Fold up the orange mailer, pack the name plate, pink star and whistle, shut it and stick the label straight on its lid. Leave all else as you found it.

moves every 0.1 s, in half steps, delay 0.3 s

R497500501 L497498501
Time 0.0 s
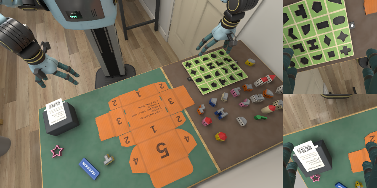C564 R413618328500600500600500508111t519434631i519566631m481566631r481434631e350547369 L582626370500600500400500492112t519566631i519434631m481434631r481566631e552574441

hold
L498502493497504497500
L500510481492512491500
L499516464486522485500
L496522446477534478500e503512499
L488524425471544472500e503514499
L477522405462556467500e504522501
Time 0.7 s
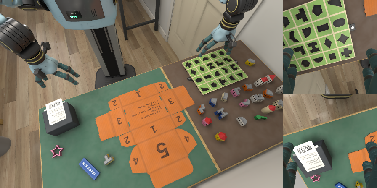C564 R413618328500600500600500509111t519434631i519566631m481566631r481434631e350547368 L583628367504600497400504497112t519566631i519434631m481434631r481566631e552575440

L461516383456568461500e504522501
L434506364447582456500e504520495
L398492351438596451500e504522495
L353472347430608449500e504524495
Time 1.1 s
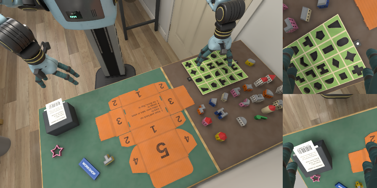C564 R413618328500600500600500509111t519434631i519566631m481566631r481434631e350547368 L580632352517595475406523524112t519566631i519434631m481434631r481566631e552578440

L302448356420618448500e504526493
L249420379408626446500e505528491
L200388414395630453500e503526484
L169348459383628465500e505526472
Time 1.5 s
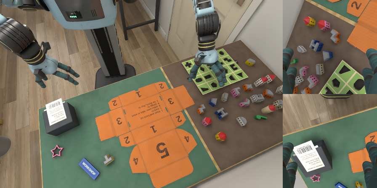C564 R413618328500600500600500508111t519434631i519566631m481566631r481434631e350547368 L560629325514573433443562554112t519566631i519434631m481434631r481566631e553582439

L169320507382622490500
L194318555396618511500
L226344599423620518500e501522431
L255396641454626507500e498518426
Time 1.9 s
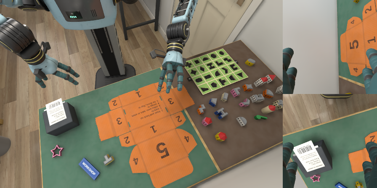C564 R413618328500600500600500508111t519434631i519566631m481566631r481434631e350547369 L501601314457514411495598517112t519566631i519434631m481434631r481566631e554586435

Re501496498 L286456668478628485500e494498425
Re500500500 L326518680496624459500e490486424
R497498503 L374570674508610433500
L425612653516592409500
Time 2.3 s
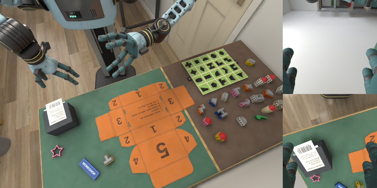C564 R413618328500600500600500509111t519434631i519566631m481566631r481434631e351546368 L464583333413491451493600494112t519566631i519434631m481434631r481566631e553589424

L478634619519568393500
L522640578516544383500
L560630537509520379500
L582608505501502383500e481456454
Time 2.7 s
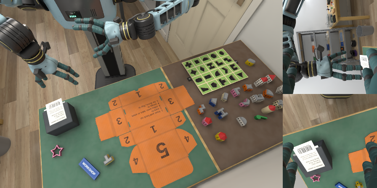C564 R413618328500600500600500509111t519434631i519566631m481566631r481434631e351546369 L447599361406533505533594494112t519566631i519434631m481434631r481566631e551585413

L595582479492486391500e480450462
L597554465484478403500e480454469
L590530459480472416500
L580512460479472433500
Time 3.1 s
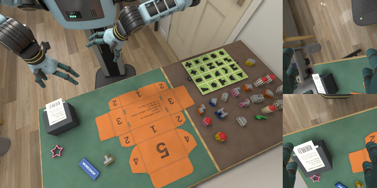C564 R413618328500600500600500509111t519434631i519566631m481566631r481434631e351546369 L462621364452587511587549494112t519566631i519434631m481434631r481566631e548579406

L563502465481476448500
L544496472484482464500
L526496483488488477500
hold
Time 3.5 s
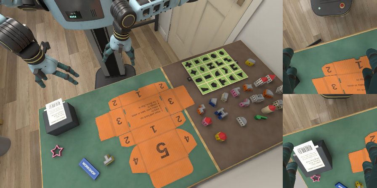C564 R413618328500600500600500509111t519434631i519566631m481566631r481434631e350546369 L474624358484599498599516503112t519566631i519434631m481434631r481566631e546573403

hold
hold
hold
hold
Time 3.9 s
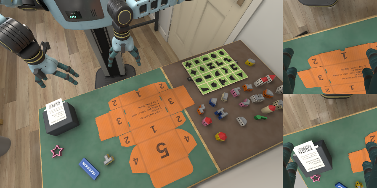C564 R413618328500600500600500509111t519434631i519566631m481566631r481434631e350546369 L478624355493599492599507508112t519566631i519434631m481434631r481566631e545572402

hold
L497498503
hold
hold
L499498504
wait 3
B499501503
B495507515
B489515532
B484523549
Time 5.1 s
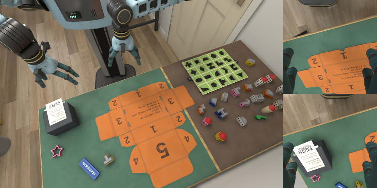C564 R413618328500600500600500509111t519434631i519566631m481566631r481434631e351546369 L478624355494599492599507508112t519566631i519434631m481434631r481566631e545572403

B480527559
B479529562
B481527557
B485521546
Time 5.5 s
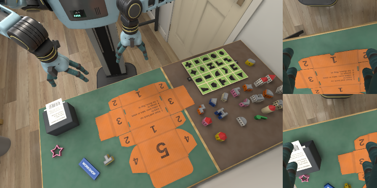C564 R432618333500600500598500519111t519434631i519566631m481566631r481434631e369546367 L493624367495600492598507519112t519566631i519434631m481434631r481566631e558572426

B490513529
hold
hold
hold
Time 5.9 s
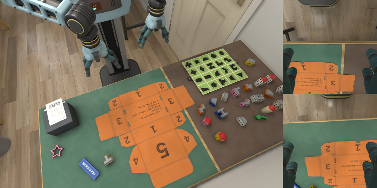C564 R461618346499600500594501535111t519434631i519566631m481566631r481434631e389546367 L516624390495599490594508534112t519566631i519434631m481434631r481566631e567572452

hold
hold
hold
hold
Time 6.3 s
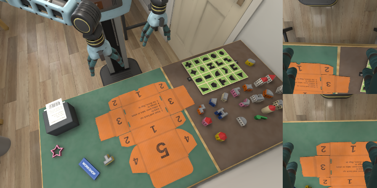C564 R460619344500600500594500535111t519434631i519566631m481566631r481434631e389546367 L515624388496600491594507534112t519566631i519434631m481434631r481566631e567572452

hold
hold
R497506501e503508499 L497506501e501506498
R499518504e503522499 L499520504e501520498
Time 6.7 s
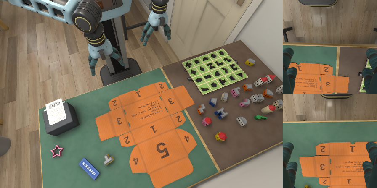C564 R460618345500600500594500535111t519434631i519566631m481566631r481434631e389546367 L515624389496599491594507535112t519566631i519434631m481434631r481566631e567572452

R499534504e503538499 L499534502e501536498
R497542501e502546501 L499542502e501544498
R498536499e502540501 L498536499e499540497
R497522501 L497520501
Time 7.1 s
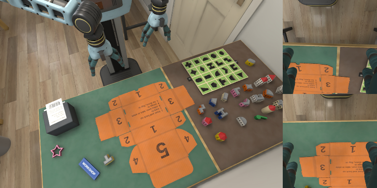C564 R460621345500600500594500535111t519434631i519566631m481566631r481434631e389549367 L515627389496599491594507535112t519566631i519434631m481434631r481566631e567575452

R497508501
hold
hold
hold
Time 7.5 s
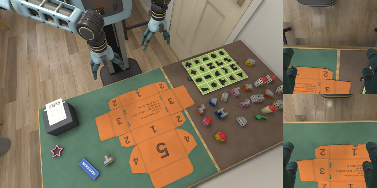C564 R460626345500600500594500535111t519434631i519566631m481566631r481434631e389554368 L515631389496600491594507535112t519566631i519434631m481434631r481566631e567580452

R518532468 L499506502499500504500t500493500i500507500m500507500r500493500
R537564436 L499512504498500508500t500488500i500512500m500512500r500488500
R553590410 L498518506496500511500t500488500i500512500m500512500r500488500
R558598403 L498520506496500513500t500489500i500511500m500511500r500489500
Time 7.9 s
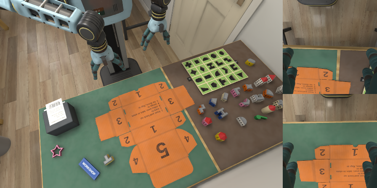C564 R460626345500600500594500535111t519434631i519566631m481566631r481434631e390555367 L515631389496599491594507535112t519566631i519434631m481434631r481566631e567580452

R558598401 L498518506496500513500t500489500i500511500m500511500r500489500
R556600402 L498518508498500514500t500489500i500511500m500511500r500489500
R550606409 L498518506498500514500t500489500i500511500m500511500r500489500
R542610419 L498518506496500513500t500489500i500511500m500511500r500489500
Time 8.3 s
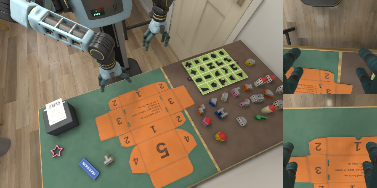C564 R469640330499600501594500535111t519434631i519566631m481566631r481434631e404568361 L515634390489599489593514534087t519551631i519448631m481448631r481552631e569583456

R527596448 L496518505496500513500t500489500i500511500m500511500r500489500
R512574474 L496518505496500513500t500488500i500511500m500511500r500489500
R502548492 L496518507496502513500t500495500i500512500m500512500r500488500
R498532499 L496518507496502513500t500494500i500505500m500505500r500495500
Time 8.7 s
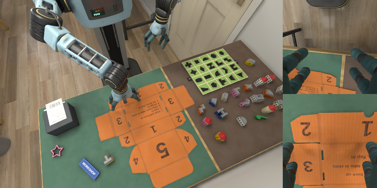C564 R478658315499600502594500535111t519434631i519566631m481566631r481434631e420587361 L515638390481597487591522534060t519537631i519461632m481461632r481539632e570586461

L498518506498500514500i500505500m500505500r500495500
R497510503 L499518504498500514500t500494498i500507498m500507498r500493498
R491510514e480500492 L499520502498500514500t500499499i500502499m500502499r500498499
R485510529500498500500e463484484 L497520503496500513500i500501500m500501500r500499500
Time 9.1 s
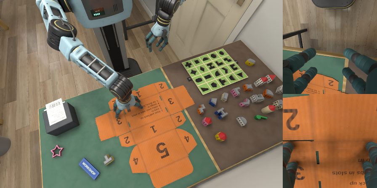C564 R479666313500600500594500535111t519434631i519566631m481566631r481434631e422592361 L514641391474595485590530533041t519528632i519471632m481471632r481529632e570589465

R476510549 L496520505496500513500t500502501
R468508570 L496518507496500513500
R462508580 L498518506496500513500
R461508584i500498501 L499518504496500513500
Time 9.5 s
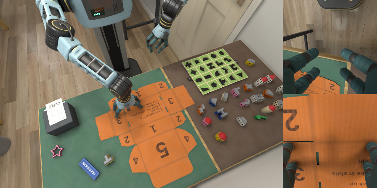C564 R478666315500600499594500535111t518434631i519567631m481567631r481434631e417589359 L514644392466592483587538532035t519526630i519474631m481474631r481526631e570591468

R461508584m500498501 L499518504496500511500
R459510584 L497518503498500512500
R459510584t501501501 L496518505498500514500
R459508584i500497501r500501501 L496518505496500513500
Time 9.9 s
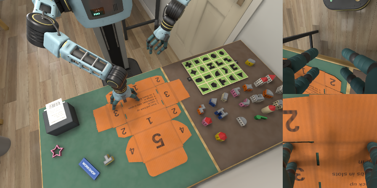C564 R473666327500600499593500536111t518433631i519567631m481567631r481433631e407580357 L514648393458589481583546531036t519526631i519474631m481474631r481526631e570593472

R459508584t501502501 L498520506496500513500
R459510586r500502501 L499518504496500513500
R459510584e478468510 L499518504496500513500
R460510582 L497518503496500511500
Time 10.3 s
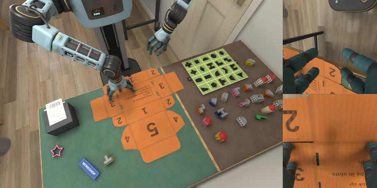C564 R467666340501600499593500536111t518433631i519567631m481566631r481433631e400574358 L514651393451585480580552530036t519526631i519474631m481474631r481526631e569595475

R465510571m500498501 L496516505497500510500
R472510556t501503501i500497502 L497512503498500508500
R480510536r500503501
Rm500497501
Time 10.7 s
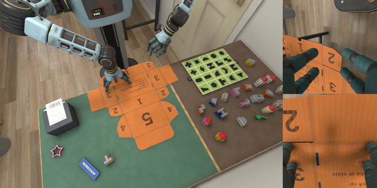C564 R461666353501600499593500536111t518433631i519567631m481567631r481433631e397568360 L514654394445581478575559529036t519526631i519474631m481474631r481526631e569596477

R493508508
R494508506i500497501
Rt500501500 L497500501
Rr500503501
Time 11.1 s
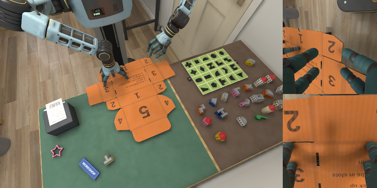C564 R458666358501600499593500536111t519435631i519566632m481567631r481433631e396566360 L513655394443579478574561528036t519526631i519474631m481474631r481526631e569597477

Ri500497500m500496501 L495520503
L493556502
L480574498
Rt499500500m500496502r500504501 L457568489
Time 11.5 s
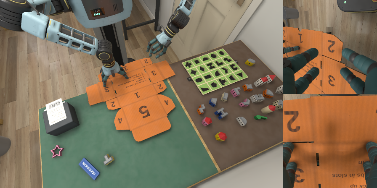C564 R458666359501600499593500536111t519435631i519566632m481567631r481433631e396566360 L513656394443579477574561528036t519526631i519474631m481474631r481526631e569597477

Ri500499500 L448536484501500498500
L458496487502500494500
Ri500499501 L469462490504498487500
Ri500499501m500495502r500504502e503508497 L471440491506500481500e501472463
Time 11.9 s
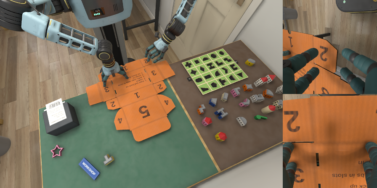C564 R458666359500600499593500536111t519435631i519565631m481567631r481433630e396566360 L508667393443579478574561528036t519526631i519474631m481474631r481526631e570598470

L464436489509500478500
Rm500495502 L453440483510500476500t500499500
Rt500499500 L444452478510500476500
L436464476509500478500t500498500
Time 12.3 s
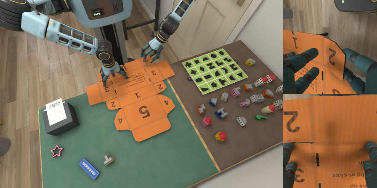C564 R458666359501600499593500536111t518434631i519565631m481567631r481434631e395566360 L503659391450585481579553530037t519527631i519474631m481474631r481526631e570595464

Ri500500501 L431480474508500480500
Rm500494502 L429496473505500483500t500498499r500499499
L430514476504500487500
Rt501500500 L431528478504500489500r500498499e448462400
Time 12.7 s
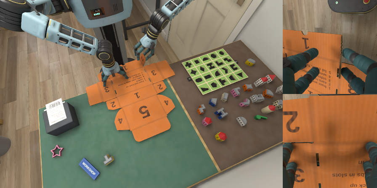C564 R458666359500600499593500536111t518434631i519565631m481567631r481434631e395567360 L494653387462592486585540533036t519526632i519474631m481474631r481527631e568588447

Ri500500499r500505502 L436542484505502491500e418402399
L452554485e392364410
Ri500501499 L476550488499498496500t500501501e398378437
Ri500501499 L495532490e435430467
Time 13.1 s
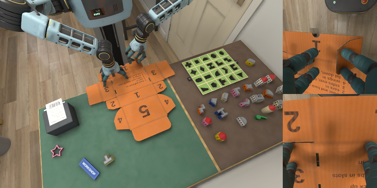C564 R458666359500600499593500536111t519434631i519565632m481566631r481433631e395566360 L482657383469594489588533534035t519525631i519474631m481474631r481526631e559580429

Rt499500500 L509498499
L521462507499500502500r500500501
Rm500493503 L539436516498500506500r500501501
R497508503 L554424523496500511500
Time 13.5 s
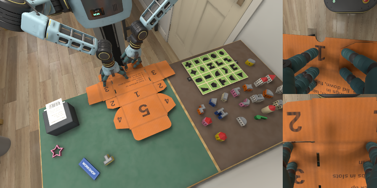C564 R458666359500600499593500536111t519434631i519566631m481567631r481434631e396566360 L480663382471595489589531535036t519526631i519474631m481474631r481524630e546565422

L580426519496500513500r500501501
Ri500500501 L611434506496502511500r500501500e590572633
Rt500501500 L635448477494502513500e581606622
Rr500505502 L646462443493502517500e556604582
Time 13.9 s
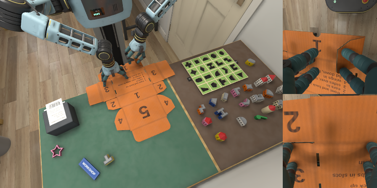C564 R458666359500600499593500536111t518433631i519566631m481567631r481434631e396566360 L488652384467593486587536534036t519526632i519474631m481474631r481525631e557565437

Re494520492 L625478436493500517500e528568544
Rm500493502e477548480 L577490455
Re463574472 L532496479
R495508503t501500500e459592470
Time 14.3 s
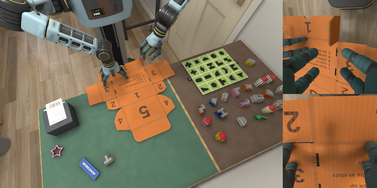C564 R458666359501600499593500536111t518434631i519566632m481566631r481434631e395567360 L510644377458589483583546532036t519526632i519474631m481474631r481526631e568580453

Ri500500499e460596475 L501498498500500500500
R496510505r500506503e464602480 L507502490497500501500
R496512507494500498500i500501499e466606487 L536514451489500507500
R497512510487498496500t500500501e464624495 L566526410481500513500e500512479
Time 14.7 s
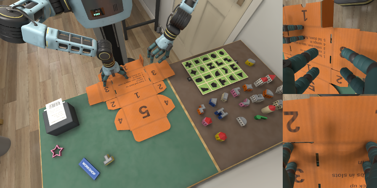C564 R458666359501600499593500536111t519434631i519566632m481566631r481433631e388579356 L514644374456588482582547531036t519526632i519474631m481474631r481526631e568581454

R498512508480498492500e459672510 L583532388476500516500e496532446
R493512502478502491500e463670524 L586532385476500516500
R492514500476504490500m500496502r500508503e474636530 L569540406480500510500
R492514500475504492500t499502500m500497502r500509503e482600530 L544556440
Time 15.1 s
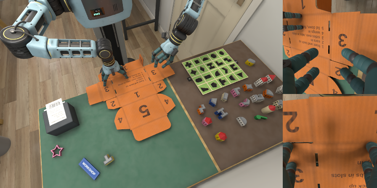C564 R459666360504600491593500538111t519433631i519566631m481564632r481432631e382599354 L525647360449582475578556526036t519526632i519474631m481474631r481526631e568584449

R494512500481502494500e488572526 L511562466
R494510498489502495500m500496502r500508502e492546518 L479554474
L459538477
L452528479498500499500
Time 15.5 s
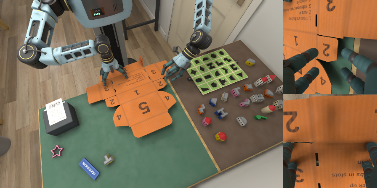C564 R458667360508597479593500536111t519434631i519567631m481566632r481434632e378618359 L532655350446578470576561522036t519526632i519474631m481474631r481526631e566590440

L459510485499500497500
Rr500506502 L469486490502498494500
R499506497504502501500t500499500 L475464494505498489500
R499506497510502503500r500505502 L473450494511498485500
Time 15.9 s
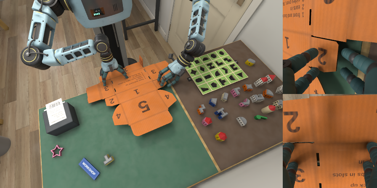C564 R458667360509597477593500536111t518435631i519567631m481567631r481435631e378621360 L525660347446578469576561521036t519526632i519474631m481474631r481526631e564592435

R499504496517500505500 L464452487517498480500
R499502496522500509500m500494502 L456462480519498479500t500499499
R500502494526500510500 L446478473521498479500
R500504494526500510500m500494501 L439490468521498481500
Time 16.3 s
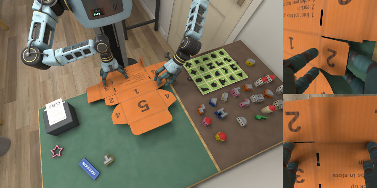C564 R458667360508598480593500536111t518434631i519567631m481567631r481434631e378621360 L521654345453584473581554525037t519527632i519474631m481474631r481526631e562585432

R499504496522500509500 L433502466520498483500
R499504497518500508500r500505502e510492495 L430514468515500486500
R497506497513500504500 L432528470510500488500t500498500
L434538475508500488500
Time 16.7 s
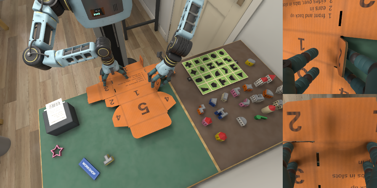C564 R458666359502600494593500536111t518434631i519567631m481566631r481434631e381620359 L512651341463591483586541532037t519527631i519474631m481474631r481527631e553580421

R498502499 L445546481505500489500t500499500r500498500
R501492498i500499501 L456552486
R514486483502500501500 L471544491
R537486463501498503500m500495502r500504501 L485528495
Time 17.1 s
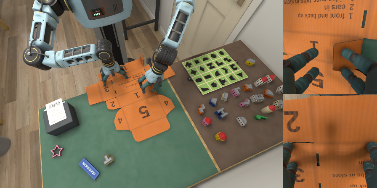C564 R458666359500600499593500535111t518434631i519567631m481566630r481435631e382619358 L501657336470595489588532534036t519526631i519474631m481474631r481527631e543581411

R553494450m500501500r500501500 L503500505497500497500t500501500
R559510445m500504499r500497499 L524476518496498492500
R548522454497500501500m500505499r500495499 L547460531490498484500t500502501
R529526475r500496499 L567454546486496472500
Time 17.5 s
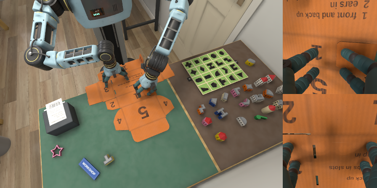C564 R463664354499600500593501536111t518434631i519566631m481561632r481439633e387618357 L498662335472595489589530534034t518525630i519474631m481474631r481525631e540583408

R511526491r500497499 L573470556483494459500e530434551
Ri500499500 L564492556482494444500e514448536
Rm500503499r500498499 L546506542483494447500e502468520
L527508521489496463500
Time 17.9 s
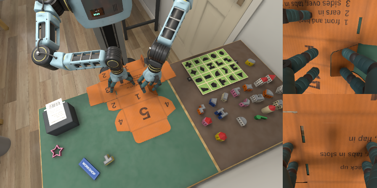C564 R469666349500600499593500536111t518433631i519566631m481564632r481435632e393617357 L507656341486597481592520534036t519527631i519474631m481474631r481526631e545573416

Lt500499500
R501524498m500504498
Rt500502500 L503502499
Rr500499499
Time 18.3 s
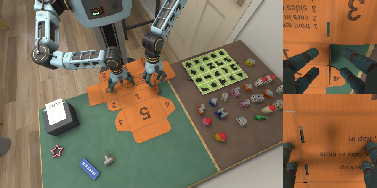C564 R469666349501600499593500537111t519433631i519566631m481564632r481434631e393618357 L514656347510596474593501536036t519526631i519474631m481474631r481526631e545569418

Lt500510500i500491500m500508500r500493500
Rt500502501m500505499 Lt500526500i500485501m500512499r500489499
Lt500527499i500485500m500512498r500489498
Rt500503502 Li500484500m500512498r500488498
Li500486499m500511497r500489497
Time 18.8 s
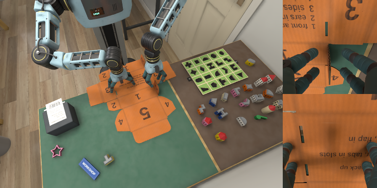C564 R469666349500600499593500537111t519433630i519567631m481565631r481434631e393618357 L514656347510596474593500536044t519531632i519470631m481477631r481523631e545569418

Rm500505498 Lt500502500i500488499m500511497r500490498
Ri500498501r500498500 Li500491499m500509497r500490497
Lm500510497r500490497
Rm500505498 Lm500511496r500489496
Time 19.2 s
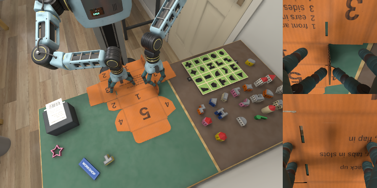C564 R469666349500600499593500536111t519433631i519567631m481565632r481434631e393618357 L514656347510596474593500536085t518554631i519452632m481491629r481509629e545569418

Lr500488495
Rt499504501 Lm500513493r500487493
hold
Rm500506498 Lr500487493
hold
Rr500499500
Ri500497501
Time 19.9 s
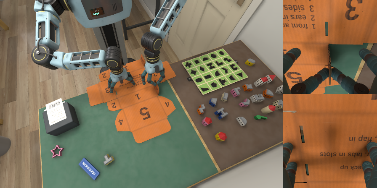C564 R469666349500600499593500536111t518434631i519567631m481566632r481434631e393618357 L514656347510596474593500536092t518554631i519446631m481493629r481507629e545569418

Rm500505497
L505504497
L506506495
Rt500504502i500497502
Rm500505498r500499499
Ri500496502
L503504497502500501500
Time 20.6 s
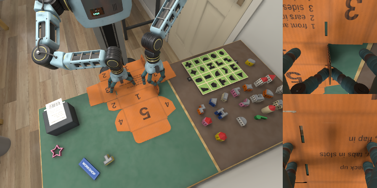C564 R469666349500600499593500536111t518433631i519567631m481567630r481434631e394618357 L514656347510596474593500536092t518554631i519446631m481493629r481507629e545569418

Rm500501500
L501504496
Rm500499501 L499500496
Rm500498501 L494496498500502500500
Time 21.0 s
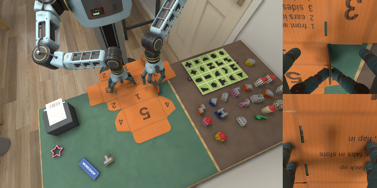C564 R469666349500600500593500537111t519433631i519566631m481570629r481433630e394618357 L514656347510596474593500536092t518554631i519446631m481493629r481507629e545569418

Rt500505502m500497502r500500501 L487492508e507502504
Ri500496502 L481490519e515506511
Rt499506502m500496502r500501501 L477490533
L475494540
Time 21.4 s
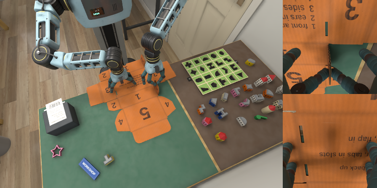C564 R469666349500600500593500537111t519433631i519566631m481570630r481433630e394618357 L513656347510596474594500535092t518554631i519446631m481493629r481507629e545569418

Rm500495501 L474500544
Rr500502500 L472506548
Rm500494502 L472516548e510506507
Rm500494502 L467526546502502501500e522536503
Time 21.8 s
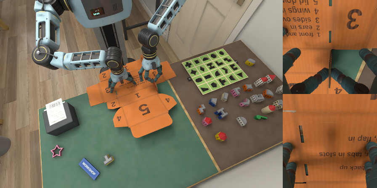C564 R469666349500600500593500537111t519433631i519566631m481569630r481433631e394617357 L510655352510596473594500535092t518554631i519446631m481493629r481507629e547569420

Rm500493503 L468532540e551612505
Rt499506502r500502501 L477534533e554642508
Rm500493503 L491532522e541628511
Rm500492503 L498530512e520580508
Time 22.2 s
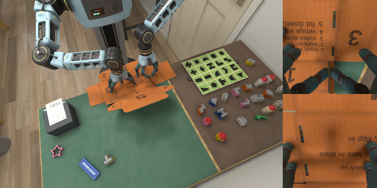C564 R469666349500600500593500537111t519433631i519566631m481568630r481433630e394617357 L504658359510596474594500534092t518554631i519446631m481493629r481507629e551574421

Ri500496501 L500530506e506548502
Rt500507503m500492503r500503502 L500532500e504534501
L501532498e501532498
Rm500491504 L503534497e501528498
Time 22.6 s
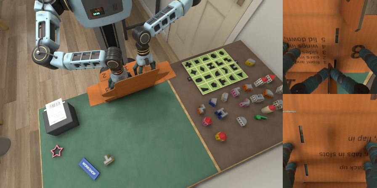C564 R469666349500600500593500537111t518433631i519566631m481568630r481433630e394618357 L503662362510596473594500535092t518554631i519446631m481493629r481507628e556591422

Le498524499
Rm500490503r500504501 Lm500509496r500494498
Rm500490503 L506524495i500500501m500512495r500491498
Lt501500501
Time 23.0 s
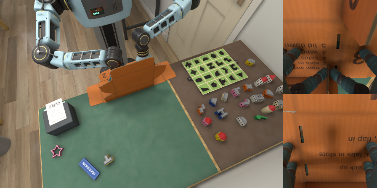C564 R469666349500600499593500536111t518434631i519566631m481568631r481433631e394617357 L502664363510596473594500535093t518555631i519446631m481492629r481506628e556595422

Rm500489503 Lt502500501i500501502m500513493r500491498
Ri500495502 Lr500490496
R492514500503500499500t500512500i500488501m500486501r500511500 Lt502499501i500501502r500488495
R468490507507500485500t500513500i500486501m500485501r500513500 L506526495
R441468513514502469500r500513500
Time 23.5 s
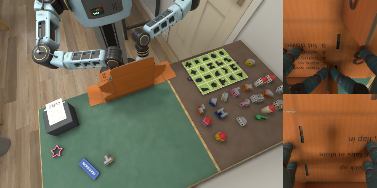C564 R469666349500600499593500536111t518434631i519566631m481567630r481434631e394617357 L502664363510596473594500535092t518555631i519446631m481491629r481506629e556595422

R420458521519502452500t501513501i500488500m500488500r500513501
R407454521523502440500t500512500i500489500m500489500r500512500
R402458524526502437500t500508501i500489501m500488501r500513501
R402460526527500435500t500501500i500499500m500498500r500502500
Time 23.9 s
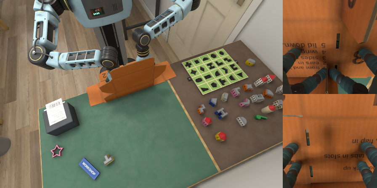C564 R463663350510599504593489536092t518445631i519554632m481554631r481445631e379619359 L503664363509596474594500534092t519554632i519445632m481491629r481505629e557595423

R404462526527500435500t500504500i500495500m500494500r500506500
R409470528524500436500t500514499i500480498m500480498r500520498
R421492532521502446500t500500499i500499500m500499500r500502500
R439518533515502459500t500497500m500505500r500496500
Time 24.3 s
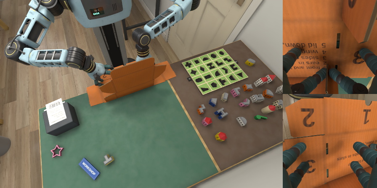C564 R448656355545587517582451531075t519454632i519546632m481544632r481455631e348616372 L502664363509596474594500534092t519555632i519446632m481491629r481505629e557595423

R463544532510502476500t500494500i500509500r500490500
R491556529
R527556527
R547538523
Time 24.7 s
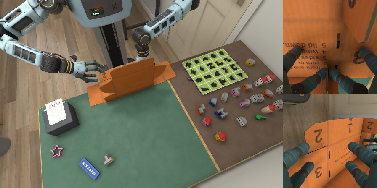C564 R435655361569568525563426524068t519457631i519541632m481540632r481460631e333606387 L502664363509596474594500534092t519555632i519446632m481491629r481505629e557595423

R545506516498500506500
R534472511496500511500
R532448510494500519500
R539440510493500523500
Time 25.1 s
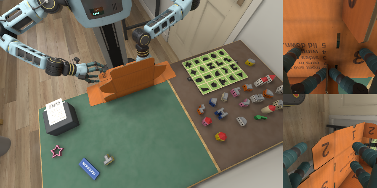C564 R439663366571565526561424523071t519456631i519544632m481544632r481457631e335611386 L502664363509596474594500534092t519555632i519446632m481491629r481505629e557595423

R548442513490500526500
R558452516490500526500e563526438
R569466522489500528500e583530428
R574484523489500530500r500502501
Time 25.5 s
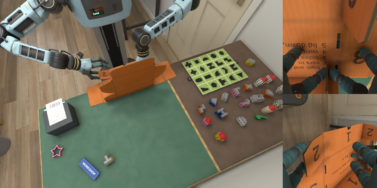C564 R444655368564573524569432526072t519456631i519544632m481544632r481455631e339613380 L502664363509596474594500534092t519555632i519446632m481491629r481505629e557595423

R580502525488500532500
R580518525487500536500r500502500
R576536526487502536500r500502500
R566550523487502534500
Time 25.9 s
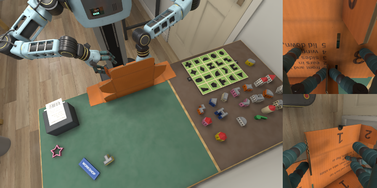C564 R456650372548586518580448530072t519455631i519544631m481544632r481455631e356618368 L502664363509596474594500534092t519555632i519446632m481491629r481505629e557595423

R552560516491500522500t500501500
R536558511494500513500e553528498
R520540504e524524505
R503510499500500500500
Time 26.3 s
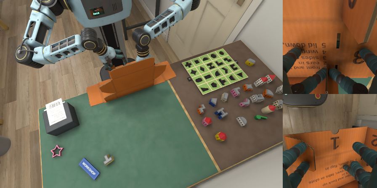C564 R466656376532594512588465532072t519455631i519544631m481544632r481456631e376622361 L503664363509596474594500534092t519555632i519446632m481491629r481505629e557595423

R486474491504500493500r500502500
R466442483509500484500r500502500
R443420476511500472500
R425422464508488467500
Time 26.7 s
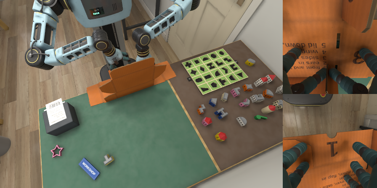C564 R469661377529595510589470533071t519456631i519544631m481544632r481456631e379624361 L503664363509596474594500534092t519554632i519446632m481491629r481505629e557595423

R412442445493464475500r500499500
R403462428477440487500
R400476418464424493500
R403484415461418496500r500499500
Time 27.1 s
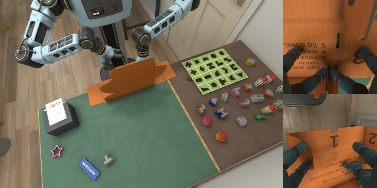C564 R459648373542589515583455534071t519456631i519544631m481544632r481457631e361619365 L503664363509596474594500534092t519554632i519446632m481491629r481505629e557595423

R415494417459416496500
R431506420459416496500
R449520421462414494500
R463530424463414492500
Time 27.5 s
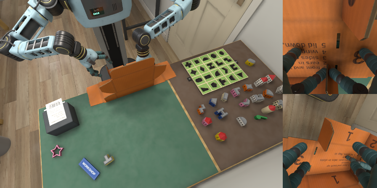C564 R443644360540590515557462572071t519456631i519544631m481544632r481457631e349612371 L503664363509596474594500534092t519554632i519446632m481491629r481505629e557595423

R471536424464414493500
R476536430467420492500
R481530442471432493500
R487522456478450495500
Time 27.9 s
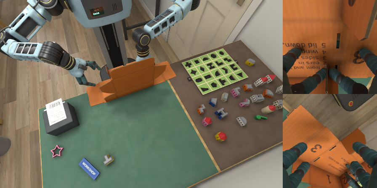C564 R434647347537592514513480597071t519456631i519544631m481544632r481456631e347612372 L503664363509596474594500534092t519555632i519446632m481491629r481505629e557595423

R494514473486472498500
hold
hold
hold
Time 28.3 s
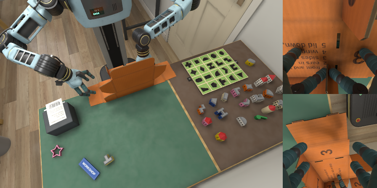C564 R430652338535592514475495597071t519456631i519544631m481544632r481456631e349614371 L502664363509596474594500534092t519555632i519446632m481491629r481505629e557595423

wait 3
R505502497
R506502495
hold
hold
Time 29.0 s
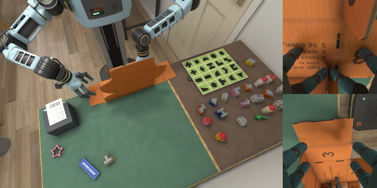C564 R430652337535593513473497596071t519456631i519544631m481544632r481456631e349614371 L503664363509596474594500534092t519555632i519446632m481491629r481505629e557595423

hold
R513514479498496499500
R522526457496492499500
R531536441496488499500
R535538442494486498500
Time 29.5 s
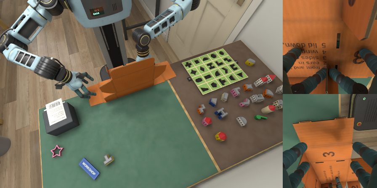C564 R431653337535593513473497596071t519456631i519544631m481544632r481456631e349614371 L503664363509596474594500534092t519555632i519446632m481491629r481505629e557595423

R554534467492482498500
R568528498490478497500
R555518526489474496500
R525510541489472496500
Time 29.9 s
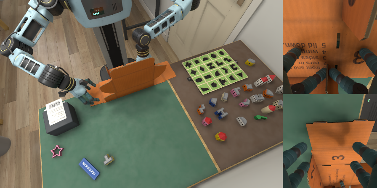C564 R435658328536593513466499594071t519456631i519544631m481544632r481456631e358618366 L503664363509596474594500534092t519555632i519446632m481491629r481505629e557595423

R502508549489472496500
R496506553489470496500
R506506554486472498500
R519504552483474501500
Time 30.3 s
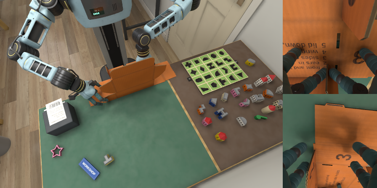C564 R443661332535593513452506588071t519456631i519544631m481544632r481455631e359619366 L503664363509596474594500534092t519555632i519446632m481491629r481505629e557595423

R535500542472484508500
R548494534463494511500r500503501
R559490527460512515500
R563490520460526513500r500503500
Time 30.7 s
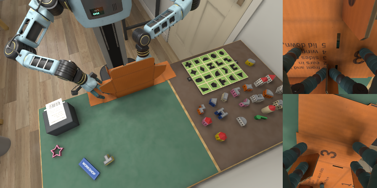C564 R443662341534594509439514578071t519456631i519544631m481544632r481454631e357620368 L502664363509596474594500534092t519555632i519446632m481491629r481505629e557595423

R564490510463540510500
R563492501465546504500
R559494493471548499500r500498500
R552498489476542497500
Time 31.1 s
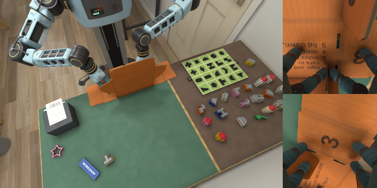C564 R452660345526595486444527578071t519456631i519544631m481544632r481458631e366621364 L502664363509596474594500534092t519555632i519446632m481491629r481505629e557595423

R535500488484528497500r500496500
R519498493
R503484505498506499500r500496500
R493466521r500496500
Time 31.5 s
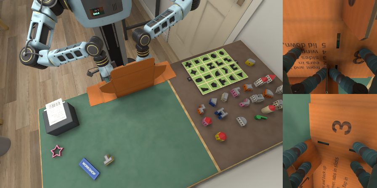C564 R461659344519591464465541584071t519456631i519544631m481544632r481459631e377624361 L503664363509596474594500534092t519555632i519446632m481491629r481505629e557595423

R484440543r500496500
R482424564e503464484
R498440585505500504500r500499500e525446474
R519472600510500507500r500501500e551436470
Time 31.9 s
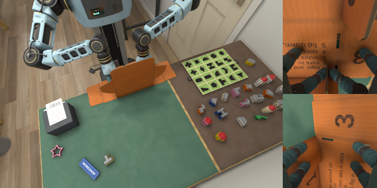C564 R462655346518590461469543585071t519456631i519544631m481544632r481456631e378623361 L503664363509596474594500534092t519555632i519446632m481491629r481505629e557595423

R536508608513500511500e574440473
R539536609515500511500e580442479
R533562603513502511500e578470491
R524582591e566500502
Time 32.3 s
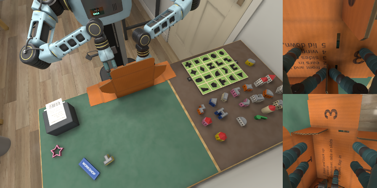C564 R462646361517591463469540586071t519456631i519544631m481544632r481455631e385614356 L503664363509596474594500534092t519555632i519446632m481491629r481505629e557595423

R511588564496500501500
R505580537483500495500
R502566515474498490500
R503552499474498490500e518504503
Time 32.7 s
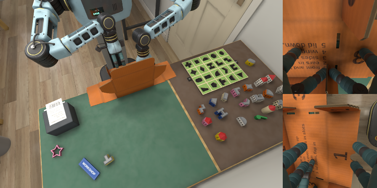C564 R467656378512594468468534588071t519456631i519544631m481544632r481455631e396611356 L503664363509596474594500534092t519554632i519446632m481491629r481505629e557595423

R508532482482500492500e512480495
R512512468e504472493
R513486466
R511464472
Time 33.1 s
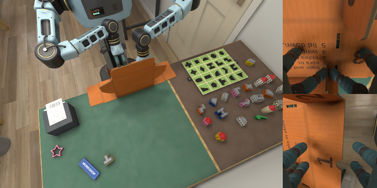C564 R467667380517588455469548582071t519456631i519544631m481544632r481455631e400613356 L503664363509596474594500534092t519554632i519446632m481491629r481505629e557595423

R507450477
R508444475
R513446466507500504500i500497500
R518450457517498507500i500494500
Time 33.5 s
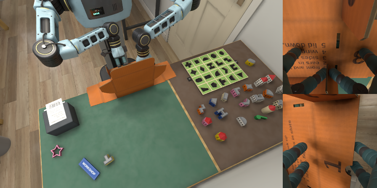C564 R469664376517587453470550581073t519456631i519545631m481544632r481455631e399608355 L503664363509596474594500534092t519554632i519446632m481491629r481505629e557595423

R520458450524500510500i500492500
R521464448527500508500i500490500m500497500
R521476448525500508500i500489501m500495500
R520484450521500507500i500489501
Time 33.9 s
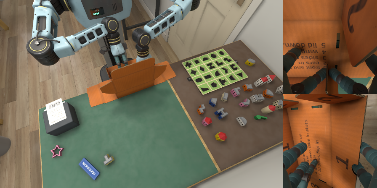C564 R471656371515589458469545584078t519456631i519551631m481547631r481455631e397604354 L503664362509596474594500535092t519554632i519446632m481491629r481505629e556595422

R518492457515500505500i500490501m500494500
R513498466511500504500i500491500m500494500
R508512482517500505500m500494500
R504526495523500507500i500492500m500494500
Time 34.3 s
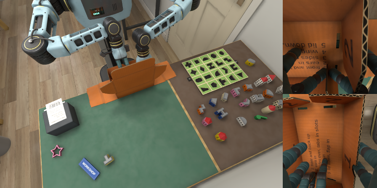C564 R473652363511595471467531589073t519456631i519545631m481547631r481455631e396603354 L503664362509596474594500535092t519554632i519446632m481491629r481505629e556595422

R500540500526500510500
R499550502524500510500
R501556498520500508500i500496500
R504556495515500505500m500498500
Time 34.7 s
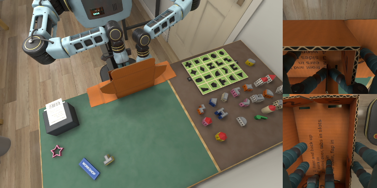C564 R474654361507598481466520592069t519456631i519542631m481543631r481455631e397605354 L503664362509596474594500535092t519554632i519446632m481491629r481505629e556595422

R505558489i500497501
R506556487i500498501 L503526499506500502500
R504542489m500501500 L506514495531500510500
Ri500498500m500502500 L504502493553500519500
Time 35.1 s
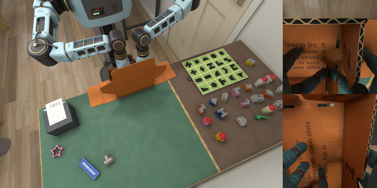C564 R474662362503600492466508594068t519456631i519541631m481542631r481455631e397609355 L503664362509596474594500535092t519554632i519446632m481491629r481505629e556595422

Ri500499500m500503500 L502498492549500517500t499500499i500500498r500495497
Li500498498r500492495
Rt500499500i500501500 Li500500498r500489494
Lm500511495r500487493
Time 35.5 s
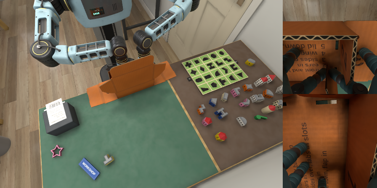C564 R475666361503600492466508594068t519456631i519541631m481542631r481455631e398610355 L503664362504600491594499535092t520554632i519445633m481491629r481505629e554596419

Li500501500
Ri500501500 Lm500510496
Rt500498500 Lt500481500i500513501m500510497
Lt500473501i500516502r500487493
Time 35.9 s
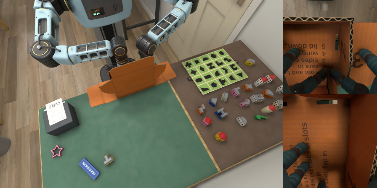C564 R475667360503600491466509594069t519457631i519543631m481544631r481456631e398610355 L503663362501600499594500535092t518554631i519446631m481492629r481506628e553596418

Lt500476501i500516501m500511496
Rt500497501i500500501 Lt500479499i500516500m500513495
Lt500480497i500515499m500514493
Ri500499501 Lt500481497i500515498
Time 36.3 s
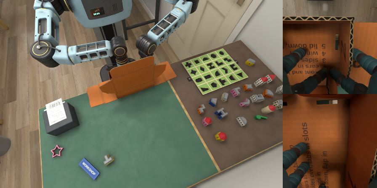C564 R475667360503600492466509594071t519457631i519544631m481544631r481456631e397610355 L503663362501600499594500535052t518529632i519460632m481491630r481506628e553596418

Lt500482496i500515497
Lt500483495i500515497
Ri500498500 Lt500483494i500514496
hold
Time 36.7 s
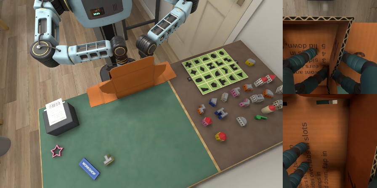C564 R475667360503600491466509594072t519456631i519545631m481544631r481456631e398610355 L503663362501600499594500535017t518509629i519476631m481492629r481506628e553596418

Lt500498499i500513495m500508497r500494498
Ri500498500 Lt500498498i500514495m500512495r500490496
Lt501497497m500513494r500489496
Lt501493495m500513493r500488495
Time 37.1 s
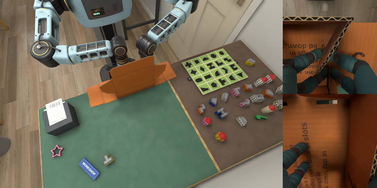C564 R475667360503600491466509594072t519456631i519544631m481544631r481456631e398610355 L503663362501600499594500535000t518499627i519482629m481492629r481507628e553596418

L498504499500500500500t501490494m500513493r500487494
L499510502483500495500t501488493r500487493
R499512497t500498500 L499516504466500487500
L498520506455502484500
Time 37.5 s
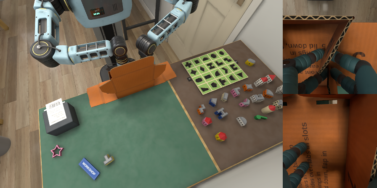C564 R475667360503600491466509594071t519456631i519544631m481544631r481456631e398610355 L503663362501600499594500535000t519500626i519485629m481492629r481507629e553596418

R499508497t500497500 L494522505455502484500t500499500m500508497r500494498e519540527
R497492501i500501499 L496522505464502487500t499499500m500512495r500489496e514572528
R496472505 L499522504476500490500t499497500r500488495e509578524
R489436509i500501500 L501524503483498493500t500493498m500513493r500486493e503564518
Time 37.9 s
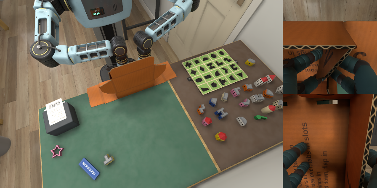C564 R475667360503600491466509593070t519456631i519543631m481544631r481456631e398610355 L503664362509596474594500534000t519500626i519484628m481492629r481508629e556596422

R476406511t500501500 L501524503487498494500t500491497m500513493e500554515
R447400496t500502500 L502524501490500493500t501489495e497546510
R415410476 L502524501492500493500e496538507
R390432455498502499500 Le496528505
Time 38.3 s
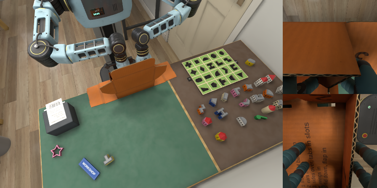C564 R473658361503600493466508594074t519454631i519544631m481544631r481456631e396607355 L503664362511593465594501535000t518500627i519484627m481493629r481508630e558607426

R377452443492506498500
R373468437487510494500
R370476432483514493500
R369480430482516492500
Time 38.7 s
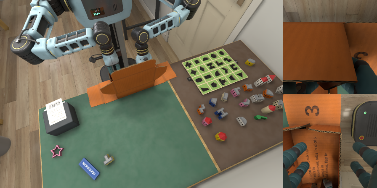C564 R457645356504600491467510594072t519455631i519544631m481544631r481456631e380601355 L503664362512592463594502535000t518498627i519484627m481493629r481508630e558610427

R369484430480516492500
R372502435485512495500
R376524442490508497500
R393536454
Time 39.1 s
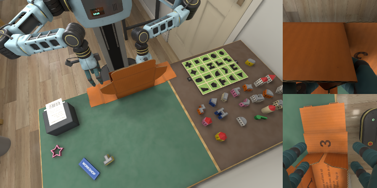C564 R436641344509598481476521595072t519455631i519544631m481544631r481456631e356599363 L503664362512592463594501534000t518498627i519484627m481493629r481508630e558610428

R413538464497502501500
R444526478
R472514489
hold
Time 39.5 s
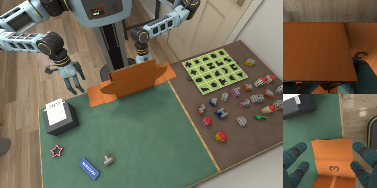C564 R417646335510597476479525594072t519455631i519544631m481544631r481456631e341599375 L503664362512592463594501534000t518498627i519484627m481493629r481508630e558610428

hold
hold
hold
hold
hold
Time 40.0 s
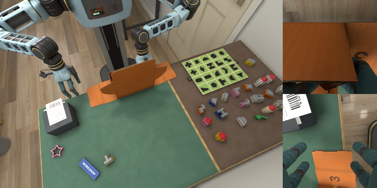C564 R413647334509597476479526594072t519455631i519544631m481544631r481456631e339599378 L503664362512592463594501534000t518498627i519484627m481493629r481508630e558610428

hold
R492544498t500509500i500491500m500490500r500509500
R489584495t500503500i500495500m500495500r500505500
R490602497t500512499i500481498m500481498r500519498
R500588500t500505500i500495500m500495500r500505500
R513562506t500505500i500497500m500497500r500504500e507508492
R520538508e510508488
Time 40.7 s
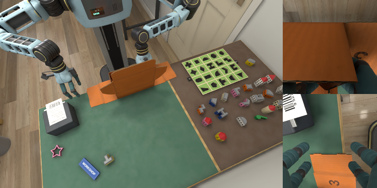C564 R412655334509597476479525594062t519460631i519539631m481538631r481461631e338601379 L503664362512592463594501534000t518498627i519484627m481493629r481508630e558610428

R519516506t500501500i500501500e510502488
R515502505
R510490503
R508482502
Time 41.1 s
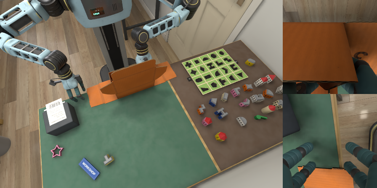C564 R414666335509597476479526594050t519466631i519533631m481533631r481467631e340603377 L503664362512592463594501534000t518498627i519484627m481493629r481508630e558610428

R510472503
R512466502
R518460503
R521462507501500498500m500502501
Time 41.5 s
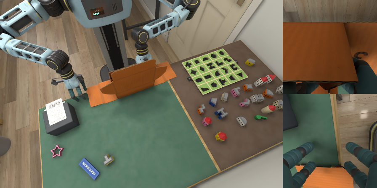C564 R415664335509597476479526594050t519467631i519533631m481532631r481467631e340602377 L503664362513592463594501534000t518498627i519484627m481493629r481508630e558610428

R525472508500498494500
R529484509502498488500
R538496512499496483500
R549506517498496480500m500504501
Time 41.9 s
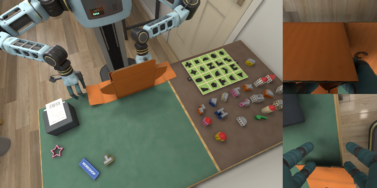C564 R417657336510596476478526594050t519467631i519533631m481531631r481467631e341601376 L503664362513592463594501534000t518499627i519484627m481493629r481508630e558610428

R553520519496496480500
R549534517496496480500m500502500
R539552514495496482500m500500499
R530558511496496486500m500499499
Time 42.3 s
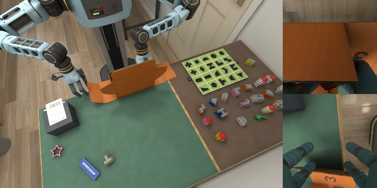C564 R423657338519595475479529593050t519467631i519533631m481534632r481467631e341602376 L503664362513592463594501534000t518498627i519484627m481493629r481508630e558611427

R520544508499496489500
R515518505500496492500m500499500
R510494503
R510478503
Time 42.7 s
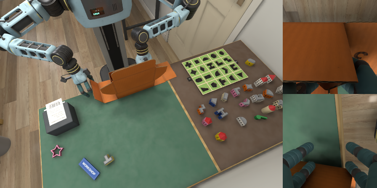C564 R429665340528592473480533592050t519467631i519533631m481534631r481466631e341605376 L503664362513592463594501534000t518498627i519484627m481493629r481508630e558611428

R516464503500494500500r500501500
R524454503497488503500
R537448503494482505500
R551444505491476508500r500501500
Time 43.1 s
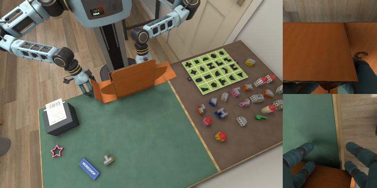C564 R430664341532591474479533592050t519467631i519533631m481533631r481466631e341604376 L503664362513592463594501534000t518498627i519484627m481493629r481508630e558610428

R567446508489470509500r500501500
R581452511486460510500e565494445
R585464510482446509500
R584474507479430506500
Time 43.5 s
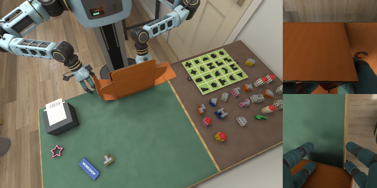C564 R436655342532591475469536588050t519467631i519533631m481533631r481467631e346604371 L503664362513592463594501534000t518498627i519484627m481493629r481508630e558611427

R570482503472414502500
R556486503466404502500
R543492503459400504500r500499501
R536496505454402507500r500499501
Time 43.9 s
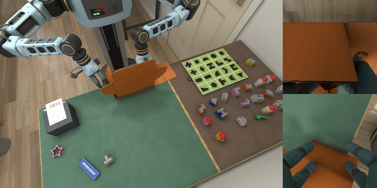C564 R450649343536590476441542569050t519467631i519533631m481533631r481468631e355603364 L503664362512592463594501534000t518498627i519484627m481493629r481508630e558611427

R529500509451404510500r500499501e505494497
R526502512448408513500r500499500e506490495
R521508515447414515500
R516512516451424516500
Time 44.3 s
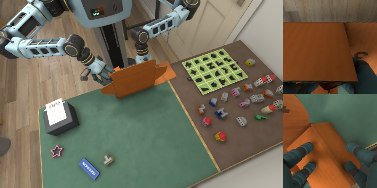C564 R458647344547586479414550507050t519467631i519533631m481533631r481467632e356603363 L503664362513592463594501534000t518498627i519484627m481493629r481508630e558611427

R509512511465448510500r500501500
hold
R501504503493490502500r500502500
R500502500
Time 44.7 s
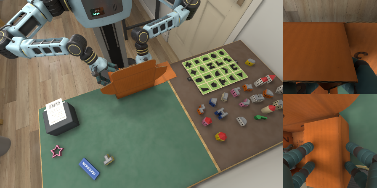C564 R461648347550584478417539460050t519467631i519533631m481533631r481465631e357602363 L503664362512592463594501534000t518498627i519484627m481493629r481508630e558611427

Rr500503500
hold
R502506492497502503500t500505500i500495500m500495500r500505500
R508516482490504505500
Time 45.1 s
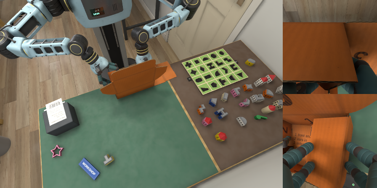C564 R461649347551583477420535451050t519467631i519533631m481533631r481465631e357603363 L503664362512592463594501534000t518498627i519484627m481493629r481508630e558611427

R513524473481506509500t500505500i500495500m500499500r500505500 L501522498501500498500
R513530471476510511500t500505500i500501500m500501500r500505500 L501518498504500499500
R511532470472514514500t500505500i500501500r500500499 L501512498506500502500
R508530473472516516500t500505500 L501506498508500502500
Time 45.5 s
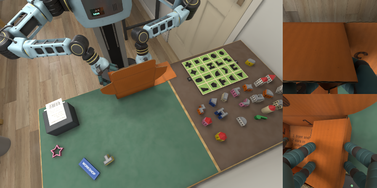C564 R462650345548583473418531451042t519471631i519530631m481531631r481467632e359603362 L503664362512592463594501534000t518498627i519484627m481493629r481508630e558611427

R505528476472516516500t500505500r500499500 L501504498508500502500
R504524480473516513500t500505500 Lt501499498m500506497r500492497
R502522482476514511500t500505500 Lt501498497m500511495r500487494
R498518485479512508500t500505500 Lt501496495m500513493r500487493
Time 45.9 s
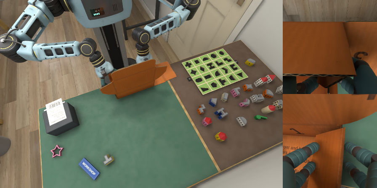C564 R463655340538581456413516454037t519477631i519531631m481532631r481467631e366605359 L503664362510594467594502534000t518499627i519483628m481493629r481508629e558610427

R497516489484508505500t500505500r500501500 Lt501492493
R494514492484506503500t500505500r500501500 Lt501489492r500487493
R494510494487504500500t500504498i500494499m500494499r500507499 Lt501486491
R493508496488502498500t500512494i500479495m500479495r500521495
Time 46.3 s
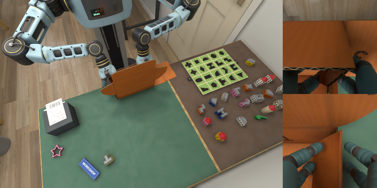C564 R463659337530577444409507459031t519483631i519531631m481532631r481466631e371607357 L503664362510594468594502534000t519501626i519486628m481493629r481507629e558610427

R495506496487502496500t500521489i500466487m500465487r500534488
R494502498483502495500t500523488i500465484m500465484r500535485
R497498501479502493500i500474487m500475488r500525489
R499496502476504495500m500478490r500519492
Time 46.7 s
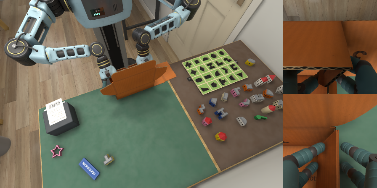C564 R463660336530572438408504461012t519490628i519518629m481518628r481480629e372609358 L503664362510594467594502534000t519499625i519484628m481493629r481507629e558610427

R503496503478504495500i500478489e517490493
R504500501481502494500r500516493e525464487
R503502499485502495500e524452484
hold
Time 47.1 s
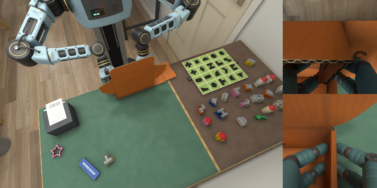C564 R462659335530564429408501462007t518491628i519514628m481514627r481486627e372610358 L503663362510594467594502534000t519499625i519484628m481493629r481507628e558610427

hold
hold
L502510501
Ri500477488r500514494
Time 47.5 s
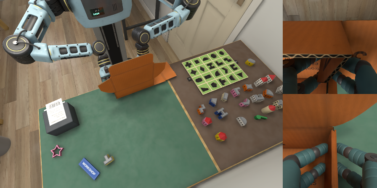C564 R462659336530562427407500462006t518492628i519514628m481514627r481486627e375603356 L503663362510594467594502534000t519499625i519484628m481492629r481506628e558610427

Rt501514493i500481490m500483492r500511496
R501506496t501510495i500486493m500488495r500505498
R499506496t501508497i500490496m500492498r500501500
R499508496t500506498i500493497m500495499r500498501e498502499
R499510496t500505498i500495498m500497500r500496501e504500499
R499516496t500506497i500496498m500499500r500496501e509492497
R499520496t500505498i500497499m500499500r500496501e511496497
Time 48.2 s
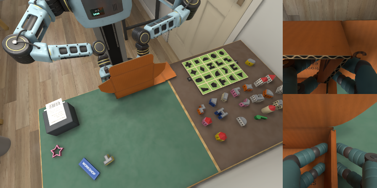C564 R462659336530562427407500462008t519491629i519515628m481515627r481485628e375603356 L503663362510594467594502534000t519499625i519484628m481492629r481506628e558610427

R499524496t500510497i500492498m500493498r500508498e509498497
R497526495r500508498e511500497
R497528497t500509498i500492498e511502497
R497528497m500494499r500502499e509508499
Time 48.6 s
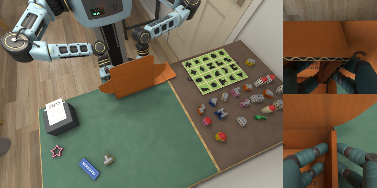C564 R462659335529563428407500463008t518491629i519516628m481516628r481482629e377600355 L503664362510594467594502534000t519499625i519484628m481492629r481506628e558610427

Rt501506498i500493498e504514499
Rr500499500
hold
hold
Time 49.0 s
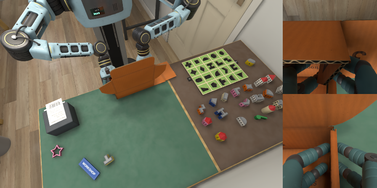C564 R462660335528564428407500464005t518495629i519516629m481516628r481489627e378598355 L503664362510594467594502534000t519499625i519484628m481492629r481506628e558610427

hold
R498522493487506500500t500507496i500490496m500491496r500503499 L500496500t500499500i500509497m500505498r500496499
R498524493487514508500t500513493i500480491m500481492r500512495 L500482500i500503499m500502499r500499499
R500524494487512508500t500515491i500477489m500478490r500515493 L500462500t500501500i500499500m500499500r500501500
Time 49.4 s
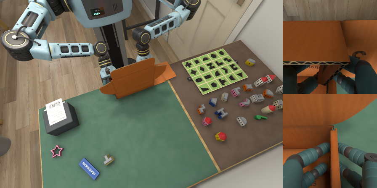C564 R462660335528564428407500464005t519495629i519516629m481516629r481488627e379598355 L503664362510594467594502534000t519499625i519484628m481492629r481506628e558610427

R499518496t500518491i500475488m500477489r500515493 L500444500t500502499i500496500m500497499r500503499
Rr500512494 L498426499t500504500i500495501m500496500r500504500
L502416501501504498500t500525503i500481501m500482501r500520501
L520416510505526491500t500529504i500481502m500479502r500522502
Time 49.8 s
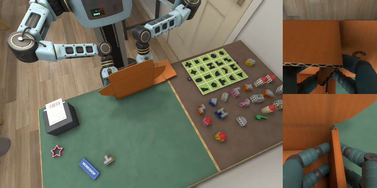C564 R462662335520563425405493469003t519495629i519515629m481513628r481493625e384599354 L503657362510594468594502534004t519502626i519481629m481490629r481509628e558608427

L543426524509552484500t500524504i500487502r500519502e527456536
L564448537513572479500i500497501m500490501e538460560
L581470544513580477500t500505501i500502501e542472580
L589494549513582477500e542482595
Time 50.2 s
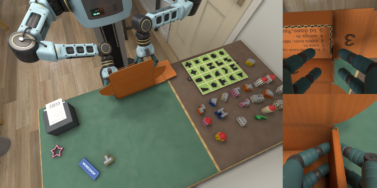C564 R462662335520562424405493469003t519495629i519515629m481513628r481493625e384599354 L506645364510594468597497522046t519528630i519465631m481472631r481528630e560602428

L596510553513582477500
L600520554514582475500m500499500
L600524556514584475500
L600524554514584475500r500501500
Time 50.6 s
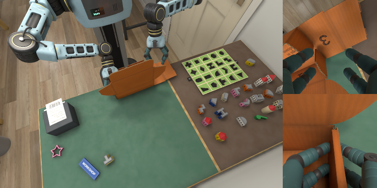C564 R462662335520562424405493469003t519495629i519515629m481513628r481493625e384599354 L521642372508595471596484475049t519533631i519467631m481468631r481532631e567598444

L596522553514582475500
L582520547511570478500
L564516537510554482500
L540508521505532489500
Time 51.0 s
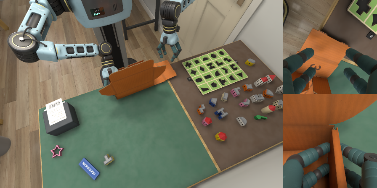C564 R462662335520562424405493469003t519495629i519515629m481513628r481493625e384599354 L538646381508596474570476433049t519533631i519467631m481467631r481533631e570598462

L518504510
hold
L500500500501502498500
L499500497
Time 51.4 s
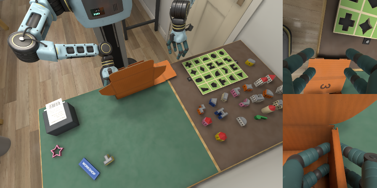C564 R462662335520562424405493469003t519495629i519515629m481513628r481493625e384599354 L546648386509597476550474417049t519533631i519467631m481467631r481533631e570597470

hold
hold
hold
hold
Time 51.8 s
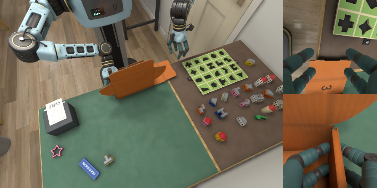C564 R462662335520562424405493469003t519495629i519515629m481513628r481493625e384599354 L546648386510597476549474417049t519533631i519467631m481467631r481533631e570597470

L496498499
hold
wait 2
R497514503
R495514511
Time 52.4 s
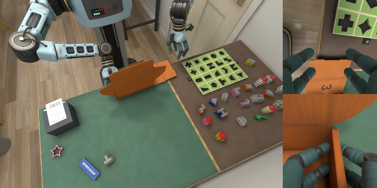C564 R462662335520562424405493469003t519495629i519515629m481513628r481493625e384599354 L546648386510597476549474417049t519533631i519467631m481467631r481533631e570597470

R493514517
R492514520
hold
R494514506
hold
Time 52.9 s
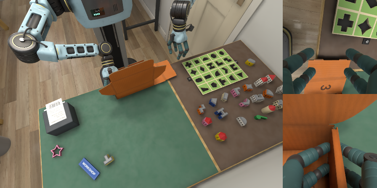C564 R462662336520562424405493469003t519495629i519515629m481513628r481493625e384599354 L546648386510597476549474417049t519533631i519467631m481467631r481533631e570597470

hold
hold
R497514501497500501500 L499520502496500499500
R499514502494500505500 L505540506490502497500
R499514502493500508500 L506556506487502496500
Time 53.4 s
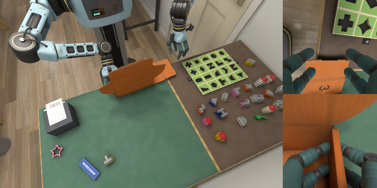C564 R461662337520562424405493469003t519495629i519515629m481513628r481493625e384600354 L546648386510597476549474417049t519533631i519467631m481467631r481533631e570597470

R499514502493500510500 L508558507487502494500
L505542506
R497514501
L497506501498500499500
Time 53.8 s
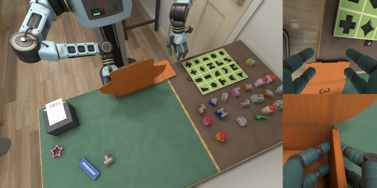C564 R462662337518561423406488469003t519495629i519515629m481513628r481493625e386599354 L547654387511595471548469418049t519533631i519467631m481467631r481533631e569598474

hold
hold
hold
hold
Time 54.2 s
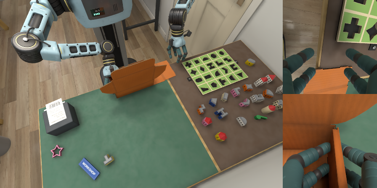C564 R462662337516561423406486469003t519496629i519515629m481513628r481493625e387599354 L548658387512594468547466418049t519533631i519467631m481467631r481533631e569598475

hold
L500498500
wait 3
R497514501497502503500 L494522500498500499500
R499514502496502505500 L490542499496500499500
L484546497500500500500
L481536494506500502500
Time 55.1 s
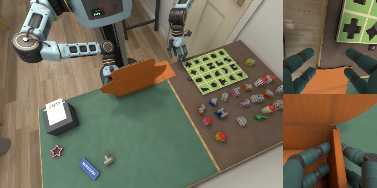C564 R462662337516561422406485469003t519496629i519515629m481513628r481493625e387599354 L548659387513594468547466419049t519533631i519467631m481467631r481533631e569598475

L483518493510500503500
L485504493511500504500
L491492495510500503500
L493482496507500504500
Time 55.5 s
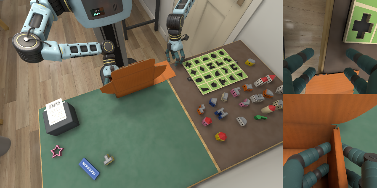C564 R462662337515561422406484469003t519496629i519516629m481512628r481493625e388599354 L545665387512595470547468418049t519533631i519467631m481467631r481533631e570600472

L493474496505500504500
L489466495505500504500m500499500
L485462493504500501500
L480460492
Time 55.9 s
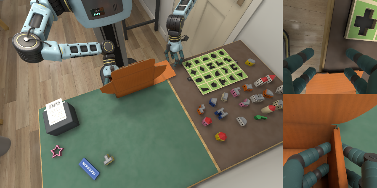C564 R462662337515561422406484469003t519496629i519516629m481512628r481493625e388599354 L544663386510596474548473416049t519533631i519467631m481468631r481533631e570601469

L476470490496502505500m500498500
L473484487491502510500
L465496485488504513500
L455504484486504512500m500496501
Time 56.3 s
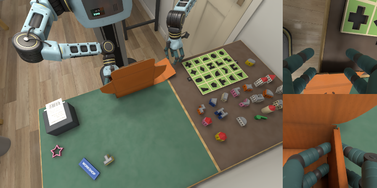C564 R462662337515561422406484469003t519496629i519516629m481512628r481493625e388599354 L542657385509597476547474416049t519533631i519467631m481468631r481533631e570600467

L449518482484504512500
L451534483482504511500e501504498
L460550487484504510500
L469556490489504507500m500502500
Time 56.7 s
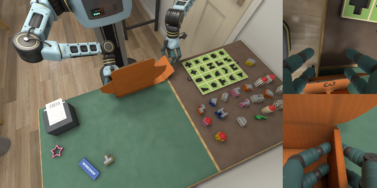C564 R462662337515561422406484469003t519496629i519516629m481512628r481493625e388599354 L536657383502595468547471417049t519533631i519467631m481465631r481533631e570600468

L479542493492504506500r500499501
L485518493494504506500
L489494496r500498501
L490478497
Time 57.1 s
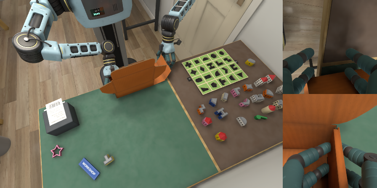C564 R462662337515561422406484469003t519496629i519516629m481512628r481493625e388599354 L530665380496592461547467418049t519533631i519467631m481466631r481534631e570602467

L485464493500506500500
L481454488499512496500r500498500
L469446480499518491500
L458442472499524489500
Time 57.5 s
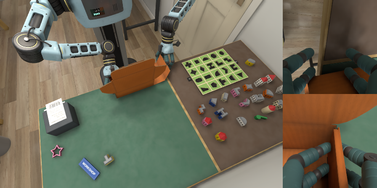C564 R462662337515561422406483469003t519496629i519516629m481512628r481493625e388599354 L529663380494591460546467418049t519533631i519467631m481468631r481533632e570601467

L445444462498530487500
L432452456497540484500r500500499
L430464451493554483500
L431474451486570483500
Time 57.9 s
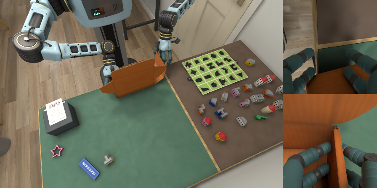C564 R462662337515561422406483469003t519496629i519516629m481512628r481493625e388599354 L523654376493591460534464413049t519533631i519467631m481467631r481532631e570601461

L444482457481586479500r500502500e492494458
L456486465474596475500
L464490474472600470500r500503501
L471494480470598463500
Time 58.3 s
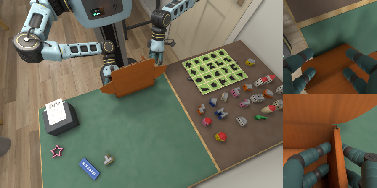C564 R462662337515561422406483469003t519496629i519516629m481512628r481493625e388599354 L512649368487590458496457410049t519533631i519467631m481467631r481531630e568601449

L473498487469594459500r500502501
L473502494469592457500
L475508500472586456500
L478512504474576456500
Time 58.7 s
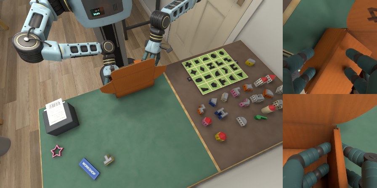C564 R462662337515561422406484469003t519496629i519516629m481512628r481493625e388599354 L506647364479586453441450436049t519533631i519467631m481467631r481534631e568600447

L484510503481552467500r500499500
Lr500498500
hold
Lr500497500
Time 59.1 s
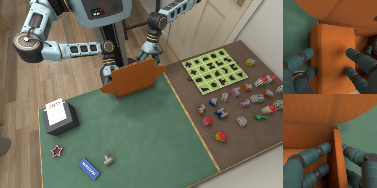C564 R462662337515561422406484469003t519496629i519516629m481512628r481493625e388599354 L502648364478583450410462477049t519533631i519467631m481467631r481535631e568601446

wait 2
L504510489496498492500t500495500i500505500m500505500r500495500
L505520478494496486500
L509528471491492476500t500495500i500506500m500505500e489504463
L509530471488488471500t500495500i500500499m500499500r500495500
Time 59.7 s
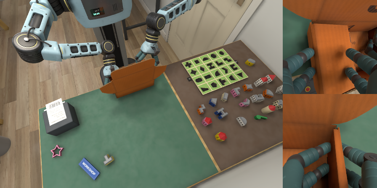C564 R462662337515561422406484469003t519496629i519516629m481512628r481493625e388599354 L502649364478583449408465481049t519533631i519467631m481467631r481535631e568601446

L510530474489486469500t500495500r500499500
L510530476489484469500t500495500i500499500
L512526481490484472500t500495500
L512522483489484474500t500495500
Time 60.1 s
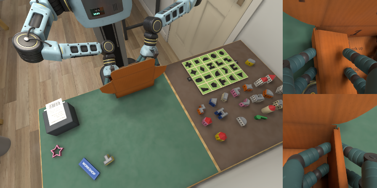C564 R462662337515561422406484469003t519496629i519516629m481512628r481493625e388599354 L504654359494582444405478478039t519525631i519470631m481469631r481533632e565602439

L511520487490488478500t500495500
L511518491491490482500t500495500r500499500
L510516495492492487500t500495500
L509512497491494489500t500495500
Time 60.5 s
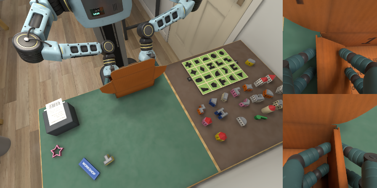C564 R462662337515561422406484469003t519496629i519516629m481512628r481493625e388599354 L506657356510579440405490471034t519520631i519469631m481468631r481534632e562605433

L509510499490496491500t500495498i500510498m500509498r500490498
L508508500490498493500t500486493i500525492m500525492r500475493
L508504500485498493500t500477488i500537484m500538485r500463486
L506500502482498492500t500477487i500532484m500533484r500467485
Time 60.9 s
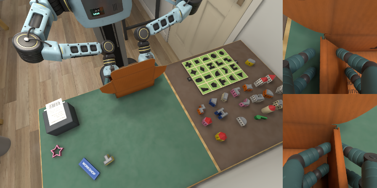C564 R462662337515561422406484469003t519496629i519516629m481512628r481493625e388599354 L508659355518575436406495467030t519516632i519470631m481468631r481533632e561607431

R497514501 L503498503480498490500t500481489i500525487m500523489r500476489
L498496499480496490500t500482490r500482492e491494482
L492496500482496490500t500485492i500520489m500517492r500489495e489464467
R497514501497502501500 L494496498484496491500r500488494e487444460
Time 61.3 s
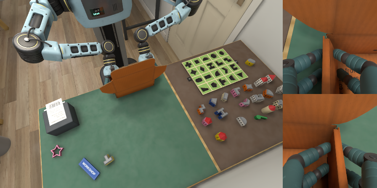C564 R462662337515561422406483469003t519496629i519516629m481512628r481493625e388599354 L509660355522568430406497467005t519509627i519487627m481487626r481511626e561608432

R498516499 L497498497485498493500e484452466
hold
hold
hold
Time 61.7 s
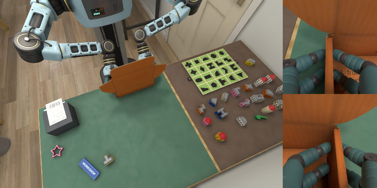C564 R462661337515559421406483469003t519496629i519516629m481512628r481493625e388599354 L509660355526563427406499466004t518508627i519488627m481488626r481508625e560601427

hold
L499498496t500488494i500517491m500514495r500490495
Lt500491496i500511494m500508497r500496498
L499502496t500494498i500507497m500504500r500499500
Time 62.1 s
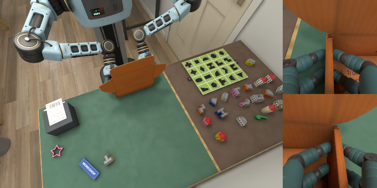C564 R462661337515559421406483469003t519496629i519516629m481512628r481493625e388599354 L509660355526563427406499466004t518508628i519488627m481488626r481508625e559599427

L499504496t501495498i500504498m500501501r500502501e493502489
L499510497t501495498i500502499m500499501r500503501e488496484
L499514497t501494498i500504499m500502500r500500501e487492481
L498518499t500491498i500508498m500506499r500499500e487496481
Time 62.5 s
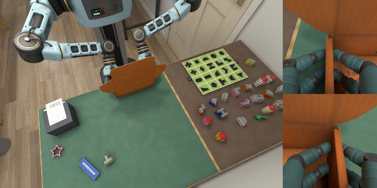C564 R462662337515560421406483469003t519496629i519516629m481512628r481493625e388599354 L509660355526562426406498466005t518509628i519487627m481487627r481510626e559599427

L500522500t500491498i500508498m500507498r500499501e487498481
L500524500e485504481
L501524498i500507498e485506481
Lm500506498e488512484
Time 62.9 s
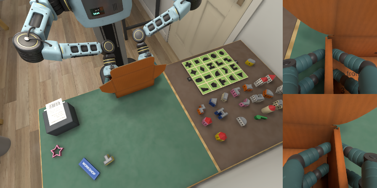C564 R462662337515560422406483469003t519496629i519516629m481512628r481493625e388599354 L509660355526562426406498466005t518508629i519487628m481486628r481510626e558595425

hold
Li500507498r500501500
hold
hold
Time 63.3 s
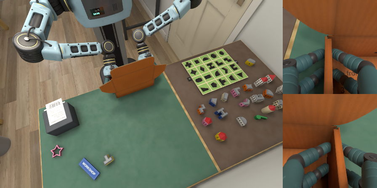C564 R462662337515561422406483469003t519496629i519516629m481512628r481493625e388599354 L509660355526563427406498466005t519507630i519487628m481486628r481510627e558593424

R496512501501502490500t500509496i500486495m500489496r500507497 Lt500487494i500514494m500513495r500493497
R492510498506502481500t500501500i500501500m500501500r500501500 Lt500483491i500522489m500521490r500485492
R491506495512496476500t500498500i500502500m500502500r500498500 Lt500482490r500485492
R488502492515492479500t500496500i500504500m500503500r500496501e441490507
R487492489521488486500t500487500i500507500m500506500r500490502e441476509 L500522500m500520490
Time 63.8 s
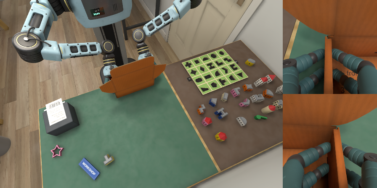C564 R462662337518562424406489469005t519495630i519517630m481515628r481492626e386600354 L509660355525563427406498466003t519507629i519487628m481487628r481508626e558593424

R488478492528488492500t499484501i500508501m500509502r500490504
R489458495522488496500t499489501i500504501m500509502 L504518499497498497500
R497442497514490496500i500498501m500503502r500495503 L503514499504500501500
R502422501m500497501r500497502 L503508499508500502500
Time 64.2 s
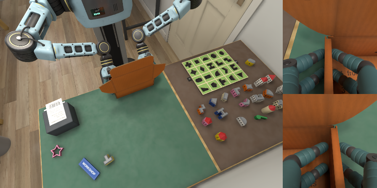C564 R461661337523568431406498466022t519484630i519523630m481521629r481485628e380597355 L509660355526563427406499465003t519507629i519487628m481488628r481508626e557593424

R499408502504498499500 L503500497511500505500
R486402504515500507500r500498501 L508486488509498505500
R472406504527500513500 L516472476
R471424487539500516500 L530472451501500503500
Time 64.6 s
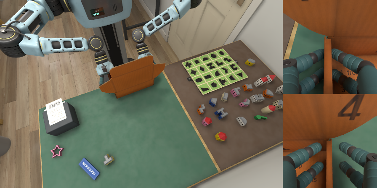C564 R460649336527572436407501463025t518479631i519521631m481522631r481480631e373590356 L509660355526567430406500465003t519507629i519487628m481488628r481508626e557592424

R476444463543500518500 L545478430
R480466435545502518500 L557490413
R479482414545502518500 L561498404
R476490402545502516500 L562500402499502502500e488498484
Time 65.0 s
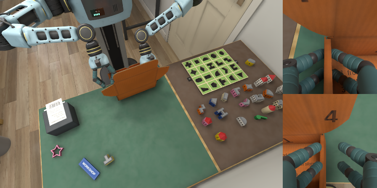C564 R456636334520584450407500463025t518479631i519521631m481521631r481479631e369583358 L513656348525569432406499465003t519507629i519487628m481488628r481508626e558590425

R472492403545502516500 L561498406e484498478
R460492420543500516500 L549496423
R451494443541500515500 L536500444
R447512469536500513500 L520516469
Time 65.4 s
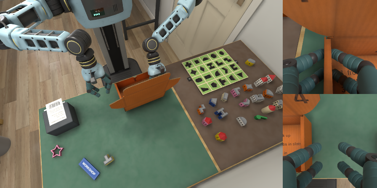C564 R452634319510596475407500464025t518479631i519521631m481521631r481479631e374583357 L524656331524570433406499465003t519507629i519487628m481488628r481508626e556590423

R452530487526500510500 L508532488
R466530496516500509500 L501530498
L499518502
hold
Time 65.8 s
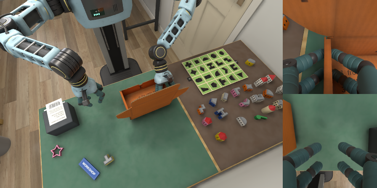C564 R444635312502600497407501464025t518479631i519521631m481521631r481479631e378584356 L529659324524570433406499465003t519507629i519487628m481488628r481508626e555591420

L501510503
hold
hold
R467506473498478499500t500487500i500512500m500513500r500487500 L501506503t500491496i500512495m500510495r500493496
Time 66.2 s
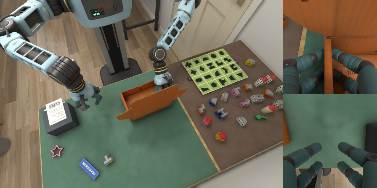C564 R441637312500600500407500464025t518479631i519521631m481521631r481479631e379585355 L529660324524569432406499466003t519507629i519487628m481488628r481508626e555592420

R432512443500454500500t500483500i500517500m500517500r500483500 L501504503t499500500i500499500m500501500r500501500
R403516421500438500500t500485500 L500498500t500502500i500498500m500498500r500502500
R394516417500432500500 L500490500502500501500t500504500i500496500m500496500r500503500
R392514416498430499500 L500472500t500515500i500489501m500488501r500512502
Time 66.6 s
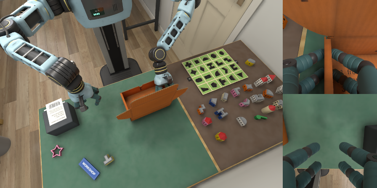C564 R437638308500600500411500455043t518470631i519529631m481529631r481471631e377586356 L529660324524569432406499466005t519507629i519487628m481487628r481509626e555592420

R395512419498430499500 L501454504t500526501i500478502m500477502r500522504
R410510432498440499500 L499432504t500520501i500483502m500483502r500519504
R428512448497454501500 L501420509500498500500t500511501i500491501m500491501e503458511
R457508470497472501500 L516412536506490502500i500498501r500506501
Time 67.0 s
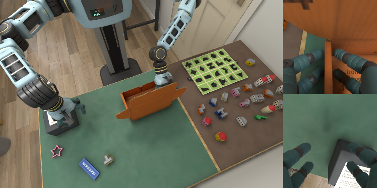C564 R420641293501600500436501423059t518462631i519537631m481537631r481463631e375589356 L529656323524569432406499466029t518522630i519476629m481476630r481519628e555590421

L532414571511478505500
R494498498 L557434598520458510500
L578458606526442517500
L594478601531432522500m500500501
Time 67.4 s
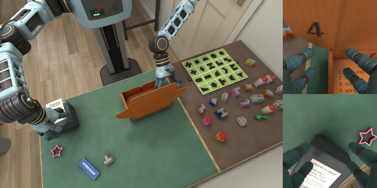C564 R410643286501600500453501412059t518462631i519538631m481537631r481463631e376590355 L531643328527571435408499461050t518533631i519467631m481467630r481532631e558583426

L604490589532426525500
L617498568531424529500
L631504549528424532500e504502508
L637510543523424534500
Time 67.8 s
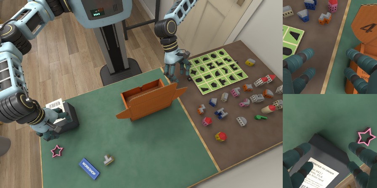C564 R410642286500600500453500412059t518462631i519538631m481537631r481463631e377590355 L545637345537583458427497431050t518533631i519467631m481467631r481532631e562580435

L640512548518424535500
L638512554513426538500
L637512558510426537500
L639512558505426537500
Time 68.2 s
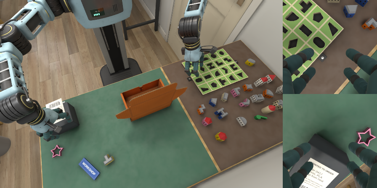C564 R410642286500600500453500412059t518462631i519538631m481537631r481463631e377590355 L568639354531594486464498407050t518533631i519467631m481467631r481532631e563581437

L633514558501428536500
L614512550499438531500
L591508539497452524500
L553504525498470514500
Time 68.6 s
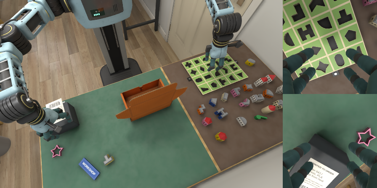C564 R410642286500600500453500412059t518462631i519538631m481537631r481463631e377590355 L591641363511599500507499400050t518533631i519467631m481467631r481532631e564585438

L526502512
hold
hold
hold
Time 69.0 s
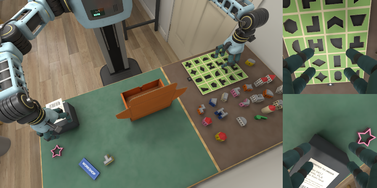C564 R410642286500600500453500412059t518462631i519538631m481537631r481463631e377590355 L602642368499600499529500404050t518533631i519467631m481467631r481532631e564588435

hold
hold
L497498503
R496498505 L496498505
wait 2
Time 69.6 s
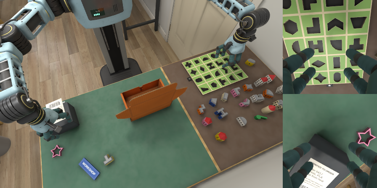C564 R410642286500600500453500412059t518462631i519538631m481537631r481463631e377590355 L602642368500600500529500404050t518533631i519467631m481467631r481532631e564588435

hold
hold
B501501499
B507505497
B516511493
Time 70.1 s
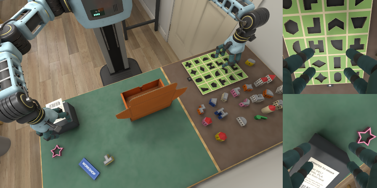C564 R410642286500600500453500412059t518462631i519538631m481537631r481463631e376590355 L602642369500600500529500404050t518533631i519467631m481467631r481532631e564588436

B526517489
B535523485
B542528482
B547531480
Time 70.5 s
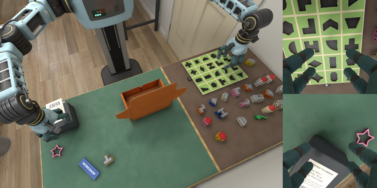C564 R412642283500600499451500413059t518462631i519538631m481537631r481463631e381590352 L606642362500600499527499404050t518533631i519467631m481467631r481532631e569588429

B551533479
B552534478
B551534478
B549532479
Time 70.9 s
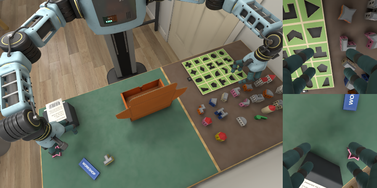C564 R422642270500600500446500416059t518462631i519538631m481537631r481463631e393590342 L620642337500600500521500402050t518533631i519467631m481467631r481532631e586588407

B545530480
B539526483
B531521486
B523515490
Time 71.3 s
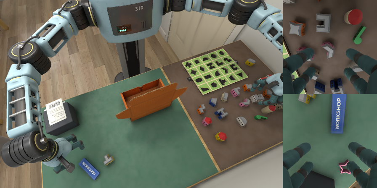C564 R430642256500600500441500419059t518462631i519538631m481537631r481463631e406590330 L632643311500600500515500401050t518533631i519467631m481467631r481532631e603588383

B513509494
hold
hold
hold
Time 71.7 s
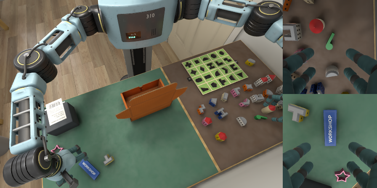C564 R434642249500600500438500421059t518462631i519538631m481537631r481463631e411590324 L638643297500600500512500401050t518533631i519467631m481467631r481532631e611588371

hold
hold
hold
hold
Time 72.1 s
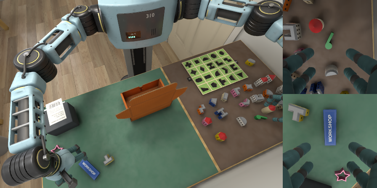C564 R433642250500600499439500421059t518462631i519538631m481537631r481463631e412590324 L637642298500600499512499401050t518533631i519467631m481467631r481532631e611588371

hold
R499548502t500505500i500495500m500495500r500505500 L495546503t500495500i500505500m500505500r500495500
R500596500 L495592503500498500500
R500616500t500505500i500495500m500495500r500505500 L495614503t500495500i500505500m500506500
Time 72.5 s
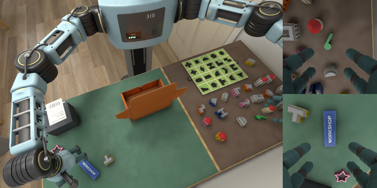C564 R434642250500600500438500421059t518462631i519538631m481537631r481463631e412590324 L637642298500600500512500401050t518533631i519467631m481467631r481532631e611588370

R498602499t500505500i500495500m500495500r500505500 L497600503t500495500i500505500m500506500r500495500
R497576501t500505500i500495500m500495500r500505500 L497574503t500495500i500505500m500506500r500495500
R499554504t500505500i500495500m500495500r500505500 L496552505t500495500i500505500m500506500r500495500
R499532504t500505500i500495500m500495500r500505500 L497530503t500495500i500506500m500506500r500495500
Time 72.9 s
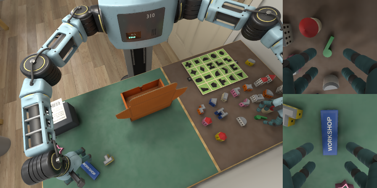C564 R434660249500600500438500421046t518469631i519532631m481532631r481468631e413597323 L637660297500600500513500401037t518526631i519473631m481474632r481527631e611594370

Rt500504500i500495500m500495500r500505500 Lt500495500i500505500m500506500r500495500
Rt500504500i500495500m500495500r500505500 Lt500495500i500505500m500506500r500495500
Rt500504500i500495500m500495500r500505500 Lt500495500i500506500m500506500r500495500
Rt500504500i500495500m500495500r500505500 Lt500495500i500505500m500506500r500495500
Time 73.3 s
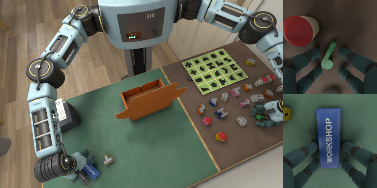C564 R434666249500600500438500421036t518474631i519527631m481527631r481473631e414600323 L636665297500600500513500401026t518521631i519478631m481480631r481522631e611597369

R501496504t500499500i500499500m500499500r500501500 Lt500495500i500505500m500506500r500495500
R499486504t500504499i500492498m500492498r500508498 Lt500495500i500505500m500506500r500495500
R499472504t500509497i500484495m500485495r500515495 Lt500495500i500505500m500506500r500495500
R499446502t500514496i500480493m500480493r500521493 Lt500495500i500505500m500506500r500495500
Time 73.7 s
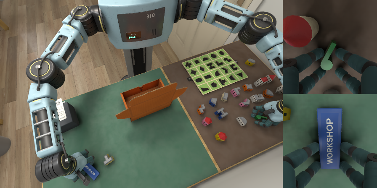C564 R434666249500600500439500421031t518476631i519524632m481524631r481476632e413600323 L636666298500600500513500401014t518515631i519484631m481487631r481516631e611597369

R499422502r500520493 Lt500495500i500506500m500506500r500495500
R499396504t500512496 Lt500495500i500506500r500495500
R499386504 L499496504t500500499i500501499r500495500
R499414504 L499488504t500501499i500500499r500495500
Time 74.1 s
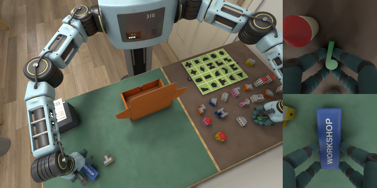C564 R434658249500600499439500421028t518478630i519522631m481523631r481478631e412597323 L636666297500600500513500401005t518510631i519489632m481493632r481510631e611597369

R501452503i500481493 L499474502t500495498i500508497m500507497r500495498
L497448501t500489496i500516494m500514493r500489494
L497422501t500485494i500522490m500521488r500483490
L497396503i500522489r500482490
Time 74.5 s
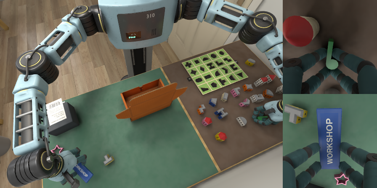C564 R434643249500600499439500421028t518478630i519522631m481523631r481478631e412591324 L637664298500600500513500401004t518510631i519489632m481494632r481508632e611596370

L499386504
L499412504
R499500504
hold
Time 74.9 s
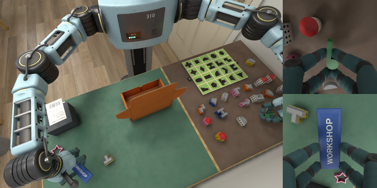C564 R434643249500600500438500421028t518478630i519522631m481523631r481478631e413591323 L636649297500600499513499401001t518508631i519490632m481496631r481507631e612591371

hold
hold
hold
hold
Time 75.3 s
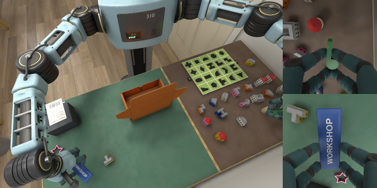C564 R434643249500600500439500421028t518478630i519522631m481523631r481478631e412591323 L637643298500600500513500401001t518508631i519490632m481496631r481507631e611589371

R509494551500508500500 L456494526500496500500
R521488599500516500500 L415492551500492500500
R530482639500522500500 L383488572500488500500
R531478654501524498500 L372486581500486500500e535492582
R533480655503524499500e421492565 L370488581500486500500
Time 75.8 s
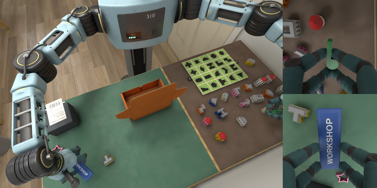C564 R435643255500600500436499423028t518478630i519522631m481523631r481478631e405590327 L631643300500600500514500401001t518508631i519490632m481496631r481507631e615588376

R537484650503524499500 L371492577501488503500
R542486647503524499500 L371492577501488503500
R549488645503524499500 L371490577501488503500
R562492643503524499500 L371490579501486503500
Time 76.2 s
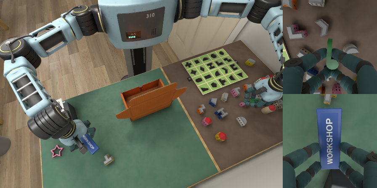C564 R441639280500600499426499433028t518478630i519522631m481523631r481478631e390589338 L610641313501600499522499402001t518508631i519490632m481496631r481507631e620587390

R575496637504524499500 L371490579503486503500
R587500624504524499500 L371490577503486503500
R599502611503524499500e537480463 L376490574501488503500
R616504593503524499500e563476440 L394492565501490503500
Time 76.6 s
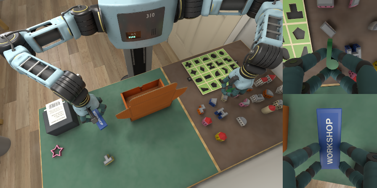C564 R452638306500600499416499445028t518478630i519522631m481523631r481478631e385589344 L586639327501600499530499405001t518508631i519490632m481496631r481507631e621588395

R629504576503524499500 L417494552501492503500
R638506566503522499500 L447496534
R643508559501518498500
R646518550501512498500
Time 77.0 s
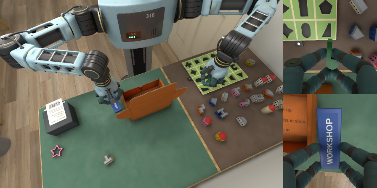C564 R469638320499600499410499456028t518478630i519522631m481523631r481478631e394586335 L570638337501600499535499406001t518508631i519490632m481496631r481507631e621587394

R637530537e639496445
R600560523
R553586512
R517600505
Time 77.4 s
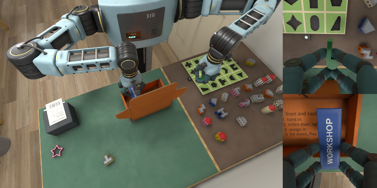C564 R492641328499600500407499464028t518478630i519522631m481523631r481478631e417584323 L567638338500600500536500407001t518508631i519490632m481496631r481507631e621586393

R501598503
R499582502
R499562502
R499538502
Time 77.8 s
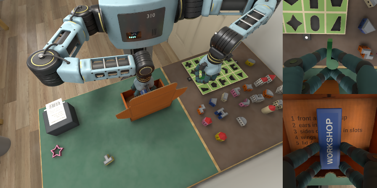C564 R499656329499600500407499464028t518478630i519522631m481523631r481478631e425590320 L567638338500600500536500407001t518508631i519490632m481496631r481507631e621586393

hold
hold
hold
hold
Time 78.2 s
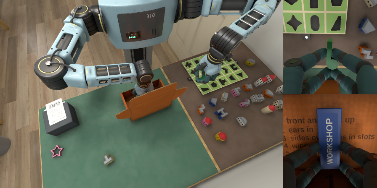C564 R499665329500600500407500464028t518478630i519522631m481523631r481478631e425594320 L567638338500600500536500407001t518508631i519490632m481496631r481507631e621586393

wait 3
L498498499
hold
hold
L497500501
hold
hold
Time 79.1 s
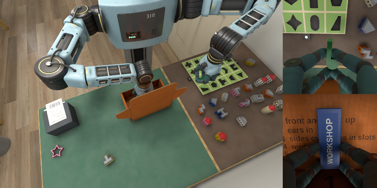C564 R499665329500600500407500464028t518478630i519522631m481523631r481478631e425594320 L567638338500600500536500407001t518508631i519490632m481496631r481507631e621586393

R497498501t500505499i500490497m500490497r500510497
R497496501t500499500i500499500m500499500r500499500 L490498505
R497484501t500498500i500502500m500502500r500498500 L450498520e489482474
R497468501t500496500i500504500m500504500r500496500 L405498537e476468444
R497440503t500490500i500512500m500511500r500489500 L369498545
R495414503t500480501i500521500m500520500r500480500 L353500542
R487392502t500484500i500517500m500517500r500483500 L349502522i500523488
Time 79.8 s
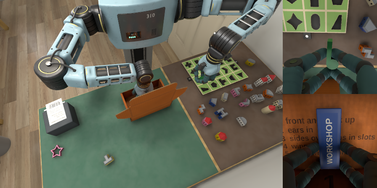C564 R499663329500600500407500464032t518475631i519524631m481524631r481475631e425593320 L563638340500600500536500407001t518508631i519490632m481496631r481507631e619584389

R471384499t500490500 L348506498
R436404490e430458528 L349508474e381468373
R397434480 L354510452
R370466466 L382518421
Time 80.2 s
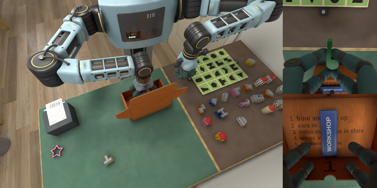C564 R498649329500600500407500464067t518458631i519541631m481541631r481459631e422586321 L539638345501600500536499407001t518508631i519490632m481496631r481507631e607577369

R359486456 L415530398
R358496451501504503500 L455560415
R362500446501506503500 L482588450
R372500433499508502500 L497600484
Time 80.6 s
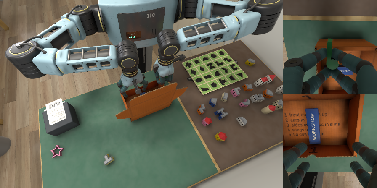C564 R482638325501600499407501464071t518456631i519544631m481544631r481456631e402584330 L517640335501600501536500407001t518508631i519490632m481496631r481507631e588575352

R381500417499508502500 L501598498
R391500401499508502500 L502582501
R394502391499508502500 L502562501
R394504389499508502500e489500515 L502536501
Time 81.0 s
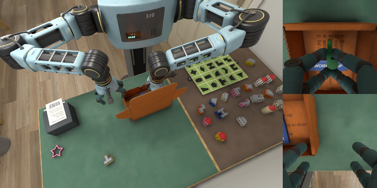C564 R459638315501600500406501467071t518456631i519544631m481544631r481456631e386589343 L513654327500600501536500407001t518508631i519490632m481496631r481507631e584583348

R393508393499508504500e493500508 Le494500498
R388514402499508504500
R382520409497508503500 L501500503
R378526414497508501500
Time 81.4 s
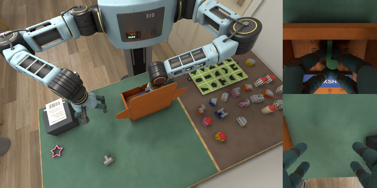C564 R439638294501600501404501472071t518456631i519544631m481544631r481456631e383590346 L513665326500600500536500407001t518508631i519490632m481496631r481507631e583586347

R376528413497510501500
R376528415
R380528416497508503500
R396524430497506503500
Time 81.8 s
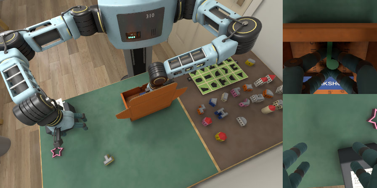C564 R422641281501600501403501476071t518456631i519544631m481544631r481456631e383591346 L512665327500600500536500407001t518508631i519490632m481496631r481507631e583586347

R419518445497506503500
R451512468
R475506486
hold
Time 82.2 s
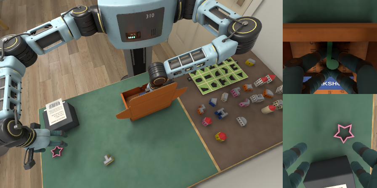C564 R403646267502600501402502480071t518456631i519544631m481544631r481456631e387592341 L512665326500600500536500407001t518508631i519490632m481496631r481507631e583586347

hold
hold
R501498503
hold
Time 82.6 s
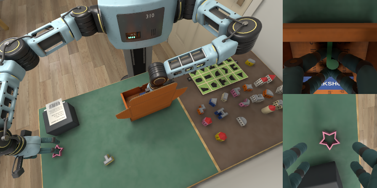C564 R398647264501600500402501481071t518456631i519544631m481544631r481456631e388593340 L513665327500600500536500407001t518508631i519490632m481496631r481507631e583586347

hold
R503496503 L505500504
hold
hold
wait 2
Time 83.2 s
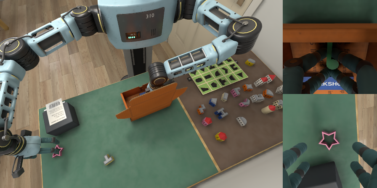C564 R398647264500600500402500481071t518456631i519544631m481544631r481456631e388593340 L513665327500600500536500407001t518508631i519490632m481496631r481507631e583586347

R502530501t500505500i500495500m500495500r500505500 L501498503t500494498i500512495m500510495r500491496
R502562501500502500500 L501494503t500501500i500501500m500501500r500501500
R502582501t500505500m500495500 L501484503t500502500i500498500m500498500r500502500
R502582501t500505500i500495500m500495500r500505500e507520492 L502468501t500504500i500496500m500496500r500504500
R501568503t500505500i500495500m500495500r500505500 L501440503t500510500i500490499m500487500r500509500
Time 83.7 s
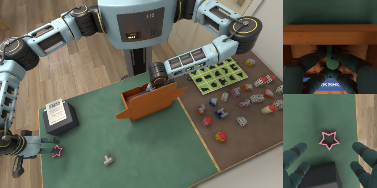C564 R399649264500600500402500481067t518458631i519542631m481542631r481458631e388594340 L513665327500600500536500407002t518508631i519490632m481496631r481507631e583585347

R503550503t500505500i500495500m500495500r500505500 L503414503t500520500i500481499m500478500r500518500
R503530505t500505500i500495500m500495500r500505500 L507392511500504500500t500515500i500485499
Rt500505500i500495500m500495500r500505500 L512386516501514498500i500491499m500487499
Rt500505500i500495500m500495500r500505500 L519408527499542496500
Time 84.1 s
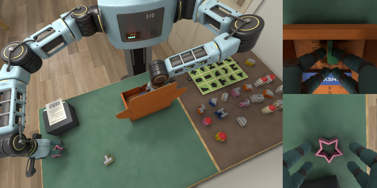C564 R399663263500600500402500482056t518464631i519537631m481536631r481463631e389597339 L513658327500600500536500407016t518516632i519484632m481488632r481514631e584582348

Rt500505500i500495500m500495500r500505500 L525440533497572495500
Rt500505500i500495500m500495500r500505500 L530464539498592493500r500501500
Rt500505500i500495500m500495500r500505500 L532472539498600493500
Rt500505500i500494500m500495500r500505500 L532474539496602492500
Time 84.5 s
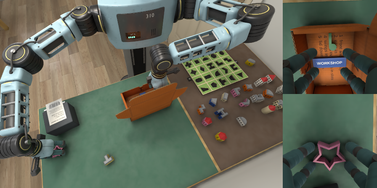C564 R399666264500600500402500482044t518470631i519531631m481531631r481469631e389598339 L515641329501600499523499403040t518528631i519472631m481472631r481527631e588575352

Rt500505500i500494500m500495500r500506500 L532474539495604494500
Rt500505500i500494500m500495500r500506500 L532474537495604496500
Rt500502500i500497500m500495500r500506500 L534474534495604496500e542500534
Rt500499500i500499500m500495500r500506500 L539470523494602498500
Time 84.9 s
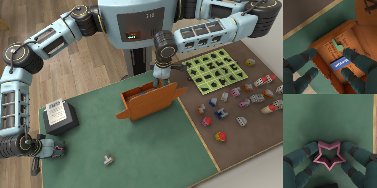C564 R399666264500600500402500482032t518476631i519525631m481526631r481474631e389598339 L520636336503600495466497406040t518528631i519472631m481472631r481528631e594575356

R502496501t500499500m500495500r500506500 L541468511494602498500
R499486502m500495500r500506500 L543466503494602500500
R501472503m500495500r500506500 L544466499494604500500
R501446503m500495500r500506500 L546466500493604502500
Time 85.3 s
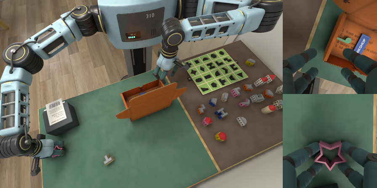C564 R399666264500600500402500482031t518477631i519524632m481519631r481482631e389598339 L527631340500600490414495448040t518528631i519472631m481472631r481528631e601576363

R501420503m500495500r500506500 L546466500495604503500
R501396503m500495500r500506500 L545466497494604505500e537520549
R501386503m500495500r500506500 L543466497494600505500
R501414503m500495500r500506500 L539472497494586505500
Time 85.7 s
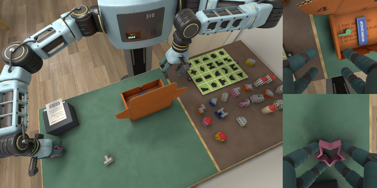C564 R399660264500600500402500482031t518477631i519524632m481514631r481488631e388596340 L533626340493599489400493499040t518528631i519472631m481472631r481528631e610580371

R501452503m500495500 L530478499497568503500
Rm500495500 L519486500497542501500
Rt500504499i500493498m500496498r500505498
Rt500509497i500486495m500489494r500512493 L501498503500508500500
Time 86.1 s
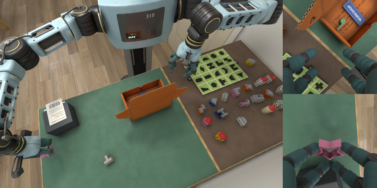C564 R399643264500600499402500482031t518477631i519524632m481509631r481494632e388591340 L540620339485599492417491555040t518528631i519472631m481472631r481528631e615583378

R501498503t500514495i500479492m500483490r500519489
Rt500514495i500479492m500482490r500519489
hold
R522490515502486501500
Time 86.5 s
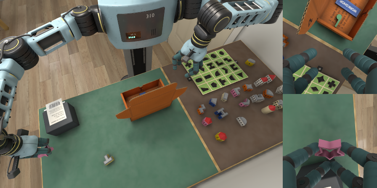C564 R399643264500600500402500482027t518478631i519522631m481507631r481496631e388591340 L541619339484598493423491563040t518528631i519472631m481472631r481528631e615584379

R561476538505462504500
R596464561507440504500
R615456574509428505500
R620460584511422505500e499482504
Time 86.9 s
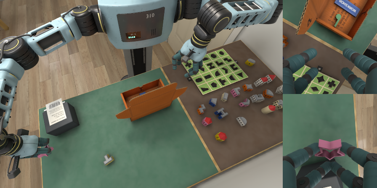C564 R400642265500600500402500478026t518479630i519522631m481507630r481496631e388591341 L541619339484598494423491563040t518528631i519472631m481472631r481528631e615584379

R619468590511420505500
R616478597511420505500
R613484602510422507500
R611488606510422509500
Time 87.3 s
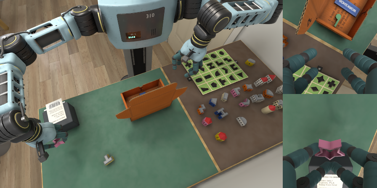C564 R419636276495600504419498441026t518479630i519522631m481507630r481496631e386589342 L541619339484598494423491563040t518528631i519472631m481472631r481528631e615584379

R611490608508420509500
R610492610508420509500
R608496611505420510500e538482466
R609498607505422510500e551474457
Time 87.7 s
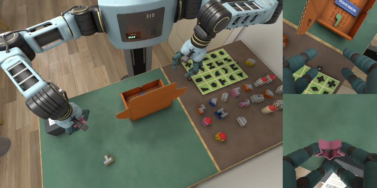C564 R438633293488599504454498411026t518479630i519522631m481507630r481496631e388587341 L541619339484598494423491563040t518528631i519472631m481472631r481528631e615584379

R614500597503422509500
R623504583501426509500
R632508567501434509500
R634518540500450506500
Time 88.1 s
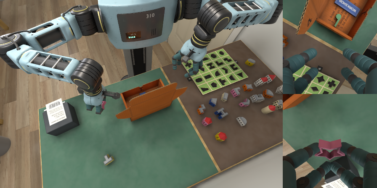C564 R456633311480598499499499400026t518479630i519522631m481507630r481496631e396584334 L541619339484598494423491563040t518528631i519472631m481472631r481528631e615584379

R635532504
R610556484
R568584484
R530598492e529540486
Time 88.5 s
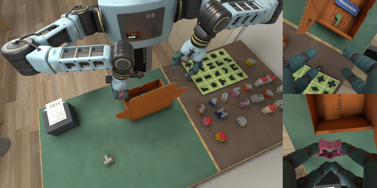C564 R477635320476597491534500406026t518479630i519522631m481507630r481496631e417581323 L541619339484598494423491563040t518528631i519472631m481472631r481528631e615583378

R506598500e509538492
R501582503
R499564502
R501546503
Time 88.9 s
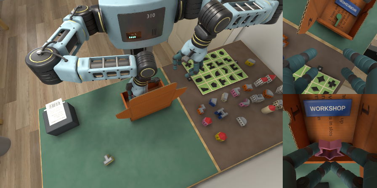C564 R489648317476597491536501407026t518479630i519522631m481507630r481496631e426587320 L541619339484598494423491563040t518528631i519472631m481472631r481528631e615583379

R503534503
R505526506
R505522504
R503516503
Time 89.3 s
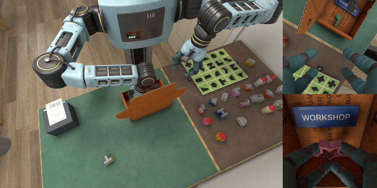C564 R489659318477597491536500407026t518479630i519522631m481507630r481496631e427591319 L541619339484598494423491563040t518528631i519472631m481472631r481528631e615583379

R501510503
hold
hold
R497500501
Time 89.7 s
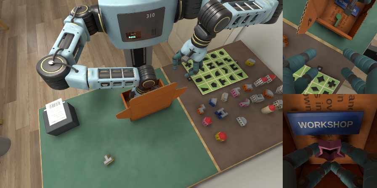C564 R490662318477597491536500407026t518479630i519522631m481507630r481496631e428593319 L541619339484598494423491563040t518528631i519472631m481472631r481528631e615583379

hold
hold
hold
hold
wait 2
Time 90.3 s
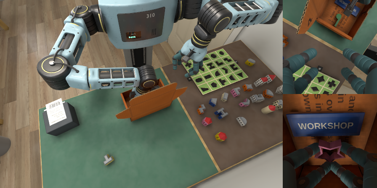C564 R490662318477597491536500407026t518479630i519522631m481507630r481496631e428593319 L541619339484598494423491563040t518528631i519472631m481472631r481528631e615584379

Rm500484491r500517490
Rt500512496i500480493m500485491r500516490
Rt500506498i500490497m500494496r500506496
Rt500499500i500501500m500503500r500497500
Rt500498500i500503500m500505500r500495500
Rt500496500i500504500m500507500r500493500
Rt500489500i500511500m500519501r500479501
R499500502i500509500m500519501r500477501
Rt500496501i500504500
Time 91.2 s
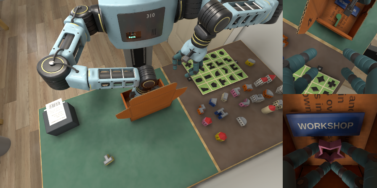C564 R490663318477597491536500407031t518477630i519524631m481510630r481493630e428593319 L541619339484598494423491563040t518528631i519472631m481472631r481528631e615583379

Rt500502501i500498500m500507500r500491500
R497498501
R497494501
R497480501
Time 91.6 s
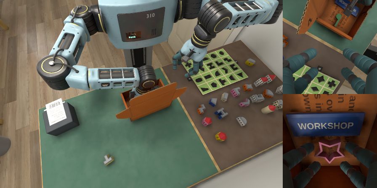C564 R490663318477597491536500407047t518468631i519532631m481529631r481472631e428593319 L541619339484598494423491563040t518528631i519472631m481472631r481528631e615583379

R499462502
R499436502m500499500r500501500
R499410502
R490396505502502492500
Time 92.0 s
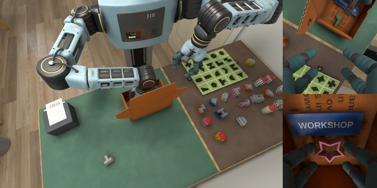C564 R490661318477597491536500407042t518471631i519530631m481530631r481470631e428592319 L541619339484598494423491563040t518528631i519472631m481472631r481528631e615583379

R473390513508508482500
R451398516514514469500
R429408518517518459500
R424424514515518459500
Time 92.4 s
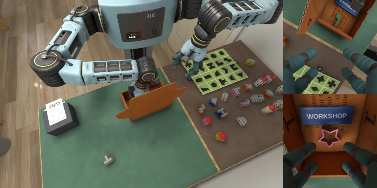C564 R490646318480598492536499407042t518471631i519529631m481529631r481471631e423585321 L541619339484598494423491563040t518528631i519472631m481472631r481528631e615583379

R433442513511516464500
R453462508508512475500
R475480505
R491492503
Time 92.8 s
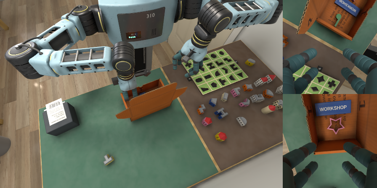C564 R478630321504600501526500403042t518471632i519529631m481529631r481471631e401585330 L541619339484598494423491563040t518528631i519472631m481472631r481528631e615584379

hold
hold
hold
hold
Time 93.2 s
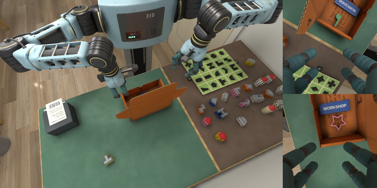C564 R476628322510599503523501403042t518471631i519529631m481529631r481471631e396586334 L541619339484598494423491563040t518528631i519472631m481472631r481528631e615584379

hold
hold
R497500501
hold
R497500501
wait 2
B499499501
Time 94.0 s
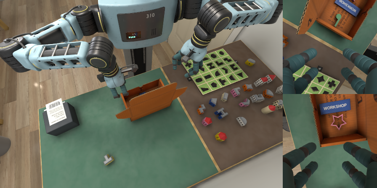C564 R475628322510599503523501403042t518471631i519529631m481529631r481471631e396586334 L541619339484598494423491563040t518528631i519472631m481472631r481528631e615583379

B493494505
B483486513
B471477522
B462469528
B456464532
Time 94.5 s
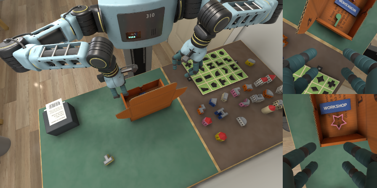C564 R475628322509600504524501403042t518471631i519529631m481529631r481471631e394586335 L541620340483598494422491562040t518528631i519472631m481472631r481528631e612583383

B455462534
B456463534
R501502496502500501500 B460467531
B467474525
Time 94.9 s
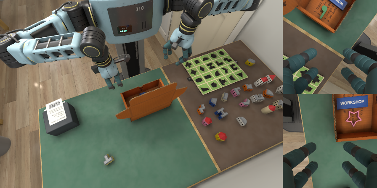C564 R465628336509599504532501405042t518471631i519529631m481529631r481471631e384586341 L529619360484598492417491555040t518528631i519472631m481472631r481528631e597583409

B478482517
B489491509
hold
hold
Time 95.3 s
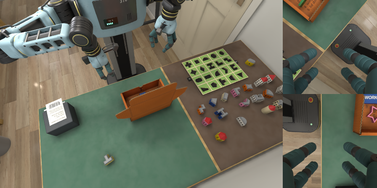C564 R456628347509599505540501409042t518471631i519529631m481529631r481471631e376586344 L517619376485598491413492548040t518528631i519472631m481472631r481528631e583584429

hold
hold
hold
hold
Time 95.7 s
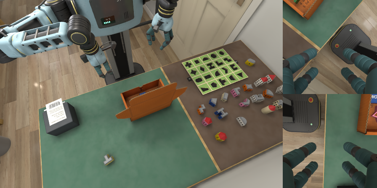C564 R456628347508599506541502409042t518471631i519529631m481529631r481471631e376586344 L517620377485598491412491547040t518528631i519472631m481472631r481528631e582584430

hold
R502500501
hold
hold
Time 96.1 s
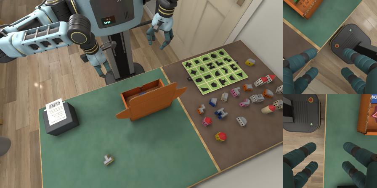C564 R455628347509599505541501409042t518471631i519529631m481529631r481471631e375586344 L517619377485598491412491547040t518528631i519472631m481472631r481528631e582583430

hold
hold
R512484454502502494500t500501500i500499500m500499500r500501500 L518492462496514501500
R525468407504502489500 L537486422491528501500
R537458369507504485500 L553482391489538503500
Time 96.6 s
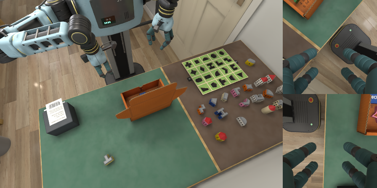C564 R456628347509599506541502409042t518471631i519529631m481529631r481471631e376586344 L517619377485598491412491547040t518528631i519472631m481472631r481528631e582583430

R538456357505504483500 L559482380487542502500
R539454355506504481500e552490481 L559482380486544504500
R538452359504504480500 L558480382484544503500e478500449
R538450359504506480500 L558480382484544505500e472494443
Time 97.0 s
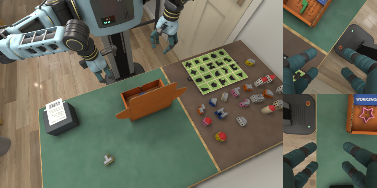C564 R460623332514599509540502408041t518472632i519529631m481528631r481472631e380586342 L523617364482598489421492560040t518528631i519472631m481472631r481528631e580585425

R537452361502506482500 L559480380486542506500e464494434
R533460380501504484500 L559480378486542506500
R525470407500504487500 L558480382486542506500
R515482444 L548484400488536505500
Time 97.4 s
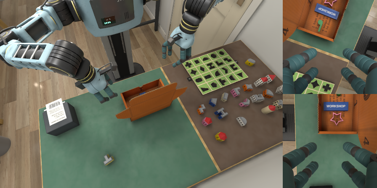C564 R467615308525596513538502407040t518472632i519529631m481528631r481472631e392584338 L533614344476596488439495579040t518528631i519472631m481472631r481528631e576585415

L537488423490528505500
L521492454493518502500
hold
hold
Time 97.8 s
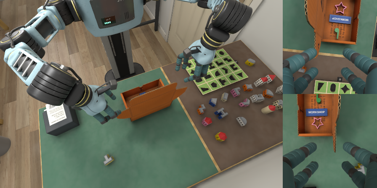C564 R471611293531594514536501407040t518472632i519529631m481528631r481472631e402582337 L542611325469594489459498591040t518528631i519472631m481472631r481528631e567583402

hold
hold
hold
R511528504502498501500t500506500i500495500m500495500r500506500 L492528500502498501500t500494500i500504500m500505500r500495500
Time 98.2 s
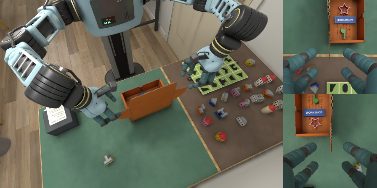C564 R472610292532594512536500407040t518472632i519529631m481528631r481472631e402582337 L544610320468594488464500593040t518528631i519472631m481472631r481528631e564583400

R524556505504498501500 L483556495504498501500
R529572507504498501500t500506500i500495500m500495500 L477572493t500494500i500504500r500495500
R527568508t500506500i500495500m500495500r500506500 L477568493502498501500t500494500i500504500m500505500r500495500
R516554509t500506500i500495500m500495500r500506500 L482552497t500494500i500504500m500505500r500495500
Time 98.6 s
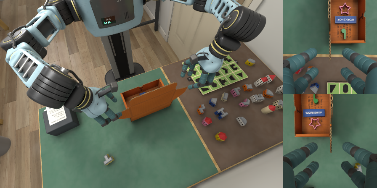C564 R473614293531594513537501407033t518476632i519526631m481525631r481475631e403583337 L543614320468594489464499593034t518524631i519474631m481475631r481525631e564585400

R510536509t500506500i500495500m500495500r500506500 L485536500t500494500i500504500r500495500
R504520508t500506500i500495500m500495500r500506500 L491520501t500494499i500504500m500504500r500495500
Rt500506500i500495500m500495500r500506500 Lt500494499i500504500m500504500r500495500
Rt500506500i500495500m500495500r500506500 Lt500494500i500504500m500504500r500495500
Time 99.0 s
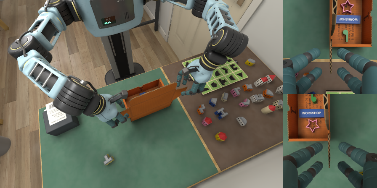C564 R477624294531594515537502407021t518483632i519520631m481520631r481482631e404588336 L540624318468594489463498593022t518517631i519478631m481480631r481519631e565589399

Rt500506500i500495500m500495500r500506500 Li500504500m500504500r500495500
R499498504500504500500t500506500i500495500m500495500r500506500 L499498504500496500500t500496500i500504500m500504500r500495500
R498498508500510500500t500506500i500495500m500495500r500506500 L498498508500490500500t500495500i500504500m500504500r500495500
R496498511500522500500i500495500m500495500r500506500 L495498511498478499500t500495500i500499500m500504500r500495500
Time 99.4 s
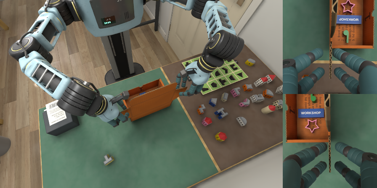C564 R477626294531594515537502407008t518490632i519515631m481514631r481488631e404588336 L539625318468594489463498593011t518510631i519483631m481484631r481514631e565590399

R495498515498536499500t500502499i500495500m500497500 L493498515498464499500t500496500m500504500r500495500
R495498522498558499500t500505498i500495498m500494498r500505498 L490498520498444499500t500499500m500499500r500495500
R495498530498574499500t500513493i500483491m500482491r500516491 L484498524498426499500t500495497i500507498m500506497r500494497
R497498535498586499500t500520488i500474484m500472483r500525483 L477498526498414499500t500488493i500519492m500519491r500484491
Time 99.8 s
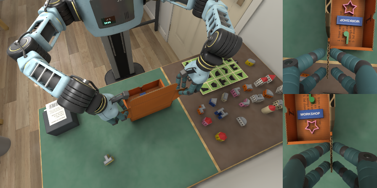C564 R477625295532594511527502404000t518494632i519511632m481511632r481494632e400589336 L539625319469594485453498588005t518506632i519484631m481488631r481508631e567590402

R501498536498590499500t500523486i500472482m500469480r500527481 L473498525498410499500t500481489i500529486m500530483r500476484
R506498533498592499500r500525482 L472498523500408500500t500481489i500525486m500531482r500477484e509478518
R511498533498592499500t501521487r500525483e496478505 L471500518500406500500t500481489i500523487e501476504
R514500529500592500500t501521488 L471500512500406500500
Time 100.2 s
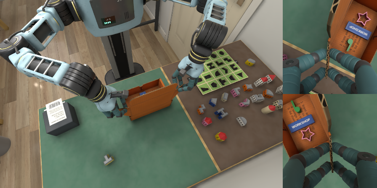C564 R477625299533594494481500402000t518495631i519508630m481510631r481497630e392588338 L535625323480594472419500559000t518504630i519491629m481488630r481502629e573590408

R517498526501594498500 L470498508499406502500
R520498523501594498500 L470498503497408501500
R523498522499592497500 L468500501497408501500
R521500521493582496500 L472500502494416500500
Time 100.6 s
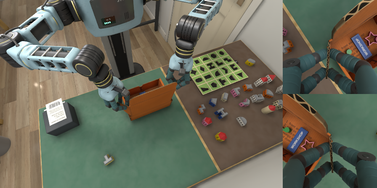C564 R479625304525594477434499425000t519495631i519508630m481510631r481497630e392584338 L531625325498594466400501509000t518504630i519491629m481489630r481502628e572585408

R514504523488570492500 L474504509486430498500
R500512534473546485500 L476512522471454491500
R489520543460524481500 L477520539458476487500
R478528550448506478500 L482530551448494479500
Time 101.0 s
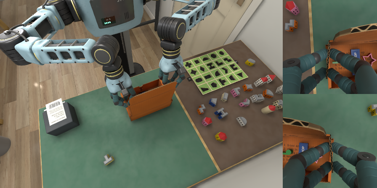C564 R482626307513593465407499464000t518495631i519508630m481510631r481497630e400581338 L527626325514593466408500461000t518504630i519491629m481489630r481502628e567583403

R476536551444496478500 L483536553445506476500
R476538545445488481500e461520505 L486540550447514475500
R478538537450484486500t500522487i500474483r500524484e468520502 L491538541455516477500
R481530526463484492500 L494530532468516482500
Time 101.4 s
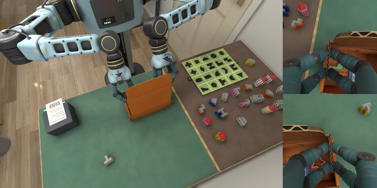C564 R480630314519578441404502472000t518495631i519507630m481510631r481497630e394582338 L523629331527578444411498454000t518505630i519492628m481489630r481502628e570584407

R488520517474488496500 L497520522479512487500
R493510510
hold
hold
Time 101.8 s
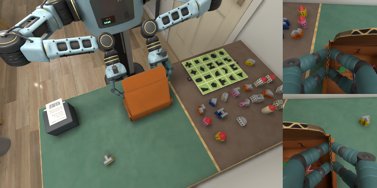C564 R478634318529561426407500463000t518495631i519508630m481510631r481497630e390585339 L522634336530560426407500463000t518504630i519492629m481489630r481502628e573587410

hold
L501504504499500497500t500485492i500517491m500523488r500482489
L499504510497500495500t500495498i500506498m500508497r500494497
L492500525500496494500t500501500i500499500m500499500r500501500
L485496541503488490500t500503500i500497500m500497500r500503500
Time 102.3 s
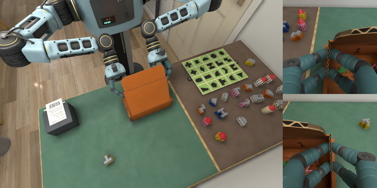C564 R477635319530559425407499462000t518495631i519508630m481510631r481497630e390585339 L522635336530558424407500464000t518504630i519491629m481489630r481502629e573588410

L478488556508480488500t500505500i500495500m500495500r500504500e463484457
L475482561513476485500t500519499i500481501m500482500r500519500e451466449
L480480559517474484500t500523499i500483502m500485501r500523500e446454452
L492480554519476485500t500518499i500489501m500490500r500521499e450446465
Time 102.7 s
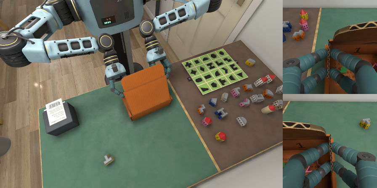C564 R477635319530559425407499462000t518495631i519508630m481510631r481497630e390585339 L521634341534557426408504460003t518508631i519489629m481488630r481507630e571587406

L523486547523476488500t500506500r500508500e478444495
L560490542528478492500t500499500m500499500r500500501e509442532
Rm500469480r500524485 L601494532535482496500t500497501r500497501e543458570
L620494519534482504500
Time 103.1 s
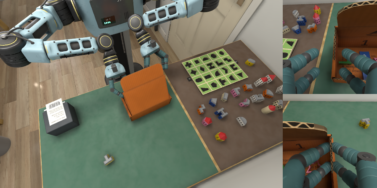C564 R477635319530559425407499463000t518495631i519508630m481510631r481497630e389585339 L518631350549560437415515449040t518530630i519474631m481474631r481529630e563579401

L600484508515468526500
L566472502489448547500
L537460497468432561500
L523456495460426567500
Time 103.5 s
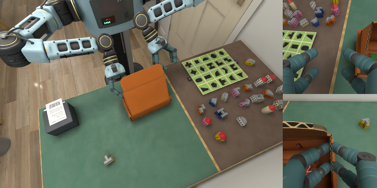C564 R477635319530559425407499463000t518496631i519508630m481509631r481497630e389585339 L534631355556569454422526443038t518527631i519474631m481473631r481528631e572574413

L516456488458424568500
L508458482457424570500e519510540
L498458472457424570500
L486460464458424568500
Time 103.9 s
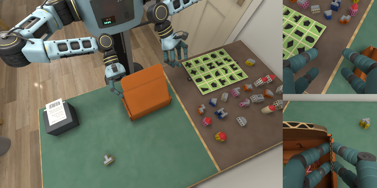C564 R477635319530559425407499463000t518496631i519508630m481509631r481497630e389585339 L541625355545581461446490417037t518527631i519474631m481473631r481527631e578577423

L464464455460428567500
L445468449464434562500
L451480462474454544500
hold
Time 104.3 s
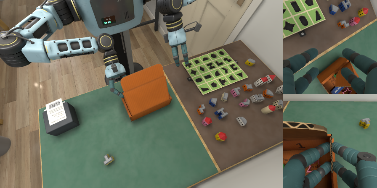C564 R477635319530559425407499463000t518496631i519508630m481509631r481497630e389585339 L540618350528586457498456410037t518527631i519474631m481473631r481527631e579578426

L489496496
hold
hold
hold
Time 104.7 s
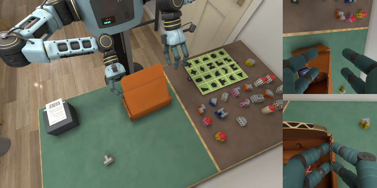C564 R477635319530559425407499463000t518496631i519508630m481509631r481497630e389585339 L533615343520585451531447421037t518527631i519474631m481473631r481527631e578578422

L463494492504496501500t500495500i500504500m500505500r500495500
L424490482508492502500
Ri500472482m500469479r500523485 L391490468508492502500t500494500i500504500m500505500r500495500
L381494459t500494500i500504500m500505500r500495500
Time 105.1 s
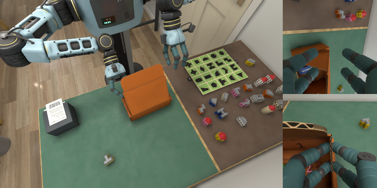C564 R477635319530559425407499463000t518496631i519508630m481509631r481497630e389585339 L533615343519585451531447421037t518527631i519474631m481473631r481527631e577578421

L388498457t500494500i500504500m500505500r500495500
L401500461t500494500i500504500m500505500r500495500
L427500471t500494500i500504501m500505500r500495500
L452500481t500494500i500504501m500505500r500495500
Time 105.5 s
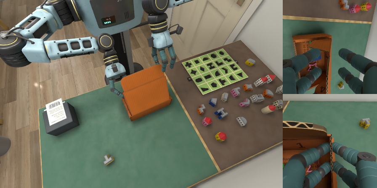C564 R477635319530559425407499463000t518496631i519508630m481509631r481497630e390585339 L516614338521587455535451420025t518519631i519478631m481479631r481521631e565573405

L475500492t500494500i500504500m500505500r500495500
Lt500494500i500505500m500505500r500495500
Lt500494500i500506500m500505500r500495500
L499498502t500498500i500505500m500505500r500495500
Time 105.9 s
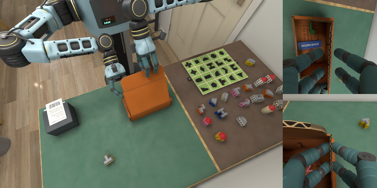C564 R477635318530559425407499463000t518496631i519508630m481509630r481496630e389585339 L504614333521587455535451421013t518512631i519483631m481485631r481515631e557572397

Lt500501499i500505500m500505500r500495500
Li500505500m500499500r500495500
Li500505500m500499500r500495500
Li500505500r500498500
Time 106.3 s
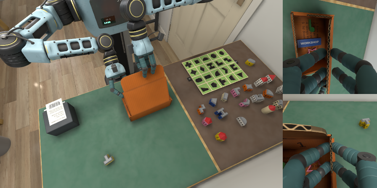C564 R477635319530559425407499463000t518496631i519508630m481509630r481496630e389585339 L503614332520587455535450421003t518508632i519489631m481490631r481510631e557572397

Lt500495499i500507497m500509497r500493497
Lt500491496i500514492m500516493r500486492
Lt500488494i500519489m500520490r500481489
hold
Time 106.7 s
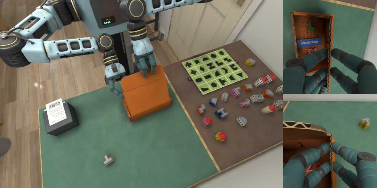C564 R477635319530559425407499463000t518496631i519508630m481509630r481496630e389585339 L503614332520587455535450421000t518509631i519492632m481490631r481507632e557572397

hold
R499502504498500499500t500516491i500478487m500476486r500518490
R497502510496500499500t500506497i500492496m500491496r500506497
R490500524495506503500t500499500i500501500m500501500r500499500
R484494539494512506500t500497500i500503500m500503500r500497500
R478488556496520513500t500495500i500505500m500505500r500495500
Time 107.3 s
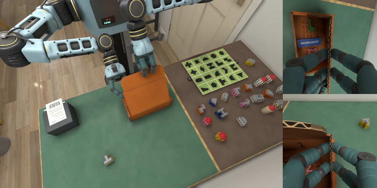C564 R477635319530558425407499463000t518495631i519508630m481509631r481496630e389585339 L503614332520587455535450421000t518507630i519493631m481492631r481506631e557572397

R475480561498524518500t500485500i500513500m500513500r500485500
R472478556501524523500i500511500m500511500r500487500e566466498
R467480544503522524500t500491500i500505500m500505500e549454503 L501502504
R448484517507520525500t500498500r500496500e511442512 L497506510496498499500i500516491r500483491
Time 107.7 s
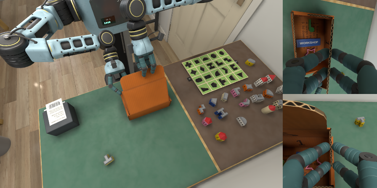C564 R473634326520558421405493471010t518488631i519515631m481516631r481490631e396584338 L503614332520587455535450421000t518507630i519494631m481492631r481505630e557572397

R424488487513518525500m500498500e460452519 L495510517491500495500
R404492451521514527500e410468526 L490518526485500493500
R397498426530510524500 L484528537480500490500
R428504408543496503500 L479542546474500488500
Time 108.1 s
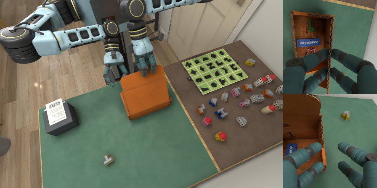C564 R467631331504561421404482481024t518480631i519520631m481521631r481481631e399576339 L503614333520586454535449421000t518507630i519494631m481492630r481506630e557572398

R466510401554482475500 L476554551469500486500
R497512396559472453500 L475562553467500485500
R510514394559470445500 L478568550467500485500
R528520396558470441500 L481566542469500486500
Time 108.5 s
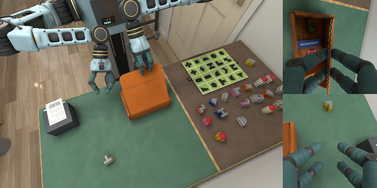C564 R453632318496576435405477479023t518480631i519520631m481520631r481481631e378578345 L501619339525578443532438428000t518507630i519493631m481492630r481506630e558573398

R549528398558472441500 L485558533474500488500e456512467
R571536401558472443500 L491542522482498492500
R587540404555472444500 L496524513
R596544415553474445500 L500508506
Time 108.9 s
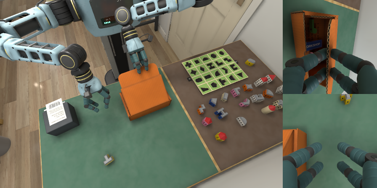C564 R456636302529590468409516462023t518480631i519520631m481520631r481481631e370586348 L497629346531563429526422442000t518507629i519493631m481492630r481506630e553575393

R601544431552476447500 L502496501503500499500
R611538474547480452500 L507478492511500504500
R620532519540482458500 L512460481522500509500
R627526550534484465500 L518442470531500514500
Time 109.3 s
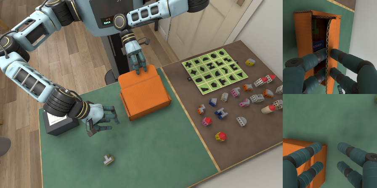C564 R470642286558581505426555461023t518480631i519520631m481520631r481481631e388596338 L496633348533558425524418448000t518507629i519493631m481492630r481506630e550575391

R630522562533484468500 L519432460535500515500
R628516565524488478500 L519436458531502514500
R626510565512494487500 L518448462526502512500
R609502559 L515462471518500510500
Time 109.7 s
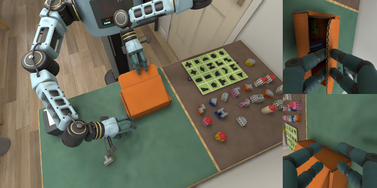C564 R489647288573562529446578470023t518480631i519520631m481520631r481481631e410606337 L498627344530568434528427437000t518506629i519493631m481492630r481506630e556573396

R586498548501500498500 L508474482513500506500
R551496531 L505486491
R524498518 L501494496
hold
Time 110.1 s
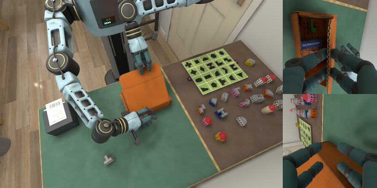C564 R510649298576553537453585474023t518480631i519520631m481520631r481481631e423609339 L501619338524580445532440427000t518506629i519493631m481492630r481506630e558572398

hold
hold
hold
Li500518491m500519490r500483491
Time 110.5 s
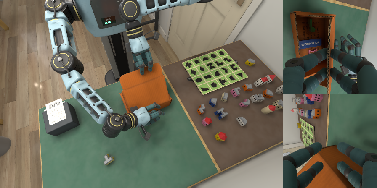C564 R514649301576553537453585474023t518480631i519520631m481520631r481481631e424609339 L501618337524581446533441426000t518506629i519493631m481492630r481506630e558572398

R499498504
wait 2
R494498505500502500500 Lt500495498i500510495m500511495r500490495
R492498504500504500500 L499498502t500499500i500501500m500501500r500499500
R492498506 L499494502500502500500t500502500i500498500m500498500r500502500
R494498506 L499490504t500504500i500496500m500496500r500504500
R495498509 L495478511t500510500i500490499m500491499r500511499
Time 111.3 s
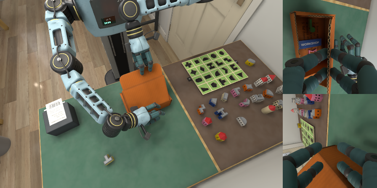C564 R514649301577553536453585475023t518480631i519520631m481520631r481481631e422609339 L501618337524581446533441426000t518507630i519492631m481492631r481507631e558572398

L490466520501502504500t500522501i500477499m500479500r500524500
L483458526511504526500t500519501i500480500r500521500
L478458529523504553500i500487500r500514500
L478458529534506573500i500495500
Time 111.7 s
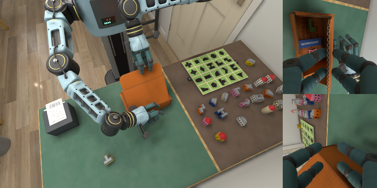C564 R513649301577553536453585475023t518480631i519520631m481520631r481481631e420609338 L500615338523581446532442426020t518518630i519482631m481482631r481517631e558571399

L479460527538506581500
L481466521539508583500t500501500
L483474516538506585500
L484484510538506585500
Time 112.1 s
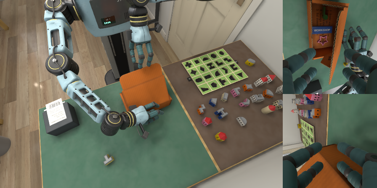C564 R513649302577553536453585475023t518480631i519520631m481520631r481481631e420609338 L496608343491591460546468417044t518530631i519470631m481469631r481531631e565576403

L486490506538506585500
L487494502538506585500
L487498500536506580500
L494510494526504558500
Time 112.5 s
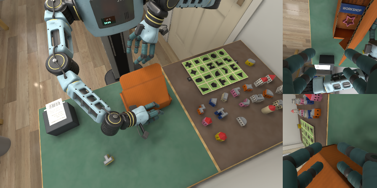C564 R513649302577553536453585475023t518480631i519520631m481520631r481481631e419609338 L492605346447582481548511413045t518531631i519469631m481469631r481531631e571588407

L499522491
L500532494497500510500
L497538501486500498500
L494544513478500491500e517506526
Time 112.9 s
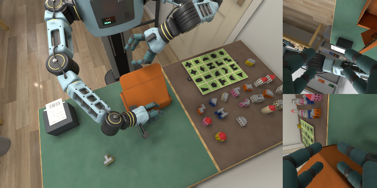C564 R514649302577553536453585475023t518480631i519520631m481520631r481481631e419609338 L490605345420560495536541416045t518531631i519469631m481469631r481531631e573600409

L491552522471500487500e521506534
L489566528465500485500e524514543
L489580528460500481500t500504501
L491596522454500479500t500507501
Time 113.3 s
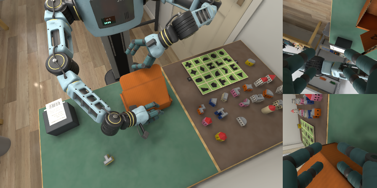C564 R513649302577553536453585475023t518480631i519520631m481520631r481481631e420609338 L490612346422561488537530412042t518528630i519469631m481469631r481531631e575602412

R499502504 L493608515450500478500t501512502
L497612501448500478500t501517503
L503606490446502479500t501520503
Rm500499500 L505588483444502478500t500515501
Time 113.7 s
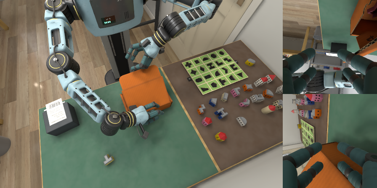C564 R513648301577553535453585474023t518480631i519520631m481521631r481481631e421609338 L488626351429565471540503408033t518519629i519469631m481469631r481531631e579605421

L510570476445502476500t500511500
L513554473448500478500
L510534474459500483500t500503500
L499492502492500498500t500501500
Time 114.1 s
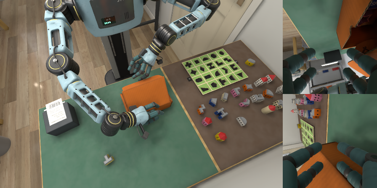C564 R513649301577553536453585475023t518480631i519520631m481520631r481481631e420609338 L489642347437561451537469413051t519537632i519469631m481469631r481531631e580611426

L485444533528500511500t500498500
L478400552548500519500t500497500
L476378551551500518500t500496500e501440471
Rm500501500 L490382518551500497500t500495500e489432440
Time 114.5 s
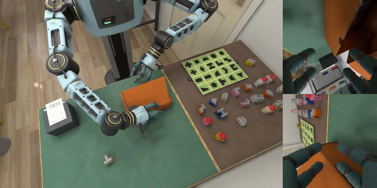C564 R513649302577553536453585475023t518480631i519520631m481519631r481481631e420609338 L490643346440558445536459416053t519538631i519469631m481469631r481531631e580612428

L508402482550500476500t500495500e463422403
L518428455550502459500e445420382
L522450444551502451500
L524468443550502448500
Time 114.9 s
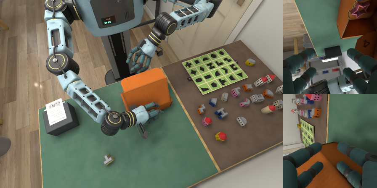C564 R513649302577553536453585475023t518480631i519520631m481520631r481481631e420609338 L489625350440571463538485409047t519533631i519469631m481469631r481531631e579602419

L525482441550500447500
L527490439550500447500
L527494441548500448500
L522494450541500456500
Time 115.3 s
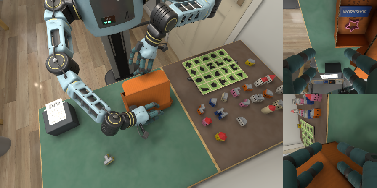C564 R513649302577553536453585475023t518480631i519520631m481520631r481481631e420609338 L494620340463592487535501406045t519530631i519469631m481469631r481531631e566590400

L516494463532500464500t500502499
L510496480520500477500
Rr500499501
Rr500498501 L502498501t500502500r500504501
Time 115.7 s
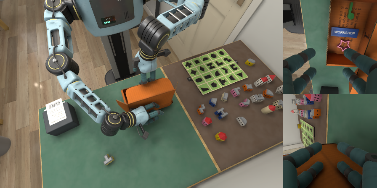C564 R513649301577553536453585476023t518480631i519520631m481520631r481481631e420609338 L499620331488599512537516409044t519530631i519469631m481469631r481529631e547582388

Lr500506501
Rr500497500 Lt500501501r500507501
Rr500497500 Lr500508501
Rt500504500i500497500m500497500r500503500 Lt500498500i500503500m500503500r500500501
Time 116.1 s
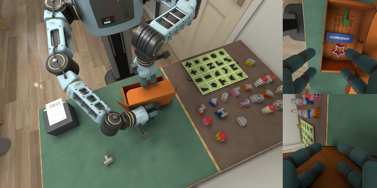C564 R513649301577553536453585476023t518480631i519520631m481520631r481481631e420609338 L499619330494599516538517409046t519531630i519469631m481469631r481527630e542581386

Rt500506500i500496500m500495500r500505500 L497500510t500495500i500505500m500505500r500497501
Rt500506500i500496500 L495500517r500496500e506494506
Rt500506500i500496500m500495500r500505500 L489498528t500495500i500505500m500505500r500496500e512486510
Rt500506500i500496500m500495500r500505500 L486496538t500495500i500505500m500505500r500495500e515484511
Rt500506500i500496500m500495500r500505500 L481496547t500495500i500505500m500505500
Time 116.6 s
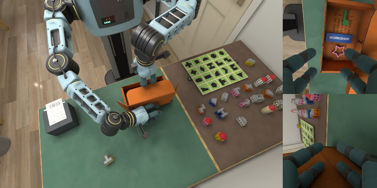C564 R513649302577553536453585476015t518485631i519517631m481517631r481485631e420609338 L499619331494599516538517409039t519528631i519473631m481472631r481524631e543580386

Rt500506500i500496500m500495500r500505500 L479498554t500495500i500505500m500505500r500496500
Rt500505500i500496500m500495500r500505500 L475498561t500496500i500505500m500505500r500496500
R497498503i500496500m500495500r500505500 L473496567t500495500i500505500m500505500r500496500
R475484494504508508500i500496500m500495500r500505500 L472494571t500496500i500505500m500505500
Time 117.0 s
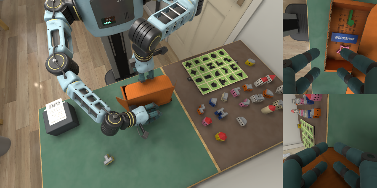C564 R513649302577553536453585475005t518491631i519513631m481512631r481489631e419609338 L497619337494599515538517409029t519523631i519477631m481477631r481519631e547578389

R447466483509516518500i500496500m500496500 L473492571t500496500i500505500m500505500r500496500
R421454477514526529500i500495500m500496500 L512494569499506504500t500496500i500505500m500505500r500496500
R410452478518530537500t500503499i500498500m500497499r500504499 L566496565498512508500t500496500i500505500m500505500
R410456480520534542500t500504498i500496498m500494497r500506497e439438494 L612500558496518511500t500496500i500505500m500505500r500496500
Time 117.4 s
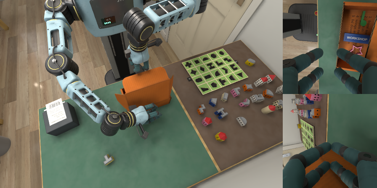C564 R510647300576555534449583479000t518495632i519509631m481507632r481494632e415608337 L492618349494599515538516409016t519517631i519484631m481483631r481514631e551577391

R411460483522536545500m500495497e448438498 L637502551494524513500t500496500i500505500m500505500r500496500
R411462485522536545500m500495498e458438501 L645506533493530515500t500496500i500505500m500505500
R409462484522536545500t500504498i500495497m500494497r500507497 L645508512490538518500t500496500i500505500m500505500r500496500
R411462495522536545500i500495498 L643512492487544521500t500496500i500505500m500505500r500496500
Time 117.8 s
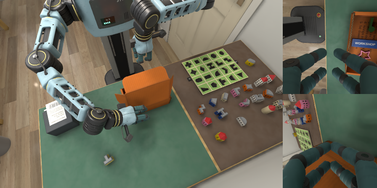C564 R497641296570566528432573496000t518495631i519508631m481507632r481494632e403598336 L503618357490599513531516406007t519512631i519489631m481488631r481510631e566580403

R418462508523538547500 L640514475487546523500t500496500m500504500
R426464523523538547500 L626516447485550522500t500498499i500503499m500503499r500498499
R433466533523536547500t500503499r500506497 L607518418484552524500t500493497i500511495m500511495r500490496
R435466540523536547500 L580520391482552524500t500496498i500507497m500507497r500494497
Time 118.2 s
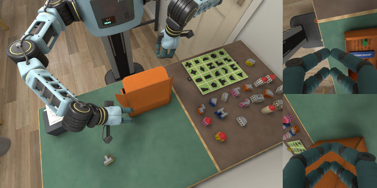C564 R481635294556579523417553521000t518496631i519508631m481507631r481495631e396588337 L527620358481598510509512401000t519508631i519494631m481493631r481507631e577587417

R437466541523536547500i500495498m500495498 L558522376483548522500t500497499i500506498m500506498r500495498
R442470536520532542500 L534522385486538519500
R455476530517526533500r500505498 L517520407489528513500
R470484522510516520500t500502499 L506514441491516508500i500505498m500505498
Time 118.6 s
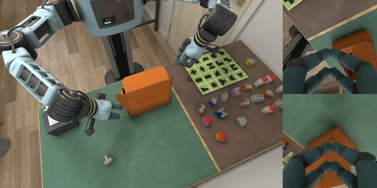C564 R470629299539589524414526545000t518496631i519508631m481507631r481495631e392581339 L544622344470595509478503402000t519507631i519495631m481494631r481506631e574590410

Ri500496498 L501506471t500497499
R494496506503502505500 Lr500496498
Rt500502498 Lt500498499
hold
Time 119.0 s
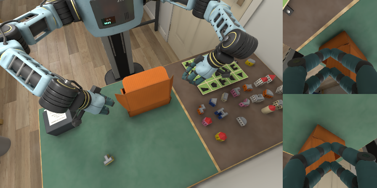C564 R462626304527593527419507558000t518496631i519508631m481507631r481494631e390578340 L547626329463593510464496407000t519507631i519494631m481494631r481506631e565591399

Rm500496498 L499500502i500504497
Lm500504497
Rr500504497 Li500504498
L497500503
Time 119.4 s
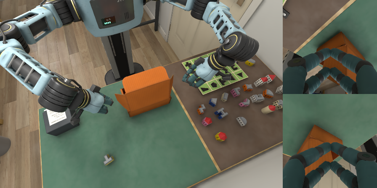C564 R462626304526593527419505559000t518495630i519508631m481507631r481494631e391577340 L547626328464593509463495407000t519507631i519495631m481494631r481507631e565591399

Lm500504498
Rm500496498r500504498
hold
Li500504498
Lr500497498
hold
R513504504502498501500m500497498 L487504502502498501500
R542516505508492502500 L455516503510494503500
R564526510511490504500 L436526503513490504500t500498499
R556524515 L442524505511488504500
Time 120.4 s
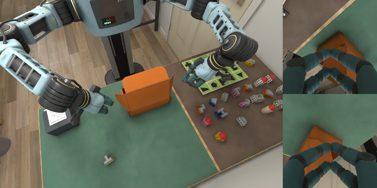C564 R462626304525593527419505558000t518495630i519508630m481507631r481494631e391578340 L547626328464593509463495407000t519507631i519494631m481494631r481507630e565591399

R534514519506504502500t500502499 L460514508506486502500
R512504521504518501500 L475502513502478501500e516502516
R502498521502534501500i500497498 L483498516502466501500e524500522
R498498518502548501500 L488498517504452501500
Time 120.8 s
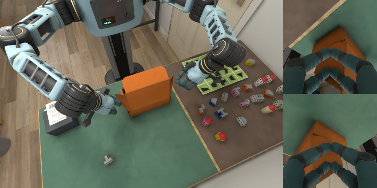C564 R471630305522591534416500555000t518495630i519508630m481507630r481494630e400580338 L538630328461591513469500405000t519507631i519494631m481494631r481507630e564593398

R498498518504560501500i500497499 L488500517504440501500
R502500521504566501500i500497499 L486500517504434501500
R503498524503568503500e457478518 L484500516504432501500
R505500525501568503500 L482498517502432501500
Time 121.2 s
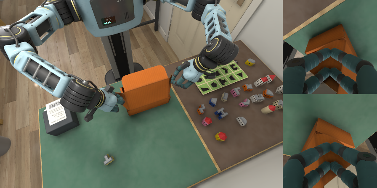C564 R472630308528591530429499571000t518495630i519508630m481507630r481494630e394578339 L535630330460591506489501401000t519507631i519494631m481494630r481507630e569593403

R502500526497562501500 L481500519498438499500
R499506529492550498500 L482506524492452498500t500499499i500503498
R496512534483532493500 L483514528485468495500
R491522537476514490500 L483522534475486492500
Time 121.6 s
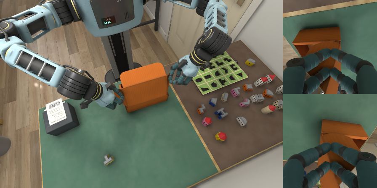C564 R473630311536591518462497592000t518495630i519508630m481507630r481494630e386574342 L532630332460591491528502404000t519507631i519494631m481494630r481507630e575594412

R487528540470502489500 L486528538469496490500m500503499
R486532539466496489500 L487532540468504488500
R487530534469496490500r500503498 L489532534470506489500r500497499
R493520523481496494500m500497499 L491520522
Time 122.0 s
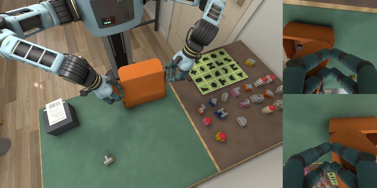C564 R472632316542591501479508598000t518495630i519508630m481507630r481494630e378573346 L530633336466591475545492411000t519508630i519494630m481494630r481507630e580595421

Lt500498499
hold
hold
Li500504499
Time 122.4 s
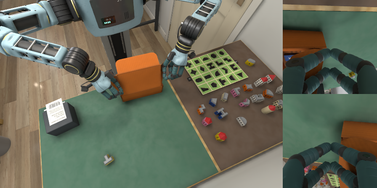C564 R470637321547588489478524595000t518495630i519508630m481507630r481494630e372575349 L528637341471588462542476412000t519508630i519494630m481494631r481507630e583597428

hold
hold
hold
hold
hold
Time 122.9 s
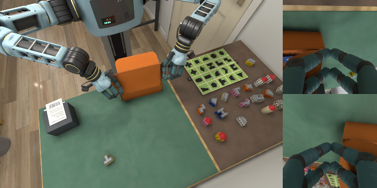C564 R470637321547588489478524594000t518495630i519508630m481507630r481494630e372575349 L528637341471588462542476412000t519508630i519495631m481494631r481507630e583597428

R487498494 L515496498
R475494486500496500500 L528492498501504498500
R459480491500476508500 L535476501504522493500
R451468502498452518500 L534462506509546486500
R451460510499430529500e498500499 L528454511515568479500e485472460
R454460513500418534500r500504499e526478491 L524456512518580476500
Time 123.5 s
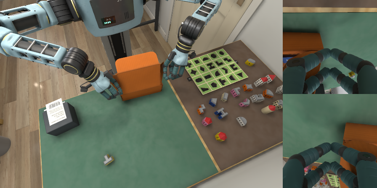C564 R467636319546588490474524594000t518495630i519508630m481507630r481494630e370576350 L532636341470588463538476411000t519508630i519495631m481494631r481507630e583597429

R455460515497412537500 L519458514517584472500m500504498
R459462518492410537500 L513462519513586471500
R468464530487410536500 L502468528510586469500
R479468542482410532500 L493472536506586468500r500496499
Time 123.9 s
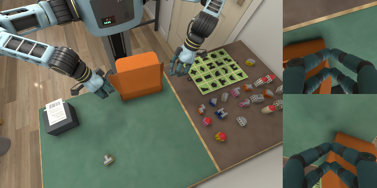C564 R459631321534594504439518577000t518495630i519508630m481507630r481494630e372574350 L536630343470594481502481402000t519508630i519495631m481494631r481507630e580592422

R486470552476410528500 L487476540502586467500
R489472555473410525500e520468504 L486478544498586466500
R488472557472410523500e512470510 L486478544494586467500i500503498
R488474557469410520500e504472514 L486478544489586469500
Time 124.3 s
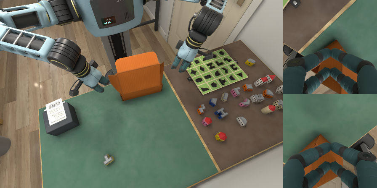C564 R454625326511599507407508535000t518495630i519508630m481507630r481494630e376569349 L537625347483599498451490413000t519508630i519495631m481494630r481507630e577588416

R497484556466410515500 L482484543486586471500
R508496555465412510500 L477488539483586474500
R519508554465412504500 L470498535480584477500
R523514553466414502500 L465506531477584480500
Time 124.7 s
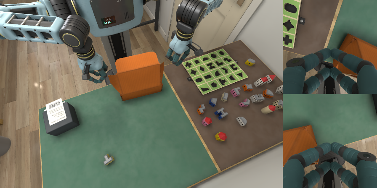C564 R452621335498600492402497482000t518495630i519508630m481507630r481494630e377565351 L535621354502600498414500448000t519508630i519494630m481494630r481507631e577586416

R524514550473430500500 L461510530474584483500
R522512545482450498500e506492502 L461512530473582485500m500503499e518508541
R516508530490474499500 L464512528478568489500
L468510523483548493500
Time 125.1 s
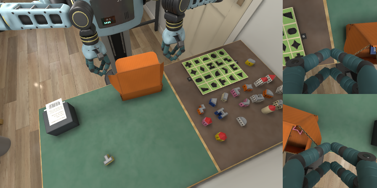C564 R455622343505596471423485438000t518495630i519508630m481507630r481494630e376564352 L530621360511598482401510495000t519508630i519494630m481494630r481507631e579586421

L476508516490528497500
R499500502 Lr500497498
L494500505500504500500
hold
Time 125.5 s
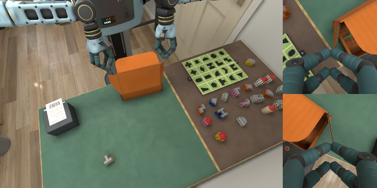C564 R458623347510593466434481428000t518495630i519508630m481507630r481494630e378563352 L524623363508594466406519530000t519508630i519494630m481493631r481507631e581587425

Ri500496499 Lr500497499
hold
Lm500504498
Rt500503499
R500500500
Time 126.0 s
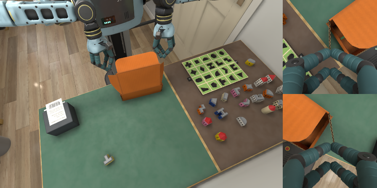C564 R458623347510594466434481428000t518495630i519508631m481507630r481494630e377563352 L523623364507594465407519533000t519508630i519494630m481494630r481507630e581587426

hold
R500500500
hold
Rt500502499
hold
Ri500497498
R497500497499492502500t500501500i500498499m500499499r500501499 L497502501500498500500t500499500i500502499m500501499r500498499
R493504489498476506500t500493500i500505500m500506500r500494500 L496508501499494502500t500505501i500494501m500494500r500505500
R490510484498472508500t500486501i500511501m500513501r500485501 L496516499499492502500t500512501i500487501m500487501r500513501
R492518485498480506500t500485501i500513501m500514501r500484501 L497522495t500513501i500485501m500485501r500515501
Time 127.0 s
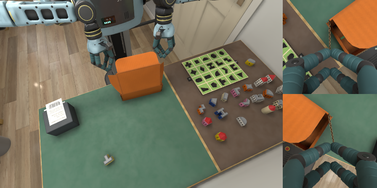C564 R458623347510594466434481428000t518495630i519508630m481507630r481494630e377563352 L523623364507594465407519532000t519508630i519494630m481494630r481507630e581587425

R497526489t500490500 L500528492t500509500m500489500
R504534489i500505500m500505500r500495500 L501534490i500494500m500495500r500505500
R505536489i500501500m500501500 L504536489t500501500i500498500
R503534490 L503534490
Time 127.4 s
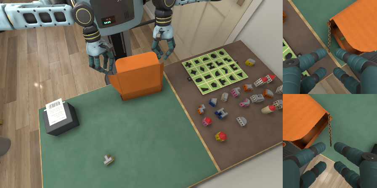C564 R457625344511594467444478420020t518481632i519518631m481519631r481481631e376566351 L523626363507594465406518529020t519519631i519483631m481482631r481518631e581589425

R502524494r500501500 L502526492
R499514497t500501500 Lt500499500r500499500
R500506500m500499500 Li500501500m500501500
Rr500501500
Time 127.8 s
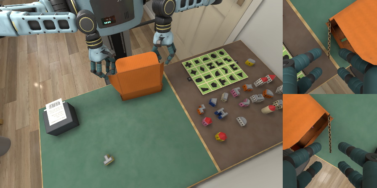C564 R457631342511594467445478420025t518479631i519521631m481521631r481478631e377568349 L524632361507594466406518529026t519521631i519479631m481479631r481521631e581591424

Rm500499500
hold
Rt500504500i500494500m500495500r500505500 Lt500495500i500505500m500505500r500495500
hold
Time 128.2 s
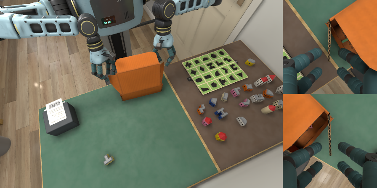C564 R458633342511594467445478420024t518480631i519521631m481520631r481480631e377568349 L524633361507594465406518529024t519520631i519480631m481480631r481520631e581592424

Rt500504500m500495500r500505500 Lt500495500i500505500m500505500r500495500
Rt500504500i500494500m500495500r500505500 Lt500495500i500505500m500505500r500495500
Rt500504500i500494500m500495500r500505500 Lt500495500i500505500m500505500r500495500
Rt500504500i500494500m500495500r500505500 Lt500495500i500505500m500505500r500495500
Rt500504500i500494500m500495500r500505500 L497500501t500495500i500505500m500505500r500495500
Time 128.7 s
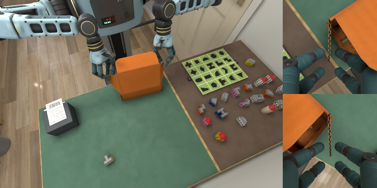C564 R458633342511594467445478420013t518485631i519515631m481515631r481485631e377568349 L524633361507594465406518529013t519514631i519485631m481485631r481515631e581592424

Rt500504500i500494500m500495500r500505500 Lt500495500i500505500m500505500r500495500
Rt500504500i500499500m500495500r500505500 Lt500495500i500505500m500505500r500495500
Rt500504500m500495500r500505500 Lt500496500i500500499m500505500r500495500
Rt500501500i500498499m500498500r500502500 Lt500495497i500510495m500508496r500492496
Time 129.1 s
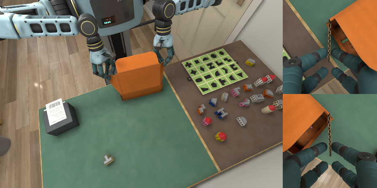C564 R458633342511594467445478420002t518490631i519509632m481509631r481491631e377568349 L523633361507594465406518529001t519508631i519490631m481491631r481509631e581592424

Rt500505497i500487494m500491495r500509495 Lt500489494i500520490m500516491r500484491
Rt500510494i500477488m500482489r500518489 Lt500485491i500527484m500523485r500477485
Rt500515492i500473484m500476485r500524485 Li500525485
Ri500475485 L499498502t500485491i500525485r500478486
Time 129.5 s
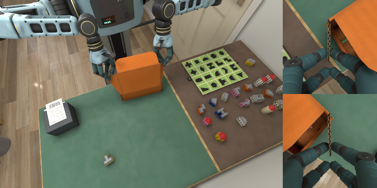C564 R458633342511594467445478420000t518492631i519508631m481506631r481494631e377568349 L523633361507594465406518529000t519506631i519492631m481494630r481506631e581592424

Lt500485492
hold
hold
hold
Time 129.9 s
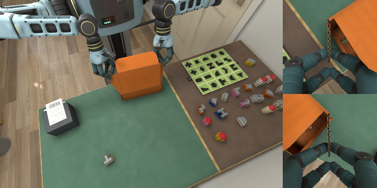C564 R458633342511594467445478420000t518492630i519506631m481505630r481495630e377568349 L524633361507594465406518529000t519505630i519492631m481495630r481505630e581592424

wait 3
R500500500 L500498500
R502500492 L502498492497500501500
R505498483499502497500 L503498482
R510500468498504493500 L509498465495502503500
R515500452497506491500e501504498 L512500449495502503500
R519502441497508489500 L516500436492502504500
R521500433495510488500 L518500428491502503500
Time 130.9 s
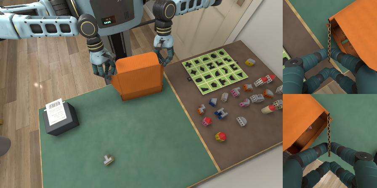C564 R458633340512593466444478420000t518492630i519506631m481505630r481495630e377569349 L524633359507593465406518529000t519505630i519492631m481495630r481505630e581592423

R522500429495510488500 L519498424490502505500
R523500427495510488500 L520498422490502505500
R522500431495510488500 L519498426489502503500
R520500437495510488500 L517498432489502503500
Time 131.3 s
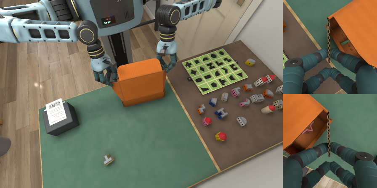C564 R462633330516592464439481423000t518492630i519506631m481505630r481495630e378570348 L527633348504592461406517529000t519505630i519492631m481495630r481505630e580593420

R516500450495508490500 L514498448e491498482
R511500464496506492500 L510498461493502502500
L505498478
hold
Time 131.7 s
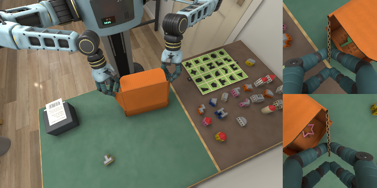C564 R465633318519590462433483427000t518492630i519506631m481505630r481495630e380572346 L530633335502590457406516530000t519505630i519492631m481495630r481505630e578594417

R500498500
L499498502
hold
hold
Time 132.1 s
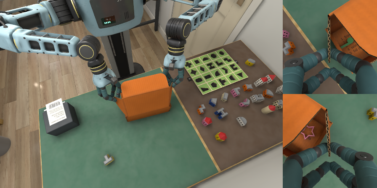C564 R467633314520590460431484429000t518492630i519506631m481505630r481495630e380572346 L531633331501589455406516530000t519505630i519492631m481495630r481505630e577594416

R506492495508504496500 L498490493504496508500
R510484488513512492500 L496484486508488515500
R519482491513528485500 L486482483507472519500
R528486498508546482500e529484494 L477486487500454519500
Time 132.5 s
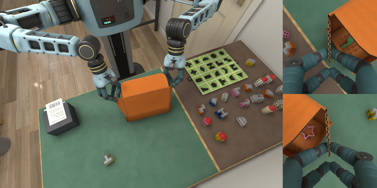C564 R467633314521590461431485429000t518492630i519506631m481505630r481495630e380572345 L531633331501590455406515529000t519505630i519492631m481495630r481505630e577594416

R535490509503560482500 L466490489495438515500
R540492513502570486500 L458492493494430513500
R541496515499570489500 L458496495493430508500
R537500516496566492500 L459500496492434506500
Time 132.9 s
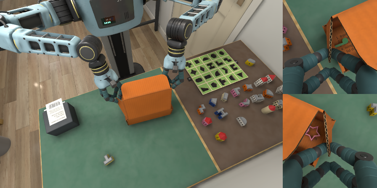C564 R471631313520590462416496446000t518492630i519506631m481505630r481495630e385570344 L528631328501590457400504507000t519505630i519492631m481495630r481505630e575593411

R527510521487554489500 L465508504482448503500
R517518526474538488500 L472516514473462498500
R502528532462518488500 L481528528462482494500
R493534536453500489500e520492502 L489536534456498488500
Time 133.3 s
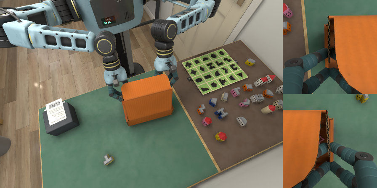C564 R477631315509589455402500482000t518493630i519506631m481505630r481495630e397567343 L522631327514588456405500469000t519505630i519492631m481495630r481505630e569592404

R485542535450488491500e519498500 L497544537450512484500
R482544530449482495500 L501546536452518481500
R481542526453480496500 L503542530456520480500
R483536520458482500500 L505536525464520480500
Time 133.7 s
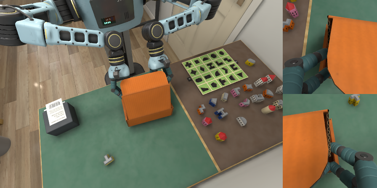C564 R477636320511574434401503486000t518493630i519506631m481505630r481495630e401566343 L520636331522574437407497464000t519505630i519492631m481495630r481505630e572596408

R489524513473486500500 L503524516477514487500
hold
hold
hold
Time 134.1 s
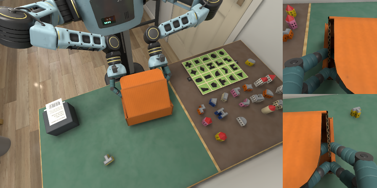C564 R474642323520556420403500476000t518493630i519506631m481505630r481495630e406568342 L521642335521556420403500475000t519505630i519492631m481495630r481505630e576601414

hold
R500498494 L500498494498500499500
R503498484498500499500 L502500486
R505500476 L505500476
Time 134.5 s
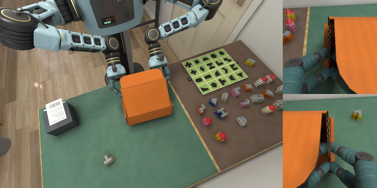C564 R474643323521555419403499475000t518493630i519506631m481505630r481495630e406568341 L521643335520555419403501476000t519505630i519492631m481495630r481505630e577602415

R506502473 L506502473498500499500
R506504473498500499500 L506502473e495494490
R505504476 L505504476
R503502484496500499500 L503502484498500499500
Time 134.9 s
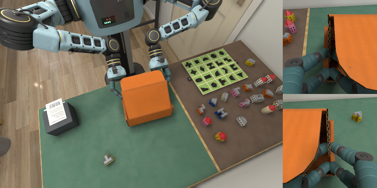C564 R475643319521554419403499475000t518493630i519506631m481505630r481495630e406569341 L522643331521554418403501476000t519505630i519492631m481495630r481505630e576602414

hold
R501498498498500499500
hold
R499498502
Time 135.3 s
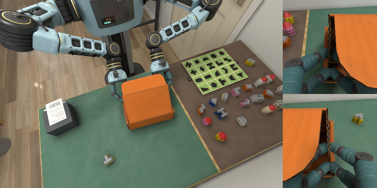C564 R476644316521553418403499475000t518493630i519506631m481505630r481495630e406569341 L523644328521553418403501476000t519505630i519492631m481495630r481505630e576601413

hold
R499498504502500501500 L499498504502500501500
R498498508508500502500 L498498508508500502500
R496498513513500504500 L496498513511500504500
R495498517518500503500 L495498517518500503500
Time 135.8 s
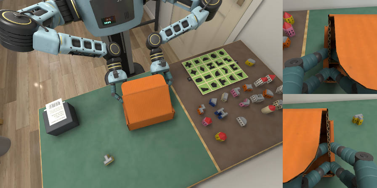C564 R476644316521553418403499475000t518493630i519506631m481505630r481495630e406569341 L523643328521553418403500476000t519505630i519492631m481495630r481505630e576601413

R494498519520500504500 L494498519520500504500
R497498518520500504500e487488507 L495498517520500504500
R496498513515500505500 L494498513513500504500
R497498510 L497498510508500502500
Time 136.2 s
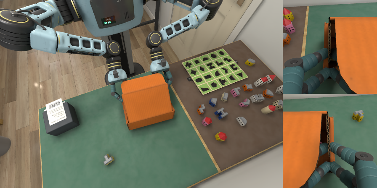C564 R475644318520560422403499475000t518493630i519506631m481505630r481495630e403568342 L522643330520560422403500476000t519505630i519492631m481495630r481505630e576600413

hold
hold
hold
R501500498504500499500 L499500497504500501500t500489495i500520490m500517491r500483491
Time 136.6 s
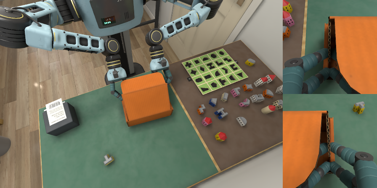C564 R474644320518566427403499475000t518493630i519506631m481505630r481495630e402567342 L522644332519566427403500476000t519505630i519492631m481495630r481505630e576599413

R502500494506500500500 L500500494508500502500t500496498i500507497m500506497r500494497
R502500492508500500500 L500500492510500503500t500501500i500499500m500499500r500501500
R502498494508500502500 L500498494508500500500t500503500i500497500m500497500r500503500
R501498498 L496498505503496497500t500505500i500495500m500495500r500505500
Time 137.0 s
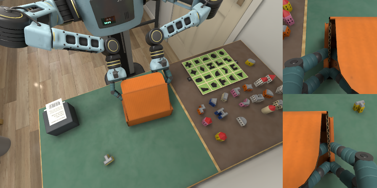C564 R475644319518568429403500475000t518493630i519506631m481505630r481495630e401567342 L522644332518568429403500476000t519506630i519491631m481494630r481506630e576598413

R500498500 L494496519497492491500t500518500i500483499m500484500r500516500
Ri499476486 L491494535495484484500t500522500i500475498m500478500r500522500
L496492547495478477500t500518500i500482499
L524492550500474475500i500492500m500488500r500512500
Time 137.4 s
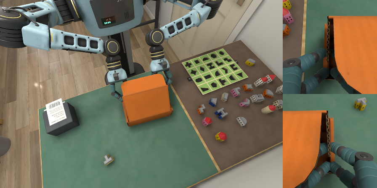C564 R475644319517570431403499475000t518493630i519506631m481505630r481495630e401567342 L522644332520569431403502474012t519513631i519485631m481488631r481512631e575598411

L559494546506472473500
L597494537516472476500
L616486526524468482500
L597458512525450508500
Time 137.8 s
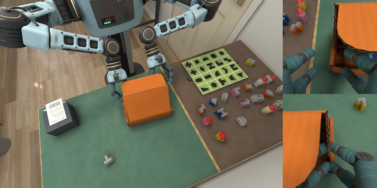C564 R475644318517570431403500475000t518493630i519506631m481505630r481495630e401567342 L525643339538565434409514462046t519531631i519468631m481470631r481530631e573597408

L562426503518430535500e494464494
L531402495510416554500e483446480
L514396488508408561500e474422475
L489408467506406563500e456410461
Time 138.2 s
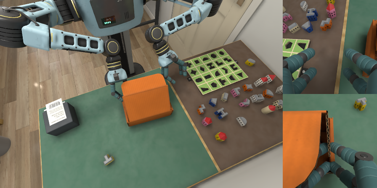C564 R475644319517570431403499475000t518493630i519506631m481505630r481495630e401567342 L542637343552572454421520442046t519531631i519469631m481469631r481531631e575594412

L465424443506406563500e436418444
L446438426504408562500e423448430
L432450422504410560500
L406466431502420553500
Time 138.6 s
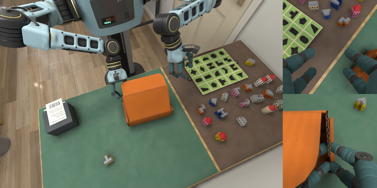C564 R475644319517570431403499475000t518493630i519506631m481505630r481495630e401567342 L542623338539591483459501409046t519531631i519469631m481469631r481531631e569580406

L380486441503432545500
L359502449502448534500
L354516457500462525500
L376528467499478516500
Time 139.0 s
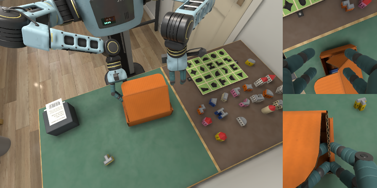C564 R475644318517570431403499475000t518493630i519506631m481505630r481495630e401567342 L527616326512599499508498400046t519531631i519469631m481469631r481531631e555578394

L408534478
L447528488
hold
hold
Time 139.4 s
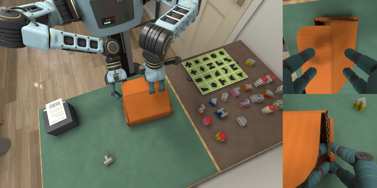C564 R475644318517570431403499475000t518493630i519506631m481505630r481495630e401567342 L505619320500600501525500403046t519531631i519469631m481469631r481531631e541580386

hold
hold
hold
hold
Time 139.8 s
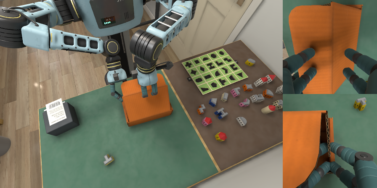C564 R475644318517570431403499475000t518493630i519506631m481505630r481495630e401567342 L502622319500600500525500403046t519531631i519469631m481469631r481531631e539581385

hold
L503500505
hold
Rt501515492i499476486
Ri499476486
Ri499476486
hold
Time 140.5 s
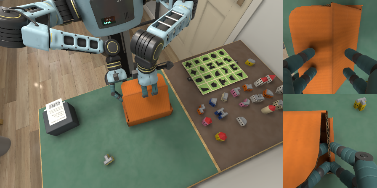C564 R475644318517570431403499475000t519493630i519506631m481505630r481495630e401567342 L502622319500600500525500403046t519531631i519469631m481469631r481531631e539581385

Rt500511494i499482490m500483490r500517490
Rt500504498i500494497m500494497r500506497 L501502504500498500500
Rt500499500i500501500m500501500r500499500 L500504506500496500500
Rt500497500i500503500m500503500r500497500 L500506506
R499498504t500495500i500505500m500505500r500495500
R498498512495504503500t500488500i500514499m500512500r500488500
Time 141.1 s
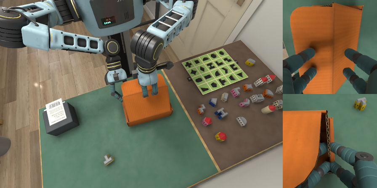C564 R475644318517570431403499475000t519491630i519507631m481507630r481493631e401567342 L502622319500600500526500403045t519531631i519469631m481469631r481531631e540581385

R497496522492508506500t500486501i500512500 L501504503
R493494536486516512500t500487501i500508500
R485492541484522516500t500498500m500504500r500496500 L501504504
R456492532487526521500t500503500 L500504508
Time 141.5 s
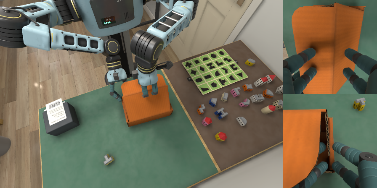C564 R474644320515569429403498477020t519481630i519517631m481516631r481484631e403566342 L502623319500600500526500404045t519531631i519469631m481469631r481531631e540581385

R425494512494528525500 L499506510
R398494485503528530500r500499500 L496508511
R387492460514524528500e428486509 L496512511
R414486433530506503500e364510512 L496512513i500499501
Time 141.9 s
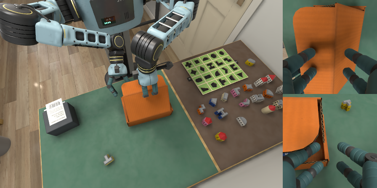C564 R468643325498564424401486491024t519479631i519520631m481519631r481481631e410565343 L502624320500600500526500404045t519531631i519469631m481469631r481531631e541582385

R450480411542486473500e317542522 L496512513
R478476397547470450500
R492476391546464439500
R512484388546462435500
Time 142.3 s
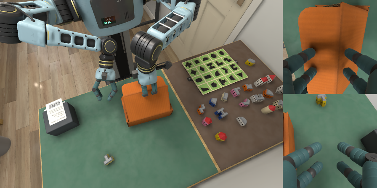C564 R453641315490575434402482494024t519480631i519520631m481519631r481480631e390566345 L502626322500600500526500404046t519531631i519469631m481469631r481531631e543583386

R533498389546462435500
R554510389546462435500
R570520390544464434500
R582526398541466435500
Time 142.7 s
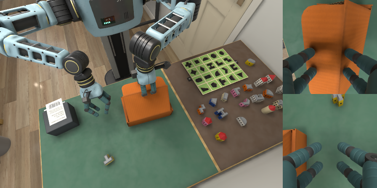C564 R455640298530587461406520474024t519480631i519520631m481519631r481480631e370577349 L501626322500600500526500404046t519531631i519468632m481469631r481531631e543583386

R593530418539468437500 Li500501499
R607528458534472444500
R621524500529478453500
R630520528525480460500
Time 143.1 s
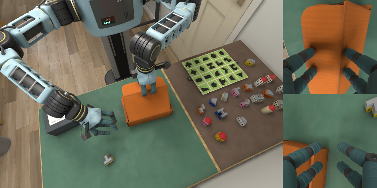C564 R468644281563577493426558467024t519480631i519520631m481519631r481480631e382590341 L501626322500600500526500404047t519531631i519468632m481469631r481531631e543583386

R634518540523482465500 Li500501500
R635514544517488474500
R631508545
R611502541
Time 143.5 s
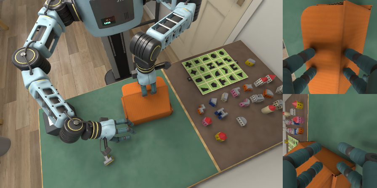C564 R492648283581557516449581471024t519480631i519520631m481519631r481480631e401602336 L501626322500600500526500404046t519531631i519469631m481469631r481531631e543583386

R586500533
R554498521
hold
hold
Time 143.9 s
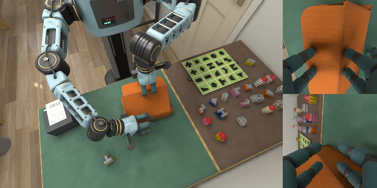C564 R508648289583553519453584472024t519480631i519520631m481519631r481480631e414606337 L501626322500600500526500404046t519531631i519469631m481469631r481531631e543583386

R501498504
hold
hold
R496498507 L501506503502502501500
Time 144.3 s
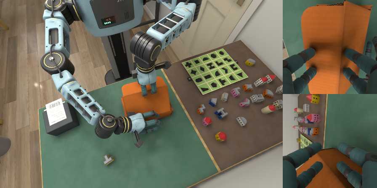C564 R512648290583553519453584472024t519480631i519520631m481519631r481480631e417606337 L501626322500600500526500404046t519531631i519469631m481469631r481531631e543583386

R493498510500502500500e486492498 L499512502
R492498512 L500522508487502496500
R495500511 L498530514468500490500
R497498510 L497540516450500486500
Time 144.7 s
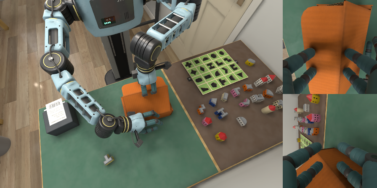C564 R511648290583553518453584472024t519480631i519520631m481519631r481480631e415606337 L501627322500600501526501403046t519531631i519469631m481469631r481531631e543583386

L498542514443500486500
R501498504 L500542508451502489500
L500538500464502493500
L502534492
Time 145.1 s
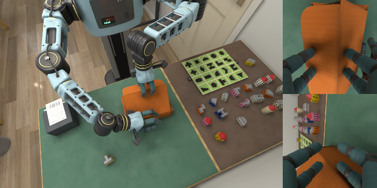C564 R511648292583553518453584473024t519480631i519520631m481520631r481480631e413605337 L501633323508596473525472407046t519531631i519468631m481468631r481531631e552584390

Rm500501501 L504530487498500499500
L505524485513500504500i500502501m500501501
L502520486521500507500
L502518494519500506500
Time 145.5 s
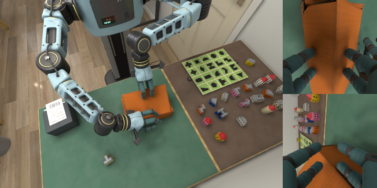C564 R511648292583553518453584473024t519480631i519520631m481520631r481480631e413605337 L501638322509593463523462410046t519531631i519468631m481468631r481531631e555586392

L499520502513500504500m500503500
L498520506t500500501m500504500
L498520508t500498500i500507498m500506499r500496500
L498516506t500495499i500511497m500511498r500491499
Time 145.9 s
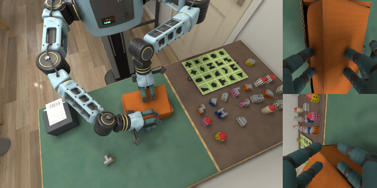C564 R511648292583553518453584472024t519480631i519520631m481520631r481480631e413605337 L502641321507596473524472407049t519531631i519466632m481466632r481531631e553588390

Rm500499500 Lt500495499
hold
Lt500498500i500506499m500506499r500495500
Lt500499500i500503500m500503499r500497500
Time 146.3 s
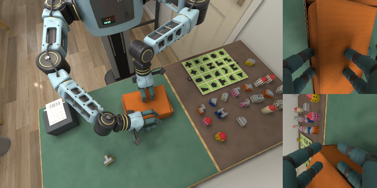C564 R511648292583553518453584472024t519480631i519520631m481520631r481480631e413605337 L501644322507596474524473407044t519530630i519469631m481468631r481529631e553589390

Li500502500m500502499r500498500
R485494487t500494500i500506500m500506499r500494500 L500508508500500500500t500500501i500501500m500501500r500499500
R459486456m500508499 L497514518496500499500t500501501r500500501
R431470439502510501500m500507499 L495518522506500500500i500502500m500502500
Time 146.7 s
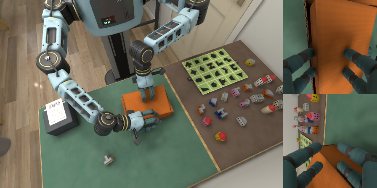C564 R511648292583553518453584472024t519480631i519520631m481520631r481480631e413605337 L501644322507596474524473407045t519530630i519468631m481468631r481530631e553589390

R412452447503528503500m500503500 L497516518527500506500t500498500i500504500m500504500r500497500
R398434466505544504500m500500501 L496514511543500511500m500503499r500495499
R390424482508554502500 L495516509546500512500i500503499
R389426499508556502500m500499500 L496518507537500509500t500497500
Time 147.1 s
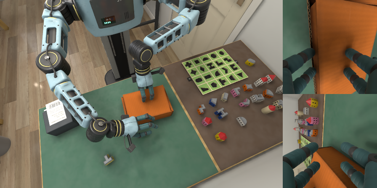C564 R502644283584553514451584476035t519474631i519526631m481527631r481474631e410603336 L501646324506597477525476406046t519532631i519469631m481469631r481532631e553590390

R394438523510558501500e360428546 L498522508523502507500t500497500i500501500r500496500
R400454551510558501500e367422563 L498528506513502504500i500501500m500502500
R403470576510558501500e377422577 Lt500492499i500505499m500505499r500490499
R407480595511556499500e385442588 L498522506t500491499i500507499m500507499r500488499
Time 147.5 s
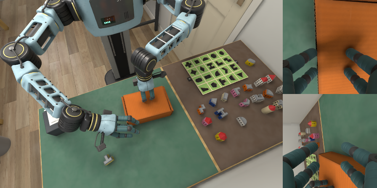C564 R483632281583555488445583496036t519474631i519526631m481526631r481474631e383592340 L501646325501600496526495404045t519533631i519472630m481471630r481533631e548591387

R413484605511554497500e389482593 L498510508i500506499m500505499
R422484601510550495500e401528588 L498488508i500504499
R436484583508544496500e423552572 L498458508t500493500m500503500r500490500
R453486557505534497500 L498444506i500502500m500501500r500493500
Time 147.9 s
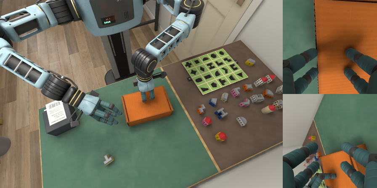C564 R464628296574556462449583522036t519474631i519526631m481526631r481474631e362582354 L501646325501600496526496403042t519532630i519474630m481473630r481532631e548592387

R473490531502520501500 L500452506t500505501i500493501m500493501r500506501
Lr500507501
L501492503
hold
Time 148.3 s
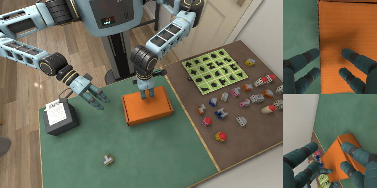C564 R457626305567555451456583533036t519474631i519526631m481526631r481474631e351589365 L500640325500600499525499403035t519527630i519475630m481474630r481525631e547589387

R499500502
L501500504
L500512519
L498526533
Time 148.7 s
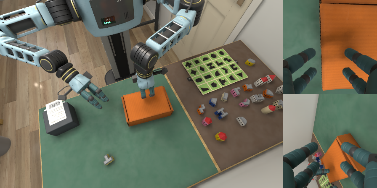C564 R457626305566556450455583534036t519474631i519526631m481526631r481474631e351590365 L500639325500600500525500403045t519531631i519469631m481469631r481530631e547588387

L498534533500502500500
L499532523
L501522511
hold
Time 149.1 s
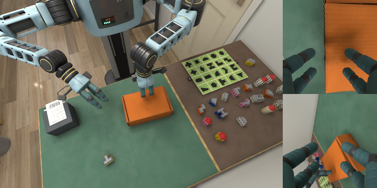C564 R457626305566556450455583534036t519474631i519526631m481526631r481474631e351590365 L500642329500600499525499403045t519531631i519469631m481469631r481531631e550590388

hold
hold
L501500504
hold
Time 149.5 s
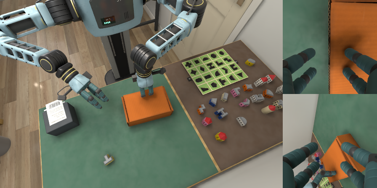C564 R456626305566556450455583534036t519474631i519526631m481526631r481474631e351590365 L500645330500600500524500403045t519531631i519469631m481469631r481531631e550591388

hold
L501502503
L501506503
L501510504
L501514504
L501516504
L502500501
L502498501
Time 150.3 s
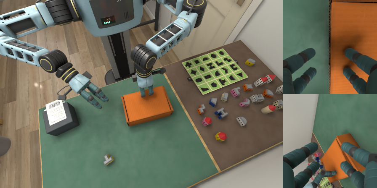C564 R456626305566556450455583534036t519474631i519526631m481526631r481474631e351590365 L500645330500600499525499403046t519531631i519469631m481469631r481531631e551591388

hold
hold
Lr500501500
hold
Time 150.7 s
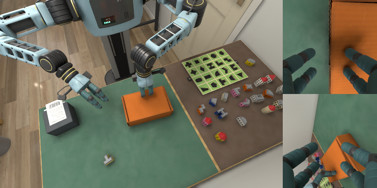C564 R456626305566556450455583534036t519474631i519526631m481526631r481474631e351590365 L500645330500600499524499403046t519531631i519469631m481469631r481531631e550591388

R503502505508502502500 L505496504499500504500t500495500i500505500m500505500r500495500
R507516511530510505500 L522482505496498511500r500495500
R512530514554518508500 L544470507493496523500
R517540520571524508500 L565474508491496537500t500495499i500508499m500508499r500492499
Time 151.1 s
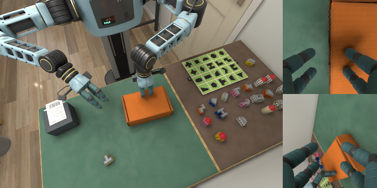C564 R456626305566556450455583534036t519474631i519526631m481526631r481474631e351589365 L500645330500600500524500403045t519531631i519469631m481469631r481531631e551591388

R518544522576524505500 L577484507488494546500t500499500i500501500m500501500r500499500
R516546522578526499500 L584492507486494552500
R514546521580526493500 L584498507483492553500
R512546521579526487500 L584512507483494553500
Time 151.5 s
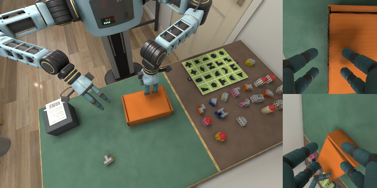C564 R458631308560572464457567561036t519474631i519526631m481526631r481474631e357584359 L507641330486599495526499404033t519525631i519476631m481476631r481524631e562593397

R515548519577524482500 L586528508483494553500
R520546517575524475500 L586542506485494554500
R525546514567524475500 L580548504486492550500
R534546513544516480500 L554546502489494536500
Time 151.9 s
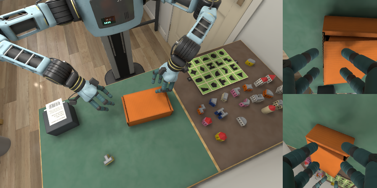C564 R460640311559580491471532590036t519474631i519526631m481526631r481474631e362585353 L520642331456589486530499405035t519526631i519475631m481474631r481525631e575602411

R536544513523510488500 L525538500493496523500
R526530510
hold
R503502503
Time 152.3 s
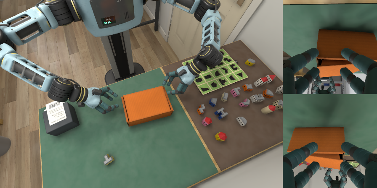C564 R465648314569572510484501599036t519474631i519526631m481526631r481474631e366590350 L531649331435573478533501406035t519526631i519475631m481474631r481526631e578610420

hold
hold
L499500502
hold
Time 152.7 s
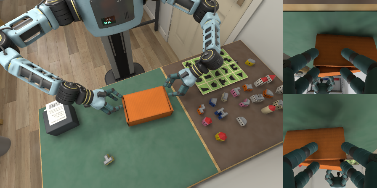C564 R468651315570571510485500599036t519474631i519526631m481526631r481474631e367590349 L532651331433571477534501406035t519526631i519475631m481474631r481526631e578611420

hold
L497500501
hold
hold
L499498502
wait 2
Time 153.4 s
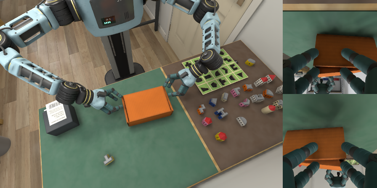C564 R468651315570571510485500599036t519474631i519526631m481526631r481474631e367590349 L531651331433571477534501406035t519526631i519475631m481474631r481526631e578611420

R504500489502496501500 L500498485500502500500
R508502475502494501500 L502500473502506501500
R512504476 L498502472
R512504487502498501500 L495504484
R509502499 L491502495
R507500504 L491500501
hold
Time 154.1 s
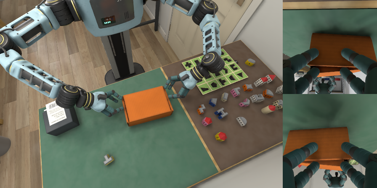C564 R469651311569571513483499598036t519474631i519526631m481526631r481474631e371591346 L531651327432571479531502405035t519526631i519474631m481474631r481526631e575611415

Lm500499501
Rm500501501
Lm500498501
Rm500502501
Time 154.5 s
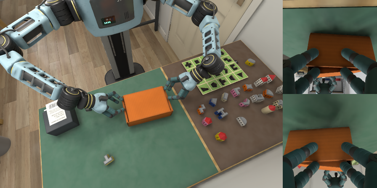C564 R470652311569571514482498598036t519474631i519526631m481525630r481474631e371591346 L531651327432571479531502405035t519526631i519474631m481475630r481526631e575611415

hold
R505498504502500501500 L494500500504500501500m500497501
R505498504508500502500m500502502 L494498500508500502500m500497502
R505496504513500504500m500503502 L494496500513500504500
R505496504517502505500 L493496502518498503500m500496502
R505494504517502505500r500501501 L491496501520498504500
R505494504518502503500 L491496501518500503500
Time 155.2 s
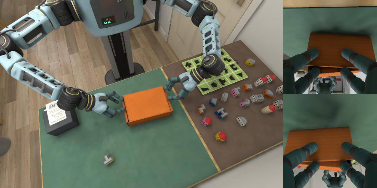C564 R470651311569571516482496598036t519474631i519526631m481525631r481474631e372591345 L531651327432571481530505405035t519526631i519474631m481475631r481526631e574611413

R505496504514502502500m500504501 L491496501513500504500m500495501
hold
R506498506
Rr500499499 Lm500495501
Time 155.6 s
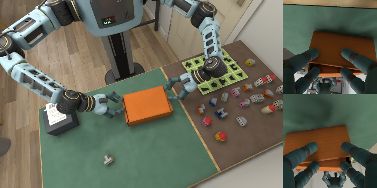C564 R470651311567571523482486597036t519474631i519526631m481525631r481474631e374591344 L531651327430570489530515406035t519526631i519474631m481475631r481526631e572610410

hold
hold
R506494502508500502500m500504501 L492492500503498499500
R506486502517502505500 L492484498504498499500
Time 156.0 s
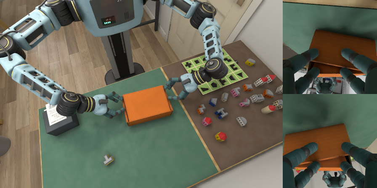C564 R470650312567570524483483597036t519474631i519526631m481526631r481474631e374591344 L531650327429570490530517406035t519526631i519474631m481474631r481526631e572610409

R505478504529502509500 L492474498506498500500
R506472506537502509500 L492466500508500502500
R506468508544502512500 L492462500510500503500
R506466506548502513500 L494462498510498503500
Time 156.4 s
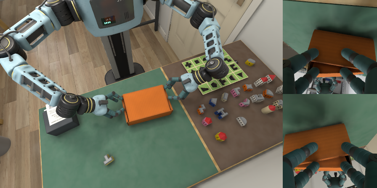C564 R470649311565570530483475595036t519474631i519526631m481526631r481474631e377591343 L531648327429570492530519407035t519526631i519474631m481474631r481526631e571609408

R507470504552502514500 L495464494510498501500
R508474502552500514500 L494468492510498501500
R508478502551500512500 L495474490510500503500
R506482500549500511500 L495480488510498503500
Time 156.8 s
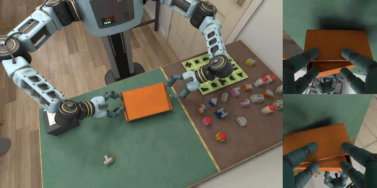C564 R470643312561563548486450585036t519474631i519526631m481526631r481474631e384591340 L531642326428570495530525408035t519526631i519474631m481473631r481526631e570607406

R507488498543502511500 L497484484508498502500m500497501
R508492496536502511500 L497488484508498500500
R508494496527502508500 L496492486
hold
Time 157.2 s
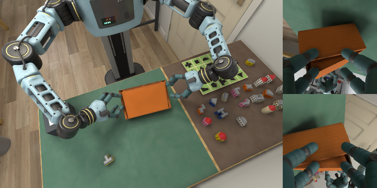C564 R470640311557551565489427567036t519474631i519526631m481526631r481474631e394595337 L532638324427569499529530409035t519526631i519474631m481473631r481526631e567604402

R506498508501500503500 L492500506
R502502520488500498500 L488502519498498499500m500498501
R499504535470500495500r500500501e440470511 L484506537494498498500
R495508549459500491500e414462519 L480512550490500497500
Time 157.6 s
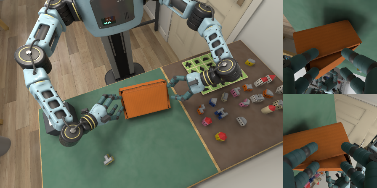C564 R470640310555545570492419559036t519474631i519526631m481526631r481474631e400597336 L532638322427568501529532410035t519526631i519474631m481473631r481526631e564603399

R492512558449500488500e401462530 L476518562489500496500
R490516564445500487500 L477524566489500496500
R491522562442500486500 L477532566490498497500m500496501
R490526560442500486500m500505502 L476536562490498497500
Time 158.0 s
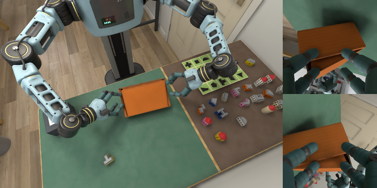C564 R469641316558556560488433573036t519474631i519526631m481525631r481474631e387592339 L531639329428569498530528409035t519526631i519474631m481475631r481526631e571605408

R492528554445500487500 L478538558490500499500
R493530548449502488500 L480538550490500499500
R496526539459502491500 L483534541492500498500m500494502
R499520529469502492500m500504501 L487528529494500498500
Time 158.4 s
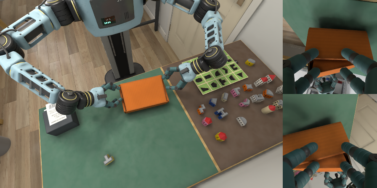C564 R466646325563567539484462591036t519474631i519526631m481526631r481474631e371590346 L528645339429570493530522407035t519526631i519474631m481476631r481526631e578609419

R502512520480500496500 L488518517
Lm500494502
hold
hold
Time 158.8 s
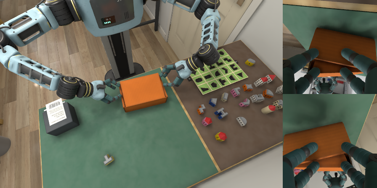C564 R465650330567570525482482597036t519474631i519526631m481527631r481474631e364591351 L527650345429570491530518406035t519526631i519474631m481475631r481526631e580610425

R505502504500502500500m500503501
Rr500500499 Lm500494501
hold
hold
hold
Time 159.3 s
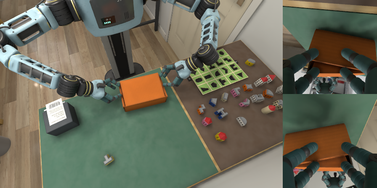C564 R465650330567570525482483597036t519474631i519526631m481527631r481474631e363591351 L527650345429570491530518406035t519526631i519474631m481474631r481526631e580610426

R501498503 L497500503t500504500i500496500m500492501r500504500
R495496503m500502500 L501498504t500505500i500494500m500490501r500507500
R487488500 L509486505t500505500m500489501r500508500
R478476497495500503500 L508472509499498496500
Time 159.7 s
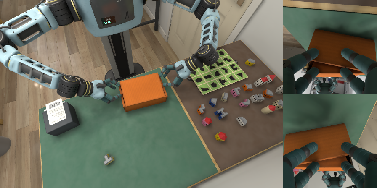C564 R465650330567570525482483597036t519474631i519526631m481527631r481474631e363591351 L527650345429570491530518406036t519526631i519474631m481472631r481526631e580610426

R468458496474492511500m500498500 L484454516501502475500m500501499r500501500
R462444494450484518500 L449440524504508453500m500505499e496446465
R463436491432476523500 L423438524505512437500
R468438482424474522500e482472524 L413446523506514428500r500499500
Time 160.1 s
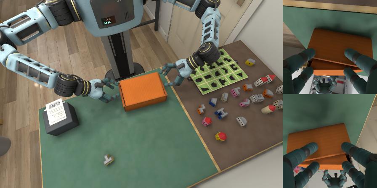C564 R462647329565572522482487597036t519474631i519526631m481529631r481474631e361590354 L527647346432573491531517406046t519531631i519469631m481463632r481533631e581608426

R479446466421474517500e488476517 L412468514504514426500m500502500
R492454451421474513500 L410486505504512428500
R499460443419474506500 L406502498504512434500
R502460440418474500500 L405512495503510444500
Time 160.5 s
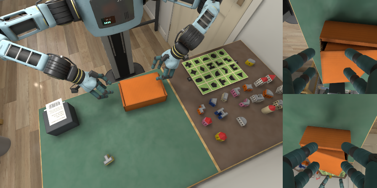C564 R456636324554584494466529589036t519474631i519526631m481527631r481474631e357586358 L513638350469595498528507404046t519531631i519469631m481468631r481532631e576598414

R501462437418474493500 L418522493501506465500
R502462440420476488500 L437528493499504483500
R503468451431478485500 L463524497
R503476463447482488500 L484512499
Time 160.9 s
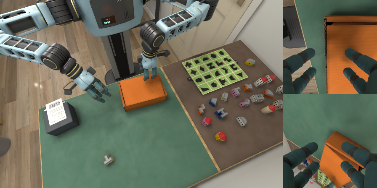C564 R456631314556576467455561565036t519474631i519526631m481527631r481474631e355586361 L500640349498600501524501403046t519531631i519469631m481469631r481532631e561590396

R502486480467488492500
hold
L501500503500500500500
hold
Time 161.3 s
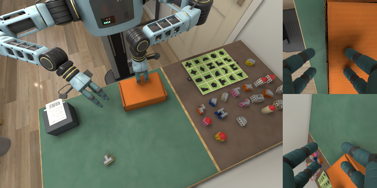C564 R457626306566557451454582535036t519474631i519526631m481527631r481474631e351590365 L495643348500600500524500403046t519531631i519469631m481469631r481532631e557591393

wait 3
L503498503
R502498501
hold
hold
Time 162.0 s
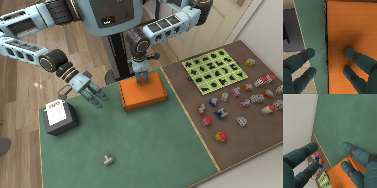C564 R457626306566556451455583533036t519474631i519526631m481527631r481474631e351591365 L495643348500600501524501403046t519531631i519469631m481469631r481532631e557591393

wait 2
L501502503
L501506504
L500510506
L500512506
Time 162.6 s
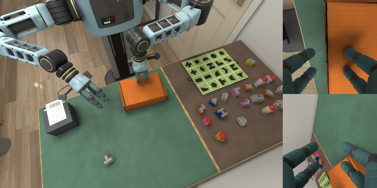C564 R457625306566556451455583533036t519474631i519526631m481527631r481474631e351591365 L495643348500600501524501403046t519531631i519469631m481469631r481532631e557591393

L500514506
L500516506r500499500
L501516504
L501514504
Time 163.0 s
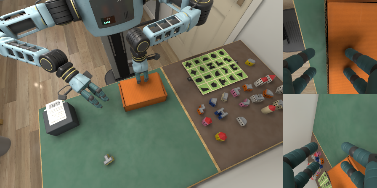C564 R457625306566556451455583533036t519474631i519526631m481527631r481474631e351591365 L495644348500600500524500403046t519532631i519469631m481469631r481532631e558592393

L501512504t499499500r500498500
L501512504
L501512504
L501512504
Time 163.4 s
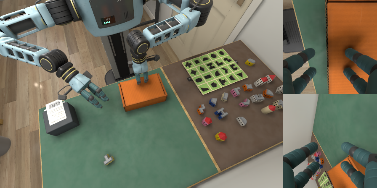C564 R457625306566556451455583533036t519474631i519526631m481527631r481474631e351591365 L495647349500600500524500403046t519532631i519469631m481469631r481532631e558593393

L501512504
L501508503
L501508503
R501500503 Lt501499501
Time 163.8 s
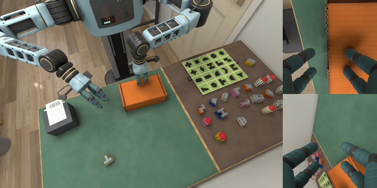C564 R457625306566556451455583533036t519474631i519526631m481527631r481474631e351591365 L495649349500600500524500403046t518531631i519469631m481469631r481531631e558594393

L501500503500500500500
L501500503502500501500
hold
Lr500501500
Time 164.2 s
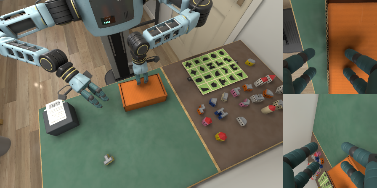C564 R457626306566556451455583533036t519474631i519526631m481527631r481474631e351591365 L495649349500600499524499403046t518531631i519469631m481469631r481531631e558594393

hold
hold
R467498477 L501496503
R433498454 L501488503t500500499
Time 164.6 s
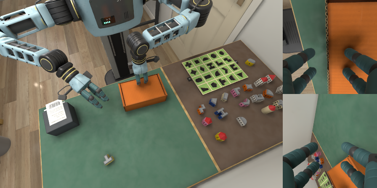C564 R457626306566556451455583533036t519474631i519526631m481527631r481474631e351591365 L495649349500600500524500403046t519531632i519469631m481469631r481531631e558594393

R405498435 L501470503
R396498430 L499452502
R394498429 L499436502
R396498430 L501428503
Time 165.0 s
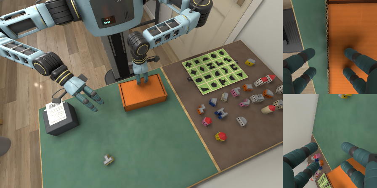C564 R448626299566556451455583534036t519474631i519526631m481527631r481474631e348593369 L495647349500600500524500403045t519531631i519469631m481469631r481531631e558593393

R412498441498502499500 L501446503
R433498454 L501470503
R460498475
R481498488
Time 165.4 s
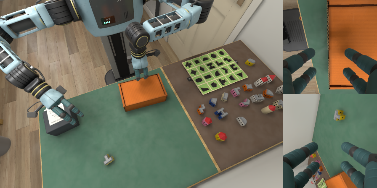C564 R431626287567556451455583534036t519474631i519526631m481527631r481474631e346596374 L495636349500600500524500403046t519531631i519469631m481469631r481531631e557588393

hold
hold
hold
B500500499
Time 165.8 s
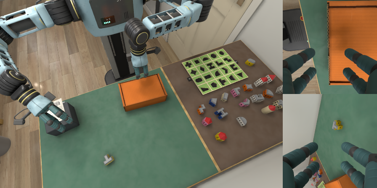C564 R426626283566556450456583534036t519474631i519526631m481527631r481474631e345596374 L495635349500600500524500403046t519531631i519469631m481469631r481531631e557588393

B498503492
B493509478
L503498505 B488515462
B485520449
B483524439
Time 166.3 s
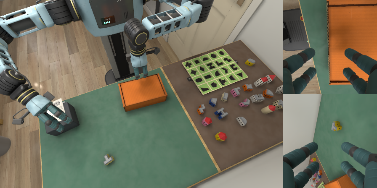C564 R422626285565556448456583535036t519474631i519526631m481527631r481474631e344596379 L493636349500600501521501402046t519531631i519469631m481469631r481531631e557588392

B481527432
B480528429
B480528430
B481526436
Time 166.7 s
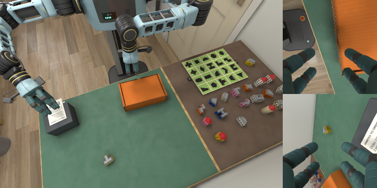C564 R402626305555556437463583542036t519474631i519526631m481527631r481474631e342596409 L483635354500600500504500400046t519531631i519469631m481469631r481531631e553588385

B484522444
B487517456
B492512470
B496505486
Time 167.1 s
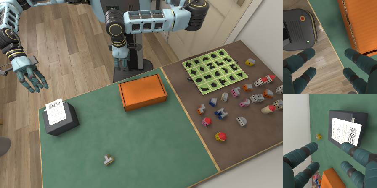C564 R385625329542556428472583548036t519474631i519526631m481527631r481474631e345596443 L474635362500600500484500401046t519531631i519469631m481469631r481531631e548588378

hold
hold
hold
hold
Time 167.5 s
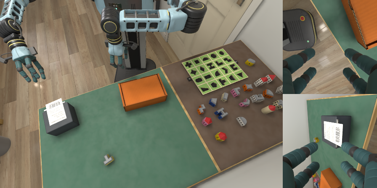C564 R380626336537556426475583550036t519474631i519526631m481527631r481474631e348596453 L471635364500600500479500402046t519531631i519469631m481469631r481531631e546588376

hold
hold
hold
hold
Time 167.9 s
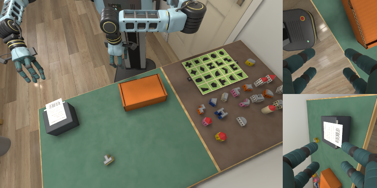C564 R380626336537556426475583550036t519474631i519526631m481527631r481474631e347596453 L471635364500600500479500402046t519531631i519469631m481469631r481531631e546588377

R507530490
R513560477
R516584467
R515588465
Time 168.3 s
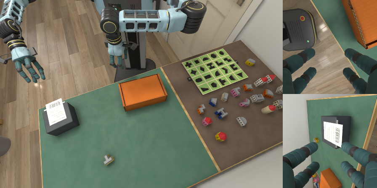C564 R380627336537556426475583550036t519474631i519526631m481527631r481474631e348596452 L471635364500600500479500402046t519531631i519469631m481469631r481531631e546588377

R513578471
R511560478
R508536488
R506516495
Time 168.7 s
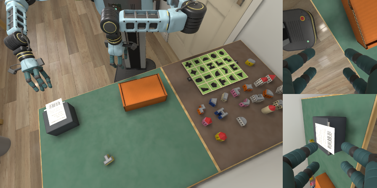C564 R382641330538556426475583550036t519474631i519526631m481527631r481474631e348595444 L471635364500600500479500402046t519531631i519469631m481469631r481531631e546588377

hold
hold
hold
R514506481t500504500i500495500m500494499r500504500 L538496478499488502500t500489500i500511500m500511500r500489500
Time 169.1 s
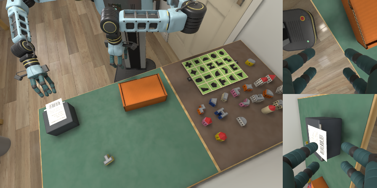C564 R383646328538556426475583550036t519474631i519526631m481527631r481474631e348595441 L471635364500600500479500402046t519531631i519469631m481469631r481531631e546588377

R527514462 L573492456498476506500t500497500i500504500m500505499r500495500
R535518450500502500500t500504501i500495500m500494500 L602490436500466508500t500497500i500503500m500504500
R534516452t500504500i500495500m500495500r500504500 L612488430500464508500t500496500i500505500m500505500r500495500
R524512464t500505500i500495500m500496500 L611488432498464508500t500496500i500505500
R515508478t500506500i500495500m500495500r500504501 L609488433496464507500t500496500m500505500
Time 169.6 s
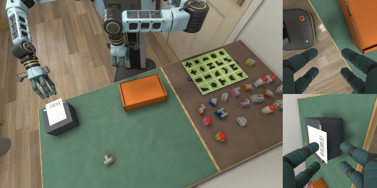C564 R385647324538556426475583550029t519477631i519522631m481522631r481477631e350594435 L477634360498600500487500401035t519525631i519474631m481474631r481525631e555588379

Rt500505500i500495500m500495500r500504501 L609488433496464507500i500503499m500504499r500497499
Rt500505500i500495500m500495500r500504500 L607488433496464505500t500494498i500509497m500510497r500491497
Rt500505500i500495500m500495500r500505500 L593490443496470505500t500498499i500503499m500504499r500497499
Rt500505500i500495500m500495500r500505500 L573492456497476503500t500495499i500508498m500508498r500492498
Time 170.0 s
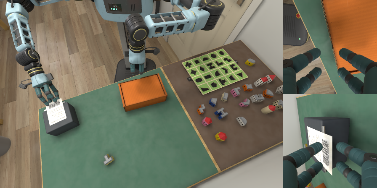C564 R389650318537556426475583550017t519483631i519517631m481517631r481480631e352594429 L496633348493600498508499400027t519522631i519478631m481479631r481521631e569590385

Rt500505500i500495500m500495500r500505500 L544494474t500502502i500497502m500495502r500504502
Rt500505500i500495500m500495500r500505500
Rt500505500i500495500m500495500r500505500 L507498498500498500500t500503501
Rt500503500i500495500m500495500r500505500
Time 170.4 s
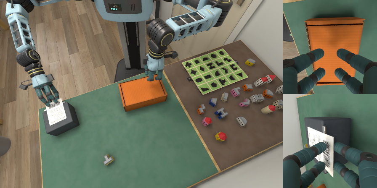C564 R390650317537556426475583550006t519489631i519511631m481511631r481486631e352594429 L511631338491599495525498403016t519517630i519485629m481486629r481515629e575590389

Rt500500499i500500499r500505500 Lm500499500
Rt500503499i500496499m500497499r500503499
R502492501t500508497i500490496m500491496r500508496
R502484501t500512495i500485493m500486492r500513493
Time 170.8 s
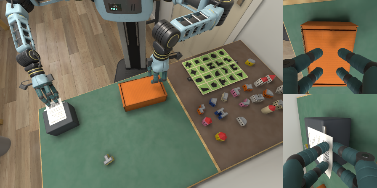C564 R389650317537556426475583550000t519492632i519508632m481507632r481490632e352594429 L512631337491599495527498404023t519520631i519481631m481480631r481520631e575590389

R502472501t500512494i500484491m500484491r500515492e503482499
R501464503i500485492e499484502
R498450508m500486493e498484508
R496440513m500487493
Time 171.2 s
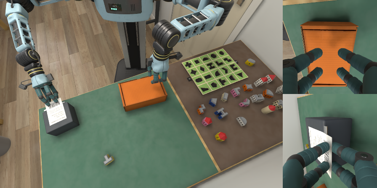C564 R390648317537556426475583550000t519493631i519506631m481505631r481493630e352593429 L512631337491599495527498404023t519520631i519481631m481480631r481520631e575590389

R492434520
R489430528
R485432535
R491438541500496500500
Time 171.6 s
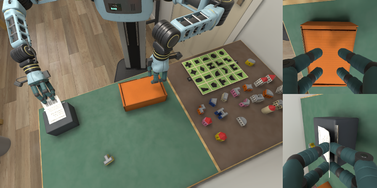C564 R389640318537556426475583550000t519494631i519505630m481504630r481493630e351590432 L512631337491599495526498404023t519520631i519481631m481480631r481520631e575590389

R535456534502482501500
R585472522503464503500
R626484512503452505500
R642488509503446503500e523476432
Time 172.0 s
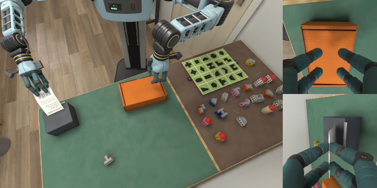C564 R387629324537556426475583550000t519494631i519505630m481504630r481493630e349590439 L512631337491599495526498404023t519520631i519481631m481480631r481520631e575590389

R646490508503444503500e528480425
R644488507503444503500e537478415
R646492508503444505500
R646498508503444505500
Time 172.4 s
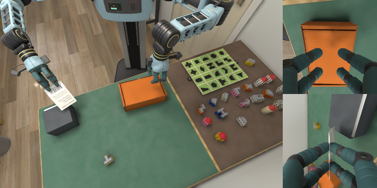C564 R407627326554558439460581543000t519494631i519505630m481504630r481493630e352587430 L512631337491599495527498404023t519520631i519481631m481480631r481520631e575590389

R648500509501444504500
R646502508501444504500
R648502509501444504500
R646502508501444504500
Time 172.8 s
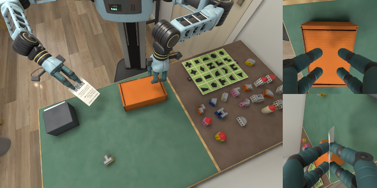C564 R435626328570562464444579527000t519494631i519505630m481504630r481493630e360585415 L512631337491599495527498404023t519520631i519481631m481480631r481520631e575590389

R648502509499446504500e609506406
R646502508499446504500
R646500508498446506500
R642500509498448506500
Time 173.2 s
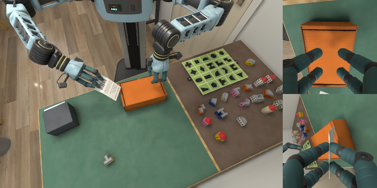C564 R457627329576564486437577510000t519494631i519505630m481504630r481493630e375586399 L512631337491599495527498404023t519520631i519481631m481480631r481520631e575590389

R623500509497454503500
R596500507497466501500
R559500506497480501500
hold
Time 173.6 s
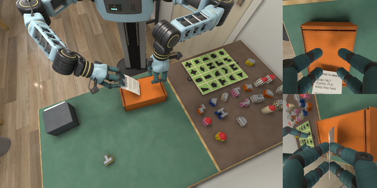C564 R481627330574566510435575489000t519494631i519505630m481504630r481493630e399588387 L513631337491599495527498404023t519520631i519481631m481480631r481520631e575590389

hold
Ri500487494
hold
hold
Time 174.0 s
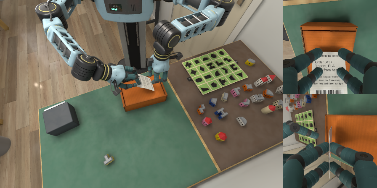C564 R491627331572567518436574480000t519494631i519505630m481504630r481493630e408589385 L513631337490599495527498404023t519520631i519481631m481480631r481520631e575590389

hold
hold
R494498505 L495498503
hold
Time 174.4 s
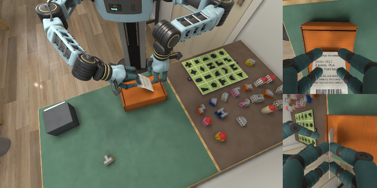C564 R491627331572567518436574480000t519494631i519505630m481504630r481493630e408589385 L513631337490599495527498404023t519520631i519481631m481480631r481520631e575590389

L495498503
hold
hold
R505518504496498499500 Lt500495500i500505500m500505500r500495500
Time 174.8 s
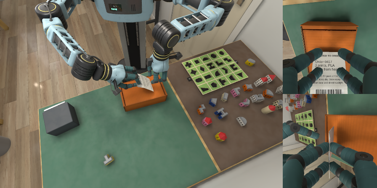C564 R491627331572567518436574480000t519494631i519505630m481504630r481493630e408589385 L512631337490599495527498404023t519520631i519481631m481480631r481520631e575590389

R508536502494498498500 L499500502498502499500
R500550500 L498502499t500495500i500505500m500505500r500495500
R486550498 L494508498t500495500i500505500m500505500r500495500
R478550497497502503500 L488516498t500495500i500505500m500505500r500495500
R478550497497502510500 L482526498t500495500i500505500m500505500r500495500
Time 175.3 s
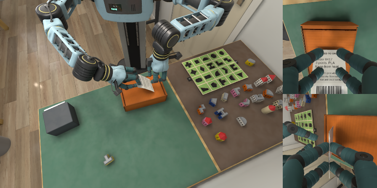C564 R492631331572567517436574478000t519494631i519505630m481504630r481493630e408592385 L512631337491599495526497403016t519516631i519484631m481484631r481516631e575590389

R482546498494502519500 L478536497t500495500i500505500m500505500r500495500
R488540498493500529500 L475546494501500498500t500495500i500505500m500505500r500495500
R497528501490500539500 L473552494504500489500t500495500i500505500m500505500r500495500
R503518503488500544500 L475554494504500480500t500499499i500502499m500502499r500498499
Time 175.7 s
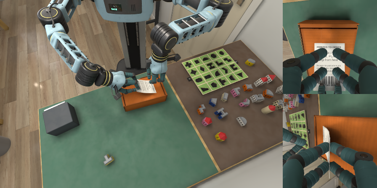C564 R489640330570569516434572478000t519494631i519505630m481504630r481493630e407594385 L510634336491599495526497403005t519510631i519489631m481489631r481511631e573592388

R505510504488502544500e554456500 L478552497503500482500t500495498i500507497m500507497r500493497
R505506504487502540500 L485546500502500488500t500492496i500513494m500513494r500487494
R503502503491502529500 L492540500t500492497i500512495m500512495r500488495
L498534499t500497499i500505498m500505498r500495498
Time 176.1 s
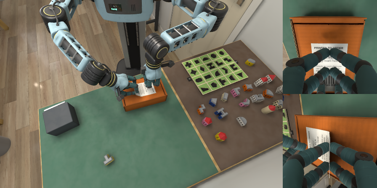C564 R488645330554584511420555474000t519494631i519505630m481504630r481493630e413589385 L506643335497600497525498403000t519507631i519493631m481493631r481507631e567594383

L500522500
Lt500496498i500507497m500507497r500493497
Lt500492496i500513494m500513494r500487494
R499504502 Lt500490495i500516492m500516492r500484492
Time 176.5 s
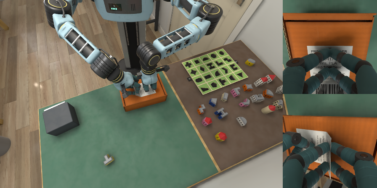C564 R488645330540591506413541473000t519494630i519505631m481505630r481493630e418585385 L505648335501600497525497403000t519506631i519494631m481494631r481506631e565595383

hold
hold
R500500500500500500500
hold
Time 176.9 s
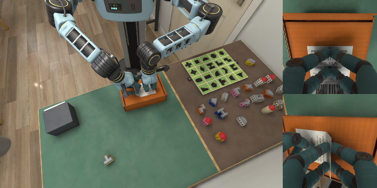C564 R488645330540591506413540473000t519494630i519505631m481505630r481493630e418585385 L505648335501600497525497403000t519505630i519494630m481494630r481505630e565595383

hold
hold
hold
hold
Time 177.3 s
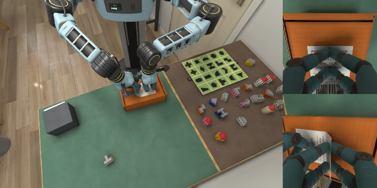C564 R488645330540591506413540473000t519494630i519506631m481505630r481493630e418585385 L505648335501600497525497403000t519505630i519494630m481494630r481505630e565595383

hold
Rt500510495r500513493 Lt500491496i500515493m500515493r500486493
Rt500509495i500487493m500488493r500512493 Li500514493m500514493
Rt500504498i500494497m500495497r500506497
R499502502t500499500i500502500m500501500r500499500
R499502502502498501500t500496500i500504500m500504500r500496500 Li500515493m500515493
Rt500494500i500505500m500506500r500494500 Lr500485493
Rt500488500i500512500m500513500r500488500 Lt500490496
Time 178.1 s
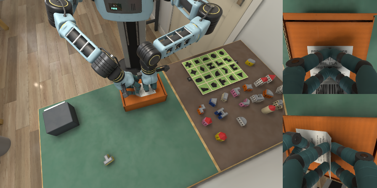C564 R488645330540591506413540473000t519493630i519507631m481506630r481493630e418585385 L505648335501600497525497403000t519505630i519494630m481494630r481505630e565595383

Rt500489501i500512500m500515501r500490501
Ri500509500m500514500
Rm500511500 Li500516492
R494498498m500508500
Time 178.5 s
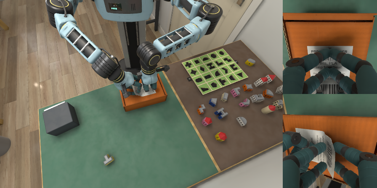C564 R489646330540591507413540472017t519482631i519516631m481516630r481483630e419586385 L505648335501600497525497403000t519505630i519494630m481494630r481505630e565595383

R490496497t500501500i500499500
R485494495i500499500
R478494495m500504501
R469492492m500503501
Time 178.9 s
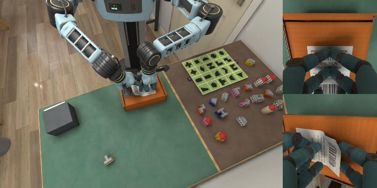C564 R489646330540591507413540472024t519480631i519521631m481522631r481480631e418586385 L505648335501600497525497403000t519505630i519494630m481494630r481505630e565595383

R467494492500500500500m500498500
R463492491t500499500m500496500
R457488489m500495500
R446490485504500489500m500497500
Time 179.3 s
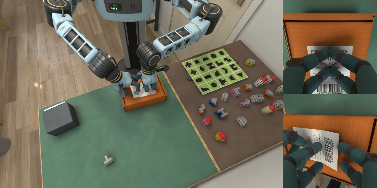C564 R485645329540591507413540472023t519481631i519520631m481525631r481480631e416585385 L505648335501600497525497403000t519505630i519494630m481494630r481505630e565595383

R434504484513502466500
R429520484517502451500
R431534485519502447500
R449534488513502458500
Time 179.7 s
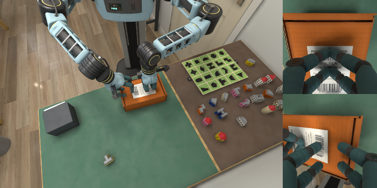C564 R477643327546588509415547474024t519480631i519520631m481521631r481480631e409586385 L505648335501600497525497403000t519505630i519494630m481494630r481505630e565595382

R471524493
hold
hold
hold
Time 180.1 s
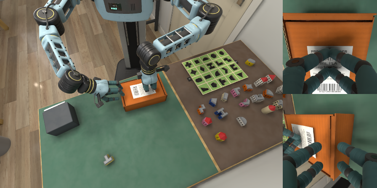C564 R468648325567573515430568480024t519480631i519520631m481520631r481480631e400597386 L505648335501600497525497403000t519505630i519494630m481494630r481505630e565595383

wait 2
R503500499
R503500497
hold
R503502499
hold
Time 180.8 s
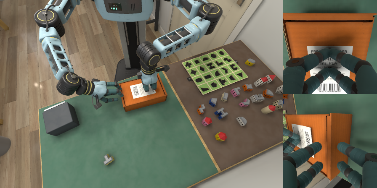C564 R468648325567572515430569480024t519480631i519520631m481520631r481480631e401598386 L505648335501600497525497403000t519505630i519494630m481494630r481505630e565595383

hold
hold
R511512499501498498500 L502514501502498501500t500492496i500514493m500514493r500486493
R520524498501496498500 Lt500498498i500506497m500506497r500494497
R520530498 L500512500t500506500i500496500m500496500r500505500
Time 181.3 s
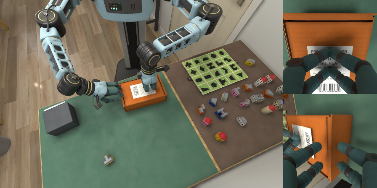C564 R468648325567572515430569480024t519480631i519520631m481520631r481480631e401598386 L505648335501600497525497403000t519505630i519494630m481494630r481505630e565595383

R511526499 L496512499500498500500t500509501i500492501m500492501r500509501
L485512495
R499508502 L471510493t500507502i500492502m500492502r500508502
L457512489t500507502i500492502m500492502r500508502
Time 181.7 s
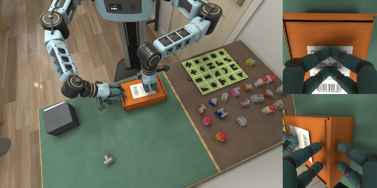C564 R471652324568572517431570479024t519480631i519520631m481520631r481480631e405600385 L505649334501600498526497404000t519508629i519493629m481493629r481507629e565595383

L447512488t500506502i500492502m500493502r500507502
Rt500501500 L443512486t499506502m500494502r500507502
Rr500500501 L443512486t499505502i500494502m500495502r500506502
L450514486t499503501i500498501m500498501r500503501
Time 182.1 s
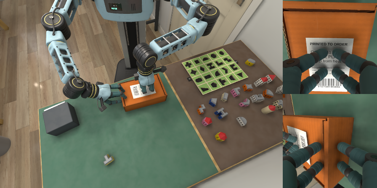C564 R471653325568572517431570479024t519479631i519520631m481520631r481480631e405601385 L500648333501600497527497404009t519513630i519487630m481487630r481512630e560595380

L459516489t500497499i500506498m500505498r500495498
L475516494t500493498i500512496m500511496r500489497
Lt500493497i500513495m500512495r500488495
Rt499502499 Lt500498500i500504499m500506498r500496499
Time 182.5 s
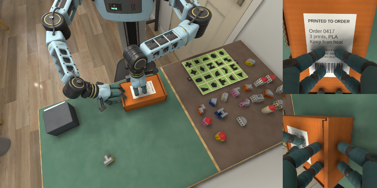C564 R471653325568572517431570479024t519479631i519520631m481520631r481480631e405601385 L491648331501600497527497404009t519513630i519487630m481487630r481512630e552595378

hold
hold
R492484500t500488500i500512500m500511500r500487500 L496492499t500501500i500496501m500504499r500504501
R480462498499500502500t500484500i500513500m500513500r500484499 L499468502499500502500t500509502i500487503m500494501r500513503
R456436499494502513500m500511500 L513434506496500511500t500518502i500477503m500482502r500523503
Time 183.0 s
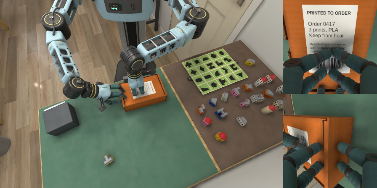C564 R471653325568572517431570479023t518480631i519520631m481520631r481480631e405601385 L490649331501600497526497404001t519511629i519494628m481488630r481506628e551595377

R436416505487502521500t500495500i500506500r500494499 L534406519493500521500t500520501i500476502m500478502r500523502
R422406509482502530500t501500500r500499500e438416523 L565412535492500520500r500517501
R415406509480502531500r500502500e443414528 L588434546492500512500i500491500
R412408506481502534500t500501500 L603454553492500504500
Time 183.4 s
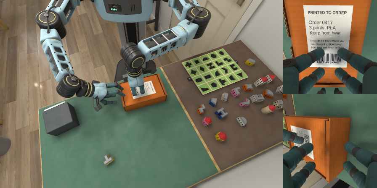C564 R465645323564576514428565477050t518465631i519532631m481532631r481465631e399594386 L492641331496600496526497404035t519527631i519476631m481476631r481524631e556593379

R413412504482502532500t500501500r500501500 L608462557493500502500
R425424506485502529500 L609462559492500500500
R442440505487502523500 L609464559492500500500
R465464506 L609464559492500498500
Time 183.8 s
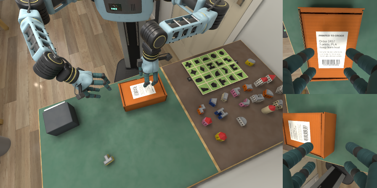C564 R450630324549587503417548472050t519466631i519533631m481533631r481467631e389580391 L507631339490599490527493404050t519533631i519467631m481468631r481533631e574591388

R482482503 L605466558494500498500
L591470550496500499500
L572476539496500499500
L544484526
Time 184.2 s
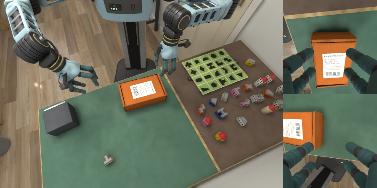C564 R442622324540592498412537470050t519467631i519533631m481533631r481467631e386574395 L526625348490598485527488404050t519533631i519467631m481468631r481533631e589590403

hold
hold
hold
hold
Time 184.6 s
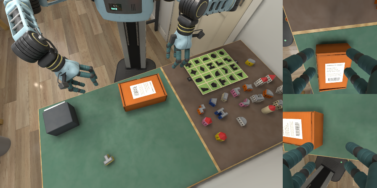C564 R442622324540592498412537470050t519467631i519533631m481533631r481467631e387574395 L535622353490598483527486405050t519533631i519467631m481467631r481533631e595591412

hold
hold
hold
R496498505
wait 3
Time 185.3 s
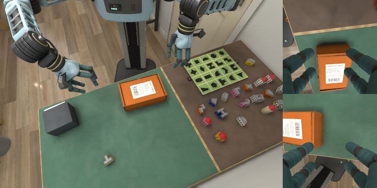C564 R442622324540592498412537470050t519467631i519533631m481533631r481467631e386574395 L535622353491598483527486405050t519533631i519467631m481467631r481533631e595591412

hold
hold
hold
hold
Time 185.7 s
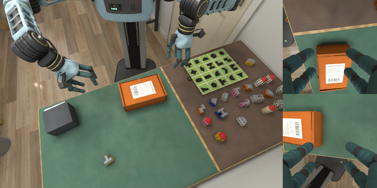C564 R442622325540592498412537470050t519467631i519533631m481533631r481467631e386574395 L535622353491598483527486405050t519533631i519467631m481467631r481533631e595591412

hold
hold
hold
hold
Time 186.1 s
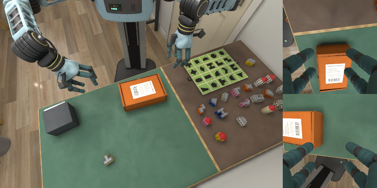C564 R442622325540592498412537470050t519467631i519533631m481533631r481467631e386574395 L535622353491598483527486405050t519533631i519467631m481467631r481533631e595591412

hold
hold
hold
hold
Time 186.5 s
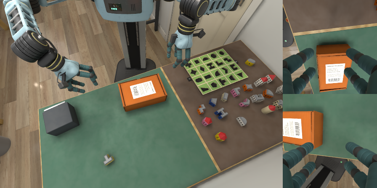C564 R442622325540592498412537470050t519467631i519533631m481533631r481467631e386574395 L535622353491598483527486405050t519533631i519467631m481467631r481533631e595591412

done
